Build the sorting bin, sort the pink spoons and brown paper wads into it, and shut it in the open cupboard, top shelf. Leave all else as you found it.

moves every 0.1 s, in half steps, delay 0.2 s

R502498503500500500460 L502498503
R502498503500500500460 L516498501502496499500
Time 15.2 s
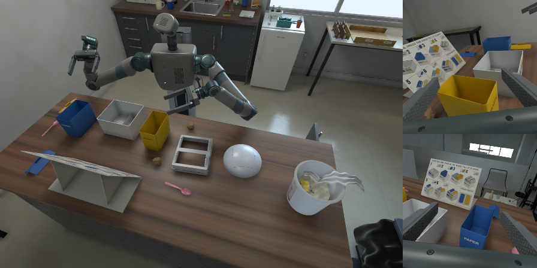C548 R321669517504525403400502496128e291731588 L449683463406522475475506597128e572726500

R502498503500500500460 L536498499502492496500
R502498503500500500461 L568498496504484492500
L599498493506476488500
L622498492508470487500
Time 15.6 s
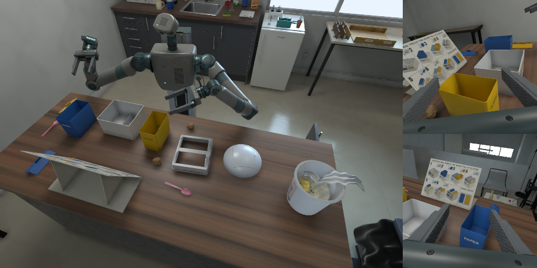C548 R321669517504525403400502496067e291731588 L452683463407523472473506596128e574725501

L636496491510468483500
L642498489511466485500
L645498490513466483500
L646498491513466483500
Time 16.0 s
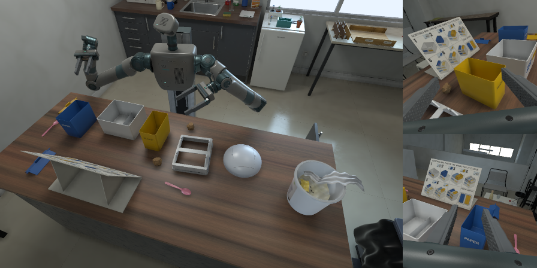C548 R321669517504525403400502496050e291732588 L472683461415532458457504590128e587718511

R501498502 L646496491513466483500
L646496494514466485500
L646498494514464485500
L647498493517464486500
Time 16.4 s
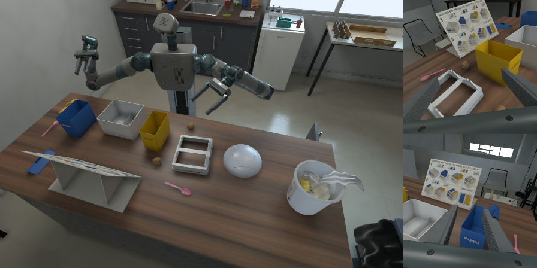C548 R321669517504525403400502496050e291732588 L497683459428543446440502580128e601708527

L647498493517466486500
L641498495516466488500
L633498496515468490500
L609496498513474491500
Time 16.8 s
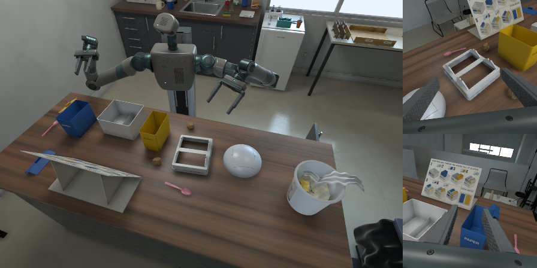C548 R321669517504525403400502496050e291731588 L522683458444554437426501567128e610697544

L585496498510480493500
L552498500507488495500
L527500500
hold
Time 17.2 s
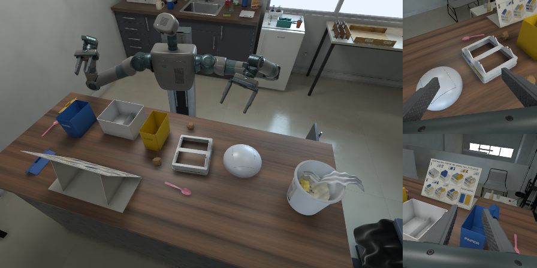C548 R321669517504525403400502496050e291731588 L539683457456561434417500555128e613690555

hold
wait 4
R501498504 L499496506
hold
hold
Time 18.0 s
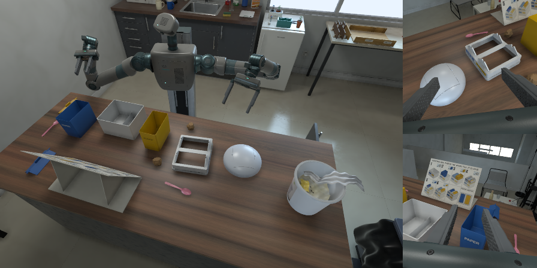C548 R321669517504525403400502496050e291731588 L542683457458562434416500554128e614689556

hold
hold
B499500498
B493499487
B483499470
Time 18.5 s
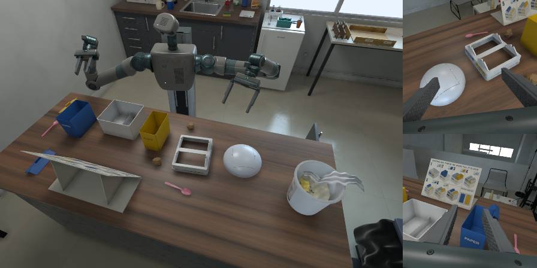C548 R321669517504525403400502496050e291731588 L541682457458562434416500554128e614688557

B473499454
B468499446
B469499448
B476499459
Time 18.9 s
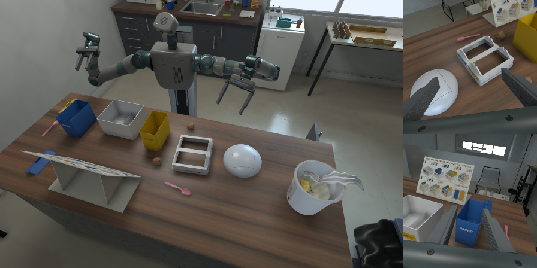C548 R315669533496525403400502504050e291731607 L530683456452562438420500561128e610688551

R501500493 B487499477
hold
hold
hold
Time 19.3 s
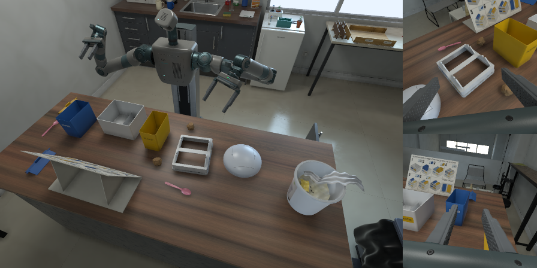C548 R309668563485525404401502516050e293731637 L512682460445562443428500570128e603689541

hold
hold
hold
R500500500
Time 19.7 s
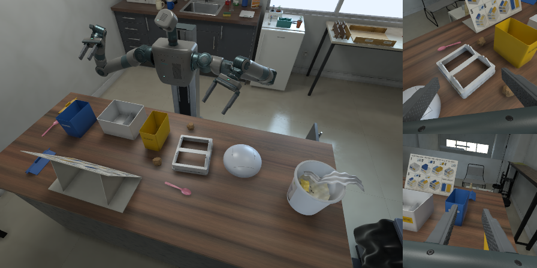C548 R309669561485525404401502516050e293731637 L512683458445562444428500570128e603689541

R501500496 L500500500
R503498494
R503498491500498497500e497498492
R504496487e495498487
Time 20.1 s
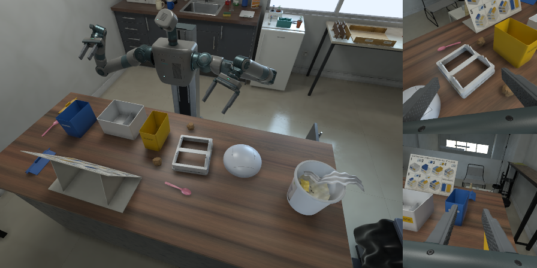C548 R309669561485525404401502516050e293731637 L512683458445562444428500570128e603688541

R505496483498496496500e496498480
R506496479500496497500e495496482
R509496476500494494500e495496479
R510496471500494494500e494494478
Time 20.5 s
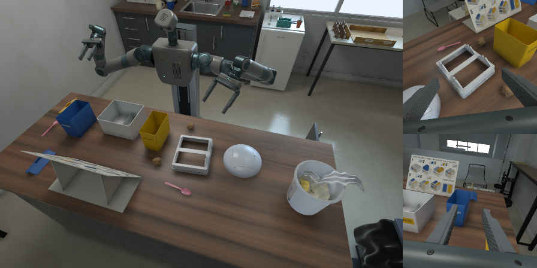C548 R309668558486525404401504515050e292731635 L512682458445562444428500570128e603689541

R512496467500494494500e493494475
R513496463500494494500e493492472
R513496460501494493500e492490468
R515496457501492493500e493490463
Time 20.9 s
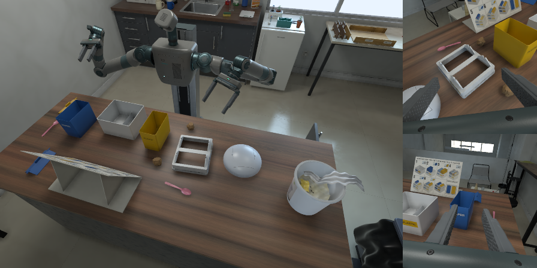C548 R311668553490526404401507512050e291730632 L512683458445562444428500570128e603689541

R518494454501492493500e492488465
R521494451501492493500e492486462
R524494448503492494500e490484461
R525496447503492494500e491482459
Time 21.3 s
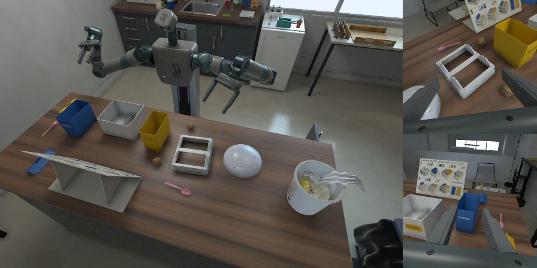C548 R313667546495527404401511508050e290728626 L512682458445562444428500570128e603689541

R528496444503492494500e493482458
R529496442503492494500e493480458
R530496441503494494500e493476458
R532496439504494496500e491474456
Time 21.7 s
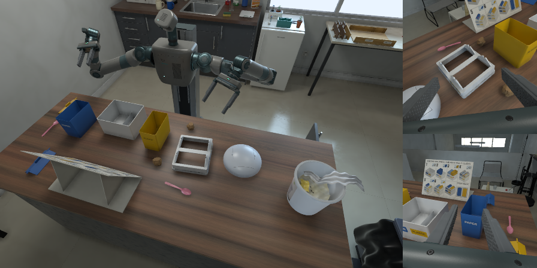C548 R317667536501529404401514504050e288725620 L512683458445562444428500570128e603689541

R535498439504494496500e493472455
R535498439507494496500e491468456
R535500439507494496500e493470458
R536502441506494497500e496466461
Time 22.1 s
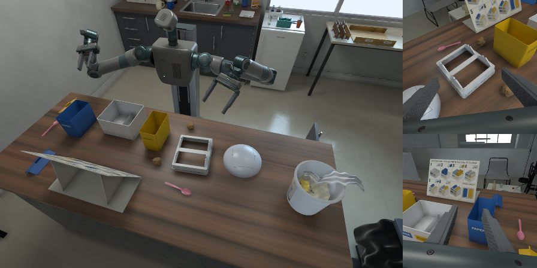C548 R322667527504531405401517501050e287720613 L512683458445562444428500570128e603689541

R536504441507496498500
R536506441507496498500e496464461
R535506442507498498500e496462463
R532510445507498501500e496462469
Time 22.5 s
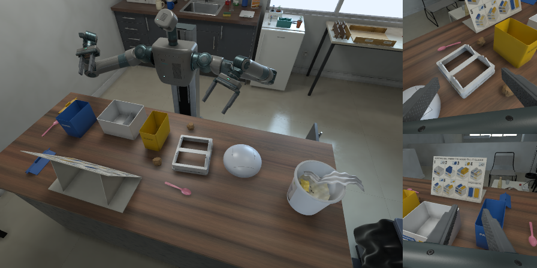C548 R328667515508536407402519498050e286714606 L512683458445562444428500570128e603688541

R531512447507500501500e496458472
R528514449507500501500e498460473
R527516451509502503500e496458475
R522518452509502503500e499456475
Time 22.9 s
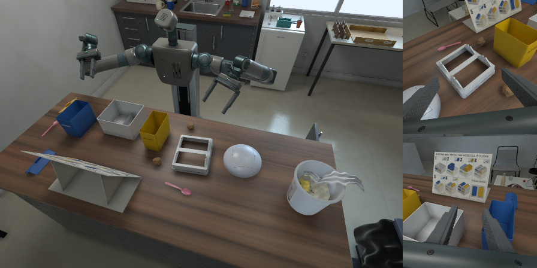C548 R334669505509540409402519498050e285707600 L512683458445562444428500570128e603688542

R520520455507504504500e499452480
R514522458507504504500e499458483
R508522461507506504500e499458486
R504524463507506504500e500458489
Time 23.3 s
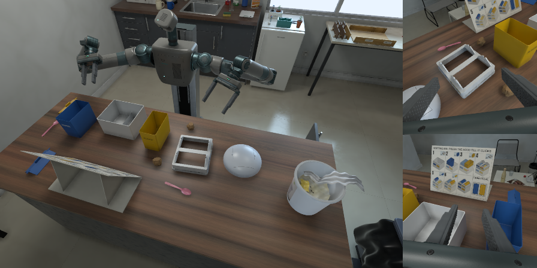C548 R338672496507545411402517501050e285699596 L512683458445562444428500570128e603688541

R502526466506506505500e501458490
R498526470507508507500e498458493
R493526472507508507500e501458496
R491524475506508505500e501456499
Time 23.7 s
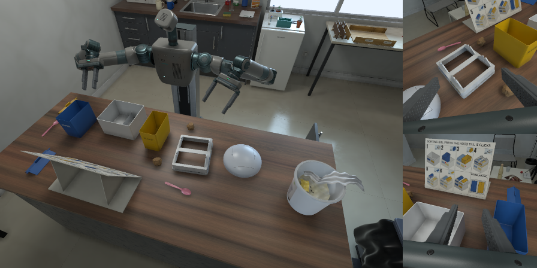C548 R339677489503549413401515505050e285692594 L512683458445562444428500570128e603688542

R485528478506508505500e501460501
R482526481506510505500e500462503
R480526484506510505500e501466501 Le497506494
R475524485506510505500e501468501
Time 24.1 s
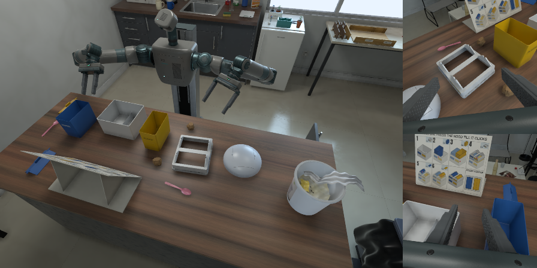C548 R338682484497553415401511510050e285685593 L513683458445562444428500570128e603688542

R476522488503510506500e502470504
R474520490503510506500e502470504
R473520494503510506500e502474504
R473518494504508504500e503474503
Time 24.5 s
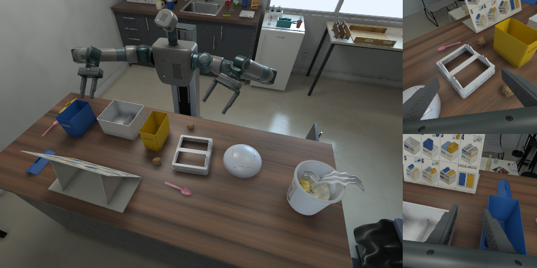C548 R334686481490555417402507516050e285679594 L513682458445562444428500570128e603688542

R472518495503508506500e500476508
R473516497502508504500e502478507
R474514498502508504500e500484506
R476512499503506503500e502484504
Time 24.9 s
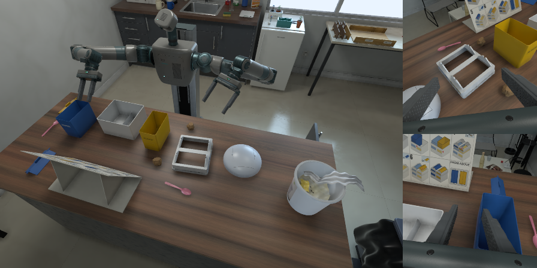C548 R329690479484556419402504521050e285674595 L513683458445562444428500570128e604688542

R479512502503506503500e502486504
R482508502e503488503
R485506502500504503500e503492500
R486504501500504503500e501490501
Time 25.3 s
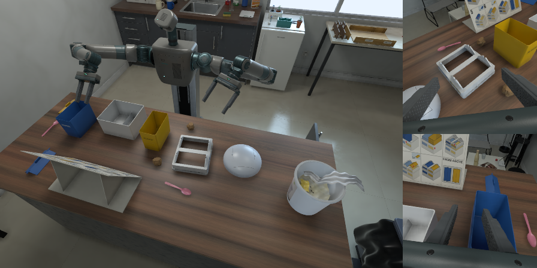C548 R325692479480557420403501525050e285671596 L512683458445562444428500570128e604688542

R490504502e500490503
R493502502
hold
R497500503
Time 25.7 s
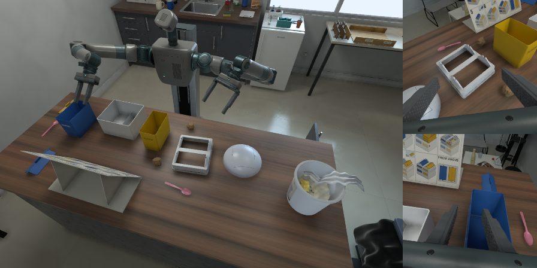C548 R323694479478557421404500527050e285670597 L512683458445562444428500570128e603688542

hold
hold
hold
R495516490
R492534479
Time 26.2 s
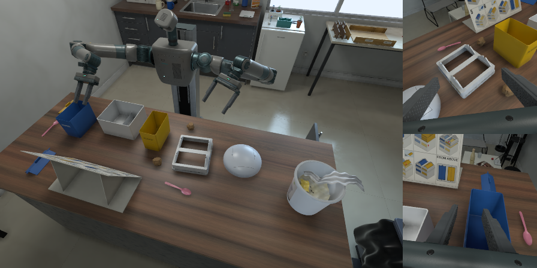C548 R322694479477557421404500528050e285669597 L512683458445562444428500570128e604688542

R490550466501502499500
R489554462
R490550466
R492540473
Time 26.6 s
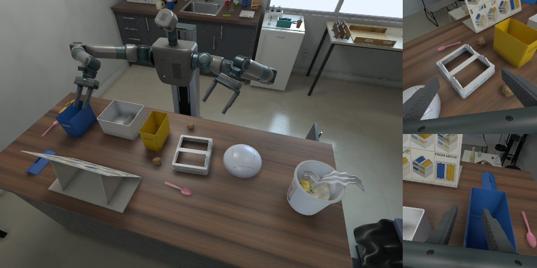C548 R321700475477558422404500528050e285671595 L512683458445562444428500570128e603688542

R494524486
hold
hold
hold
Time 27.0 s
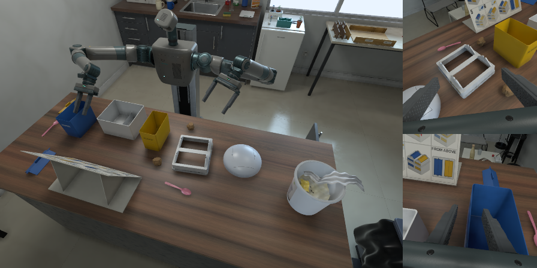C548 R320706470477558422404500529050e286674592 L512683458445562444428500570128e604688542

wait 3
R500496500
hold
hold
R499498501
hold
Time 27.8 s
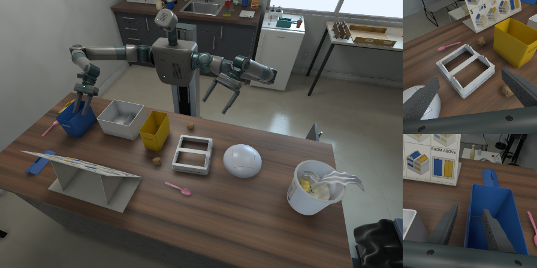C548 R320706470477558422404500529050e286674591 L513683458445562444428500570128e604688542

hold
R500498503500500500460
R500498503500500500460
R500498503500500500460
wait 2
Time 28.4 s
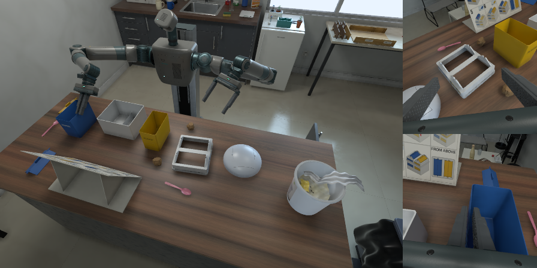C548 R320706470477558422404500529010e286674591 L512683458445562444428500570128e604688542

hold
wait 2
R501478501
R506454503e505476494
R520420502e511460485
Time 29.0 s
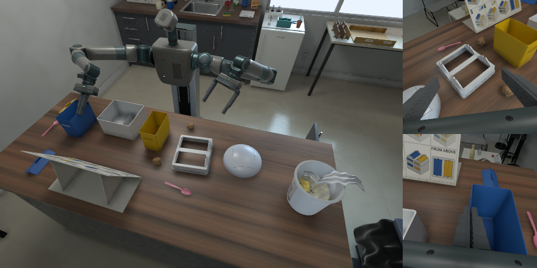C548 R320706470477558422404500529002e286674591 L513683458445562444428500570128e604688542

R538396503e516446474
R557382501e523438461
R568378500e529430454
R581384501e536428446
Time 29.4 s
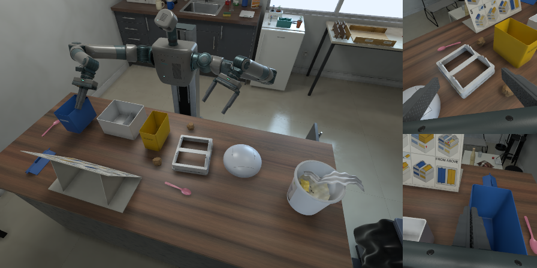C548 R323693470477558422404501529002e287669590 L512682458445562444428500570128e603688542

R592392501499500501500e543426442
R609410500e550426434
R622430501499498501500e558430429
R632456499e565436421
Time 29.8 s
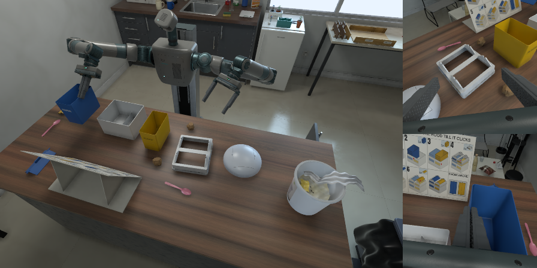C548 R337675469477558422404500529002e293657581 L512683458445562444428500570128e604688542

R639476501e571442418
R642494500e578448414
R642502500e585454412
R642508500e590458412
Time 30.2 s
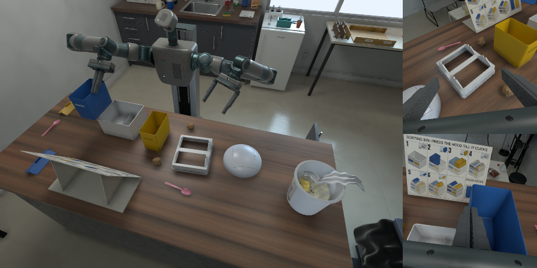C548 R359667469477558422404500528002e303645569 L513683458445562444428500570128e603688542

R639512501e596462414
R632516502500498500500e596468420
R620516503e594474429
R596512502e577482443
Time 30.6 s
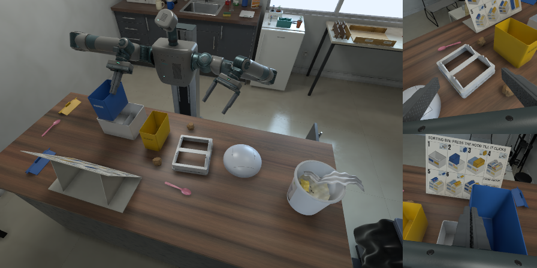C548 R383669468477558422404500528002e318637554 L513683458445562444428500570128e603688542

R568508503e559488460
R538504503
hold
hold
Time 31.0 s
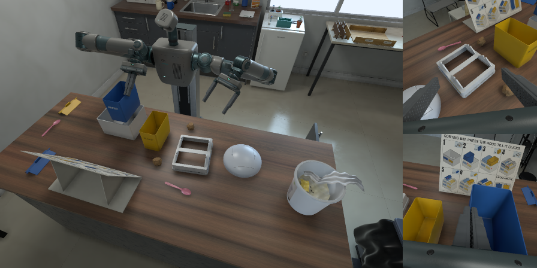C548 R399671468477558421404500528002e332633544 L513683458445562444428500570128e603688542

hold
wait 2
R496516504500500503500
R496538504
R496566504500500503500
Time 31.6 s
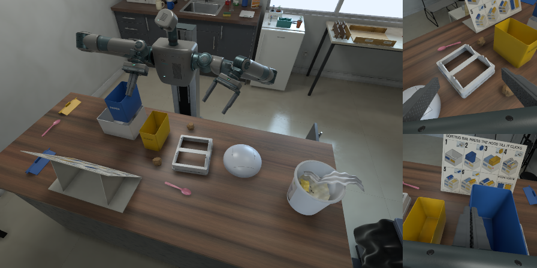C548 R401672468478558421404500527002e334633543 L513683458445562444428500570128e603688542

R497584503
R499600504e502548469
R499604504e503552467
R499600504e505552469
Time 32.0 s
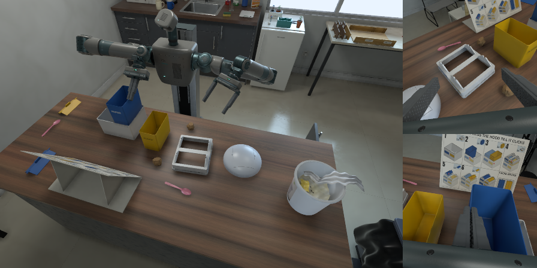C548 R400681468477557421404499527002e333638540 L513683458445562444428500570128e603688542

R499590504e506554470
R499570504e505542477
R499550504
R499526504
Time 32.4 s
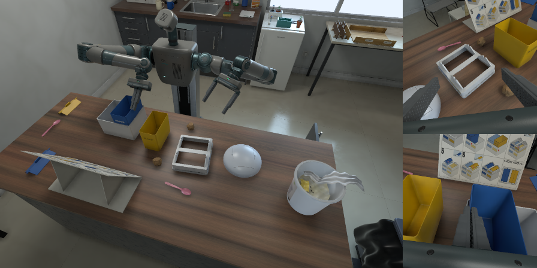C548 R400698468477557421404499527002e333646535 L513683458445562444428500570128e603688542

R499512504
hold
hold
hold
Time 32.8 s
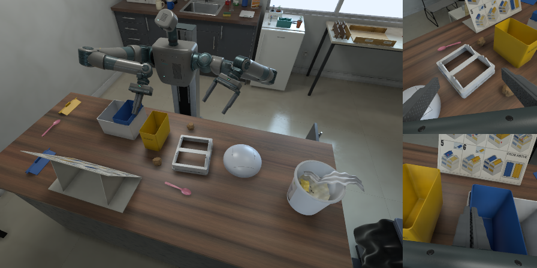C548 R400705469477557421404499527002e333650533 L513683458445562444428500570128e603688542

R499498501499500501534
hold
hold
hold
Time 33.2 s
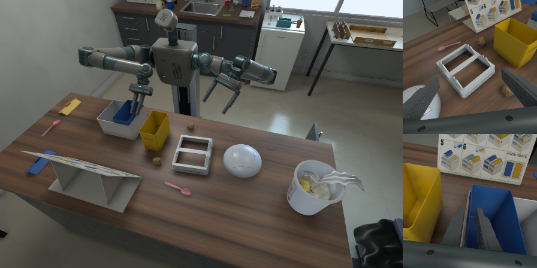C548 R400705469477557421404498527036e334650533 L513683458445562444428500570128e603688542

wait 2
R500478508500500500514
R502460513
R512440514
R524436509
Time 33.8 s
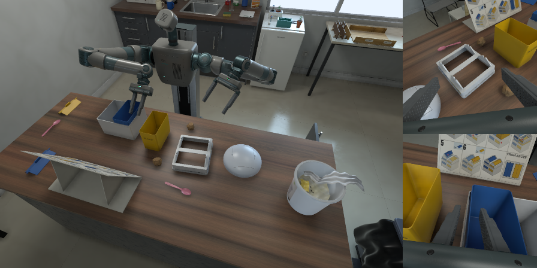C548 R400705469476557421404498527050e334650533 L513683458445562444428500570128e603688542

R546452491500500497500e546468488
R568472473
R583488460
R588494456
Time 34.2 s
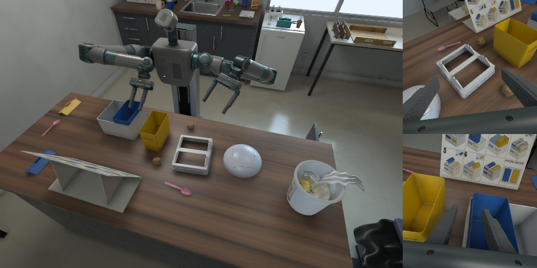C548 R404695470477557421404498527050e337644534 L513682458445562444428500570128e603688542

R572496463499500499500
R554498474
R529498486
hold
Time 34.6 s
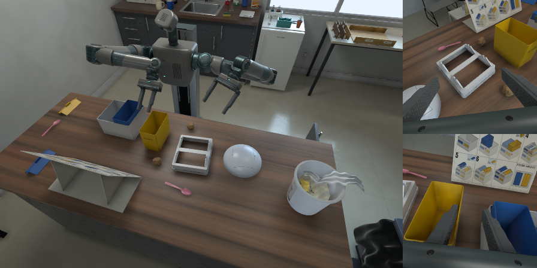C548 R418694462477558422404499528050e350643527 L513683458445562444428500570128e603688542

hold
hold
hold
R495514490e500508497
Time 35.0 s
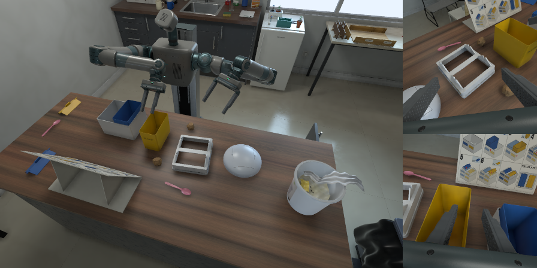C548 R422694460477557421404500528050e354644525 L513683458445562444428500570128e603688542

R492532479e497522492
R487550466e498536485
R486554462500500497500e494542483
R487550466
R491540475
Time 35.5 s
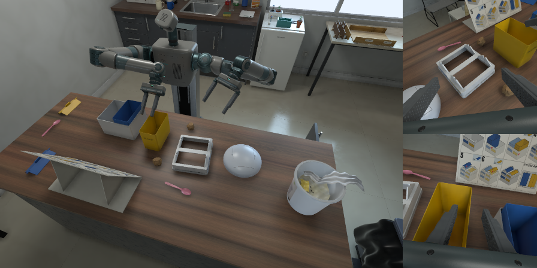C548 R421698457477557421404500528050e354646524 L513683458445562444428500570128e603688541

R494524486
hold
hold
hold
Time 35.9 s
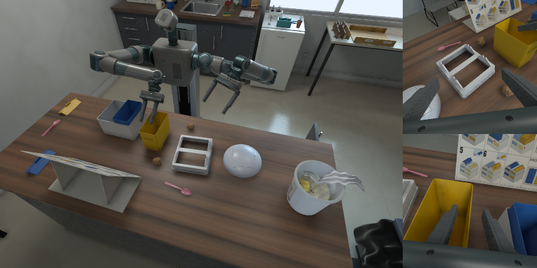C548 R420706452478558421404501528050e353652522 L513683458445562444428500570128e603688542

R500498503500500500460
R500498503500500500460
R500498503500500500460
R497498503500500500483
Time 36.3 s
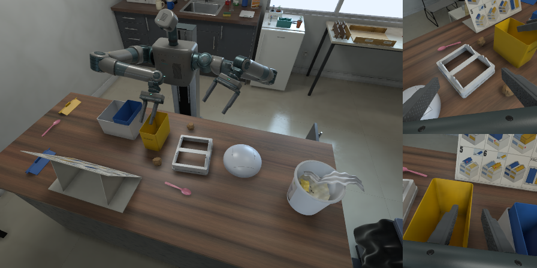C548 R420706452478558421404501528032e353652522 L513683458445562444428500570128e603688542

hold
R497498503
hold
hold
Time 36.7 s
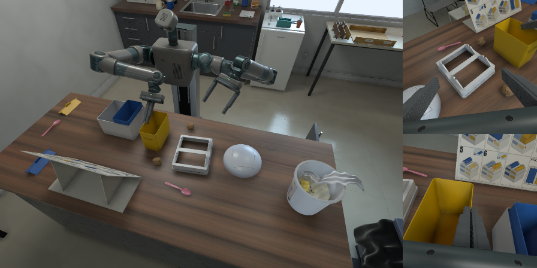C548 R420706452478558421404501528002e353652522 L513683458445562444428500570128e603688542

R499478501
R496454502
R490418502
R482394502e488444530
R472376501497502500500e484436537
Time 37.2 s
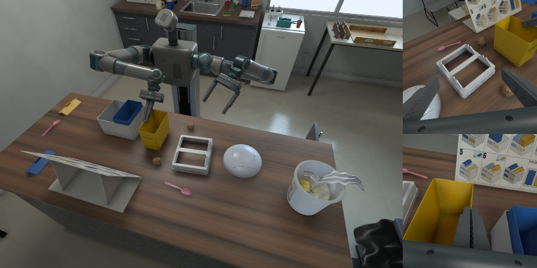C548 R419703451478558422404500528002e353651523 L513683458445562444428500570128e603688542

R465368500e483434542
R460364501497504500500
R452366505
R437376512
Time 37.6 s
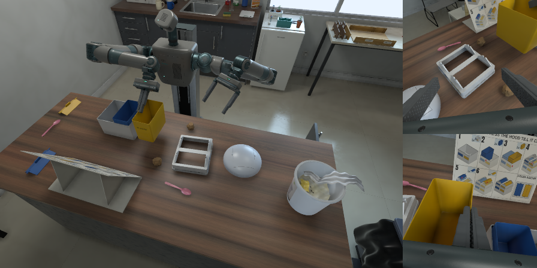C548 R415683451477558422404500528002e350641529 L513683458445562444428500570128e603688542

R420390521499502499500
R401412533
R386436544e413486570
R377464553
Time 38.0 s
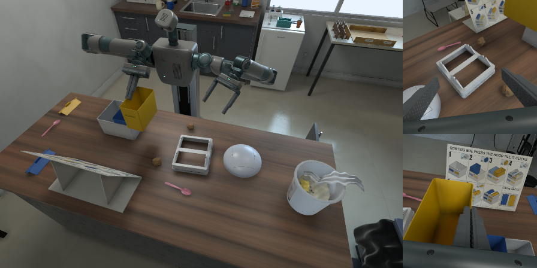C548 R404662453476557422405500530002e344632537 L513683458445562444428500570128e603688542

R373484557
R374500563
R375510564
R378516567e401540589
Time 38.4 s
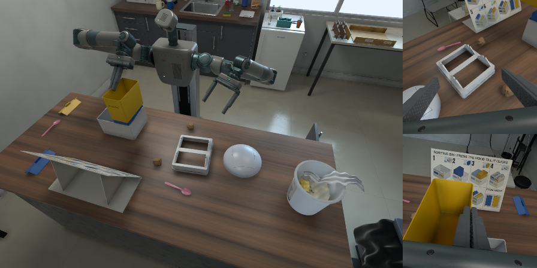C548 R384656461476557421405501530002e327632550 L513683458445562444428500570128e603688542

R382522571501500501500e406542593
R395528575501498501500e413546594
R412534574500496500500e424550588
R437534562
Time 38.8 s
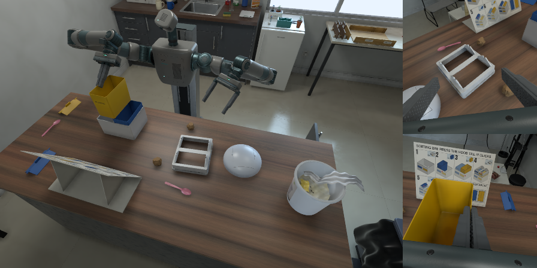C548 R364660472476557421404500529002e310638564 L513683458445562444428500570128e603688542

R458526545
R477516528
hold
hold
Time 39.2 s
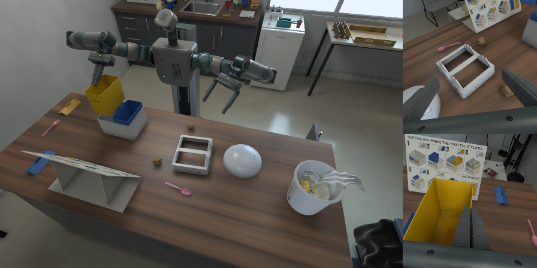C548 R353665482477557421404500528002e299646577 L512682458445562444428500570128e604688542

hold
hold
R499516504500498497500
R500536506
R500564506
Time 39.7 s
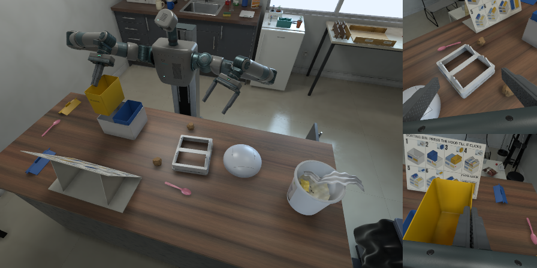C548 R353666482477557421404500528002e298647579 L513683458445562444428500570128e603688542

R500582503500500497500e487540493
R500596503e487542493
R500600503501500499500
R499600504
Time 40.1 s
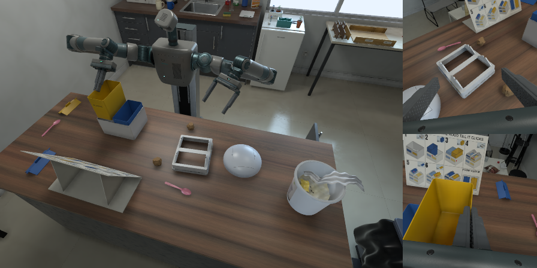C548 R353677483478557421404501527002e296652579 L513683458445562444428500570128e603688542

R499598504
R499592504
R500580503e493540490
R500562503
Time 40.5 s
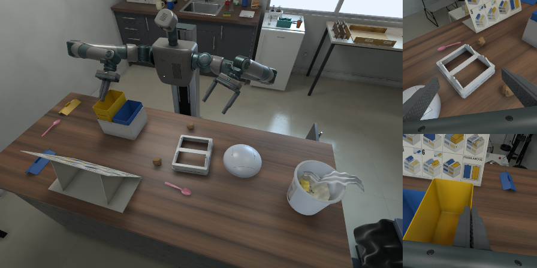C548 R353694483479558421404501527002e294660577 L513683458445562444428500570128e603688542

R500544503
R500524503
hold
hold
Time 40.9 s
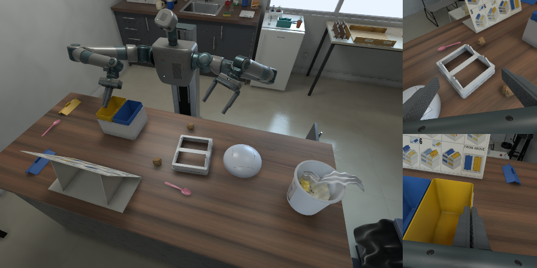C548 R353705483479558421404501527002e292666576 L513683458445562444428500570128e604688542

hold
R499498504500500500534
hold
hold
hold
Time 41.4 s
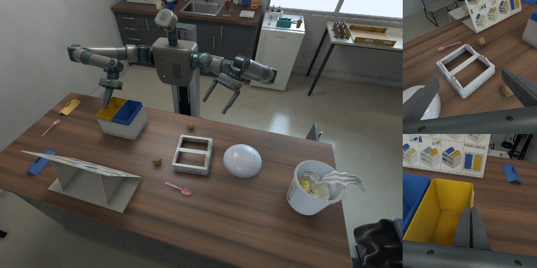C548 R353705483479558421404501527008e292667576 L513683458445562444428500570128e604688542

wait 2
L499498501
L499500499500502500500
L495504490501504501500
L492508479502508504500
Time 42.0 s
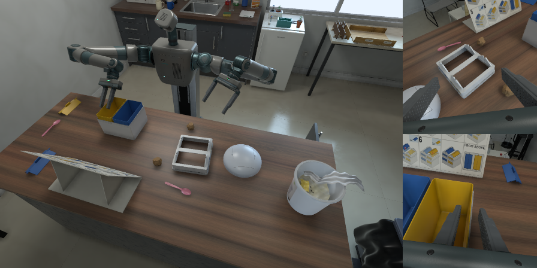C548 R353705483479558421404501527036e292666576 L513683458445562444428500570128e604688542

L488514469503512506500e486524468
L481518458503518506500e481524458
L476522450502520507500e474524451
L467526439502524507500e468526440
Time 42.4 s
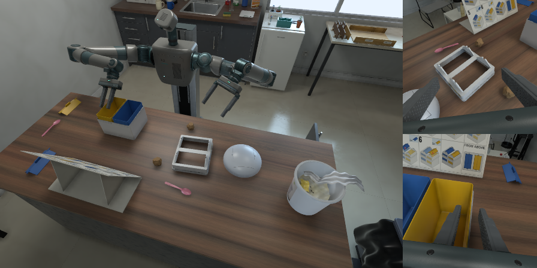C548 R353705483479558421404501527036e292666576 L511685454441561447432497573128e602690539

L461532431499526507500e462524435
R500500503 L455536422497528506500e456524429
L446538417495528506500e448516421
L439540413493528504500e443508420
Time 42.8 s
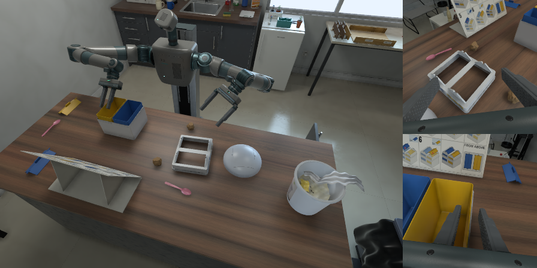C548 R353705483479558421404501527036e292666576 L506690443431559457444494582128e597694530

L435540412492528503500e436500416
L433540410489528500500e433492419
L433538410484526499500e431486422
L435534412481524496500e429478426
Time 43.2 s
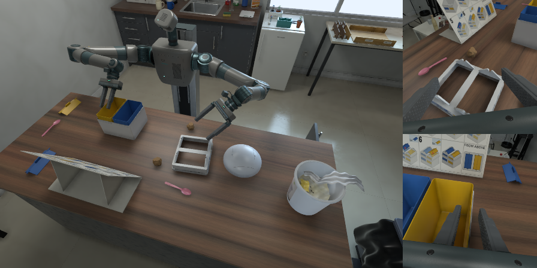C548 R353705483479558421404501527036e292667576 L496697428423556468459495591128e588696517

L440530414481520494500e428470430
L446524417478518491500e428462433
L455518422477516490500e431460442
Re501500499 L462512429478512488500e434458450
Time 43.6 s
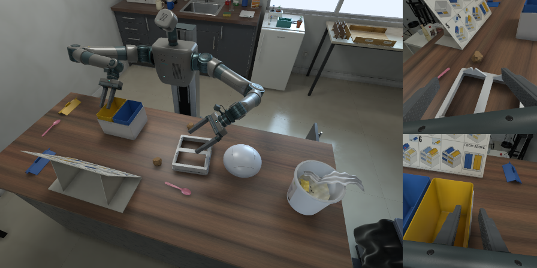C548 R353705483479558422404501527036e292667576 L485703413420555475473505596128e577693504

L472504436478510488500e440456458
L478500444478508488500e446460464
L487494452480506489500e455468472
L490494464484504491500e464474480
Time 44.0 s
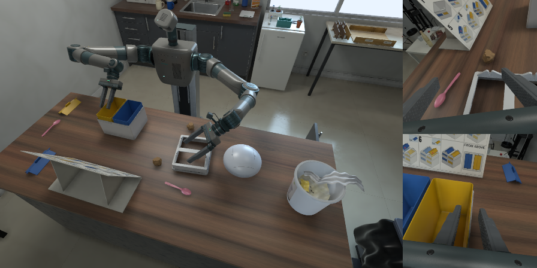C548 R353705483479558421404501527036e292666576 L479705401422557475482518597128e566686495

L495494473488502492500e471480484
L495494485e477486487
hold
L500498500499500499500
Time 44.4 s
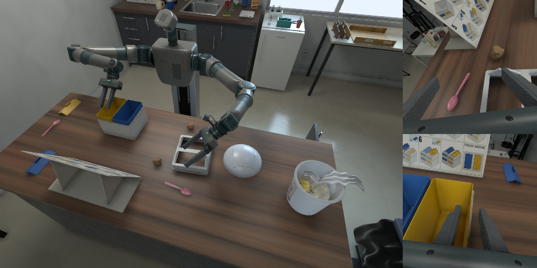C548 R353705483479558421404501527036e292666576 L477705394424558472486528595128e560681492

hold
L500498503
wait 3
R502478507 L503504517504504498460
R501458514 L508510532510508495460
R491436527500496500500 L513520553517514491460
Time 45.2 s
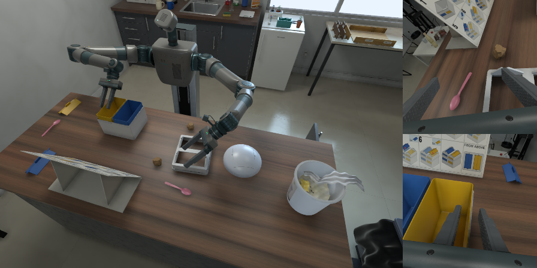C548 R353705483479558421404501527036e292666576 L477705393424559471486529595128e559680491

R476430541500490500500 L518526572521520487460
R448436556503480500500e459504623 L522532586526524483464
R423450568503472500500e451532665 L523532593528526482500
R407460577503466500500e456554686 L522530588526526481500
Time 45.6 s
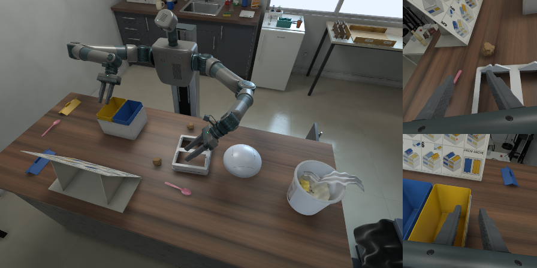C548 R351697486480558421403501525036e291663581 L479708400425564481494522597052e560679492

R401466580503464500500e469566684 L521528580522524482500
R401466577503464500500 L516522562519520485500
R404468577501464501500 L513518545514514488500
R411468573501466501500 L508510524508508494500
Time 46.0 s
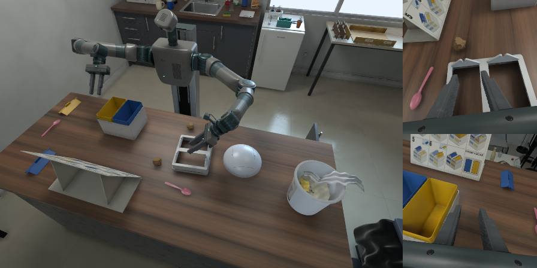C548 R337690498494560420400501508036e284670610 L483713415431573502510507599046e560678492

R418472568501468501500 L505504513
R435476555501474501500
R455484540501482501500
R475490521501490501500
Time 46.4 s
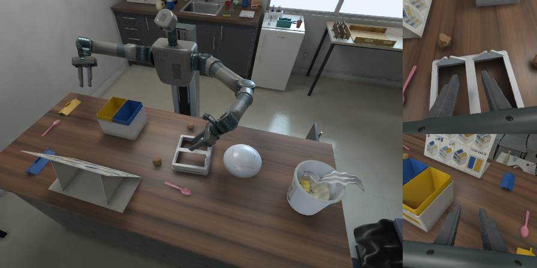C548 R322685510510561421401501488036e284680633 L484716420435575510516500599046e559678492

R490496510
hold
hold
hold
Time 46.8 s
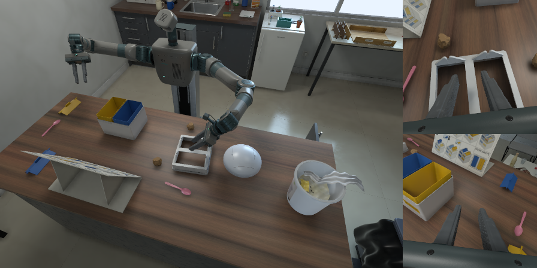C548 R316683515516561423402500480036e284683638 L484716420435575511516500599046e559678492

hold
hold
hold
R503498500
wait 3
L496518502
L490540502
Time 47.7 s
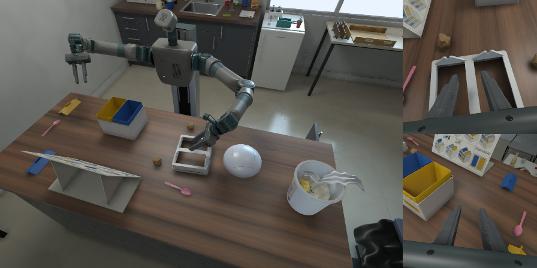C548 R316683515516562423402500480036e284683638 L484716420435575511516500599046e559678492

L486560503500502500500
L485564505
L485558505
L489546506
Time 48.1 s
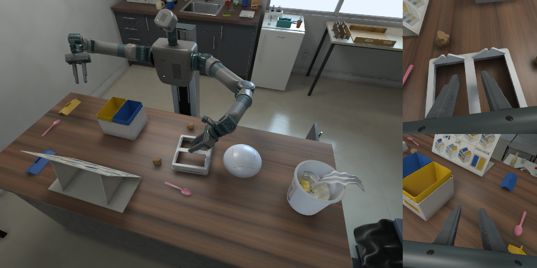C548 R316683515516562423402500480036e284683638 L483721420435575511516500599046e559681491

L493528504
hold
hold
hold
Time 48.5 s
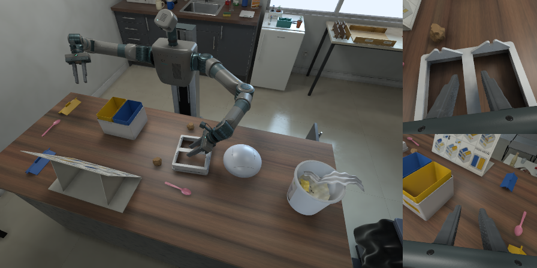C548 R316683515516562423402500480036e284683638 L481730421435575511517500599046e559685491

hold
L501498501500500500460
L501498501500500500460
L501498501500500500460
L501498501500500500490
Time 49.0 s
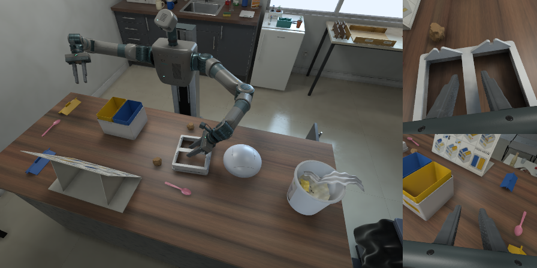C548 R316683515516562423402500480036e284683638 L481731421435575511517500599044e559685491

L500498503500500500490
L500498503500500500490
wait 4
L500478503e494486497
L496456504500498500500e496476499
L478426512500492500500e502460504
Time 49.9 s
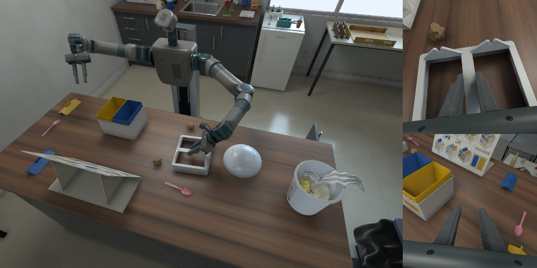C548 R316683515516562423402500480036e284683638 L480731421435575511517500599023e559685491

L460408523499484499500
L439398533499478499500
L426396541500474500500
L418398544500470503500
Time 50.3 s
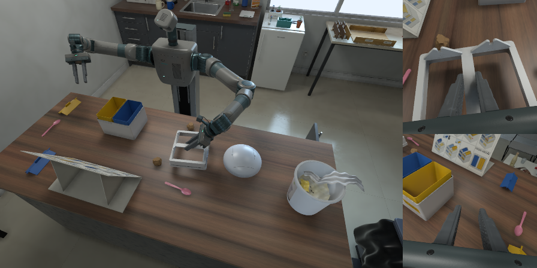C548 R316683515516562423402500480036e284683638 L476719423435576507511500599023e560680492

L414400546500468503500
L410406547500466503500
L406414552500464500500
L402424556500462500500e475430504
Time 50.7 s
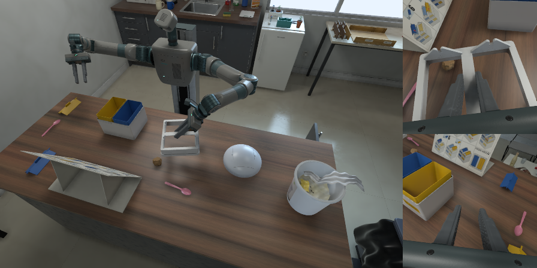C548 R316683515516562423402500480036e284683638 L462703429435576495493500600023e562671494

L399432559500458500500e466420504
L396444562500456503500e456416503
L396454565500454503500e443416499
L396466565500454503500e428414498
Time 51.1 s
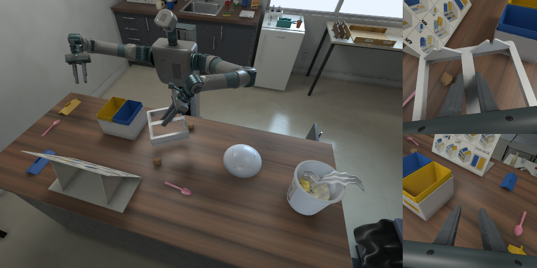C548 R316683515516562423402500480036e284683638 L445690438438576480470500595023e558659495

L398474566501452501500
L399480565501452501500
L399484565500452500500
L399488565500452500500
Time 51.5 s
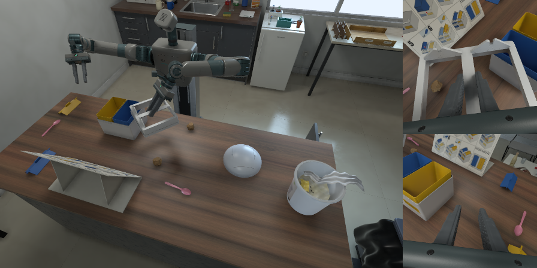C548 R316683515516562423402500480036e284683638 L427685449445576464445500584023e548645496

L398492563500452500500
L393498562499452501500e332422519
L389502561499452501500e321432528
L386510555499454501500e313446534
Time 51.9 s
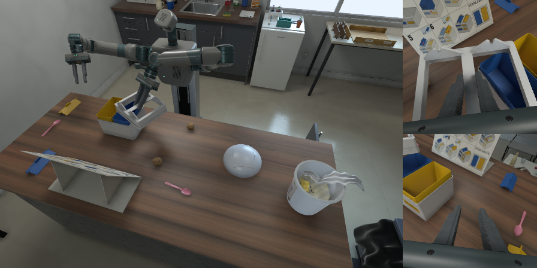C548 R315683515516562423402500480036e284683638 L410683459458576450424501565023e526630496

L386518552500456503500e313468537
L391524544500462503500e324486536
L401526539499468501500
L422522528499476501500
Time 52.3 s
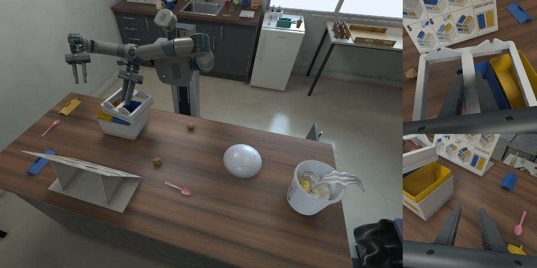C548 R315683515516562423402500480036e284683638 L390686468473576441409500542023e496619502

L446514520499482501500
L472506512
hold
L500498503
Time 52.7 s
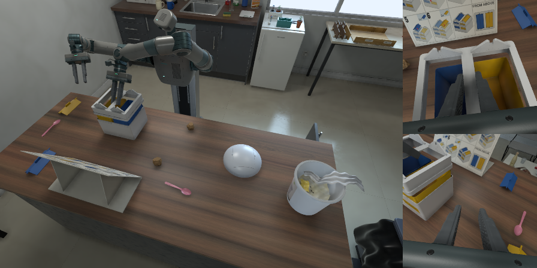C548 R315683515516562423402500480036e284683638 L376690472481575437404500529023e473619507

hold
R503498503
hold
L503504503500498500500
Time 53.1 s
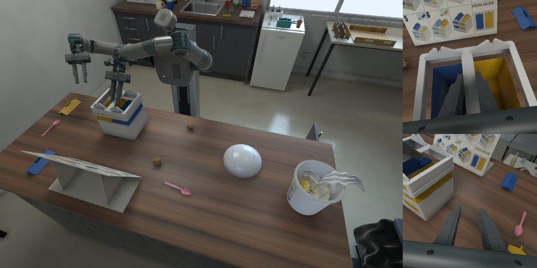C548 R316683515516562423402500480036e284682638 L376690473482575437404500528023e471620508

L506516503
L506528503501498501500
L506534503
L506532503500500503500
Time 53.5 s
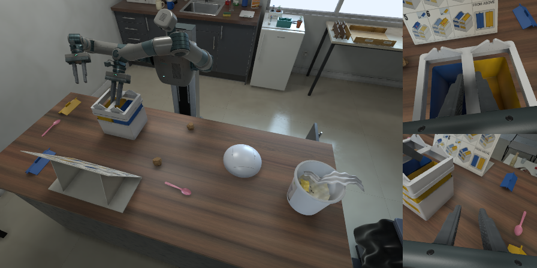C548 R316683515516562423402500480036e284683638 L376692473482575437404500527023e471620508

L507528504499500504500
L507522507497500506500
L507516504
L507510504
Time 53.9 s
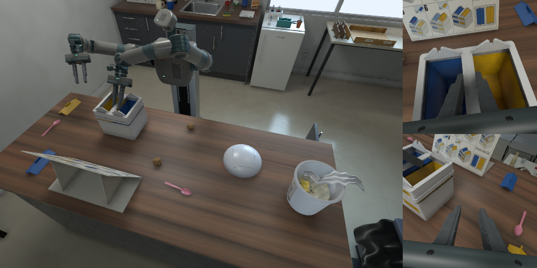C548 R315683515516562423402500480036e284683638 L376697473481575437404498527023e470622506

L504506501
L503504503
L500502500
L497500500
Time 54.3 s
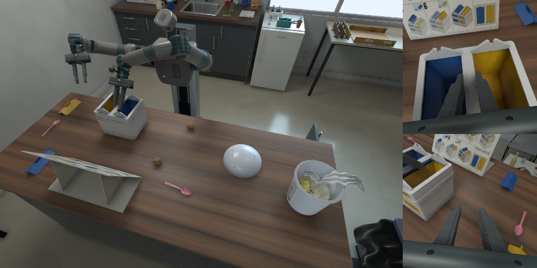C548 R316683515516562423402500480036e284683638 L377700473480574436404497527023e471623505

L496498499
L497500500
L499502499500500500500
L500504500501500499500
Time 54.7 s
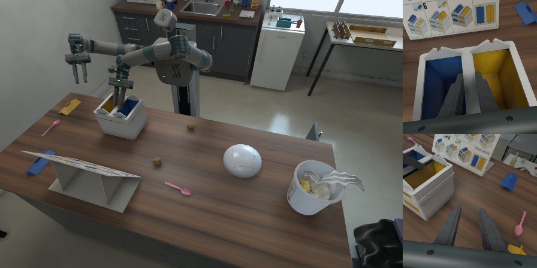C548 R316683515516562423402500480036e284683638 L376700473480574436404498527023e470623505

L500504500503500497500
L501506501503500497500
L503506503
L503506503501500499500
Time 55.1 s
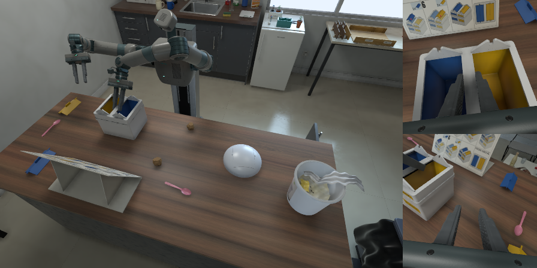C548 R316683515516562423402500480036e284683638 L376701473481575437404499527023e469624505

hold
hold
L504498501
hold
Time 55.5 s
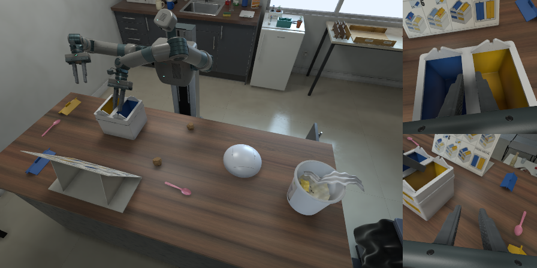C548 R316683515516562423402500480036e284683638 L375702473482576437404500527023e468625505

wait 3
L504498501
hold
hold
L506502503
L506506503
L504510501
L504516501
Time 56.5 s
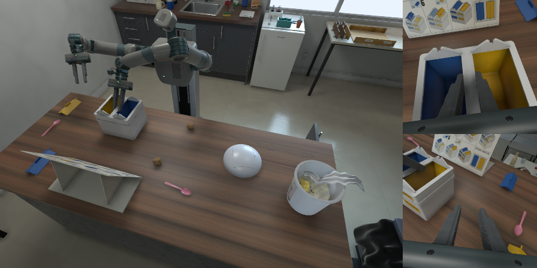C548 R315683515516562423402500480036e284683638 L376702473482576437404499527023e469625504

L504520501
L504524501e490510499
L504530501
L504534501
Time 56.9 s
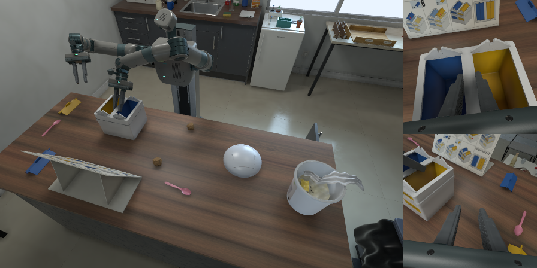C548 R316683515516562423402500480036e284682638 L376702473482575437404500527023e468625504

L504540501
L504544501
L504548501
L503500500501500499500
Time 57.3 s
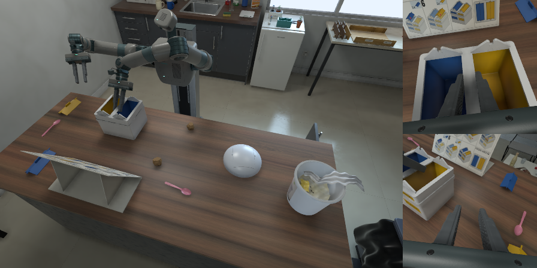C548 R316683515516562423402500480036e284683638 L376703473481575436404499527023e468625505

L503500500504500498500
hold
hold
L504500501
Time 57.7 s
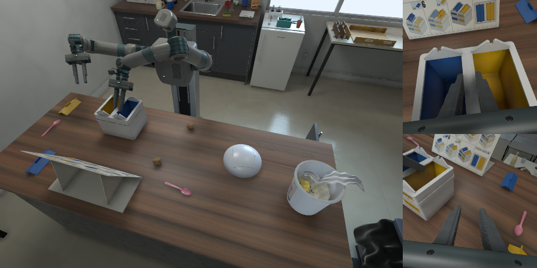C548 R315683515516562423402500480036e284683637 L376703473481574436404499527023e468625505

hold
L506500503
L506498503506500497500
L506496503
hold
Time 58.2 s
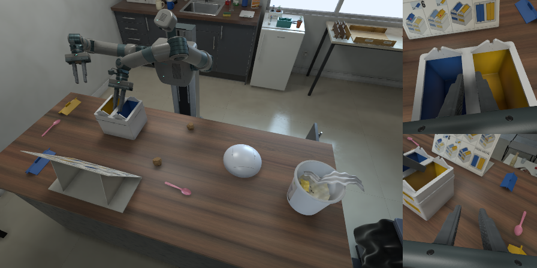C548 R316683515516562423402500480036e284683638 L376703473481574436404499527023e469625505

hold
R503498503
hold
hold
L503498503503500497517
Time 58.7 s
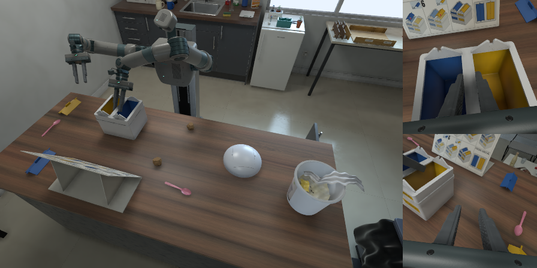C548 R315683515516562423402500480036e284683638 L376702472481575437404499527023e469625505

hold
hold
hold
hold
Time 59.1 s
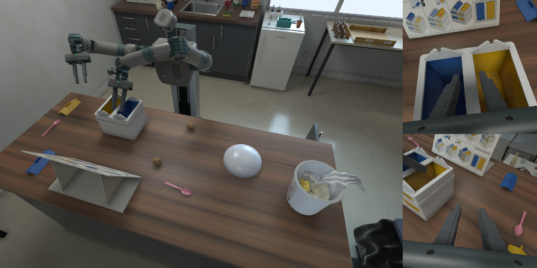C548 R316683515516562423402500480036e284683638 L376702473482576437404500527040e469625505

hold
R497506483500504500506 L504478507
R489514459500508500500 L506456511
R478526427500514500500 L509428514
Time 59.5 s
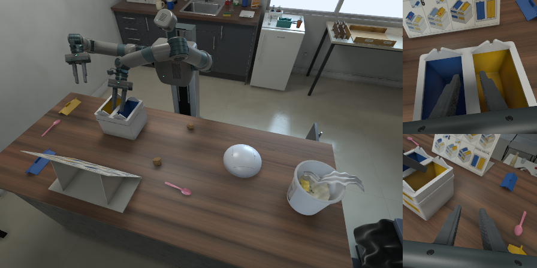C548 R315683515516562423402500480036e284683638 L376702473482576438404500527040e469625505

R470534403497518500500 L517416514
R462542385497522500500 L543424510499504501500
R459546377497524500500 L571444503496506502500e578466501
R459546374499524501500 L602466493496510502500e610472490
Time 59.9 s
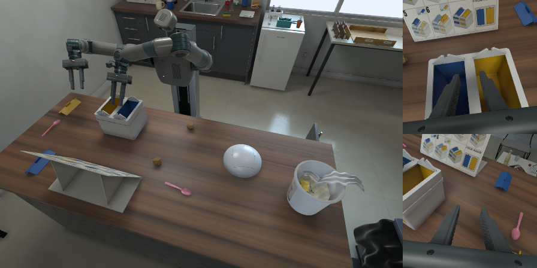C548 R311688502510561422401501488042e283681631 L377691475482576437404500527040e471621507

R458546371497524503500 L621482487496512502500
R457546373496524502500e505484398 L632492484496514502500
R457548373496526502500e509488394 L635496484496514502500
R456546374496526502500e514490388 L638496484496514502500
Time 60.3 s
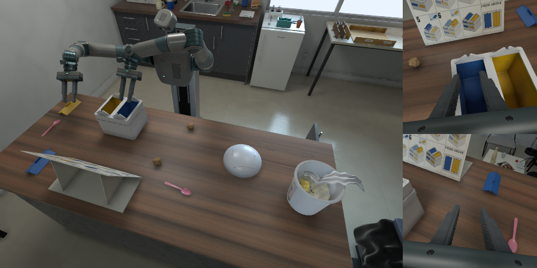C548 R304696481500561421400501501042e282678615 L394685473478574437406500533040e488616506

R456546374496526502500e520496382 L637496485496514502500
R454546373496526502500e525502379 L638496484496514502500
R454546373497526503500e532508374 L635496484496514502500
R456546374497526503500e539510373 L635496484496514502500
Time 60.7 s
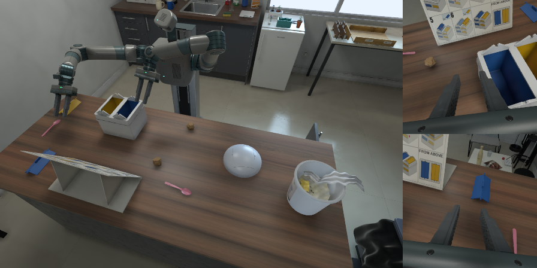C548 R296704459488560421401501515042e284676597 L416685470471572437409500541040e515617504

R456546374496526502500e546516371 L635496484494512503500
R456546374496526502500e556514369 L637496485494512503500
R456546377496524502500 L637496485496514502500
R459542383497524503500 L635496484496514502500e658588554
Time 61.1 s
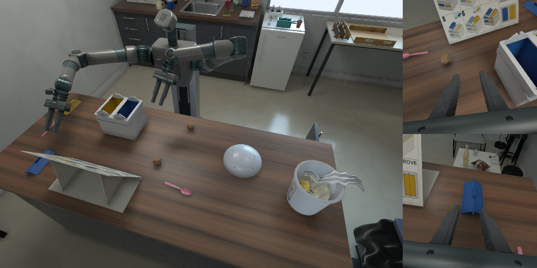C548 R288713438477559423404501529042e290677577 L439684467465569437413499549040e544625506

R461538392497522503500 L635496484496514502500e649594562
R470530415499518501500 L635494484494514503500e638602571
R477520440497514500500 L635496487494514503500e629612576
R486510468 L635496487494514503500e615616579
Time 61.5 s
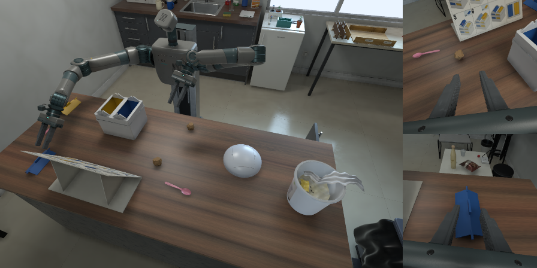C548 R281721418467558426409500541042e301680556 L462684464458567439417500556040e571639515

L634494485494514503500e598616580
R497498497499502501500 L634496485496514502500e582612579
L631496485497512503500
L625496485497512503500
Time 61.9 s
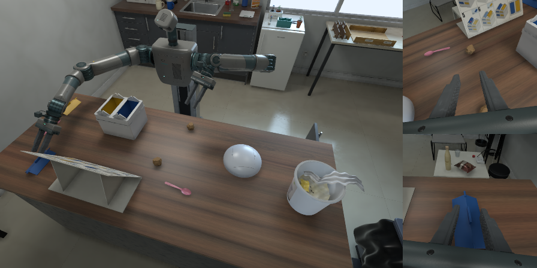C548 R279723412463558427411501545042e308682547 L485683461452564440422500563040e592658529

L613496487497512503500
L590496491496510502500
L562496495
L535498497
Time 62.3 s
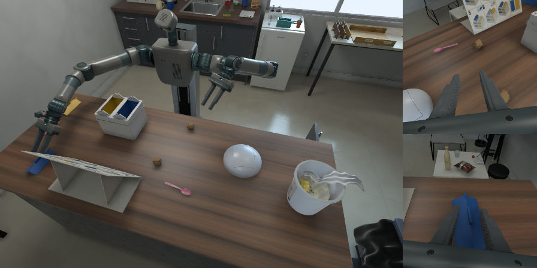C548 R279723412463558427411500545042e308682546 L506683458446562443427499568040e603676542

hold
hold
hold
hold
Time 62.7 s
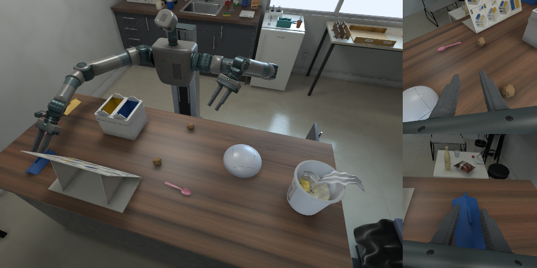C548 R279723412463558427411500545042e308682546 L512683457445562443428500569040e605682546

hold
R499496504 L496496504
L495496506
hold
L496496504500502500500
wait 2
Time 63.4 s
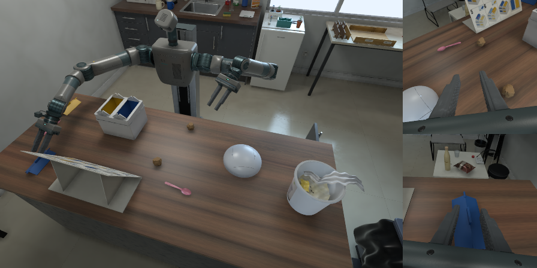C548 R279723412463558427411500545042e308682546 L511683458445562443428500569040e605681546

L500498503
hold
R497506500
R494518492
R490530485
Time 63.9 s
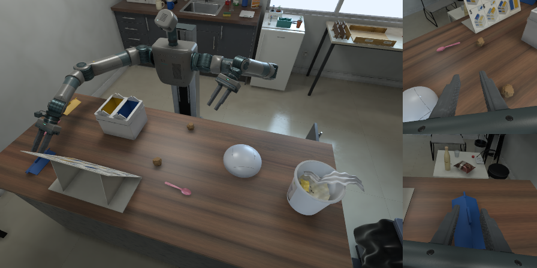C548 R279723412463558427411500545042e308682546 L511683458445562444429500570040e605681545

R487538479
R488536481499498501500
R491528483
R493518490
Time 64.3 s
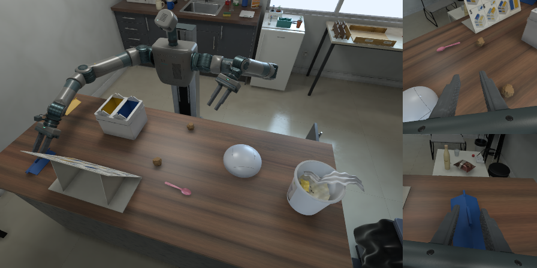C548 R277728409463558427411500545042e311685544 L511683458445562444429500570040e605681545

R497508497500500500500
hold
hold
R500498503500500500460
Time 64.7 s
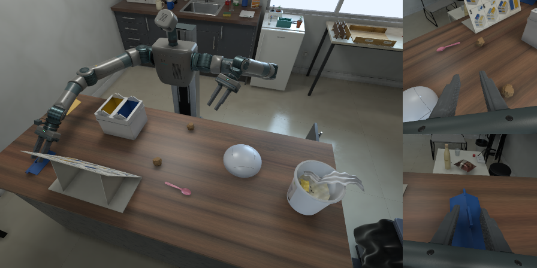C548 R276731407463557427410500545042e313688541 L511683458445562444429500570040e605681545

R500498503500500500460
R500498503500500500473
hold
hold
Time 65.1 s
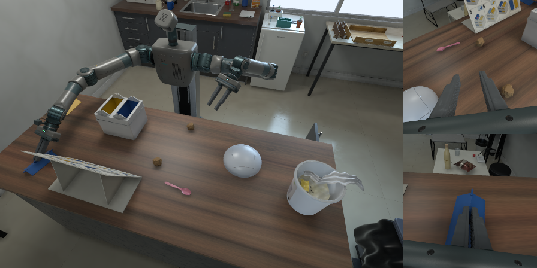C548 R276731407463558427410500545005e314688541 L511683458445562444429500570040e605681545

hold
R500478503
R504454504
R516420506500498500500
R530398514500494500500
R544382517499492499500
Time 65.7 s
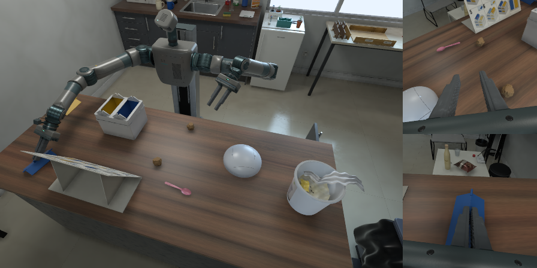C548 R276729407463557427410500545004e313686541 L511683458445562444429500570040e605681545

R555374521499490499500
R563374523500488500500
R568378527500488500500
R579388535500488500500e490438526
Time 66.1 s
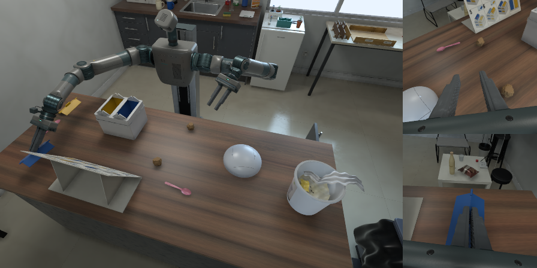C548 R282711409466557425409500541004e311677544 L511683458445562444429500570040e605681545

R588398543500488500500
R600414554500490500500
R607430561501490499500
R613444567501492499500
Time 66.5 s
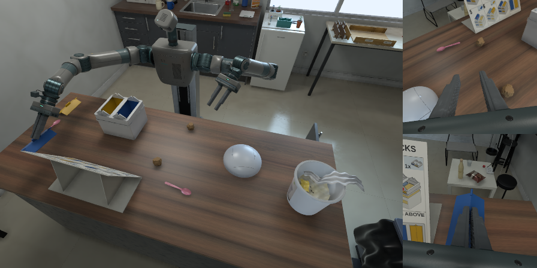C548 R295691414471557423406500535004e308667550 L511683458445562444429500570040e605681545

R616456569501492499500
R617466574501492499500
R617472574501492499500e494470524
R617480576
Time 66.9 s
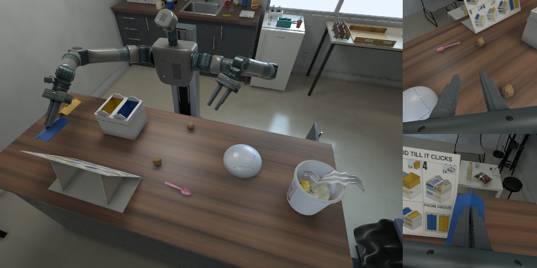C548 R314681424475557422405500530004e305660556 L511683458445562444429500570040e605681545

R619484578500494500500
R620490579501494499500
R619492578501494499500
R619494578
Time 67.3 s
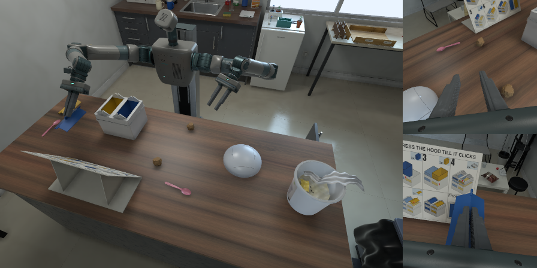C548 R334677436478557421404500527004e304656560 L511683458445562444429500570040e605681545

R618496579500496500500e521470489
R619498581e528462485
R619502581
R618508579501498499500
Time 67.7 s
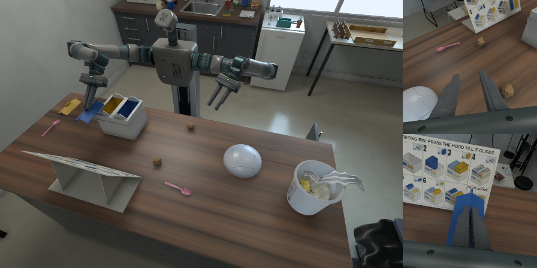C548 R354676449480557420403500524004e306652560 L511683458445562444429500570040e605681545

R616514578501500499500
R606524574501504499500
R593530567501506499500e561470452
R571530555501506499500
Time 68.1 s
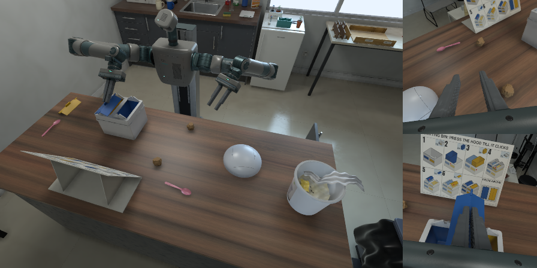C548 R374677462481557420403500523004e312646556 L511683458445562444429500570040e605681545

R551522539
R526512525500504500500
R510504512500502500500
hold
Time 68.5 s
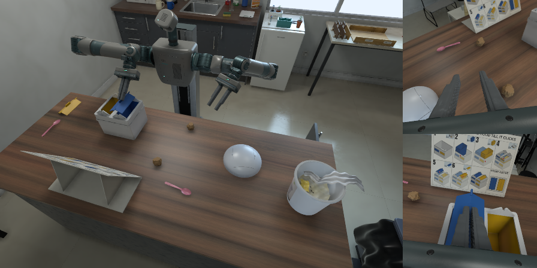C548 R388681472479557421403500526004e320641549 L512683458445562444429500570040e605681545

hold
hold
R500512503
R500524503
R499534504
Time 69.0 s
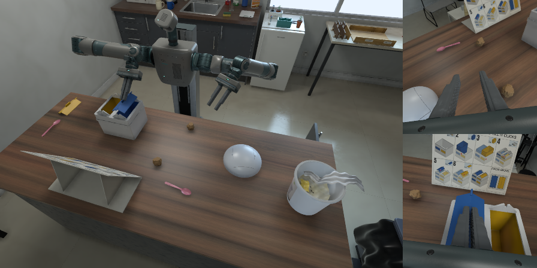C548 R389682473478557421404500527004e322641548 L511683458445562444429500570040e605681545

R499536504
R499534504
R499528504
R499520504
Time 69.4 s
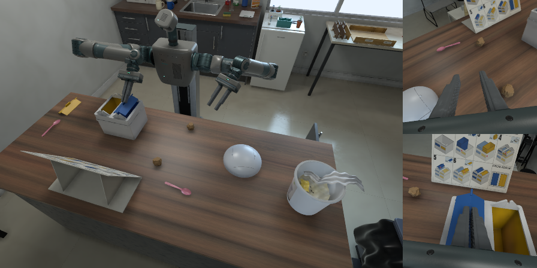C548 R389687473478557421404500527004e322643546 L511683458445562444429500570040e605681545

hold
hold
hold
hold
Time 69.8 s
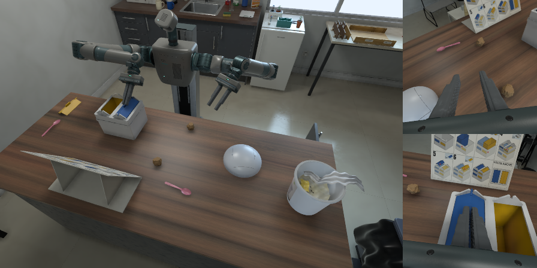C548 R389691473478557421404500527004e322646545 L511683458445562444429500570040e605681545

R499498501500500500518
hold
hold
hold
hold
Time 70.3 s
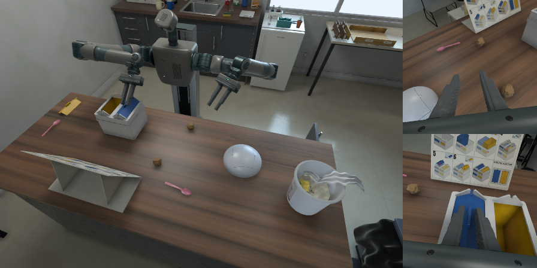C548 R389691473478557421404500527022e322646545 L511683458445562444429500570040e605681545

hold
R499480510500500500513e502482510
R495460520
R476450532501500499500
R449458543
R416476550503500500500
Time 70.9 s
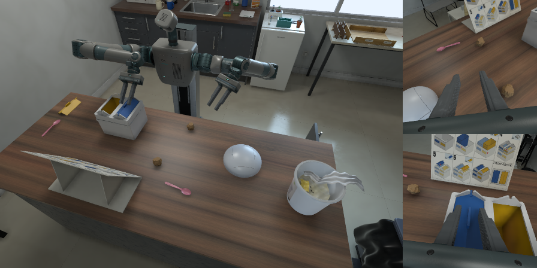C548 R389689474478557421404500527035e322644546 L511683458445562444429500570040e605681545

R390492554503500500500e409526595
R376508557504500498500e402540611
R372514556e405550620
R372520556503502500500e408558625
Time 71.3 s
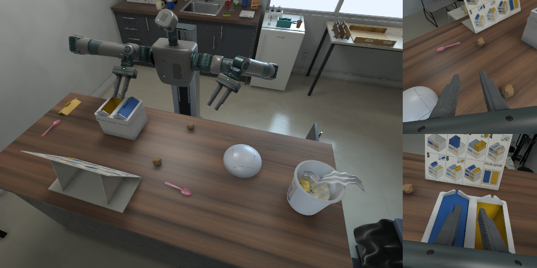C548 R378684481478559422404500527035e311644558 L511683458445562444429500570040e605681545

R372522556
R372524556
R372526556
R372528556
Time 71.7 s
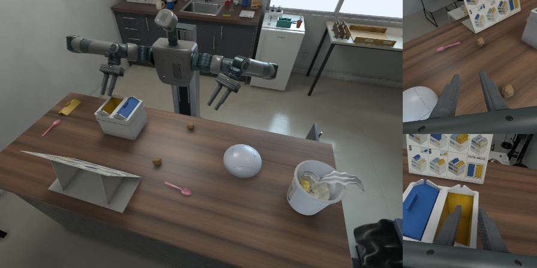C548 R357687490478560423404500527035e295653579 L511683458445562444429500570040e605681545

R373532554501500499500e459578647
R373532554e471574648
R375536553
R376538554
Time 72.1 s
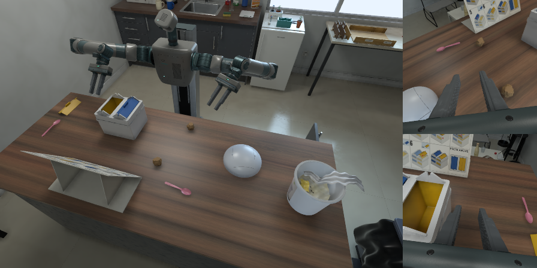C548 R335692499478560423404500527035e285667603 L511683458445562444429500570040e605681545

R376542554499502501500
R379546554
R380550552
R382554551
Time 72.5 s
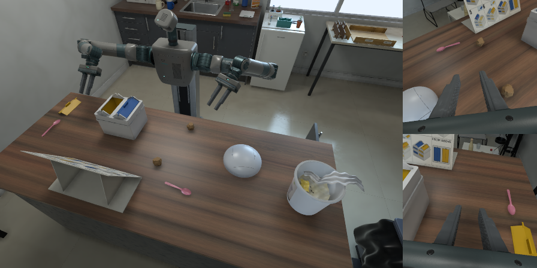C548 R314698508479561423404501527035e283680627 L511683458445562444429500570040e605681545

R384558551497500500500
R387562551496500502500e532546592
R389564549
R396562548496502502500
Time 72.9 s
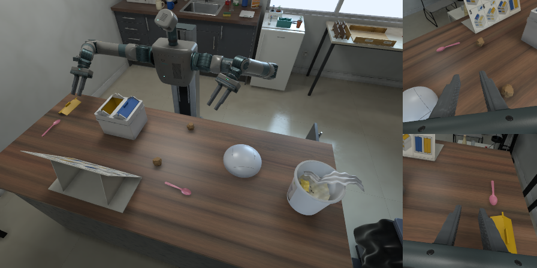C548 R294708516478560423404500527035e286689647 L511683458445562444429500570040e605681545

R405556543
R425544534
R446532526
R469518515499500501500
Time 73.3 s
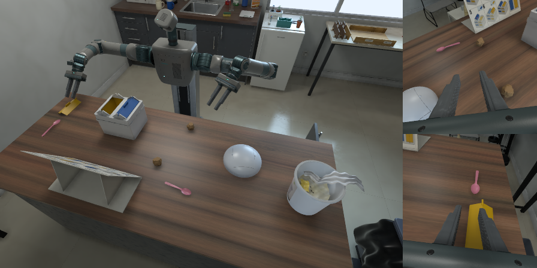C548 R276718524478558422404501528035e291695660 L511683458445562444429500570040e605681545

hold
hold
hold
hold
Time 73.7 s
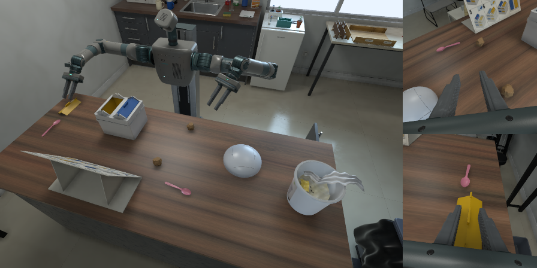C548 R269723527478557421404500528035e293696663 L511683458445562444429500570040e605681545

hold
hold
hold
R503498500
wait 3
R498508496
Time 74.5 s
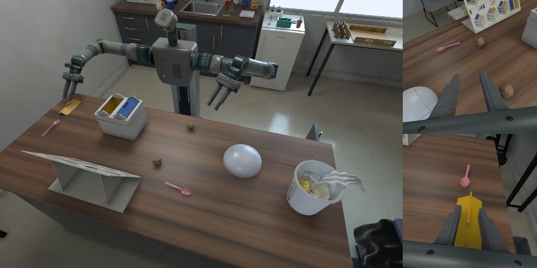C548 R269723527477557421404500528035e293696663 L511683458445562444429500570040e605681545

R495520487
R492532479
R492536476
R494532478
R495526485
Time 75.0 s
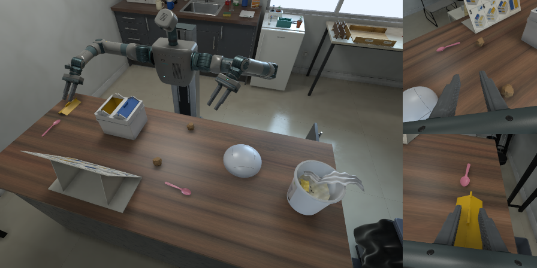C548 R268726525477558421404500528035e292695662 L511683458445562444429500570040e605681545

R498514490
hold
hold
hold
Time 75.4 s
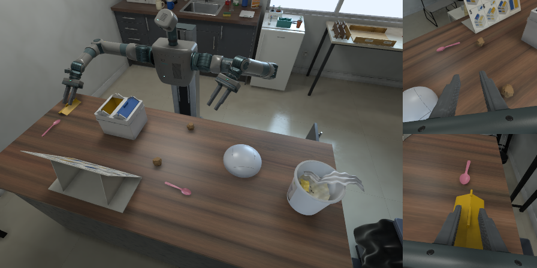C548 R267731521477557421404500528035e291694659 L511683458445562444429500570040e605681545

R500498503500500500465
hold
hold
R501498501
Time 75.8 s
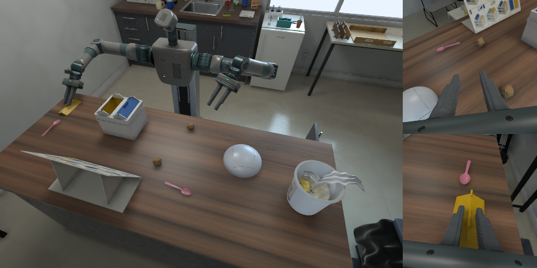C548 R267731521477557421404500528008e291694659 L511683458445562444429500570040e605681545

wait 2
R504478501e498506493
R508454500500502500500
R527426495500506500500 L501498501
R549412491500510500500
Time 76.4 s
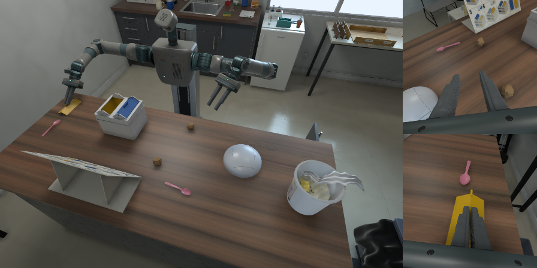C548 R267730521477557421404500528004e291694659 L511683458445562444429500570040e605681545

R573406483500512500500
R590410474500514500500
R602416464
R609424456499508501500
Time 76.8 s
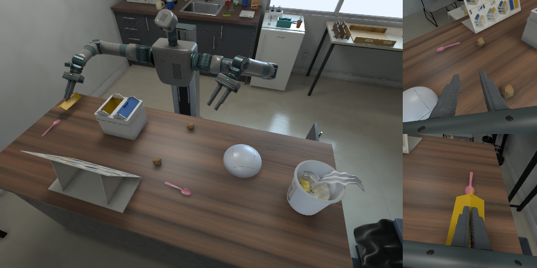C548 R276716519473558423406500533004e289693655 L511683458445562444429500570040e604681545

R611430451
R611434448e480444386
R613436446e484436382
R614438445500500500500e491426374
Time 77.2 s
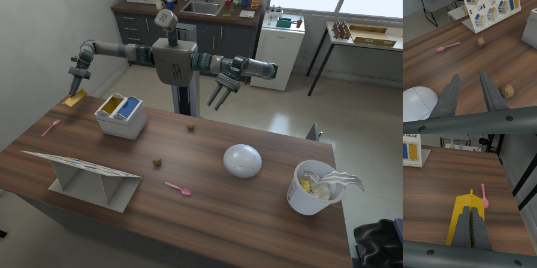C548 R294703511469557424407500538004e285687641 L511683458445562444429500570040e604681545

R614440445e498424373
R615442443e508422365
R617444442500498500500e518420366
R617446442500496500500e528422367
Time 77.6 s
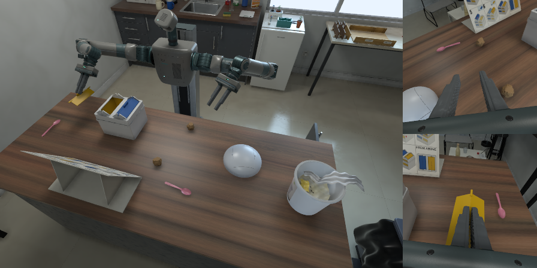C548 R313693502469557424407500538004e283676621 L511683458445562444429500570040e605681545

R618448443e538422368
R620454445499494499500e548426375
R624462446499494499500
R627472449499492499500
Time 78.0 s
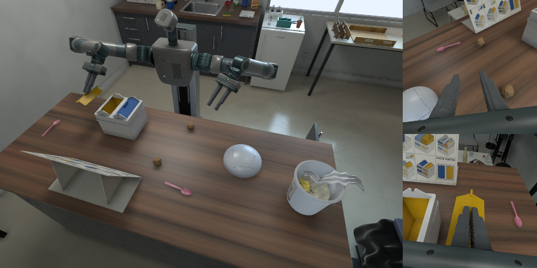C548 R332684492470558424407500536004e287662598 L511683458445562444429500570040e605681545

R623488456500490500500
R615504465500488500500e553464407
R591510475500488500500
R566510485499490499500
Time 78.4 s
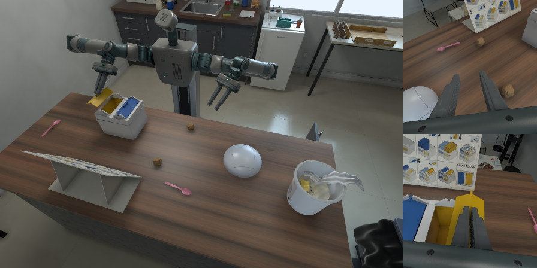C548 R353680483474558423405500532004e296652578 L511683458445562444428500570040e605681545

R537504493
hold
hold
hold
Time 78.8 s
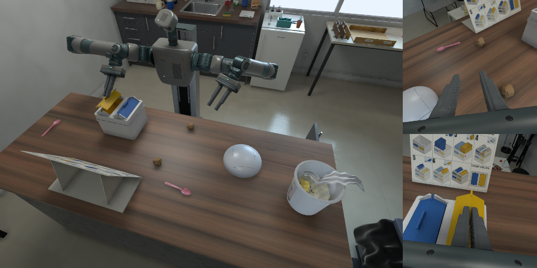C548 R364682480478558421404500527004e302648568 L511683458445562444429500570040e605681545

hold
hold
hold
R496500504
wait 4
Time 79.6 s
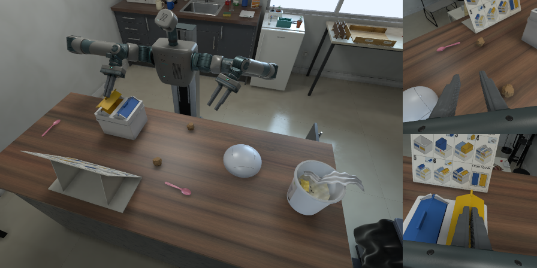C548 R364682480478557421404501527004e302649568 L511683458445562444429500570040e605681545

R499510504
R499522504501500501500
R497532506
R499534504
R499532504
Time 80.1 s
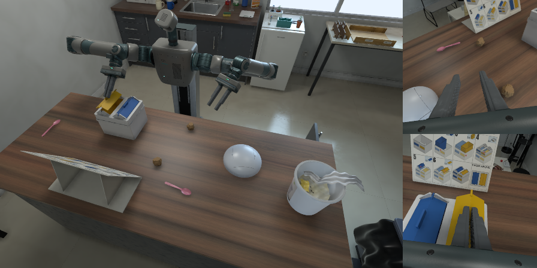C548 R364684480478558421404500527004e302649568 L511683458445562444429500570040e605681545

R499530504
hold
R499510501
hold
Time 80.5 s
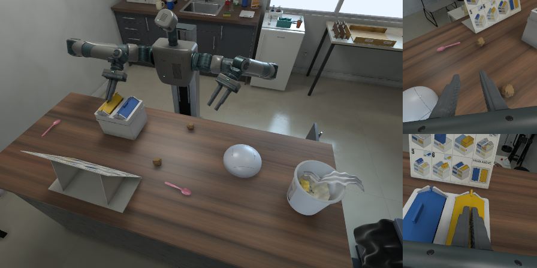C548 R364689480478558422404500527004e301653566 L511683458445562444429500570040e605681545

hold
hold
R499498504500500500518
hold
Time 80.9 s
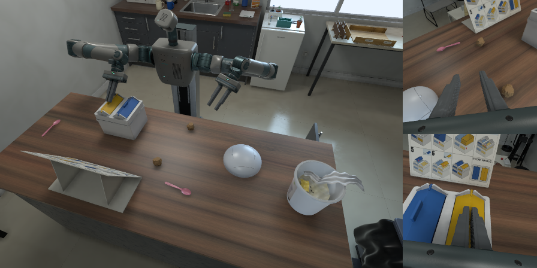C548 R364691480478558422404500527004e301653566 L511683458445562444429500570040e605681545

hold
hold
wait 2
R499482507e502486507 L486506492499502501528
R498464517e498478517 L471518481497508503500
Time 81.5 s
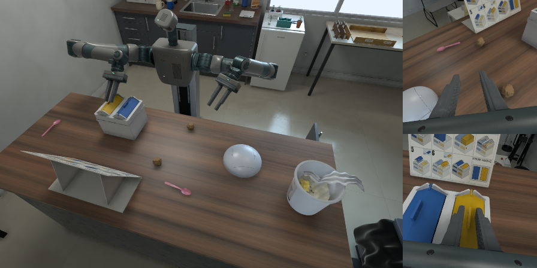C548 R364691480478558422404500527022e301653566 L511683458445562444429500570040e605681545

R483452530500494500500e482484546 L448534465496514504500
R465454544500490500500e463498575 L432544453495518506500
R436466555500482500500 L419554444495520506500
R415482563501476499500 L410558438493522507500
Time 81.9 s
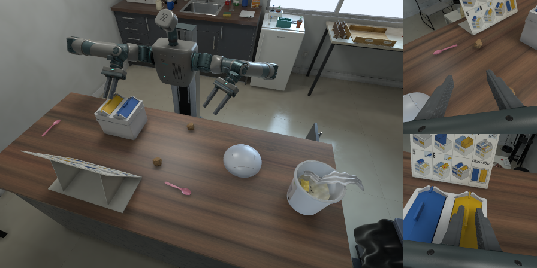C548 R363686483479558421403499526022e301651569 L506687454441560446432499573068e604680544

R401494569503472497500 L407560435493524507500e461464431
R396498570503472497500 L408562434493526507500e453466424
R396498570503470500500 L408562434493524510500e445474416
R396500570503470500500 L411564434493524510500e437488409
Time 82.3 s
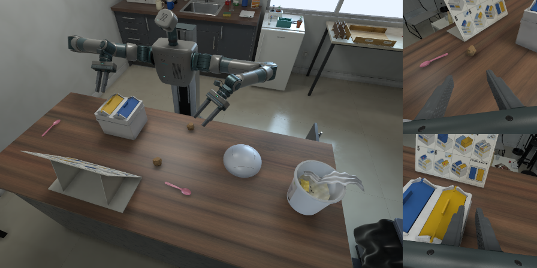C548 R349683493490559420401500512022e290658591 L491697443432556453443499582068e599674534

R398498569503470500500 L410562433493524510500
R398498569503472500500 L410562433495524509500
R405498564503474500500 L410562433495524509500
R416500558501476501500 L411564434496524510500
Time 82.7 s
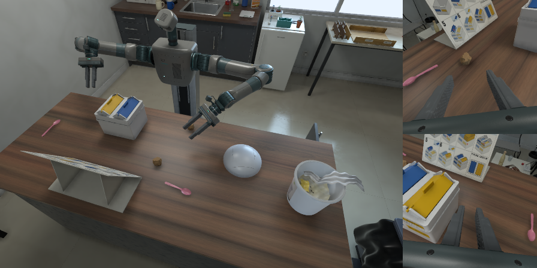C548 R332683504504561421400500495022e283672619 L476707431423551462456499590068e589671520

R435500546501480501500 L411564434495524512500
R455500534501486501500 L413562435495524512500
R475498521 L419558441496522510500
L427550446496518510500
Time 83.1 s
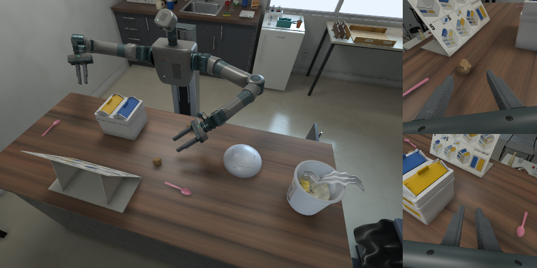C548 R318683513514561422402500482022e284681636 L461719420415546473469499595068e576679504

L445538460496514507500
L461526472497510506500
L478514485
hold
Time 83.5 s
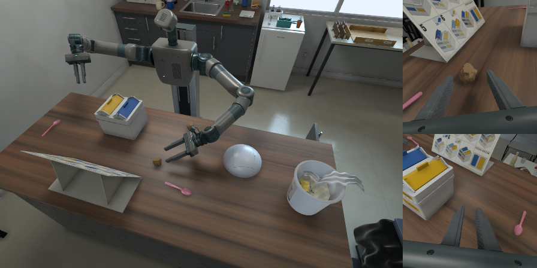C548 R315683515516562423402500480022e284683638 L449727411411542482480500598068e561691492

hold
R501498501
hold
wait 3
R504498501 L504498501
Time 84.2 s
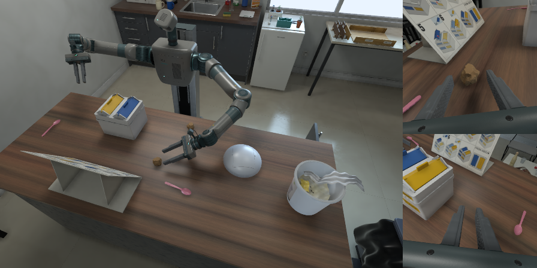C548 R315683515516562423402500480022e284683638 L447729410410541483482500598068e557693490

hold
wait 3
L487508499
L473520494
L457532493e458512477
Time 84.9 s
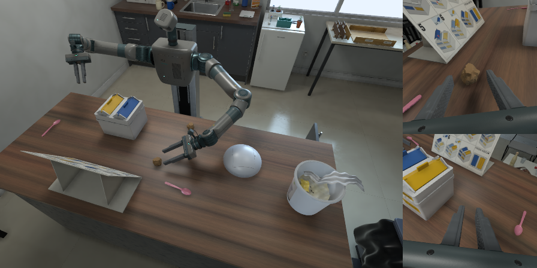C548 R316683515516562423402500480022e284683638 L447729409410541483482500598068e557693490

L453536492e454518476
L457532493e460518482
L466526496500500500500e465514484
R503496503 L480516498e476508488
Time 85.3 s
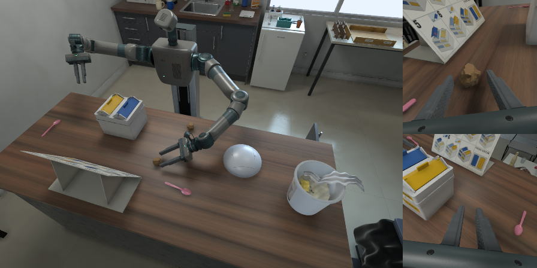C548 R316683515516562423402500480022e284683638 L441733408410541483482500598068e552695488

Le486508495
hold
hold
hold
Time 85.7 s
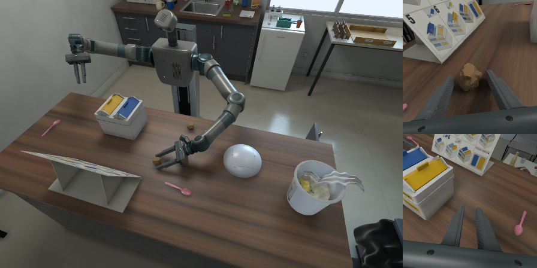C548 R316683515516562423402500480022e284683638 L437737407410541484482500598068e548697486

hold
L501498501500500500462
hold
hold
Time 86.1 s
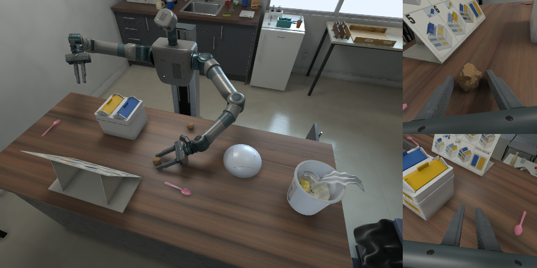C548 R316683515516562423402500480022e284682638 L437737407410541483482500598068e548697486

hold
hold
hold
hold
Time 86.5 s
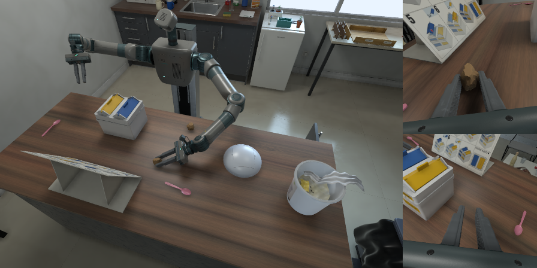C548 R316683515516562423402500480022e284682638 L437737407410541484482500598034e548697486

L502476504499502499490
L498454511500502497500
L487430534500508492500
L475420562502512483500
L464416589502518474500
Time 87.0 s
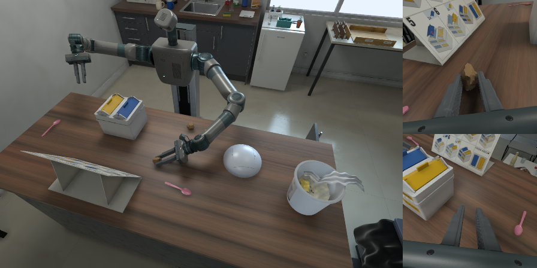C548 R316683515516562423402500480022e284682638 L436734408410541484482500598030e548695486

L457420605502522469500
L456424612502524466500e467378500
L456426612501524463500
L459426609500524459500
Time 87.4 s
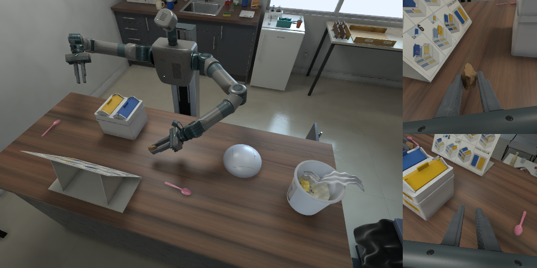C548 R316683515516562423402500480022e284682638 L431721420415552492491501600029e548680486

L460426608497524456500
L463428602496524455500
L464430600496524455500
L461434600496522455500
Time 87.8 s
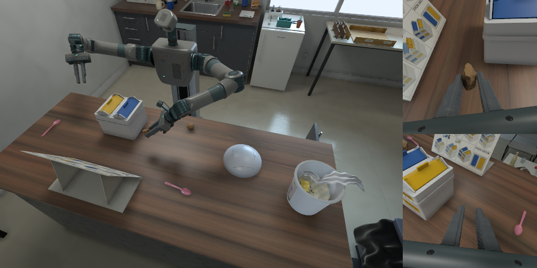C548 R316683515516562423402500480022e284683638 L423709438428570503505501600029e541659487

L459438606496520455500
L453448612494518456500e388398532
L449456616493514461500
L449470616493510466500
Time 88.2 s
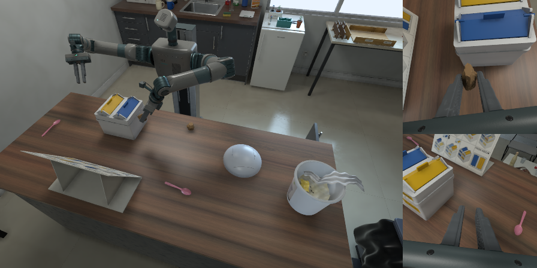C548 R316683515516562423402500480022e284683638 L416698455450586508518501598029e526640490

L452480608493508472500
L462490588496506477500
L473494562498504485500
L486496536
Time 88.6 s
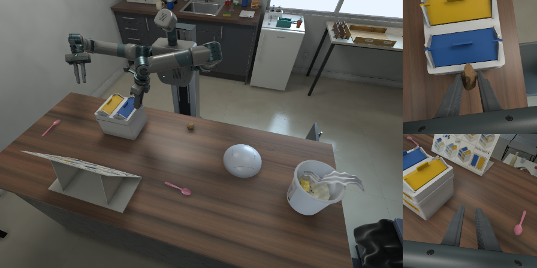C548 R315683515516562423402500480022e284683638 L407692474470595507525501597029e509625496

hold
hold
hold
hold
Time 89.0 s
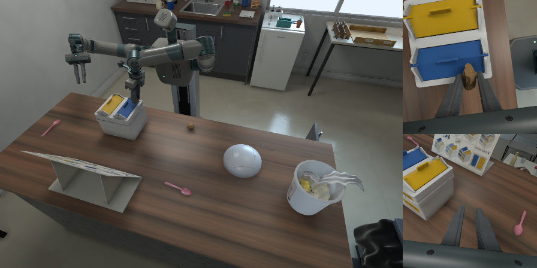C548 R316683515516562423402500480022e284683638 L403691482477597507527500596029e502622499

hold
L501500501
L500504503
L499508504497500500500
L497512503
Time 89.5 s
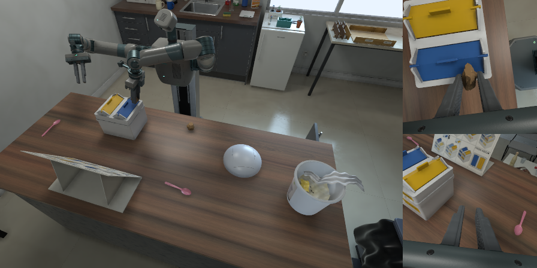C548 R316683515516562423402500480022e284683638 L403691482477597507527500596029e501622499

L497512503
L497512503
L496512504
L496512504e487502499
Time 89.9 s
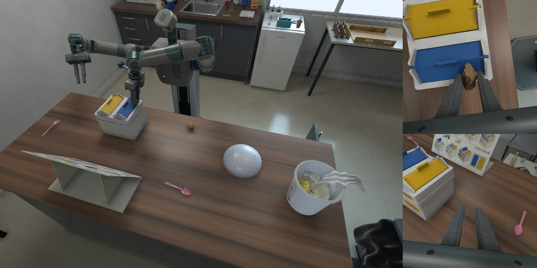C548 R316683515516562423402500480022e284683638 L402693482477597506527501596029e501622499

L496512504
L496510504
L496510504
L494510503500500503500
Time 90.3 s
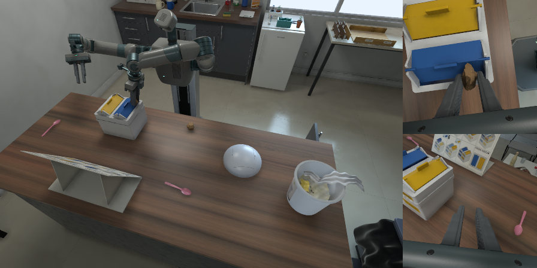C548 R316683515516562423402500480022e284683638 L401696483477597506527501596029e500622499

L494510503502500504500
L493510504503500508500
L493510504505500513500
L492510503505500515500
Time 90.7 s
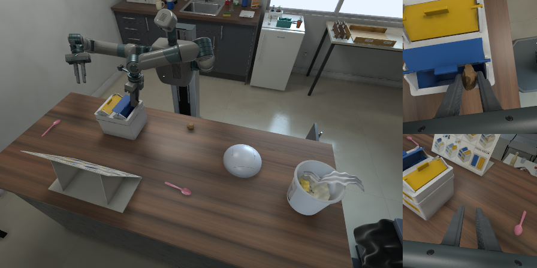C548 R316683515516562423402500480022e284683638 L400698483476597506527501596029e499623498

L492510503505500518500
L493510504505500521500
L492510506505500521500
L490508505506500522500
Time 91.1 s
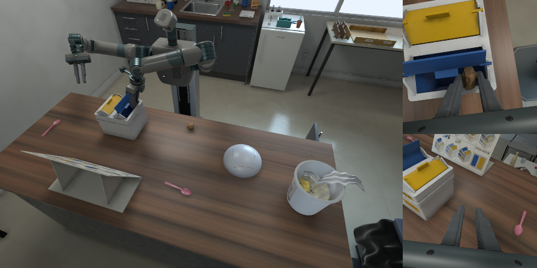C548 R316683515516562423402500480022e284683638 L398700484467594509527500596029e503626496

L492508503508500524500
L493508502506500522500
L494508500505500518500
L496510499503500511500
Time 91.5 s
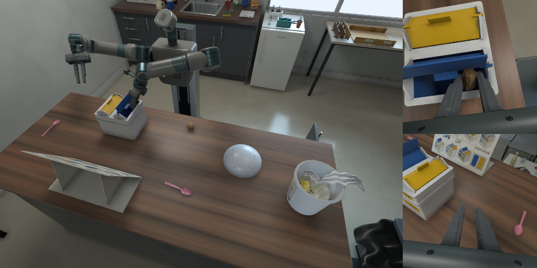C548 R316683515516562423402500480022e284683638 L396702484455589512527500596029e509631493

L497510497502500507500
L498510496
L498510493
L498510493
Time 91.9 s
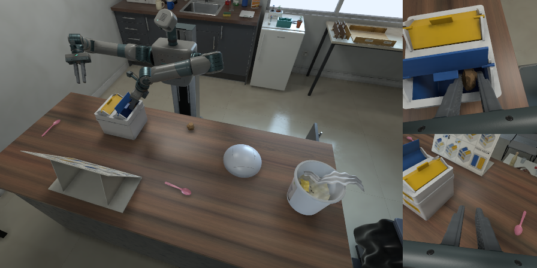C548 R316683515516562423402500480022e284683638 L395704484449585514527500596029e512636490

L498506493
L500504497
hold
hold
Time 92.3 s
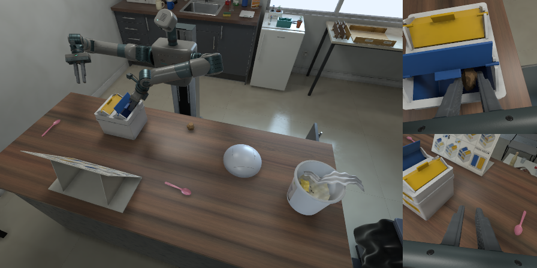C548 R316683515516562423402500480022e284683638 L394705482449585514527500596029e512637489

hold
L503498503500500500525
hold
hold
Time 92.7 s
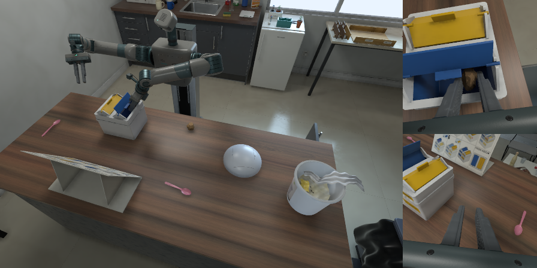C548 R316683515516562423402500480022e284683638 L394705482449585514527500596029e512638489

hold
hold
hold
L513480498e504490507
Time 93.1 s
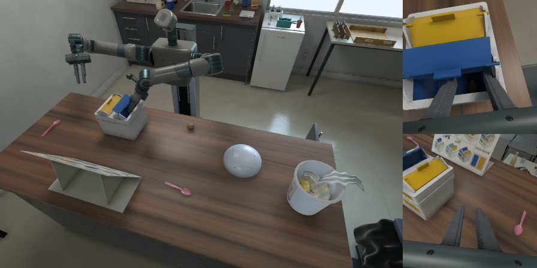C548 R316683515516562423402500480022e284683638 L394705482449585514527500596054e512637489

L524462495
L539440490
L553432490500498503500
L573448483500492506500
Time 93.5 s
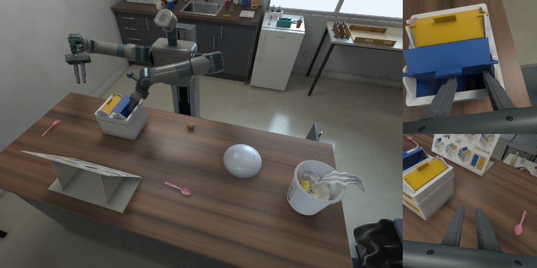C548 R316683515516562423402500480022e284683638 L396702482449585514527500596054e513636490

L590472483500484511500
L607502479502478515500e628520521
L615520479504474520500e644532527
L622530480505472521500e650544536
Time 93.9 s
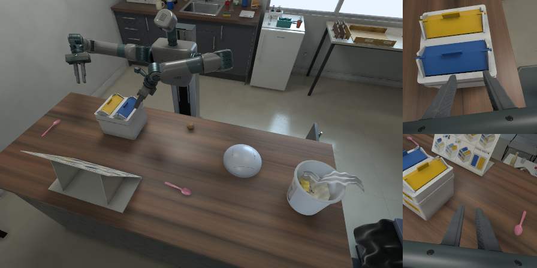C548 R316683515516562423402500480022e284683638 L408695479445583511521501598054e525634493

L624534484504474523500e650558541
L626534488504478523500e648568550
L624532493501480523500e645578558
L626530497501484523500e640586567
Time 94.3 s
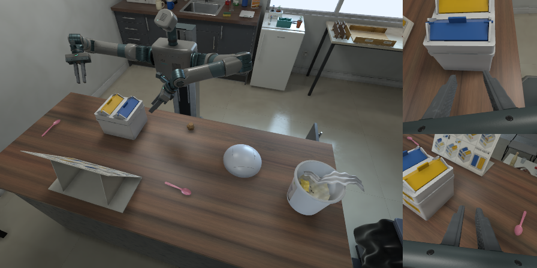C548 R316683515516562423402500480022e284683638 L428700475434575503506501600054e550641499

L625530501501486523500
L626532502501490523500
L623538503501492523500
L620546503501496523500
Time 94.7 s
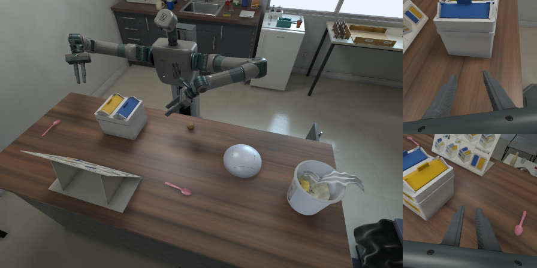C548 R316683515516562423402500480022e284683638 L449705474424565496496501600054e575655510

L616554501498500523500
L610564502498504523500
L606570500499506521500
L596570499501506520500
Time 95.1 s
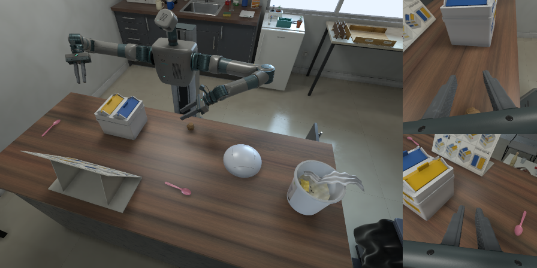C548 R316683515516562423402500480022e284683638 L469713474416554495494500600054e594674525

L585566500499508518500
L565552500498506514500
L545538501499504510500
L526520502
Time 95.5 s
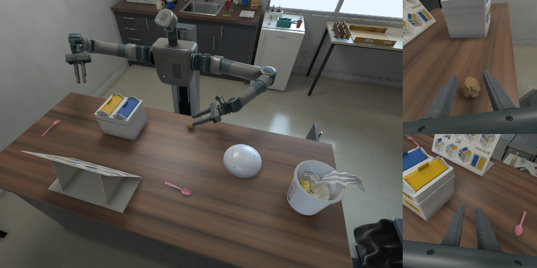C548 R316683515516562423402500480022e284683638 L485725474410544498498499600054e602686538

hold
hold
L501500501
hold
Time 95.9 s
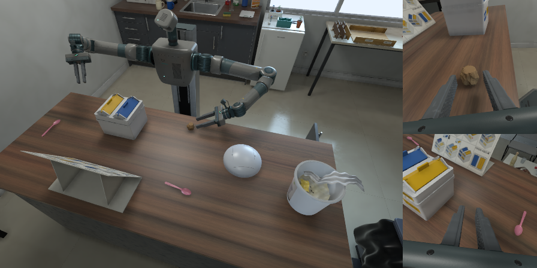C548 R316683515516562423402500480022e284683638 L490728474409541499499500600054e603688541

hold
hold
hold
L499498501
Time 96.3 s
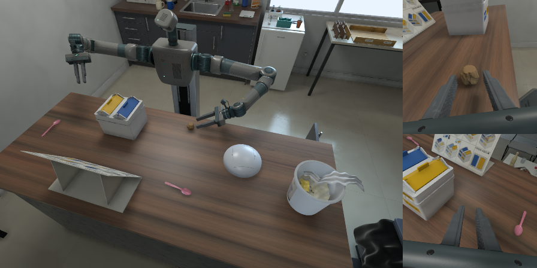C548 R316683515516562423402500480022e284683638 L490729474409541499499500600054e603688541

hold
hold
hold
hold
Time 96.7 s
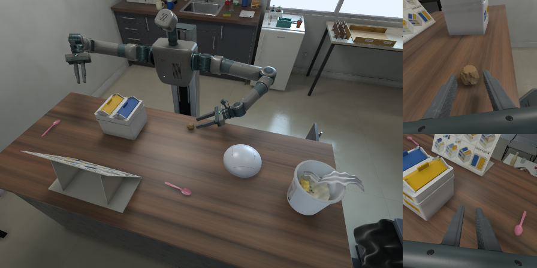C548 R316683515516562423402500480022e284683638 L490729474409541499499500600054e603688541

hold
hold
hold
hold
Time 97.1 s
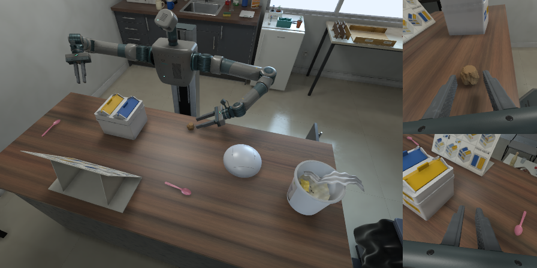C548 R316683515516562423402500480022e284683638 L490729474409541499499500600054e603688541

hold
hold
hold
hold
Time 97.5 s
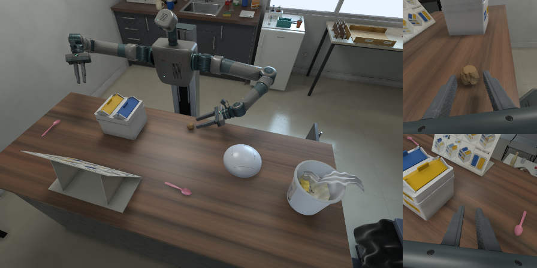C548 R316683515516562423402500480022e284683638 L490729474409541499499500600054e603688541

hold
hold
hold
hold
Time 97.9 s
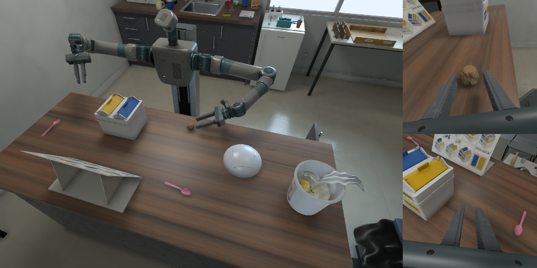C548 R316683515516562423402500480022e284683638 L490729474409541499499500600054e603688541

hold
hold
hold
hold
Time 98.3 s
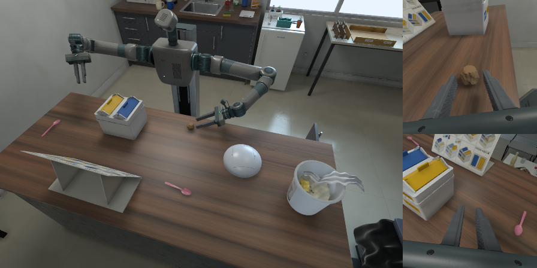C548 R316683515516562423402500480022e284683638 L490729474409541499499500600054e603688541

hold
hold
hold
hold
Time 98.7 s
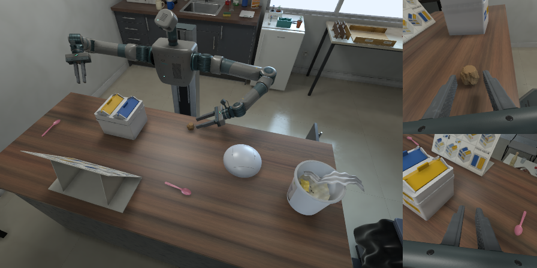C548 R316683515516562423402500480022e284683638 L490729474409541499499500600054e603688541

hold
hold
L486510501499502501514
L470522500
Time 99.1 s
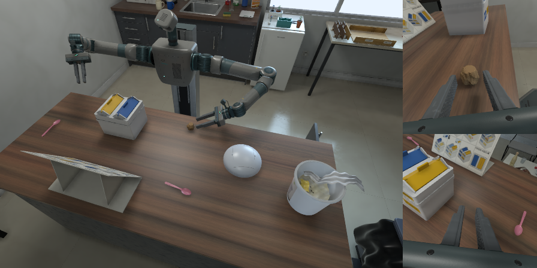C548 R316683515516562423402500480022e284683638 L490729474409541499499500600054e603688541

L457534499
L453536497e479492458
L457532499e479492461
L466526501e482494470
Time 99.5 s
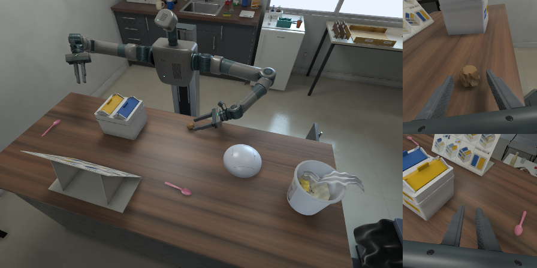C548 R316683515516562423402500480022e284683638 L485733473408540500500500600068e601688537

L480516504e488498481
L490506502
hold
hold
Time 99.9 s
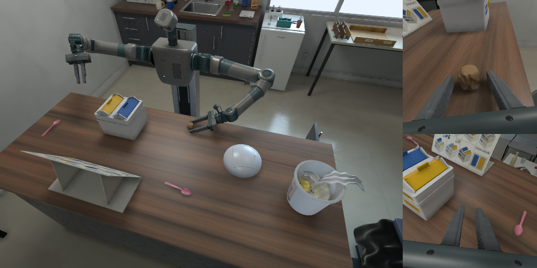C548 R316683515516562423402500480022e284683638 L479737473408540500500500600068e599687532

hold
L501498501499500499462
hold
hold
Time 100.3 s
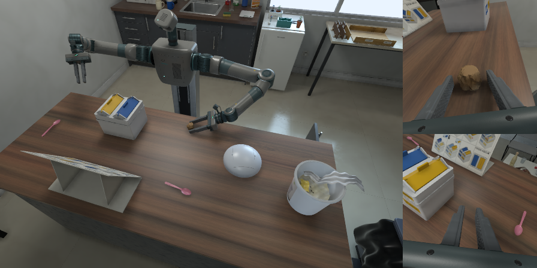C548 R316683515516562423402500480022e284683638 L479737473408540500500500600063e598687532

hold
hold
hold
L497478503500500500490
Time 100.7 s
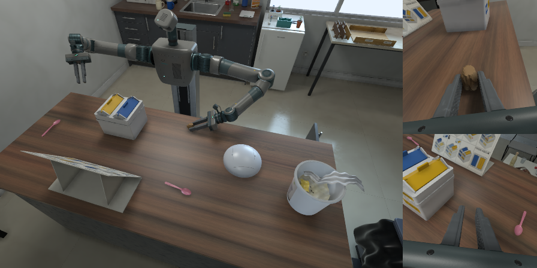C548 R316683515516562423402500480022e284683638 L479737473409541499500501600033e599687532

L492458503500502497500
L469436501501506487500
L445428501499510477500
L416426499497514468500e437416415
L402430499496518461500e410388397
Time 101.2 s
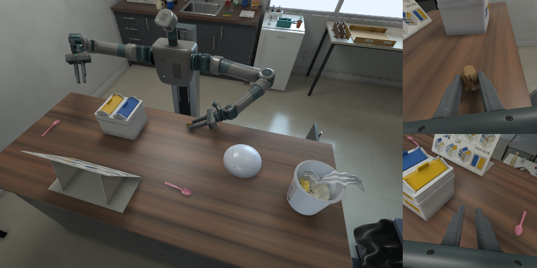C548 R316683515516562423402500480022e284683638 L478732473410543500501500600033e598685531

L392432501494518456500
L391434503496516455500
L391434505493514455500
L391434505493514458500
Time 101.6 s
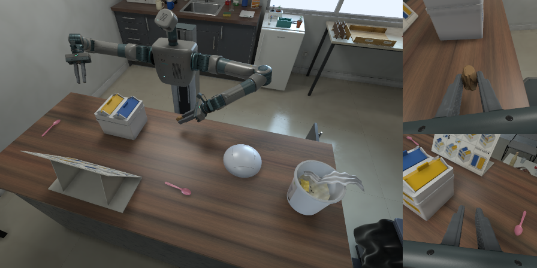C548 R316683515516562423402500480022e284683638 L462720473421560508511501599029e585669515

L391436508491512459500e335364445
L390438510491512459500
L389440514490510461500
L387440518490510464500
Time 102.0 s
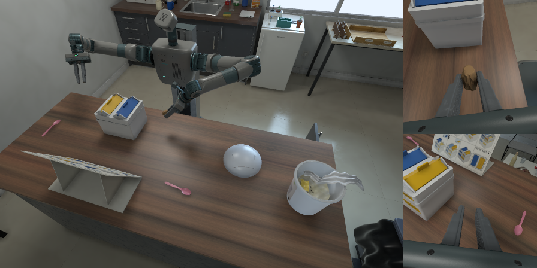C548 R316683515516562423402500480022e284683638 L444709473440579511519500598029e561646502

L386444525490508466500e320412499
L388448530492506471500e322424509
L392456534492504473500
L401462533494502478500
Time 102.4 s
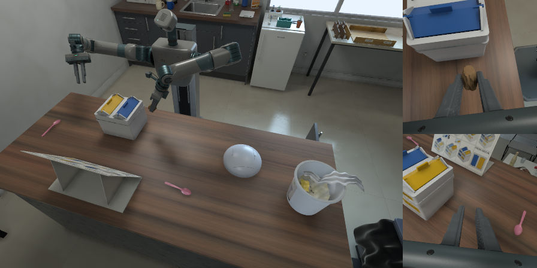C548 R316683515516562423402500480022e284683638 L424699476460591510525500597029e531627499

L422472528494500483500
L444480522497500489500
L469488512
hold
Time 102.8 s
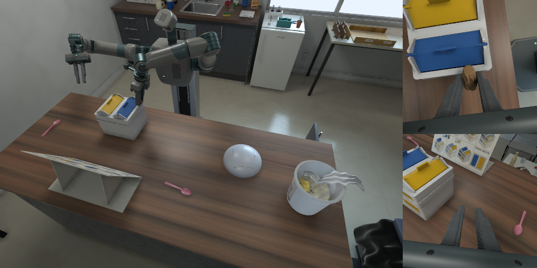C548 R315683515516562423402500480022e284683638 L407693481474596507527500596029e505618502

hold
hold
hold
L503498503
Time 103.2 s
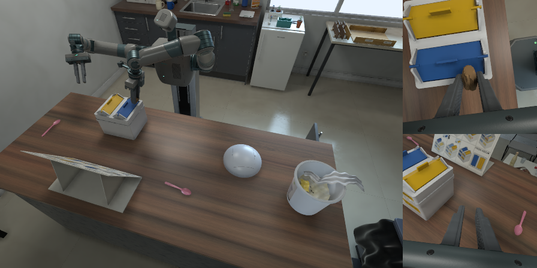C548 R316683515516562423402500480022e284683638 L403692482476597507527500596029e500617503

hold
hold
L507498501
hold
hold
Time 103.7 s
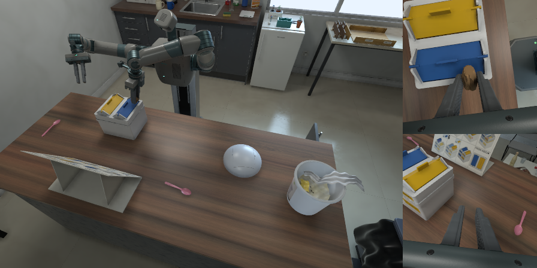C548 R316683515516562423402500480022e284683638 L403692482476597507527500596029e500617503

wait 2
L501500501
L500504503
L497508503500500497500
L497510503
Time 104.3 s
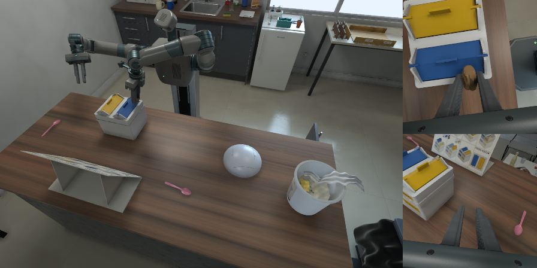C548 R316683515516562423402500480022e284683638 L403692482476597507527500596029e500617503

L497512503
L497512503
L496512504
L496512504
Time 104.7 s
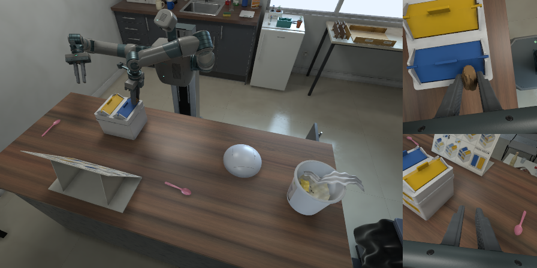C548 R316683515516562423402500480022e284683638 L402694482478597507527500596029e499617503

L496512504e489502498
L497512503e490502499
L496510504500500503500
L494510503
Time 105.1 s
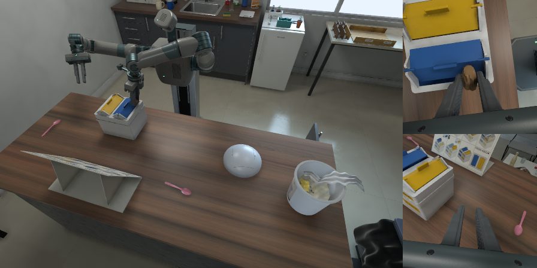C548 R316683515516562423402500480022e284683638 L401696483478597507527500596029e497618503

L493510504502500507500
L493510504502500510500
L493510504503500514500
L493508504505500515500
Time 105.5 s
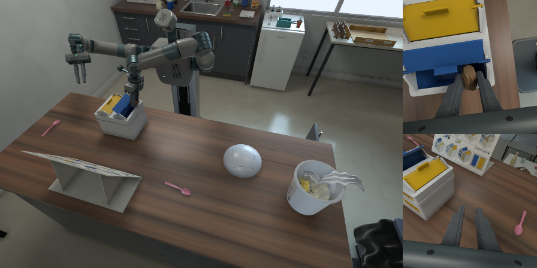C548 R316683515516562423402500480022e284683638 L400698483476597507527500596029e497619502

L490508505505500518500
L490510505506500520500
L490510505506500522500
L492508503508500524500
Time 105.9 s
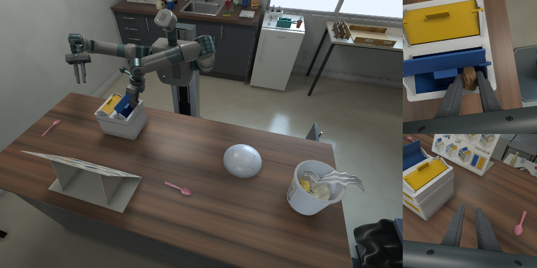C548 R316683515516562423402500480022e284683638 L398700484467594509527500596029e501621500

L493508504507500525500
L493508502505500521500
L494510500505500515500
L496510496502500510500
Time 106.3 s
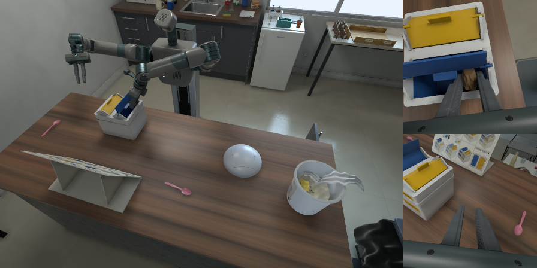C548 R316683515516562423402500480022e284683638 L396702484455588513527500596029e508627496

L496510496
L497510494500500503500
L500510494
L500510494
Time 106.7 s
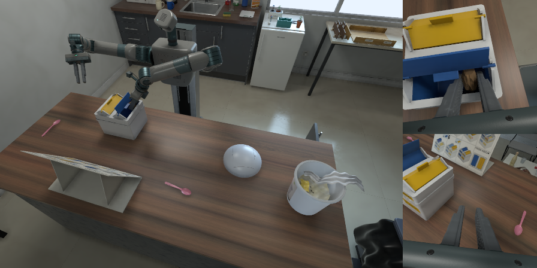C548 R316683515516562423402500480022e284683638 L395704483450585514527500596029e510630493

L501506496
hold
hold
hold
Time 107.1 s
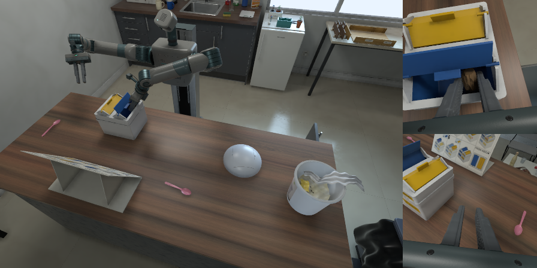C548 R316683515516562423402500480022e284683638 L394706482449585514527500596029e510632492

L501498501500500500525
hold
hold
hold
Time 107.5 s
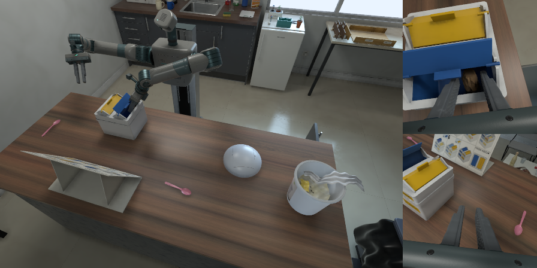C548 R316683515516562423402500480022e284683638 L394706482450585514527500596054e510632492

hold
hold
R488510495499504499534 L513482498e506492505
R473524485499508499500 L524464495
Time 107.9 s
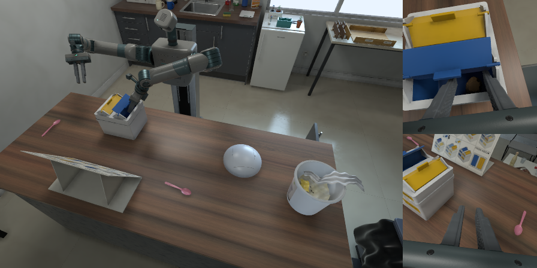C548 R316683515516562423402500480022e284683638 L394706482450585514527500596054e510632492

R451544474497514500500 L538440492
R434558466499520501500 L552428488499498501500
R421570459499524501500 L573434486500490503500
R413576455497528500500 L593446482500482506500
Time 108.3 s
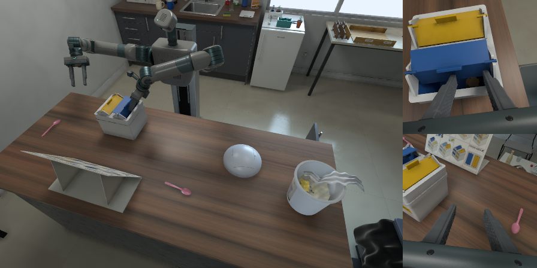C548 R310688512512561422401501485056e284684639 L398700481449585514527500596054e513630494

R409578454497528500500 L612464479502474510500e619488537
R408580452496528502500 L622476477500468511500
R408580452496528502500 L629484478502464513500
R406582454496530502500 L629488478500464511500
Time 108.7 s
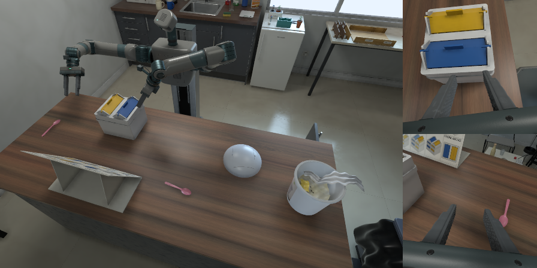C548 R295701504500560420400501500056e284685639 L413691478445583509516501599054e528627498

R406580454496530502500 L631488477500464511500
R406580454497530500500 L631490477499464510500
R415574456499526501500 L631488477499464510500e627548560
R424566462499524501500e494498454 L631488477498464511500e625572556
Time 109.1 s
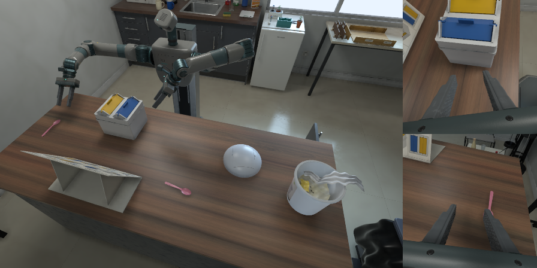C548 R279715496487559420401501517056e284686635 L435689473438579496495501600054e552628508

R441550470497520503500 L632488475498464511500e624592552
R457534479497514503500 L633488474498462511500e615598555
R477518490499508501500 L635490475498462511500
R489508498 L633490474496462510500e594598563
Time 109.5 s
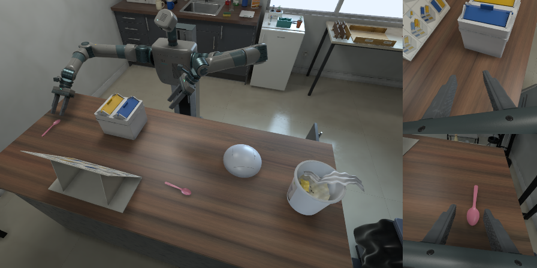C548 R266726490477558422404501529056e283686628 L457687469435574482474501596054e574639518

L632488475496464510500
L633488474495464509500
L633488474493464510500
L633488474493464510500
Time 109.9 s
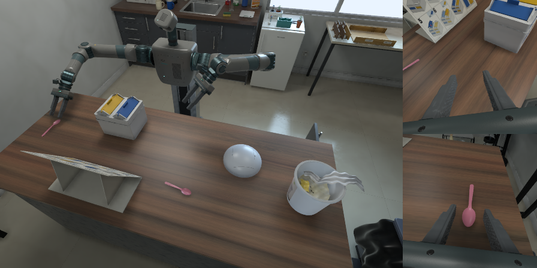C548 R264728489475558422405500531056e282686626 L479685465436569466453500588054e591656529

L625488477495466509500
L614490480495468506500
L589492484496474504500
L565494489496482504500
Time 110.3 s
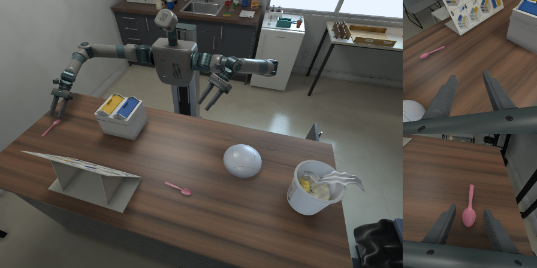C548 R264728489475558422405500531056e282686626 L501684460441564451436500577054e602672540

L537496493497490503500
L517496499
hold
hold
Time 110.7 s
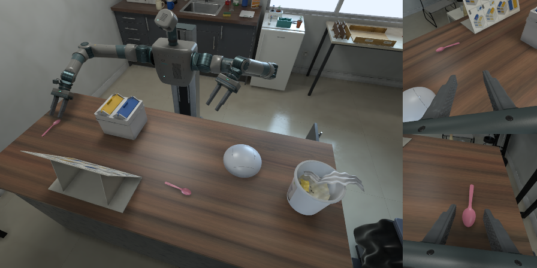C548 R264728489474558422405500531056e282686626 L511683458444561444429500570054e605681546

hold
hold
hold
L499498501
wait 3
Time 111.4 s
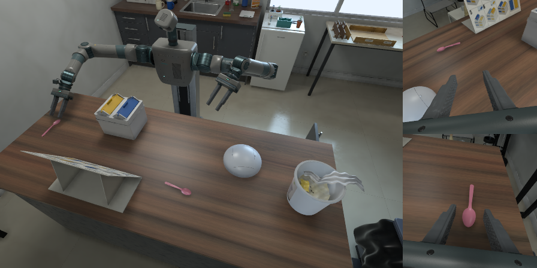C548 R264728489475558422405500531056e282686626 L511683458445561444429500570054e605681546

R498510493 L500500503
R494522486
R491536478
R491540475499500501500
R492538479
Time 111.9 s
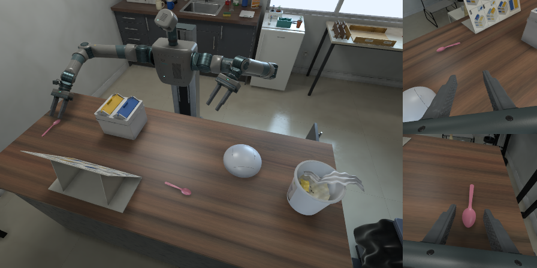C548 R264730487475558422405500531056e282686625 L511683458445561444429500570054e605681546

R494528483
R497516492
R500506497
hold
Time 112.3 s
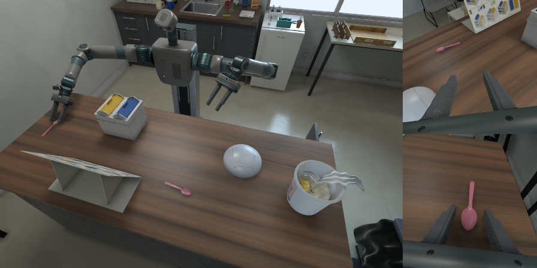C548 R262736483474557422405500531056e282687620 L511683458445561444429500570054e605681546

hold
hold
R500498503500500500473
hold
hold
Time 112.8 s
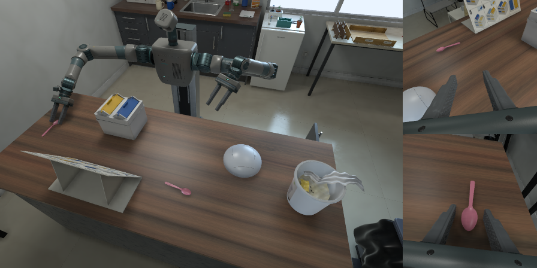C548 R262737483474557422405500531056e282687620 L511683458445561444429500570054e605681546

hold
hold
R501498501500500500497
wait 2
R501478501
R503458506501504499500
R512432514505512494500
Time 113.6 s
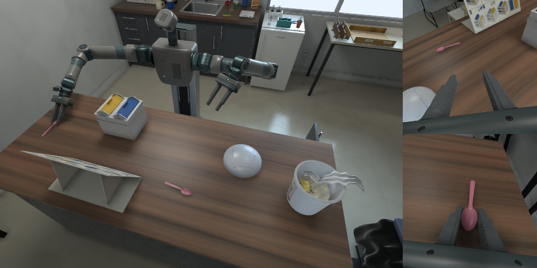C548 R262737483474557422405500531031e282687620 L511683458445561444429500570054e605681546

R521416525510520490500
R531410534512528484500
R537414543515534481500
R540418548516538480500e502462477 L501498501
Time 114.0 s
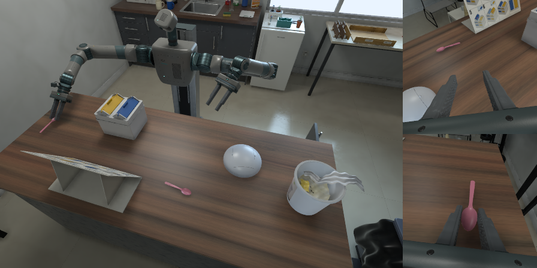C548 R264729485472560425407502536031e282685620 L511683458445561444429500570054e605681546

R541418549516538477500
R543416548513538477500
R544416549513538477500
R547416549512538476500
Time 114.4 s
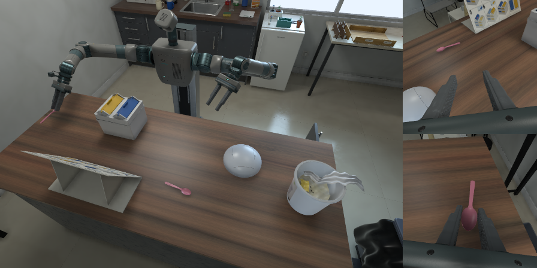C548 R270714492465569437417508555031e282680618 L511683458445561444429500570054e605681546

R547416549512538473500
R547414549509538473500
R547414549509538473500
R548412548507538471500e513446466
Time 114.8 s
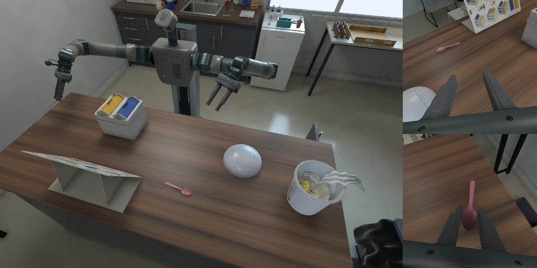C548 R277701500463578450433515572031e283673613 L511683458445561444429500570054e605681546

R548412548507538471500e514444467
R551412548505538472500e516444471
R551410548503538473500e516446474
R553408549500538473500e518446481
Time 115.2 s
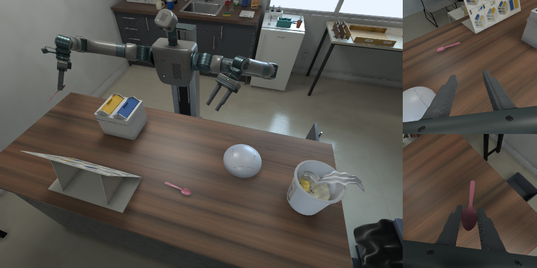C548 R285686508467586461453521586031e285665607 L511683458445561444429500570054e605681546

R553408546499536472500e521436492
R548416545498534473500e523432508
R544424541498530476500e523432516
R535440533498524482500e520444516
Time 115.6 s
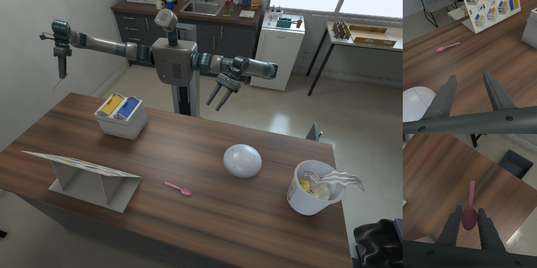C548 R294671515474591468477526594031e288656605 L511683458445561444429500570054e605681546

R525456523498518487500e515462511
R512474514498510493500e509478505
R504488507
R502496504500502497500
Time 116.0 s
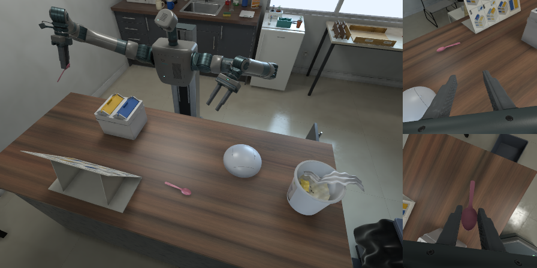C548 R300660521480593470495530595031e291646607 L511683458445561444429500570054e605681546

hold
hold
hold
B500502500
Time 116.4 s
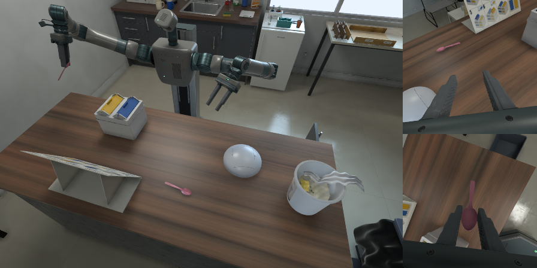C548 R301659522481594470498530595031e292645608 L511683458445561444429500570054e605681546

B502509500
B503520500
B505531500
R511494497 B506541500
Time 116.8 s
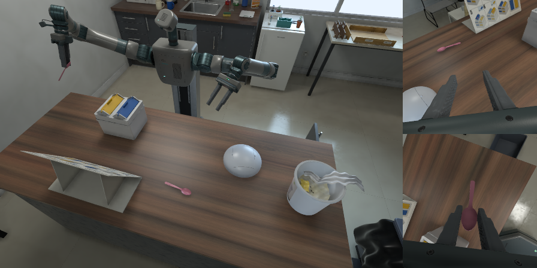C548 R302659521482594470498530595031e293645607 L512682457445561444429500570054e606681545

B508549500
B509556500
B510561500
B510565500
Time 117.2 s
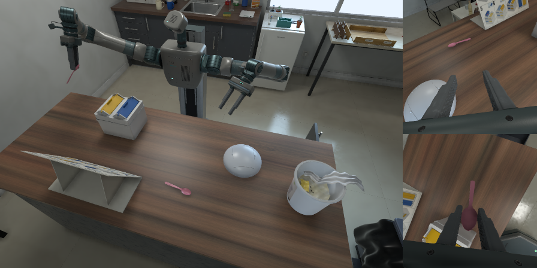C548 R320659513482594470498530595031e308644600 L530683449445561444429500570054e621681538

B510567501
B510567501
B510565500
B510562500
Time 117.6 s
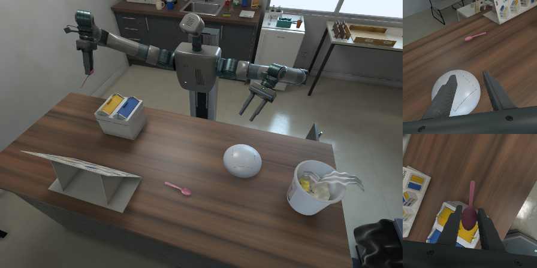C548 R346659500482594470498530595031e333645588 L556683437445561444428500570054e646681527

B509557500
B508551500
B507543500
B506534501
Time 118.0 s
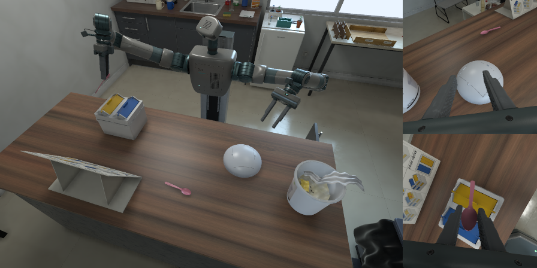C548 R370659489481594470497530595031e358645577 L581683426445561444429500570054e671681515

B504523501
B502513500
hold
hold
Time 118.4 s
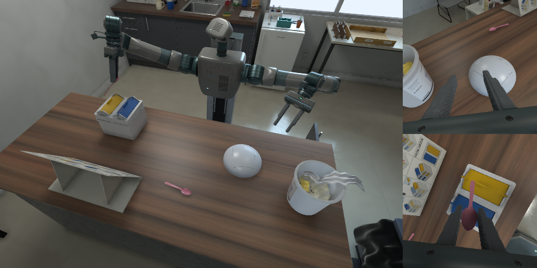C548 R383659483481594470497530595031e372645570 L593683420445561444428499570054e685681509

hold
hold
hold
hold
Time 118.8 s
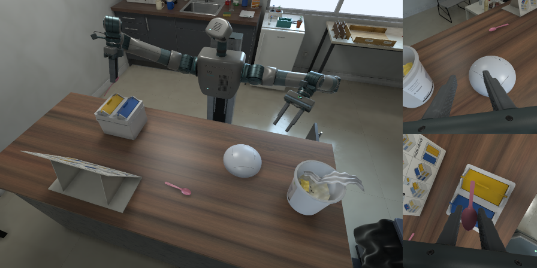C548 R382659484482594470498530595031e373645570 L592683421445561444428500570054e686681508

hold
hold
R506508508498504496500
R515518516496510493500
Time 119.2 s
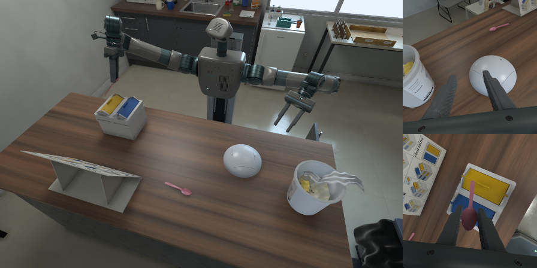C548 R382659483481594470497530595031e373645569 L593683420445561444428500570054e686681508

R526532525492518488500
R534542534491524483500
R537548537489528479500
R535548536489526479500
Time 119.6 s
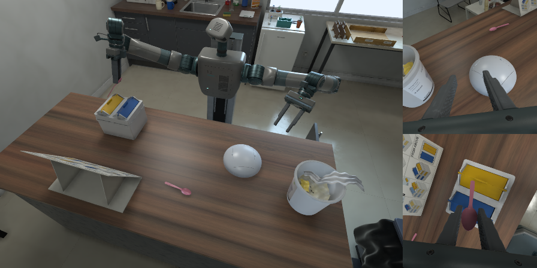C548 R385663486484594469505532594031e372647571 L593683420445561444428500570054e686681508

R529538527491522483500
R522528520494516489500
R513514512
R507506507
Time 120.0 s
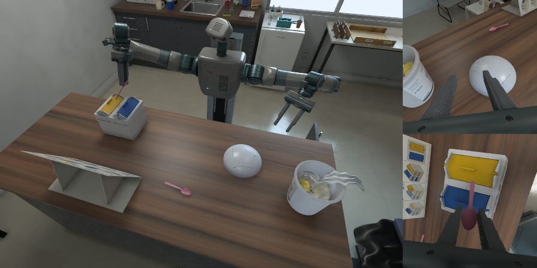C548 R391670491488593465522537590031e369654578 L593683420445561444428500570054e686681508

hold
hold
hold
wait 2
R499498504
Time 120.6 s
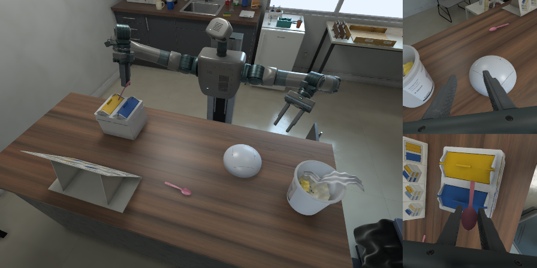C548 R392672492489593465525537590031e368655579 L593683420445561444428500570054e686681508

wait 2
R487510499499502501500
R476524497497502503500
R464540494
R457548493
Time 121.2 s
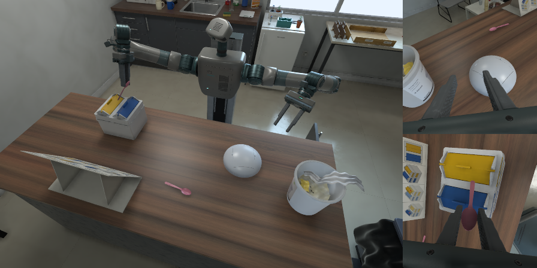C548 R391672492489593465525537589031e368656580 L593683420445561444428500570054e686681508

R454552493
R454554493
R457554490
R463554490
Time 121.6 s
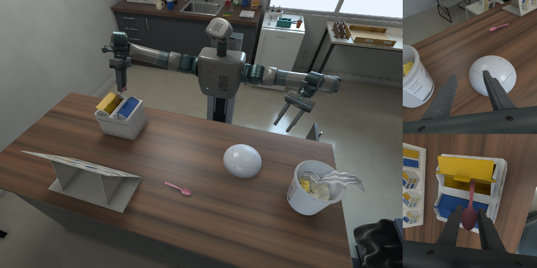C548 R384681490488593464525538589031e367661582 L593683420445561444428500570054e686681508

R467554488
R470552488e498516511
R474548490e499512507
R481538491
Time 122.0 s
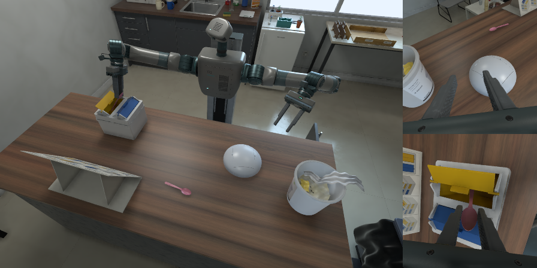C548 R377690488488593464526538589031e365667584 L593683420445561444428500570054e686681508

R488524495
R494512497
hold
hold
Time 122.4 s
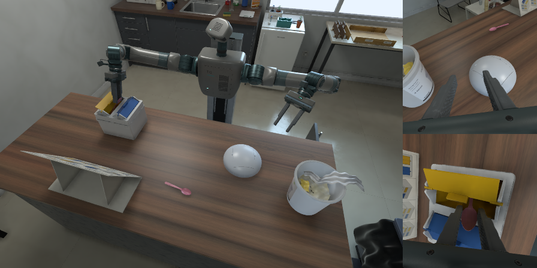C548 R374696486488593464525538589031e365669586 L593683420445561444428500570054e686681508

hold
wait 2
R500498503500500500511
hold
hold
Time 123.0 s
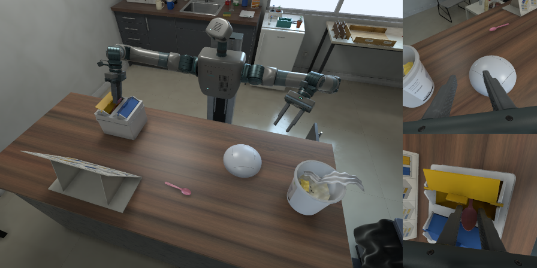C548 R374697486488592464525538589031e365670586 L593683420445561444428500570054e686681508

hold
hold
hold
hold
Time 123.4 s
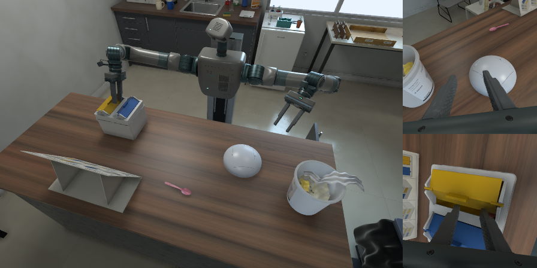C548 R374697486488592464526538589042e365669586 L593683420445561444428500570054e686681508

hold
hold
hold
hold
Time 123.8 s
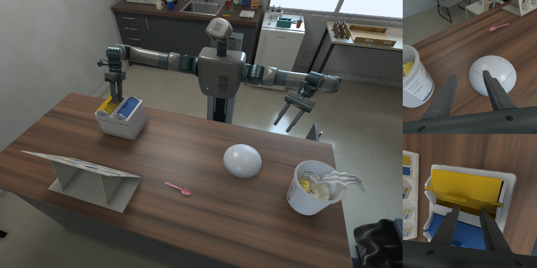C548 R374697486488592464526538589042e365670586 L593683420445561444428500570054e686681508

hold
R500478503
R500456503
R503434500501498501500
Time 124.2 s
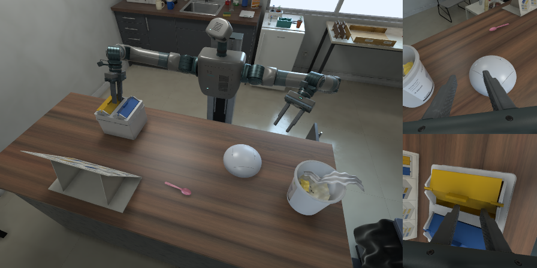C548 R374697486488592464526538589042e365670586 L593683420445561444428500570054e686681508

R504430496501496501500
R507438490502490504500
R509450484502484504500
R509464481503482506500
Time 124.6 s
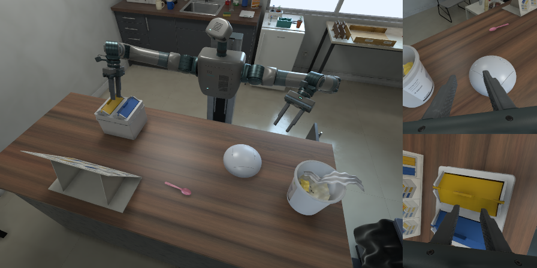C548 R374688486488593464525537589042e366665583 L593683420445561444428500570054e686681508

R508472483504482504500
R507482490
R504490496
hold
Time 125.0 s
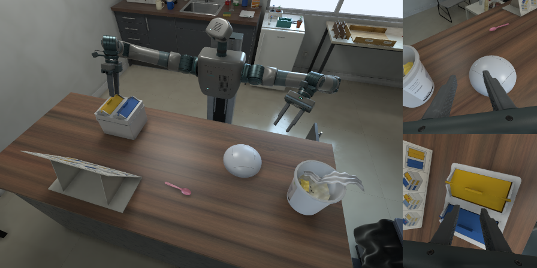C548 R375681483489593465515536592042e367661578 L593683420445561444428500570054e686681508

hold
hold
B501503500
B503512500
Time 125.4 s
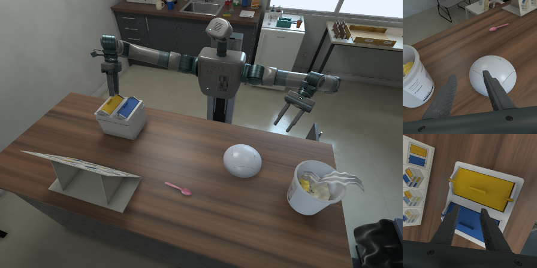C548 R376680482489593465513536593042e367660577 L593683420445561444428500570054e686681508

B507525500
B511539500
B514550500
B516556501
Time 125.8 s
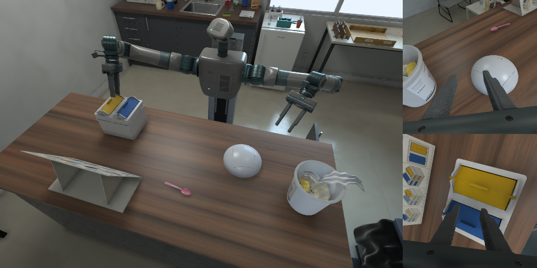C548 R379681480490593465513536592042e372660575 L596682418445562443428500570054e691681506

B517558501
B516556500
B514550500
B511541500
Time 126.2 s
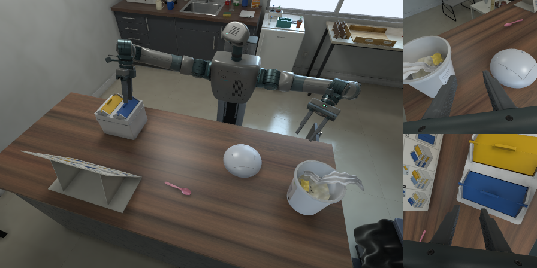C548 R401680466489593465512536593042e392659561 L618683405445561444428499570054e711681493

B508529500
B504515500
hold
hold
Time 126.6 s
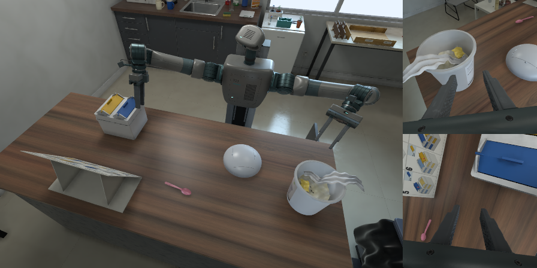C548 R418680456489593466512536593042e408660552 L635683395445561444428499570054e727681483

R496500504
hold
hold
hold
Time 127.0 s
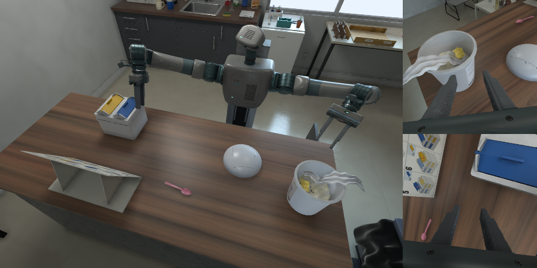C548 R417681457490593465513536592042e409660552 L634682395445561443428500570054e728681483

hold
hold
hold
hold
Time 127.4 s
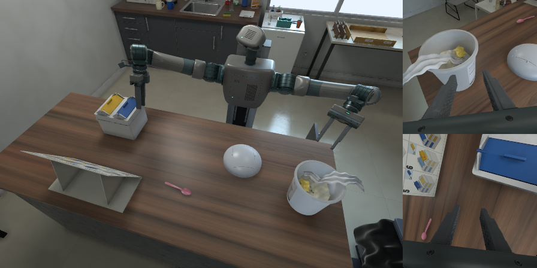C548 R418680456489593465513536593042e409660551 L635683395445561444428500570054e728681483

R501498501
hold
R500500500500498500500
R503502494500492503500
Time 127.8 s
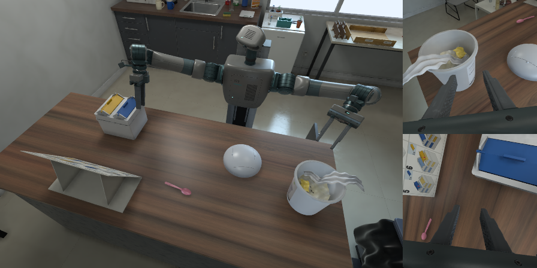C548 R418680456489593465513536593042e409660551 L635683395445561444428500570054e728681483

R505506486499482504500
R508512474499472507500
R509516467497462509500
R510518463499456510500
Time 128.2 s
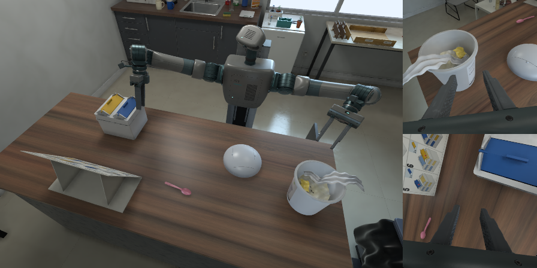C548 R418681455490593465510536593042e409660551 L635683395445561444428500570054e728681483

R511518461497452509500
R513520460498452511500
R513520460496452510500
R513518460496452510500
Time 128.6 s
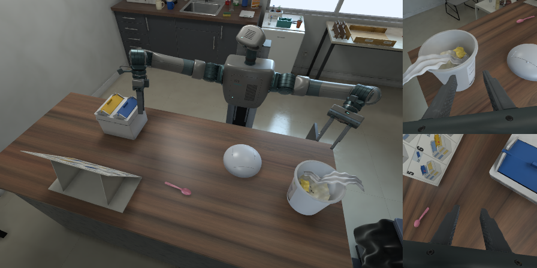C548 R420684449494593463484536592042e409660548 L635683395445561444428500570054e728681483

R513518460496452510500
R513518460496452510500e503496476
R513518460498452511500
R513516460495452511500
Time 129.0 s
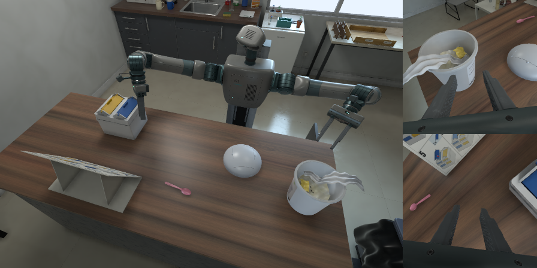C548 R422687441499592460457536583042e409661544 L635683395445561444428500570054e728681483

R514516458495450511500
R514516458495452511500
R514516458495452511500
R514516458493452510500
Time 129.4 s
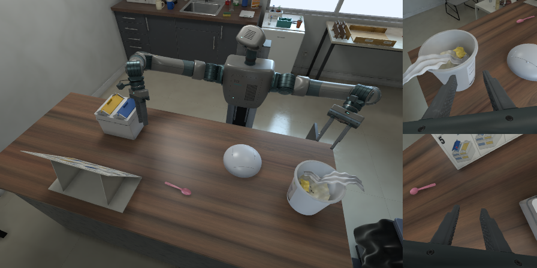C548 R424691434505591459433534566042e409661540 L635683395445561444428500570054e728681483

R516516457493452510500
R514516456493452510500
R515514454493452510500
R515514454493452510500
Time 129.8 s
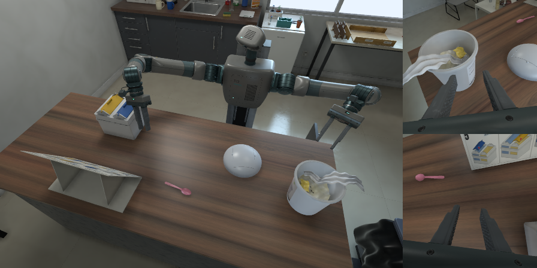C548 R426694427511590458415530544042e410662534 L635683395445561444428500570054e728681483

R517512453492452509500
R518512451490452510500e513500451
R518512448489452509500e514500450
R519508447488452507500
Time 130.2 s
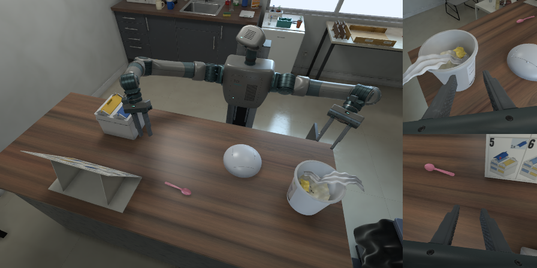C548 R429696419517590459405526517042e411663527 L635683395445561444428500570054e728681483

R521508446488452507500
R522506444486452506500
R524504443485454505500
R525506441483454503500
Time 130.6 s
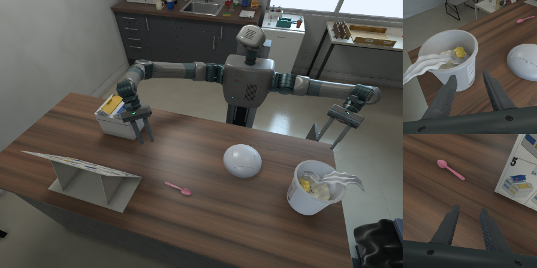C548 R432698409525588460403522488042e414663518 L635683395445561444428500570054e728681483

R528510441482454502500
R531518441480454503500
R536526441479454502500
R541538442479454499500
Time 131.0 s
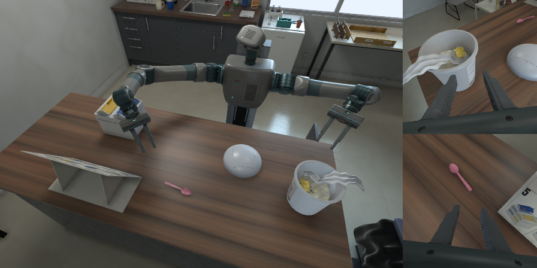C548 R436700399534585460410517460042e418665508 L635683395445561444428500570054e728681483

R546552442479456499500
R553572443479458496500
R559588446477460495500
R559594451479464494500
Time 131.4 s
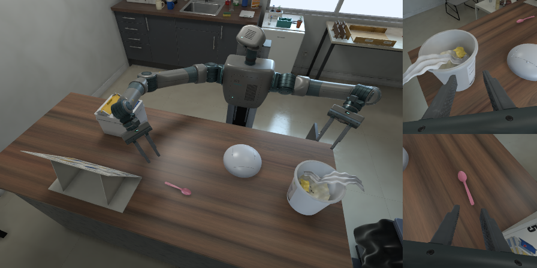C548 R442706389544581461424511436042e422671498 L635683395445561444428500570054e728681483

R554590460479468494500
R544570470484476493500
R531550482489484495500
R517526491
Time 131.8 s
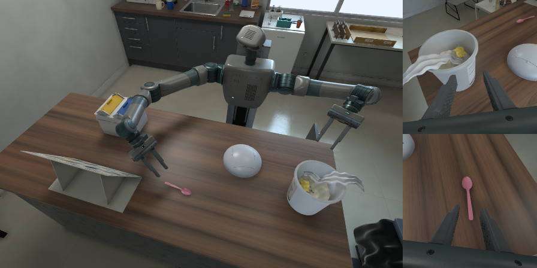C548 R452721380555575463441504420042e426682489 L635683395445561444428500570054e728681483

R507510498497496500500
R501500501
hold
hold
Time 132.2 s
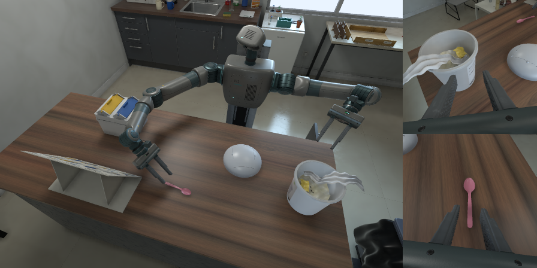C548 R456728377559572464447501415042e428687486 L635683395445561444428500570054e728681483

R506512497
R511526491
R518540487499500501500e512514484
R519542485
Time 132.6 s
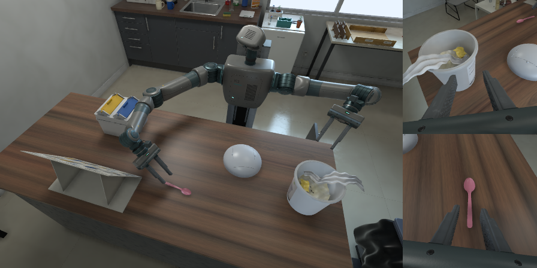C548 R456728377559572464447501415042e429687486 L635683395445561444428500570054e728681483

R518538490
R514532494
R507520498
hold
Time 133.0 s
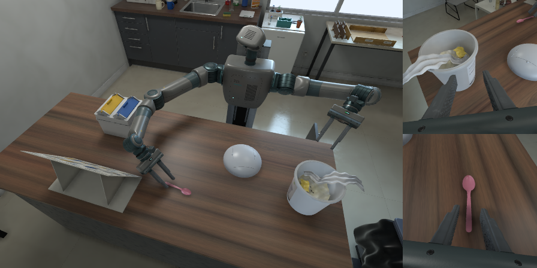C548 R459735374559572464447500415042e430690484 L635683395445561444428500570054e728681483

hold
hold
R500498503499500499460
R500498503499500499460
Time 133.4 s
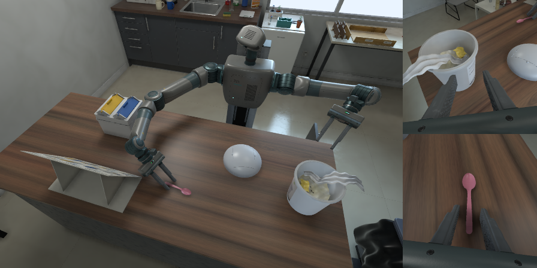C548 R460738374559572463447500415042e431691483 L635683395445561444428500570054e728681483

R500498503500500500473
hold
hold
hold
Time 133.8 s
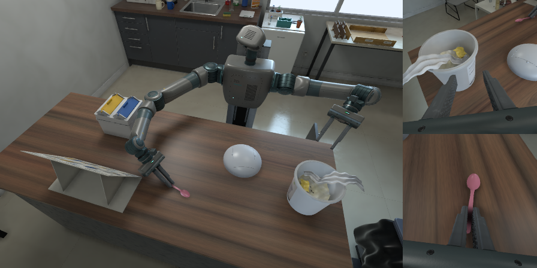C548 R460738374559572463447500415010e430691483 L635683395445561444428500570054e728681483

hold
hold
hold
hold
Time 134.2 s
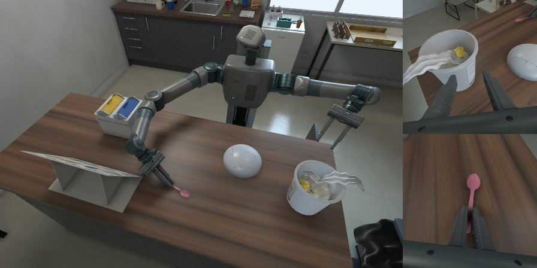C548 R460738374559572463447500415010e431691483 L635683395445561444428500570054e728681483

hold
hold
R499476501
R499452501
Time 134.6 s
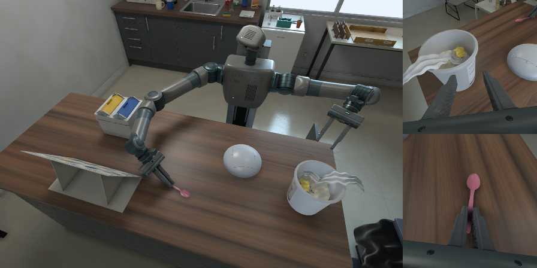C548 R460738374559572463447500415010e431691483 L635683395445561444428500570054e728681483

R499416501
R500394506
R495378511
R485380522500498503500
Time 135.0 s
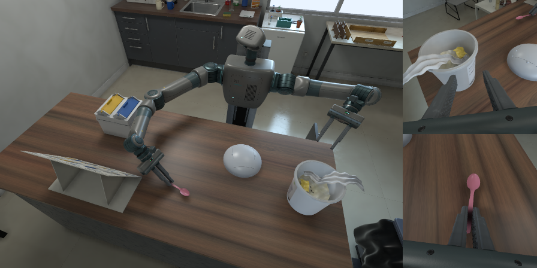C548 R460731374559572463447500415010e431688483 L635683395445561444428500570054e728681483

R465390544500498508500
R444402566500498514500
R428414586501498517500
R420424595502498518500
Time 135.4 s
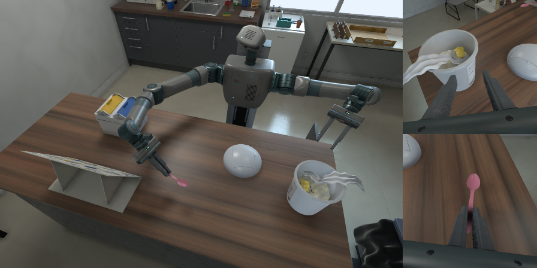C548 R458712376558573464447499415010e430678484 L635683395445561444428500570054e728681483

R417432600503498520500e464452571
R416436602502498521500e466452572
R414440603502498521500
R411442603502498521500
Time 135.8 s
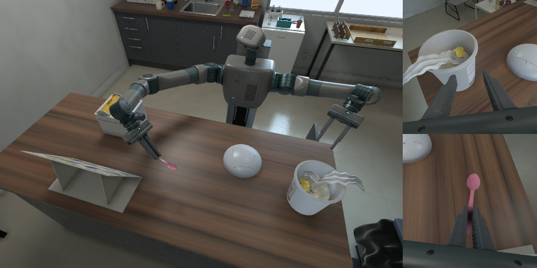C548 R445698391550579464448494415010e423670496 L635683395445561444428500570054e728681483

R410446605504498523500
R410448605504498523500
R410448605502498524500
R410448605502498524500
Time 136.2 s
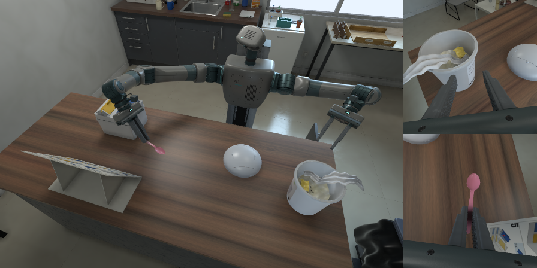C548 R431689408540585465450488414010e418663509 L635683395445561444428500570054e728681483

R409450606502498524500
R409450606504498523500
R409452606504498523500
R409452606502498524500e491478557
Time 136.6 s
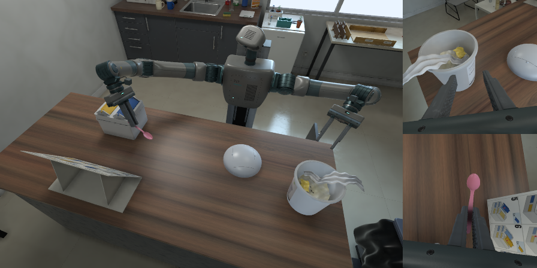C548 R415680425528590466453482413010e414660521 L635683395445561444428500570054e728681483

R410452605502498524500e493478557
R409450606502498524500
R409452606502498524500
R409452606504498525500e500478550
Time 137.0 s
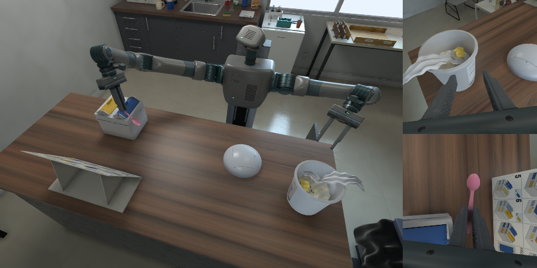C548 R400672443516593468457477413010e412656531 L635683395445561444428500570054e728681483

R409454606504498525500e502476551
R409454609504500525500e503472555
R409456609502500524500e503476552
R409458609502498524500e503482549
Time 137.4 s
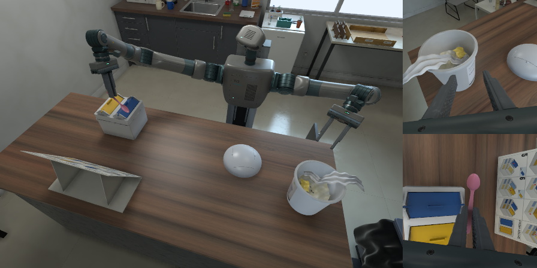C548 R384664460504595469462473412010e412653540 L635683395445561444428500570054e728681483

R406464609502498524500e503488547
R406468609504498525500e503492544
R406476612504500525500e500500547
R409486609504500525500
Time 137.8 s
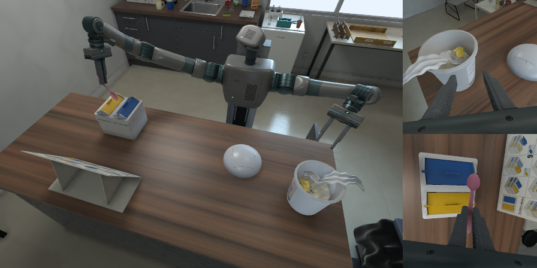C548 R368657479491595470466469411010e412650550 L635683395445561444428500570054e728681483

R421510596501500523500
R437538578501500520500
R459568555500500514500
R476586535500500508500
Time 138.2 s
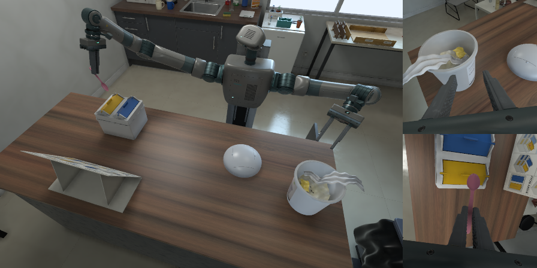C548 R353655496479593471471465411010e412651558 L635683395445561444428500570054e728681483

R488582522500500506500
R495564514
R500536508
hold
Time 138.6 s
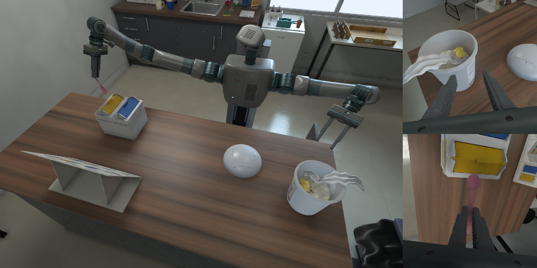C548 R347668504472592471474464411010e408665567 L635683395445561444428500570054e728681483

hold
hold
hold
hold
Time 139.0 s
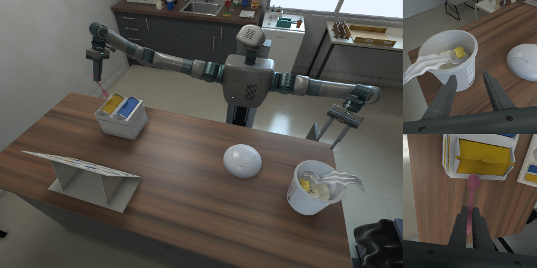C548 R347673505472591471474464411010e408669569 L635683395445561444428500570054e728681483

hold
hold
R504496501
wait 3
R508510491499498501500
R518522481
R526538472497498500500
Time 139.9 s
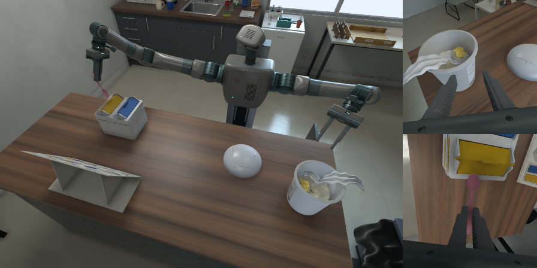C548 R347673505472591471474464411010e408669569 L635683395445561444428500570054e728681483

R532546469
R534550469
R536552471
R533552471
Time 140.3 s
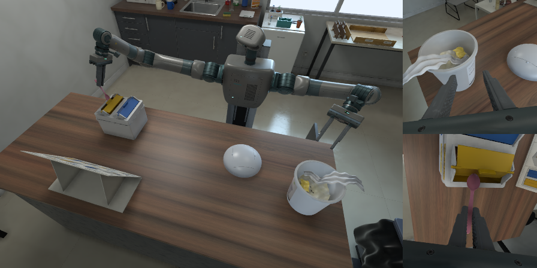C548 R351679500471591470475463411010e407674571 L635683395445561444428500570054e728681483

R529554472
R525552474
R520552475
R516546477
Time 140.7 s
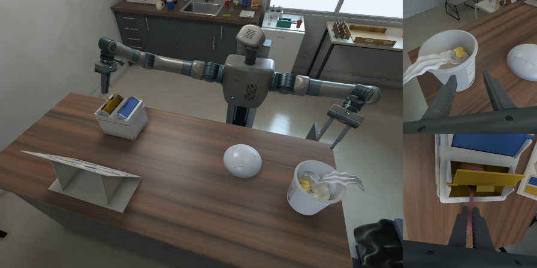C548 R356688495471591470475463411010e407679573 L635683395445561444428500570054e728681483

R512538481
R508524488
hold
hold
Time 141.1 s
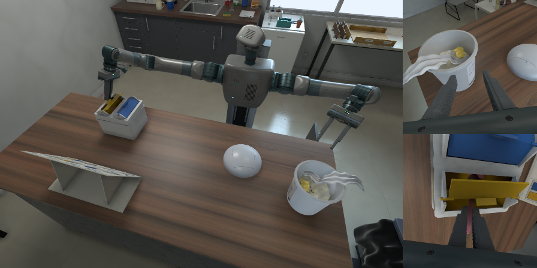C548 R359696490472591470475463411010e407682575 L635683395445561444428500570054e728681483

hold
hold
R501498501500500500518
hold
hold
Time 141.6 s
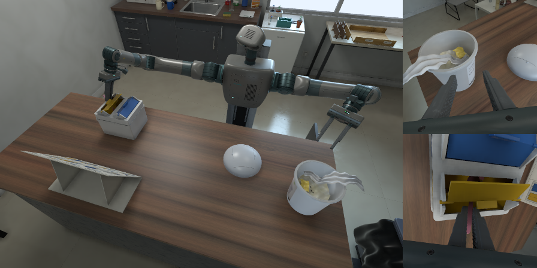C548 R359697490472591470475462411010e407683575 L635683395445561444428500570054e728681483

hold
hold
hold
hold
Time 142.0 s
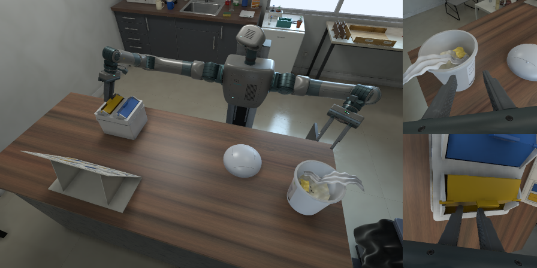C548 R359697490472591470475463411028e407683575 L635683395445561444428500570054e728681483

hold
hold
hold
R501476501500500500510
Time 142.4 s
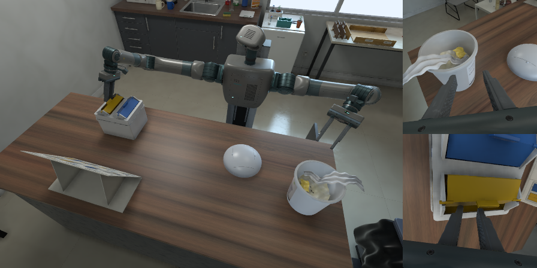C548 R359697490472591470475463411028e407683575 L635683395445561444428500570054e728681483

R503454503
R508442500498504493500
R516446501495510485500
R523462499494516475500
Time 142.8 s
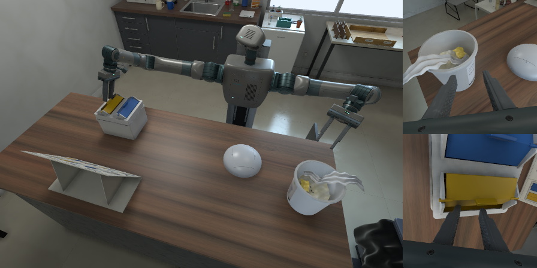C548 R359695490472591470475463411038e407681574 L635683395445561444428500570054e728681483

R528478499490520466500
R532490498489522462500
R534498499489524459500
R534500499486526459500
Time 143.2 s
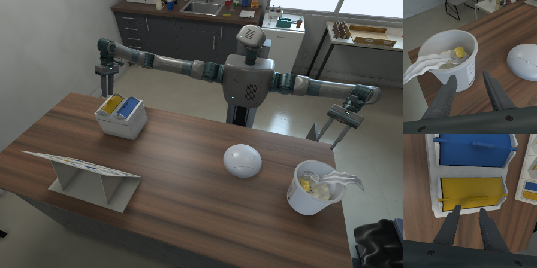C548 R362688490481593468464463414038e407676570 L635683395445561444428500570054e728681483

R532502498485528461500
R530502498482528464500
R528500496480530465500
R525498496479530467500
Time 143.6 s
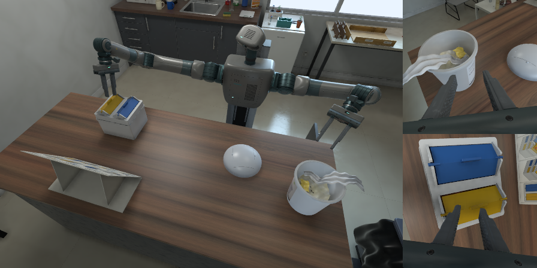C548 R367688489498593463443468424038e407676570 L635683395445561444428500570054e728681483

R524496495478532468500
R521496495476532470500
R520496497475532471500
R518496495474534473500
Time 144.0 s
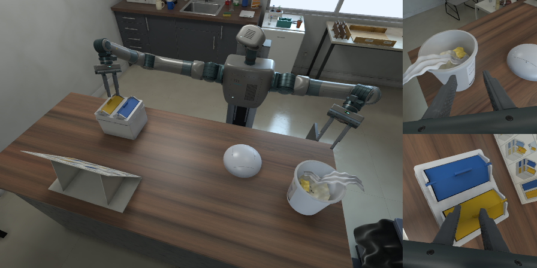C548 R371688488508587452425473439038e407681574 L635683395445561444428500570054e728681483

R517494497474534475500e510558536 Le500498500
R515494495474536475500
R515494495472536477500
R515496495472536477500
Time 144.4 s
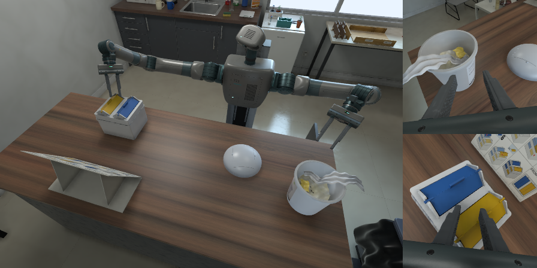C548 R374688487510578438411479459038e409688581 L635683395445562444428500570054e728681483

R513496495472536480500
R513496495474538481500
R513496495474540484500
R510498495474540487500
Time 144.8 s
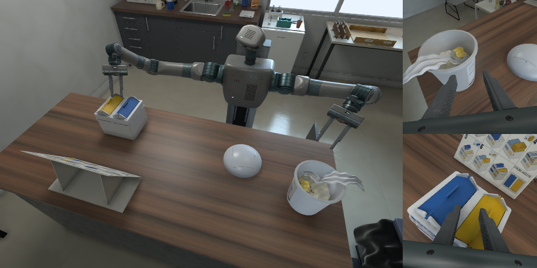C548 R376687486505566425403486482038e411699587 L635683395445561444428500570054e728681483

R508498497474540490500e525564529
R508500497476540491500
R507500498478536491500
R507500498484528493500
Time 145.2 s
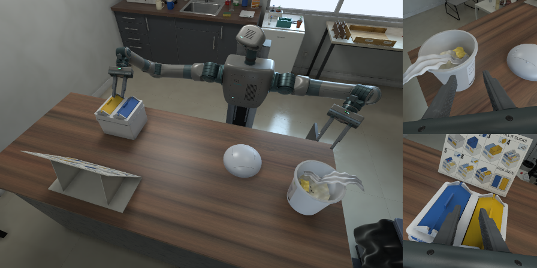C548 R378687485491554416400494507038e415710593 L635683395445561444428500570054e728681483

R506498500489520495500
hold
R501498501496506499500
hold
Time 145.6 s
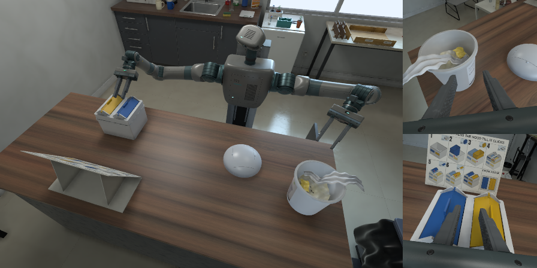C548 R379687484477546414403500525038e418717596 L635683395445561444428500570054e728681483

hold
hold
hold
hold
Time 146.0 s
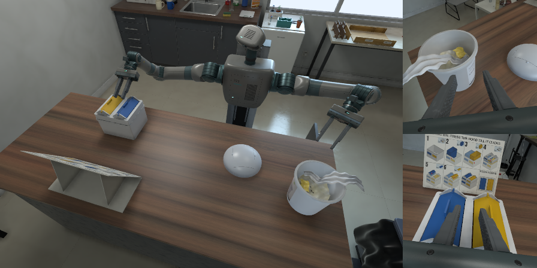C548 R379687484475545414404501528038e419717597 L635683395445561444428500570054e728681483

R500498503
R499500501
hold
hold
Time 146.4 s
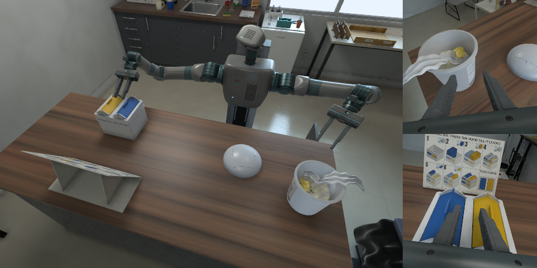C548 R379687484475545414404501528038e419717597 L635683395445561444428500570054e728681483

hold
R500512492
R498530482500498503500e503510500
R493546472e504516498
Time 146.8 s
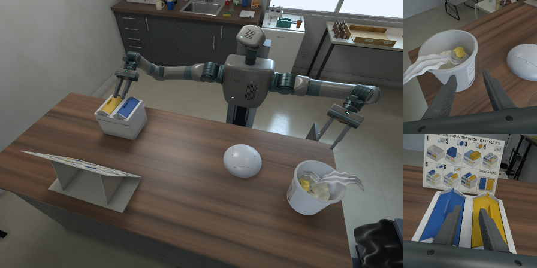C548 R379688484475545414404501528038e419717597 L635683395445561444428500570054e728681483

R493552469
R493546472
R495538479
R500522489
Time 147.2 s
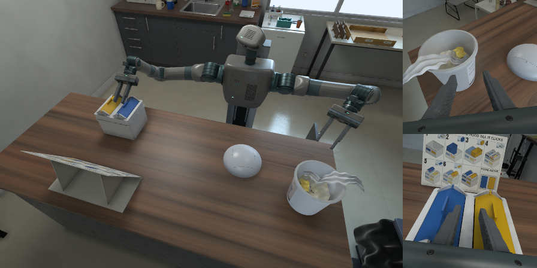C548 R378694480476544414404500527038e419719597 L635683395445561444428500570054e728681483

R501510496
hold
hold
hold
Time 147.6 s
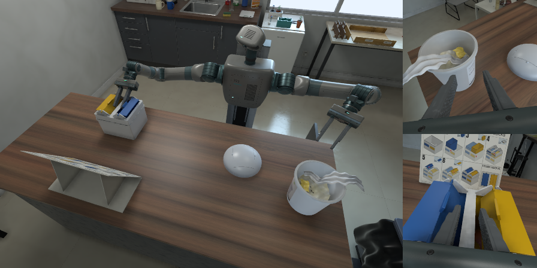C548 R377699477476544414404500527038e420720598 L635683395445561444428500570054e728681483

R500498503499500501462
hold
hold
hold
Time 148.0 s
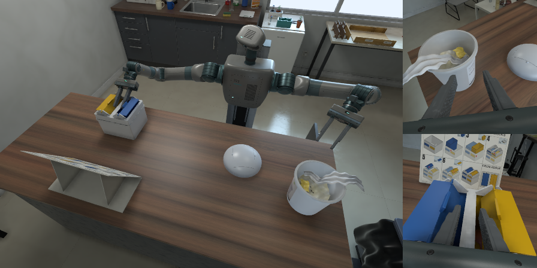C548 R377699477476544414404500527032e420720598 L635683395445561444428500570054e728681483

hold
hold
R503476500 L501498501500500500460
R508456497500498500500 L501498501500500500460
R528436482500496500500e477464475 L501498501500500500460
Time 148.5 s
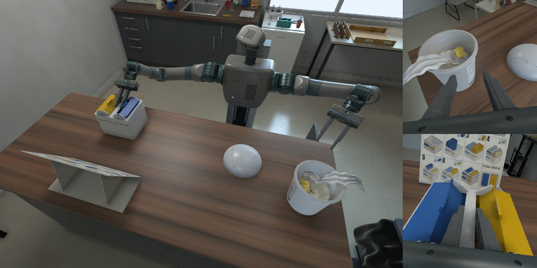C548 R377699477476544414404500527023e420720598 L635683395445561444428500570054e728681483

R554430466497492500500e475460471 L503500503500500500485
R580442449497490500500e476460470
R598458439497486500500e479460475
R613474438499484501500e482462478
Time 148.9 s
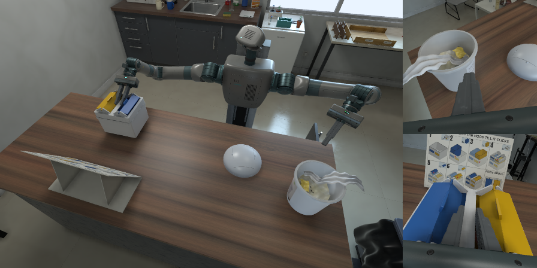C548 R382691473478545413403500524023e417715595 L634683395445562444428500570000e728681483

R620484445499482501500e485466481
R627488458500482500500e487472482 L503498503
R631490469500482500500e488476483
R630492482500484500500
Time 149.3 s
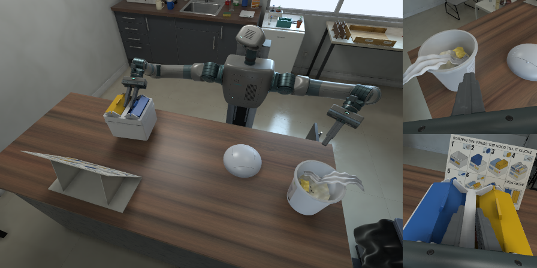C548 R400688463486544412401500516023e414709591 L634683395445562444428500570000e728681483

R621492490499484499500
R599494497499488499500
R572494499497490500500
R541494500499494501500
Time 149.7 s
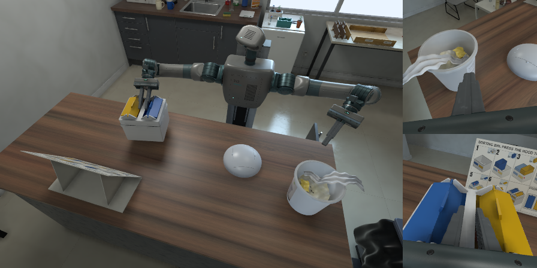C548 R421687459494545411400501507023e412705588 L635683395445562444428500570000e728681483

hold
hold
R503494503
hold
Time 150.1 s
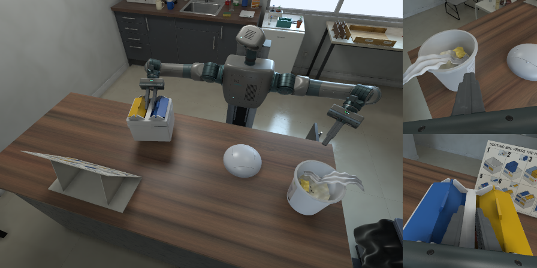C548 R428687458497545411400501503023e412703588 L635683395445562444428500570000e728681483

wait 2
R502494504497500500500
L506500503
hold
R503494503
hold
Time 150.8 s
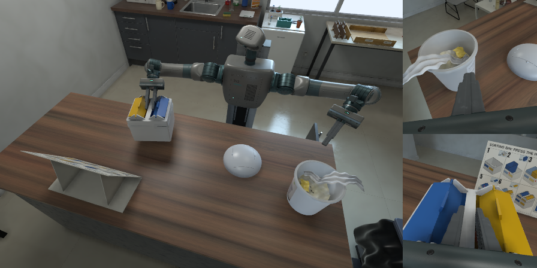C548 R428687458497544410400501504023e412703588 L635683395445562444428500570000e728681483

hold
E505500
E524498
E554495
E588491
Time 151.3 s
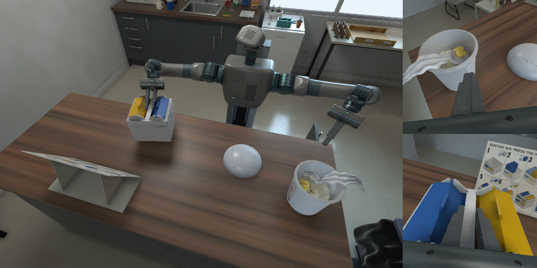C548 R428687458497544410400501504023e412703588 L635683395445562444428500570000e728681483

E618488
E637486
E642486
E633487
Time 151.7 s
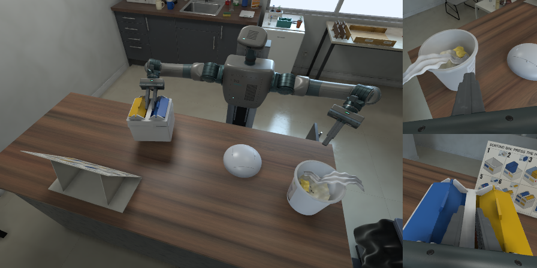C548 R428687458497544410400501504023e412703588 L635683395445562444428500570000e728681483

E611489
E578492
hold
hold
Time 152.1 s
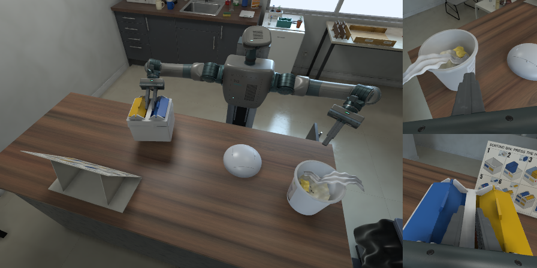C548 R428687458497544410400501504023e412703588 L635683395445562444428500570000e728681483

L502498502
hold
hold
hold
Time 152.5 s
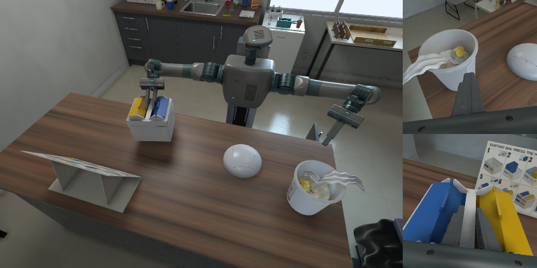C548 R428687458497544410400501504023e412703588 L635683395445562444428500570000e728681483

hold
B499501500
B496504500
B490509500
B484515500
B478520500
B473524501
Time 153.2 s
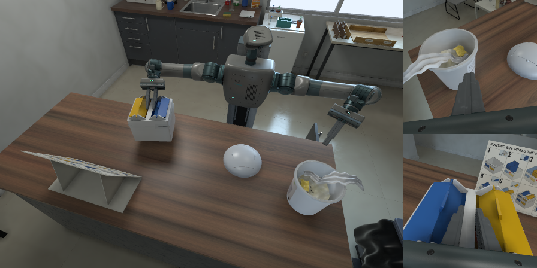C548 R429688459497545411400501503023e414703589 L636683396445562444428500570000e730681484

B468528501
B464532500
B460536500
B457540500
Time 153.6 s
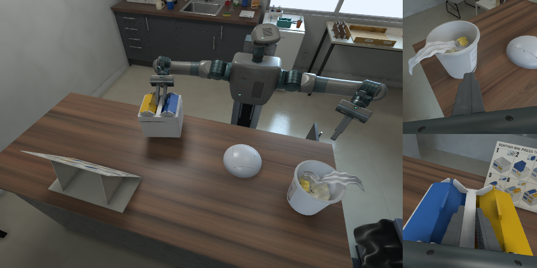C548 R443687467497544410400501503023e427703597 L650683404445562444428500570000e743681493

B453543500
R505492503 B451545500
B448546501
B447547501
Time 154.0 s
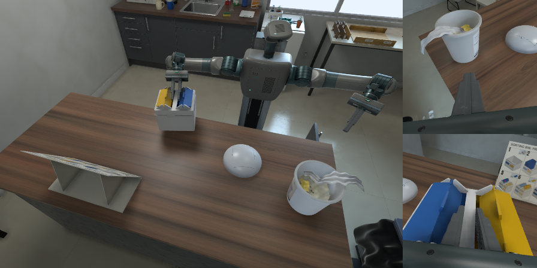C548 R464687481497544410400501503023e448703610 L671683417445562444428500570000e764681506

L502498502 B446548500
B447549500
B447549501
B448548501
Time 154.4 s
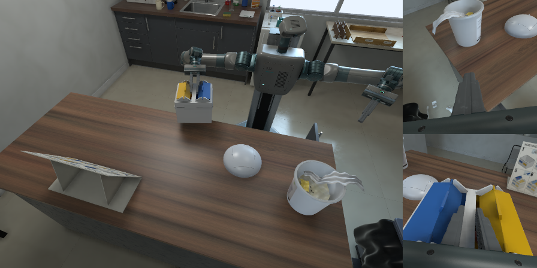C548 R490687497498544410400501503023e473703626 L697683434445562444428500570000e790681522

B449546500
B451543500
B454541501
B458538501
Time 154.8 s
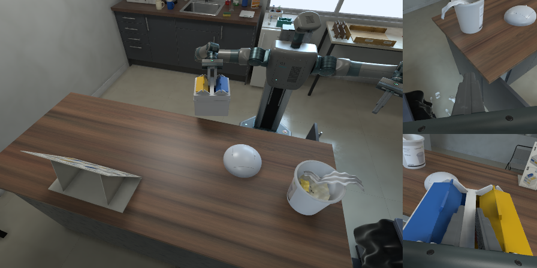C548 R516687513498544410400501503023e499703642 L723683450445562443428500569000e816681539

B462535500
B466531500
B470527500
B475522500
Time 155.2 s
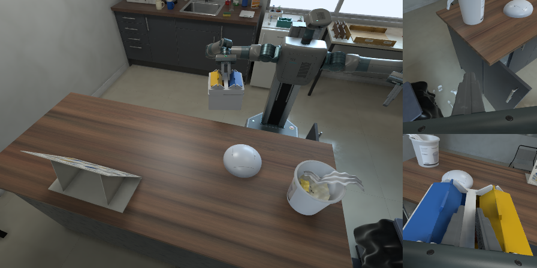C548 R537687526498544410400501503023e520703655 L745683464445562443428500569000e837681552

B481517500
B487513500
B492508500
hold
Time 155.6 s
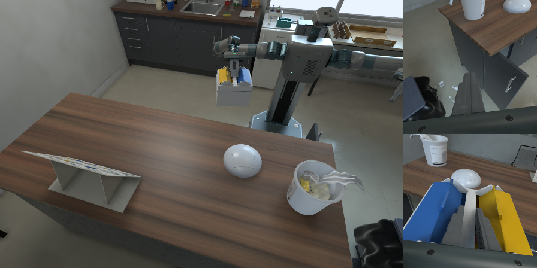C548 R550687534498544410400501503023e533703663 L757683472445561443428500569000e849681560

hold
hold
hold
hold
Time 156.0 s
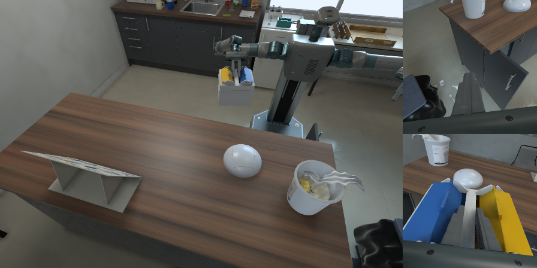C548 R552687535498545411400501503023e535703664 L760683473445562443428500569000e852681562

hold
hold
hold
hold
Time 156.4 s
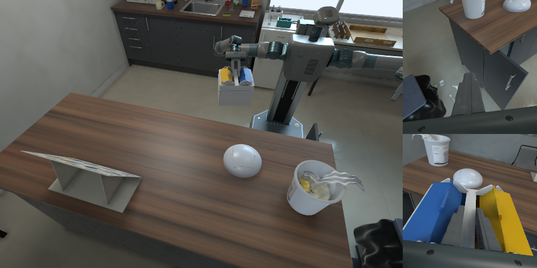C548 R552687535498544410400501503023e535703664 L759683473445562443428500569000e852681562

R501498504 L501502502
R503504505e500508500 L501508502e500508500
R503514505e499518498 L501518502e500518498
R501526502e499530498 L501530502e500532498
R501536502e499542498 L503540503e500542498
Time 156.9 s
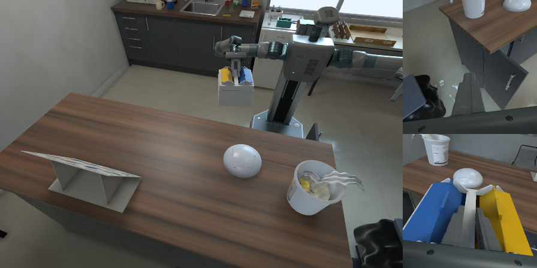C548 R552688535498545410400501503023e535703665 L759684473445562443428500569000e852681562

R501548502e500552498 L503552503e500552500
R501558502e500560500 L503562503e500560500
R501566502e501566502 L501570502e502566500
R501564502e501564502 L501568502e500564500
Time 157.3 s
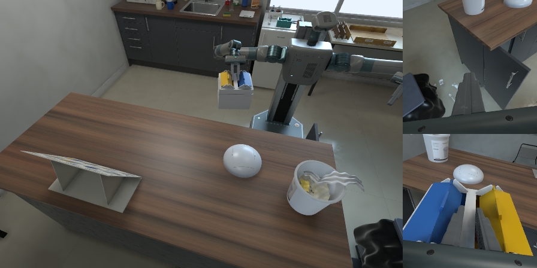C548 R552696535498545411400501503023e535710665 L759692473445562443428500569000e852688562

R503560505e500562500 L501564502e500562500
R503554505e500558498 L501558502e500558500
R501550504e499556498 L501556502e500556498
R501550502e499556498 L501556502e500556498
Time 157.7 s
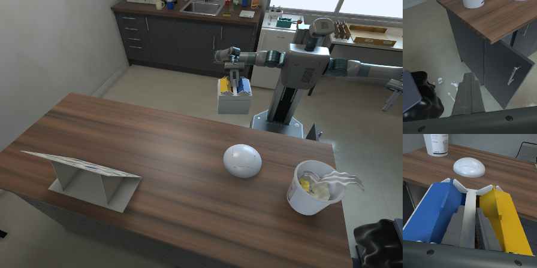C548 R552707535498545410400501503023e535721665 L759703473445562443428500569000e852699562

R501550502e499556498 L501554502e500556498
R501552502e499558498 L501556502e500556498
R501554502e500558500 L501558502e500558500
R501556502e500558500 L501558502e500558500
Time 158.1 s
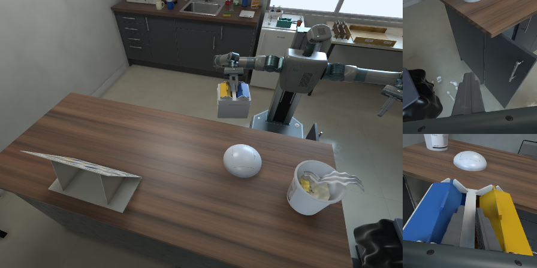C548 R552717535498545411400501503023e535731665 L759713473445562443428500569000e852709562

R501554502e500558498 L501558502e500558500
R501552504e499558498 L501556502e500558498
R501550504e499556498 L501554502e499556498
R501550502e499556498 L501556502e500556498
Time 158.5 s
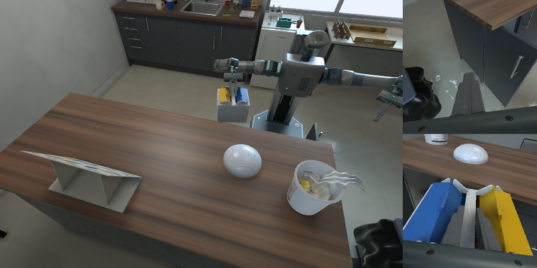C548 R552727535498544410400501503023e535741665 L759723473445562443428500569000e852719562

R501552502e499556498 L501556502e500556500
R501554502e500558498 L501558502e500558500
R501552502e500558498 L501556502e500558500
R501552502e500558498 L501556502e500558498
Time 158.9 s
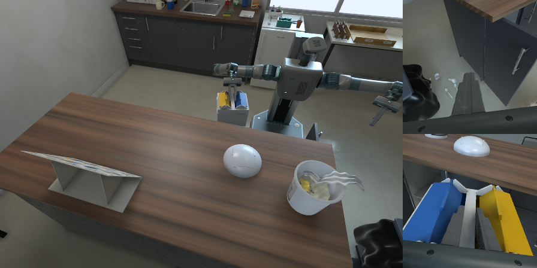C548 R552737535498545410400501503023e535751665 L759733473445562443428500569000e852729562

R501550502e499556498 L501554502e500556498
R501546502e499554496 L501550502e499552498
R501536504e497548493 L501540502e499546498
R501524504e497536495 L502530500e501534496
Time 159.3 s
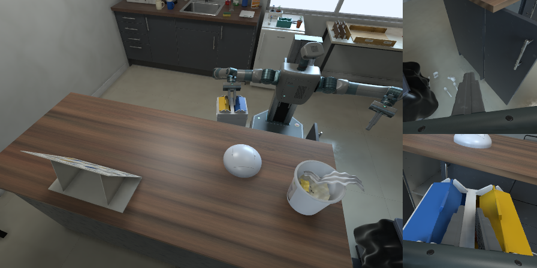C548 R552747535498545410400501503023e535760665 L759743473445562443428500569000e852739562

R501514502e499522498 L502518500e501522496
R501504502e500512498
hold
hold
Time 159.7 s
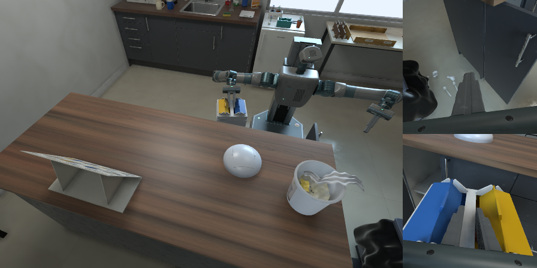C548 R552752535498544410400501503023e535767664 L759747473445562443428500569000e852746562

hold
R515502489 L501500502
R529510472
R551520448498502500500
R565526433500502500500
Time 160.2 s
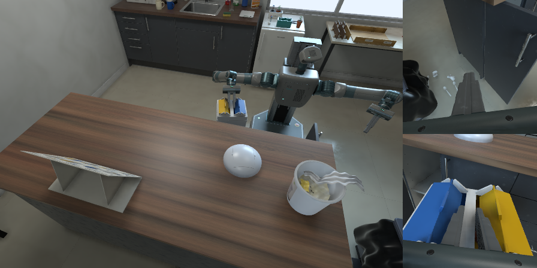C548 R552752535498544410400501503023e535768664 L759748473445562443428500569000e852746562

R578530421500502500500
R584532419500502500500
R589534418500502500500
R593534419500502500500e491386381
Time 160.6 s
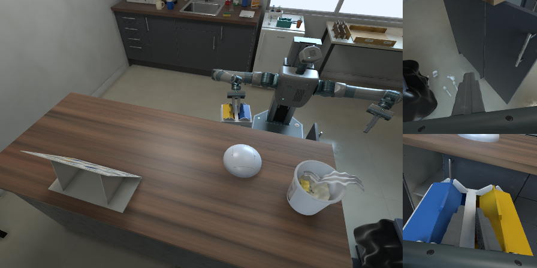C548 R562757524496544410400501505023e532757657 L759748473445562443428500569000e852746562

R594532421502502500500
R596532424502502500500
R597530426502502500500
R599530426500502500500e530424336
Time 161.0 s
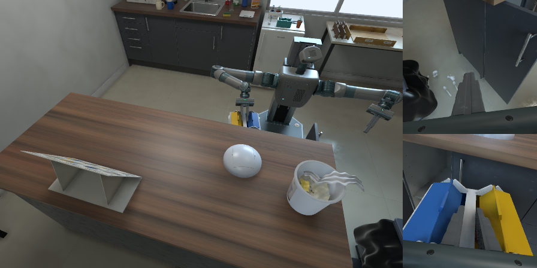C548 R576763510494544410400501507023e530739639 L759748473445562443428500569000e852746562

R601528429500502500500e540436335
R604524432498504500500e551446331
R605524436e563458334
R607522438498504500500e572468338
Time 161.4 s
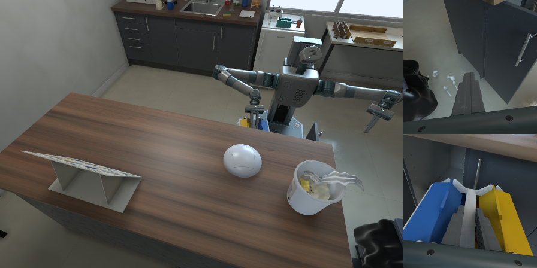C548 R592769497492544411400501509023e534726612 L760748473445562443428500569000e852746562

R606522440e581478346
R608522441500504500500e588486352
R606524440500504500500e594494360
R601526437500504500500e600504369
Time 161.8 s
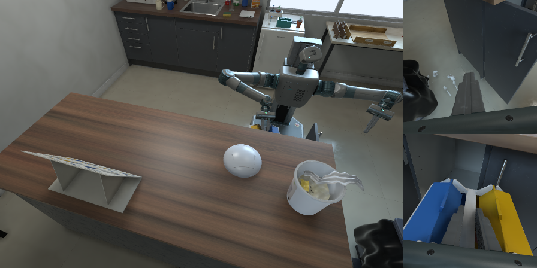C548 R610774486490544411401501512023e545719584 L760748473445562443428500569000e852746562

R592532431498506500500e595514380
R579536426498508500500e593526392
R562544420498510500500e588534405
R542550415500512500500e578540420
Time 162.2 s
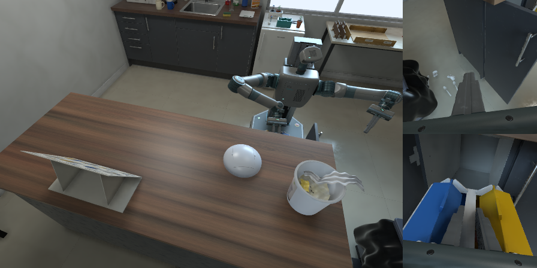C548 R627779475487545411401501515023e561719561 L760748473445562443428500569000e852746562

R523552411500512500500e567544433
R505548407500512500500e558544446
R492540402498510500500e547540457
R483530397498508500500
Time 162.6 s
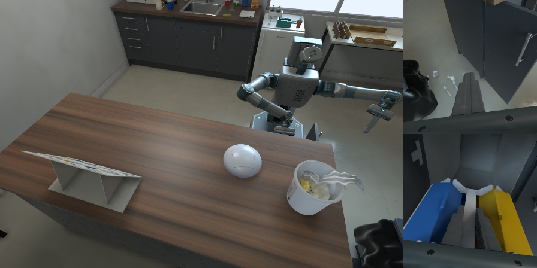C548 R636788460481545413402501522023e576725546 L760748473445562443428500569000e852746562

R475518394
R469506392500502502500e528526478
R463500393e527522480
R463496393e532520479
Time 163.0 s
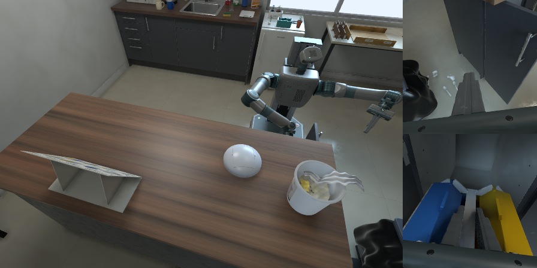C548 R635795442476545414404502527023e583732539 L760748473445562443428500569000e852746562

R461498392e534526477
R461496392e541526475
R461496392e548530472
R461496392e556532470
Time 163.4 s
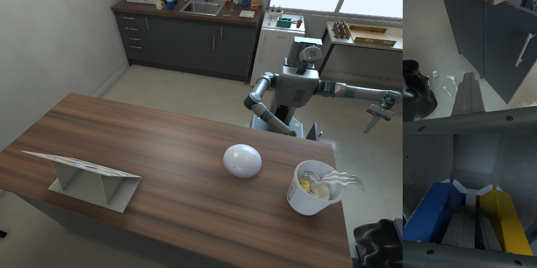C548 R630797423476545414404501527023e588736536 L760748473445562443428500569000e852746562

R463494395
R463494401
R469492421
R476490443
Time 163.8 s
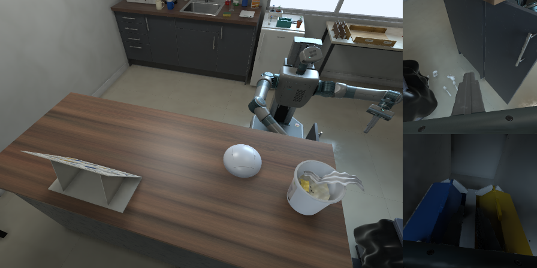C548 R624798405476545414404501527023e597741531 L760748473445562443428500569000e852746562

R482490469
R489488487
hold
R496490501498500500500
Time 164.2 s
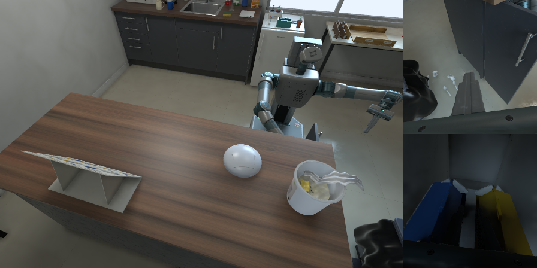C548 R621798393476545414404501527023e605746528 L760748473445562443428500569000e852746562

hold
R497492503
R497494503
R499500504
R499504504
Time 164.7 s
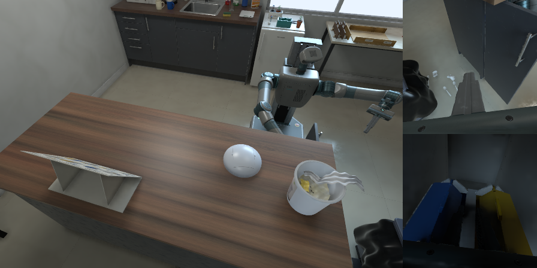C548 R620798392476545414404501527023e606747527 L760748473445562443428500569000e852746562

R499508504
R499508504
R499506504
R499508504
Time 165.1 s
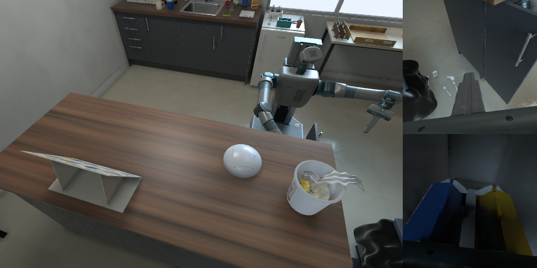C548 R620800392476545414404501527023e606748527 L760748473445562443428500569000e852746562

R499494504498500500500
hold
hold
hold
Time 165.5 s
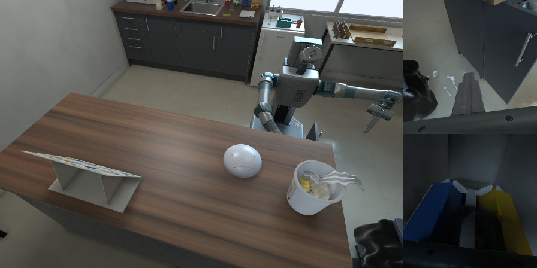C548 R620800392475544414404500527023e606749527 L760748473445562443428500569000e852746562

R500492502500500498500
hold
hold
R500498502500500498510
R500500502
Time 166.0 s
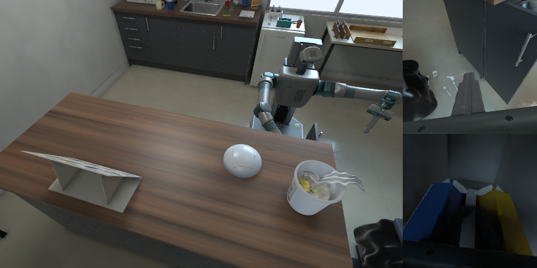C548 R620800392475544414404500527023e606748527 L760748473445562443428500569000e852746562

hold
hold
hold
hold
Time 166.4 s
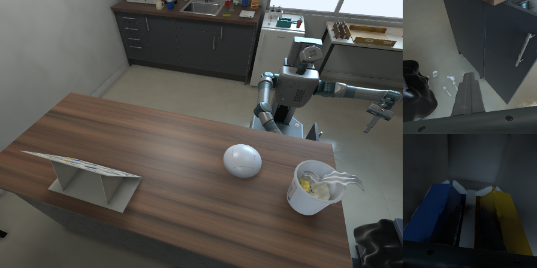C548 R620800392476545414404501527033e606749527 L760748473445562443428500569000e852746562

hold
hold
hold
hold
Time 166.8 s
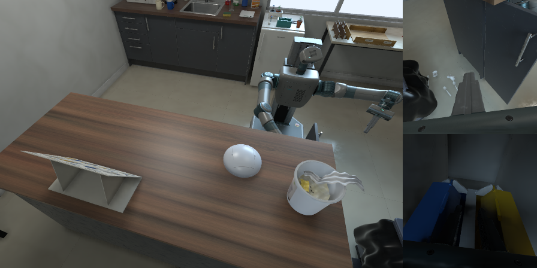C548 R620800392476545414404501527033e606749527 L760748473445562443428500569000e852746562

hold
R497498503
hold
R497498503
hold
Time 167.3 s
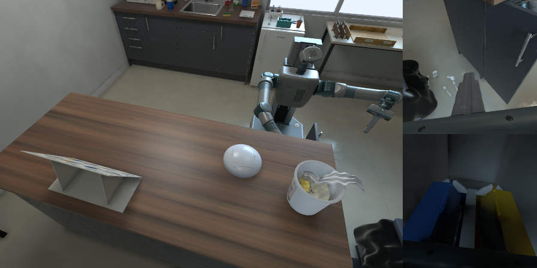C548 R620801392476545414404501527033e606749527 L760748473445562443428500569000e852746562

hold
R502482511493500503500
R503466521487502503500 L498500501
R509456541482502506500 L487514503500502500500
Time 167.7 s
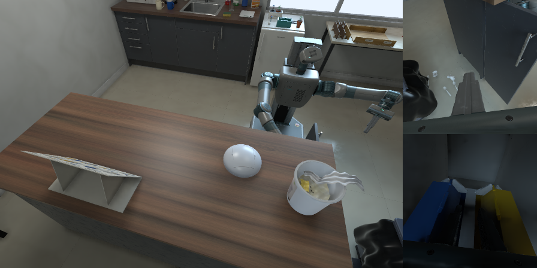C548 R620801392476545414404501527033e606749527 L760748473445562443428500569000e852746562

R517458561480500506500 L473534502500504500500
R522464581483500504500e441472525 L454562502500506498500
R523468594487500503500e440472527 L440584501500508498500
R522472610494498501500e437462533 L430600500500510498500
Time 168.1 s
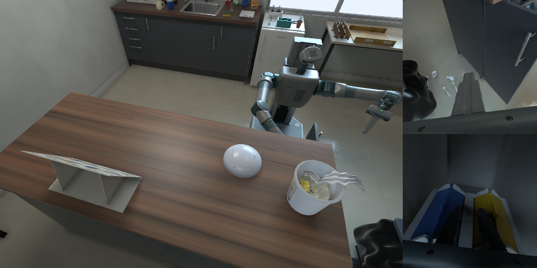C548 R621795398474537411404500528033e599746530 L758750473445562444429500570000e852746561

R517480623500496500500e431458540 L424608499500512500500
R512486634507496497500e428456545 L422610500500512500500
R508490642511494496500e427460549 L420610500500512498500
R498488643513494497500e426458555 L421608502500512498500
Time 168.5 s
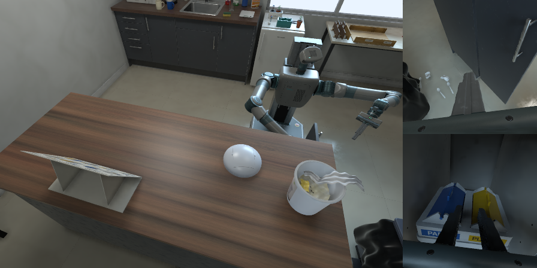C548 R625791415475531409404501527033e588739535 L747766472443562447432500574000e851745559

R487486643515492497500e422456564 L421606502500512498500e466478435
R469484641517490498500e417454575 L421602504500512500500e459482429
R456482636517490498500e410456588 L421598504502512500500
R441482630517488498500e404458603 L421594504502510500500
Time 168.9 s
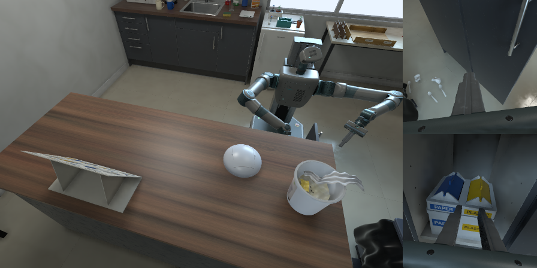C548 R626789439479537410403501523033e575732544 L734785472440563451438501578000e847741550

R432480626519488498500e404462615 L423588505500510498500
R425478622519486496500e404466630 L422584507500508498500e443522417
R421476619519486496500e408468641 L420576508500508500500e442536423
R419476619519486498500 L419566512500506500500
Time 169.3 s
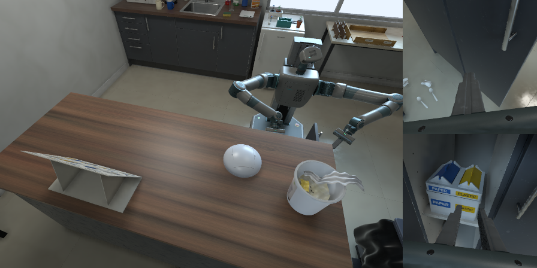C548 R617786460485546412401500517033e559725561 L721802472437564456443500582000e838739537

R422476617519486498500 L417554514500506500500
R425478612517486498500e436490653 L416542517
R431480601517488498500e446500644 L418532518500504500500
R446484582513490497500e459516616 L428522518
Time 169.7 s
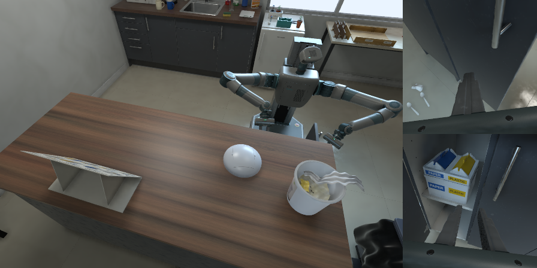C548 R604782480492555417400500509033e544721585 L708814474436564459446500584000e829745524

R462488559511494498500e467530583 L445514514
R480492534 L467508509
R490496516 L485504505
hold
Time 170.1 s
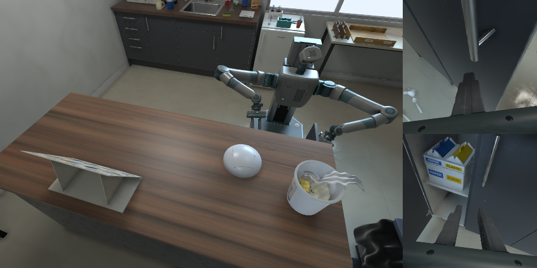C548 R594779495498561421400501503033e536723607 L695819476435565460448500585000e819749515

hold
R500498502
hold
hold
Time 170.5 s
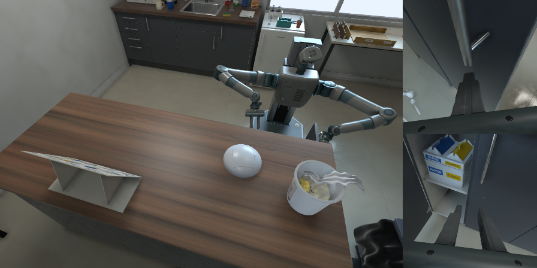C548 R593779497499562422400501502033e535724609 L693819477435564460448500585000e817750514

hold
L500498500
hold
hold
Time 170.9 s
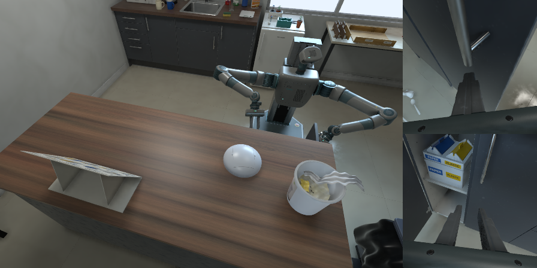C548 R593779497499562422400501503033e535724610 L693819477435564460448500585000e817750514

L498498501
L485498505
L467498511500498500500
L449498515500496500500e453510464
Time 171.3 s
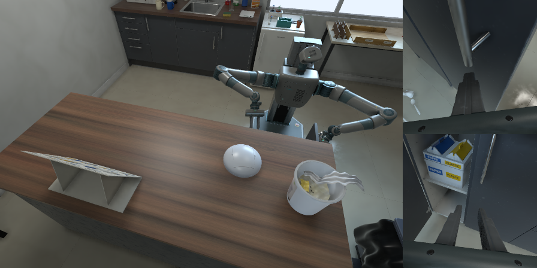C548 R593779497499562422400501503033e535724609 L693819476435564460448500585000e817750513

L436498518500494500500e436516456
L426498518500492500500e421518449
L416500517500492500500e409522448
L409498514500490502500e397522447
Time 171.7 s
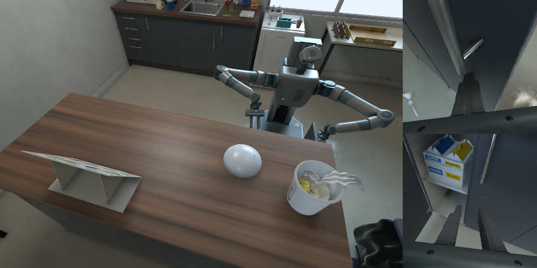C548 R593778497499562422400501503033e535724609 L686819478436565459446500584000e810752509

L404498508500490502500e387518449
L399498503500488502500
L396496496500488500500
L394498490500488500500e371516464
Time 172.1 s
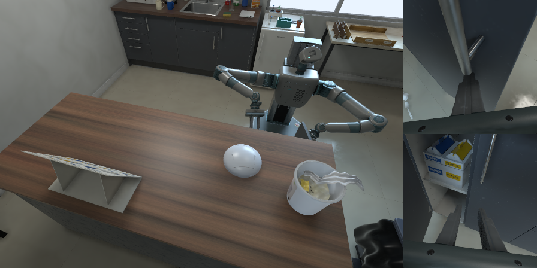C548 R593779497498562422400501503033e535724609 L671819480438565455441500581000e794755500

L395496482500488500500e375510471
L398498472500488502500e382508479
L401496465498486501500e387504484
L403498457498486501500
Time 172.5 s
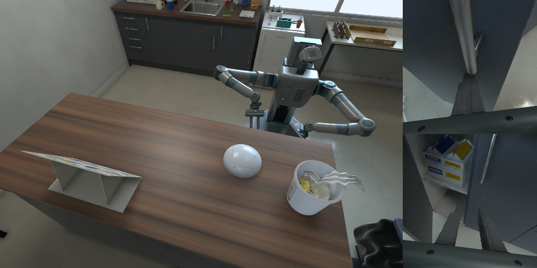C548 R593779497498562422400501503033e535724609 L653819479442565451435500576000e773757493

L406498452500486500500
L412498447500488500500
L419496442500488500500e413506502
L428496440500488502500e417502505
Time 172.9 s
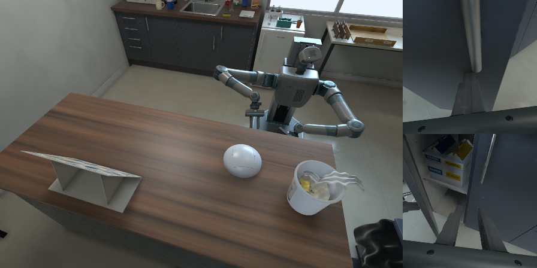C548 R592779497499562422400501503033e535724609 L636820472446565446429500571000e754758491

L434496438500488502500e424500507
L444496440498490501500
L454498442498490500500
L461498446498492500500
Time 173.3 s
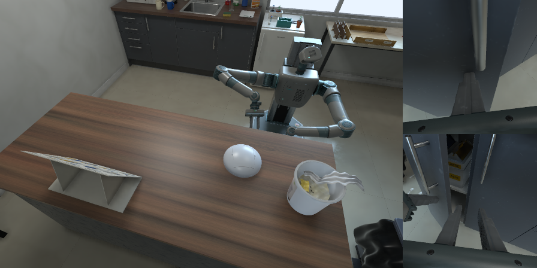C548 R592779497499562422400501503033e535724609 L623819462450565443425500566000e739758492

L467496449500492502500
L473496455500494502500
L476496460500494502500
L481496465498494500500e465500508
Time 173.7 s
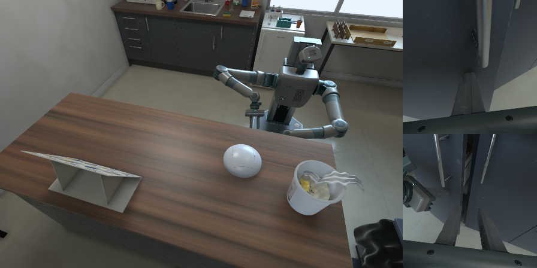C548 R592779497499562422400501503033e535724609 L615820452453565440421500562000e730759493

L483496467e472498508
L486496470500496500500e470500507
L488498473500496502500e474504506
hold
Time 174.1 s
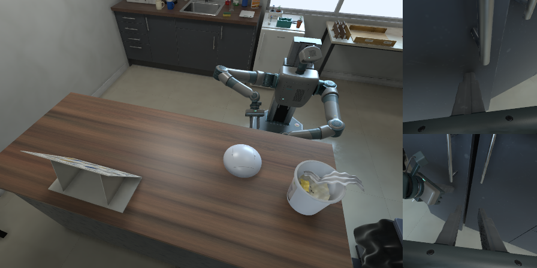C548 R592779497499562422400501503033e535724609 L611819445455565438419500559000e725759494

L498498491
hold
hold
hold
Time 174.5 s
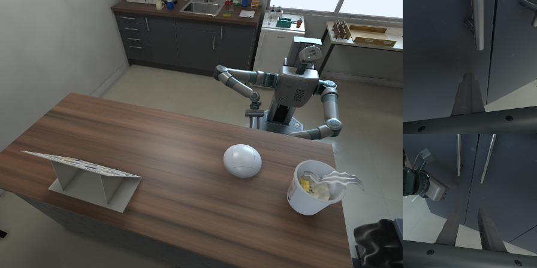C548 R592779497499562422400501503033e535724609 L610820442456564437418500557000e722759495

hold
L514492511500500500540
L527484525500500500540
L548472540500500500540
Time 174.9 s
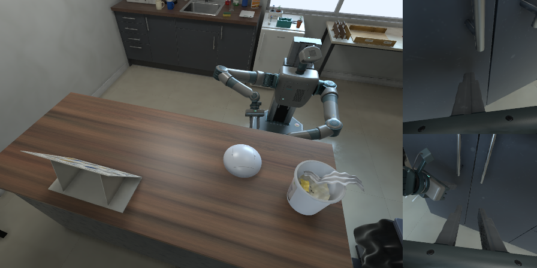C548 R592779497499562422400501503033e535724609 L610819442456564437418500557000e722759495

L564462554500500500517
L575456565
Re500502498 L582454570e577466487
L586452573e574462490
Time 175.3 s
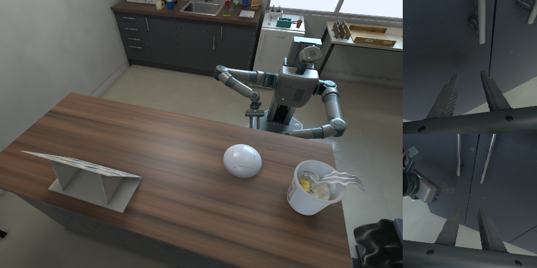C548 R593779497499562422400501502033e535724609 L616816447456564437418500557045e729757493

L588452574e571460494
L580454570
L572460562
L557470548
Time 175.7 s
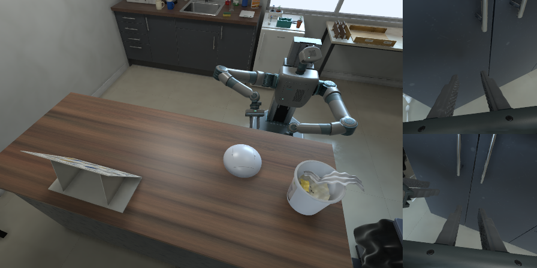C548 R593779497499562422400501502033e535724610 L630808459456564437418500558045e743751491

L541478534
L524486520
L512492511
hold
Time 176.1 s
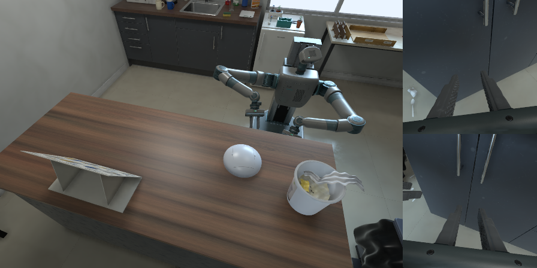C548 R593779497499562422400501502033e535724610 L640803468456564437418500558045e752747491

hold
hold
hold
hold
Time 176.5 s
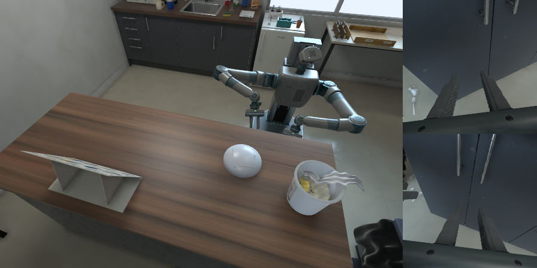C548 R592779497499562422400501503033e535724610 L641802469456564437418500557045e752747491

hold
hold
hold
hold
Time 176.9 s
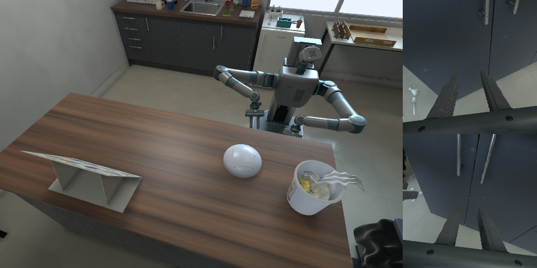C548 R593779497499562422400501503033e535724609 L641802469456564437418500557045e752747491

hold
hold
hold
hold
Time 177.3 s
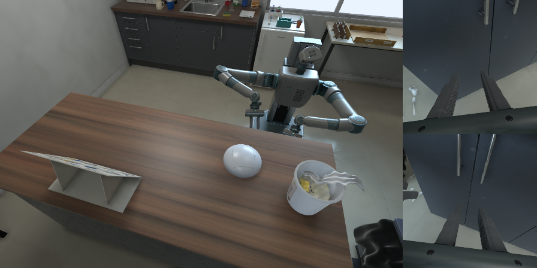C548 R593779497499562422400501503033e535724609 L641802469456564437418500557045e752747491

hold
hold
hold
hold
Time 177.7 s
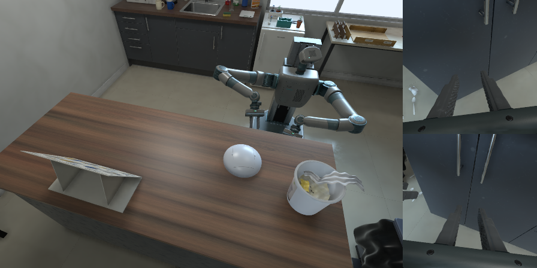C548 R593779497499562422400501503033e535724610 L641802469456564437418500557045e752747491

hold
hold
hold
hold
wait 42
done
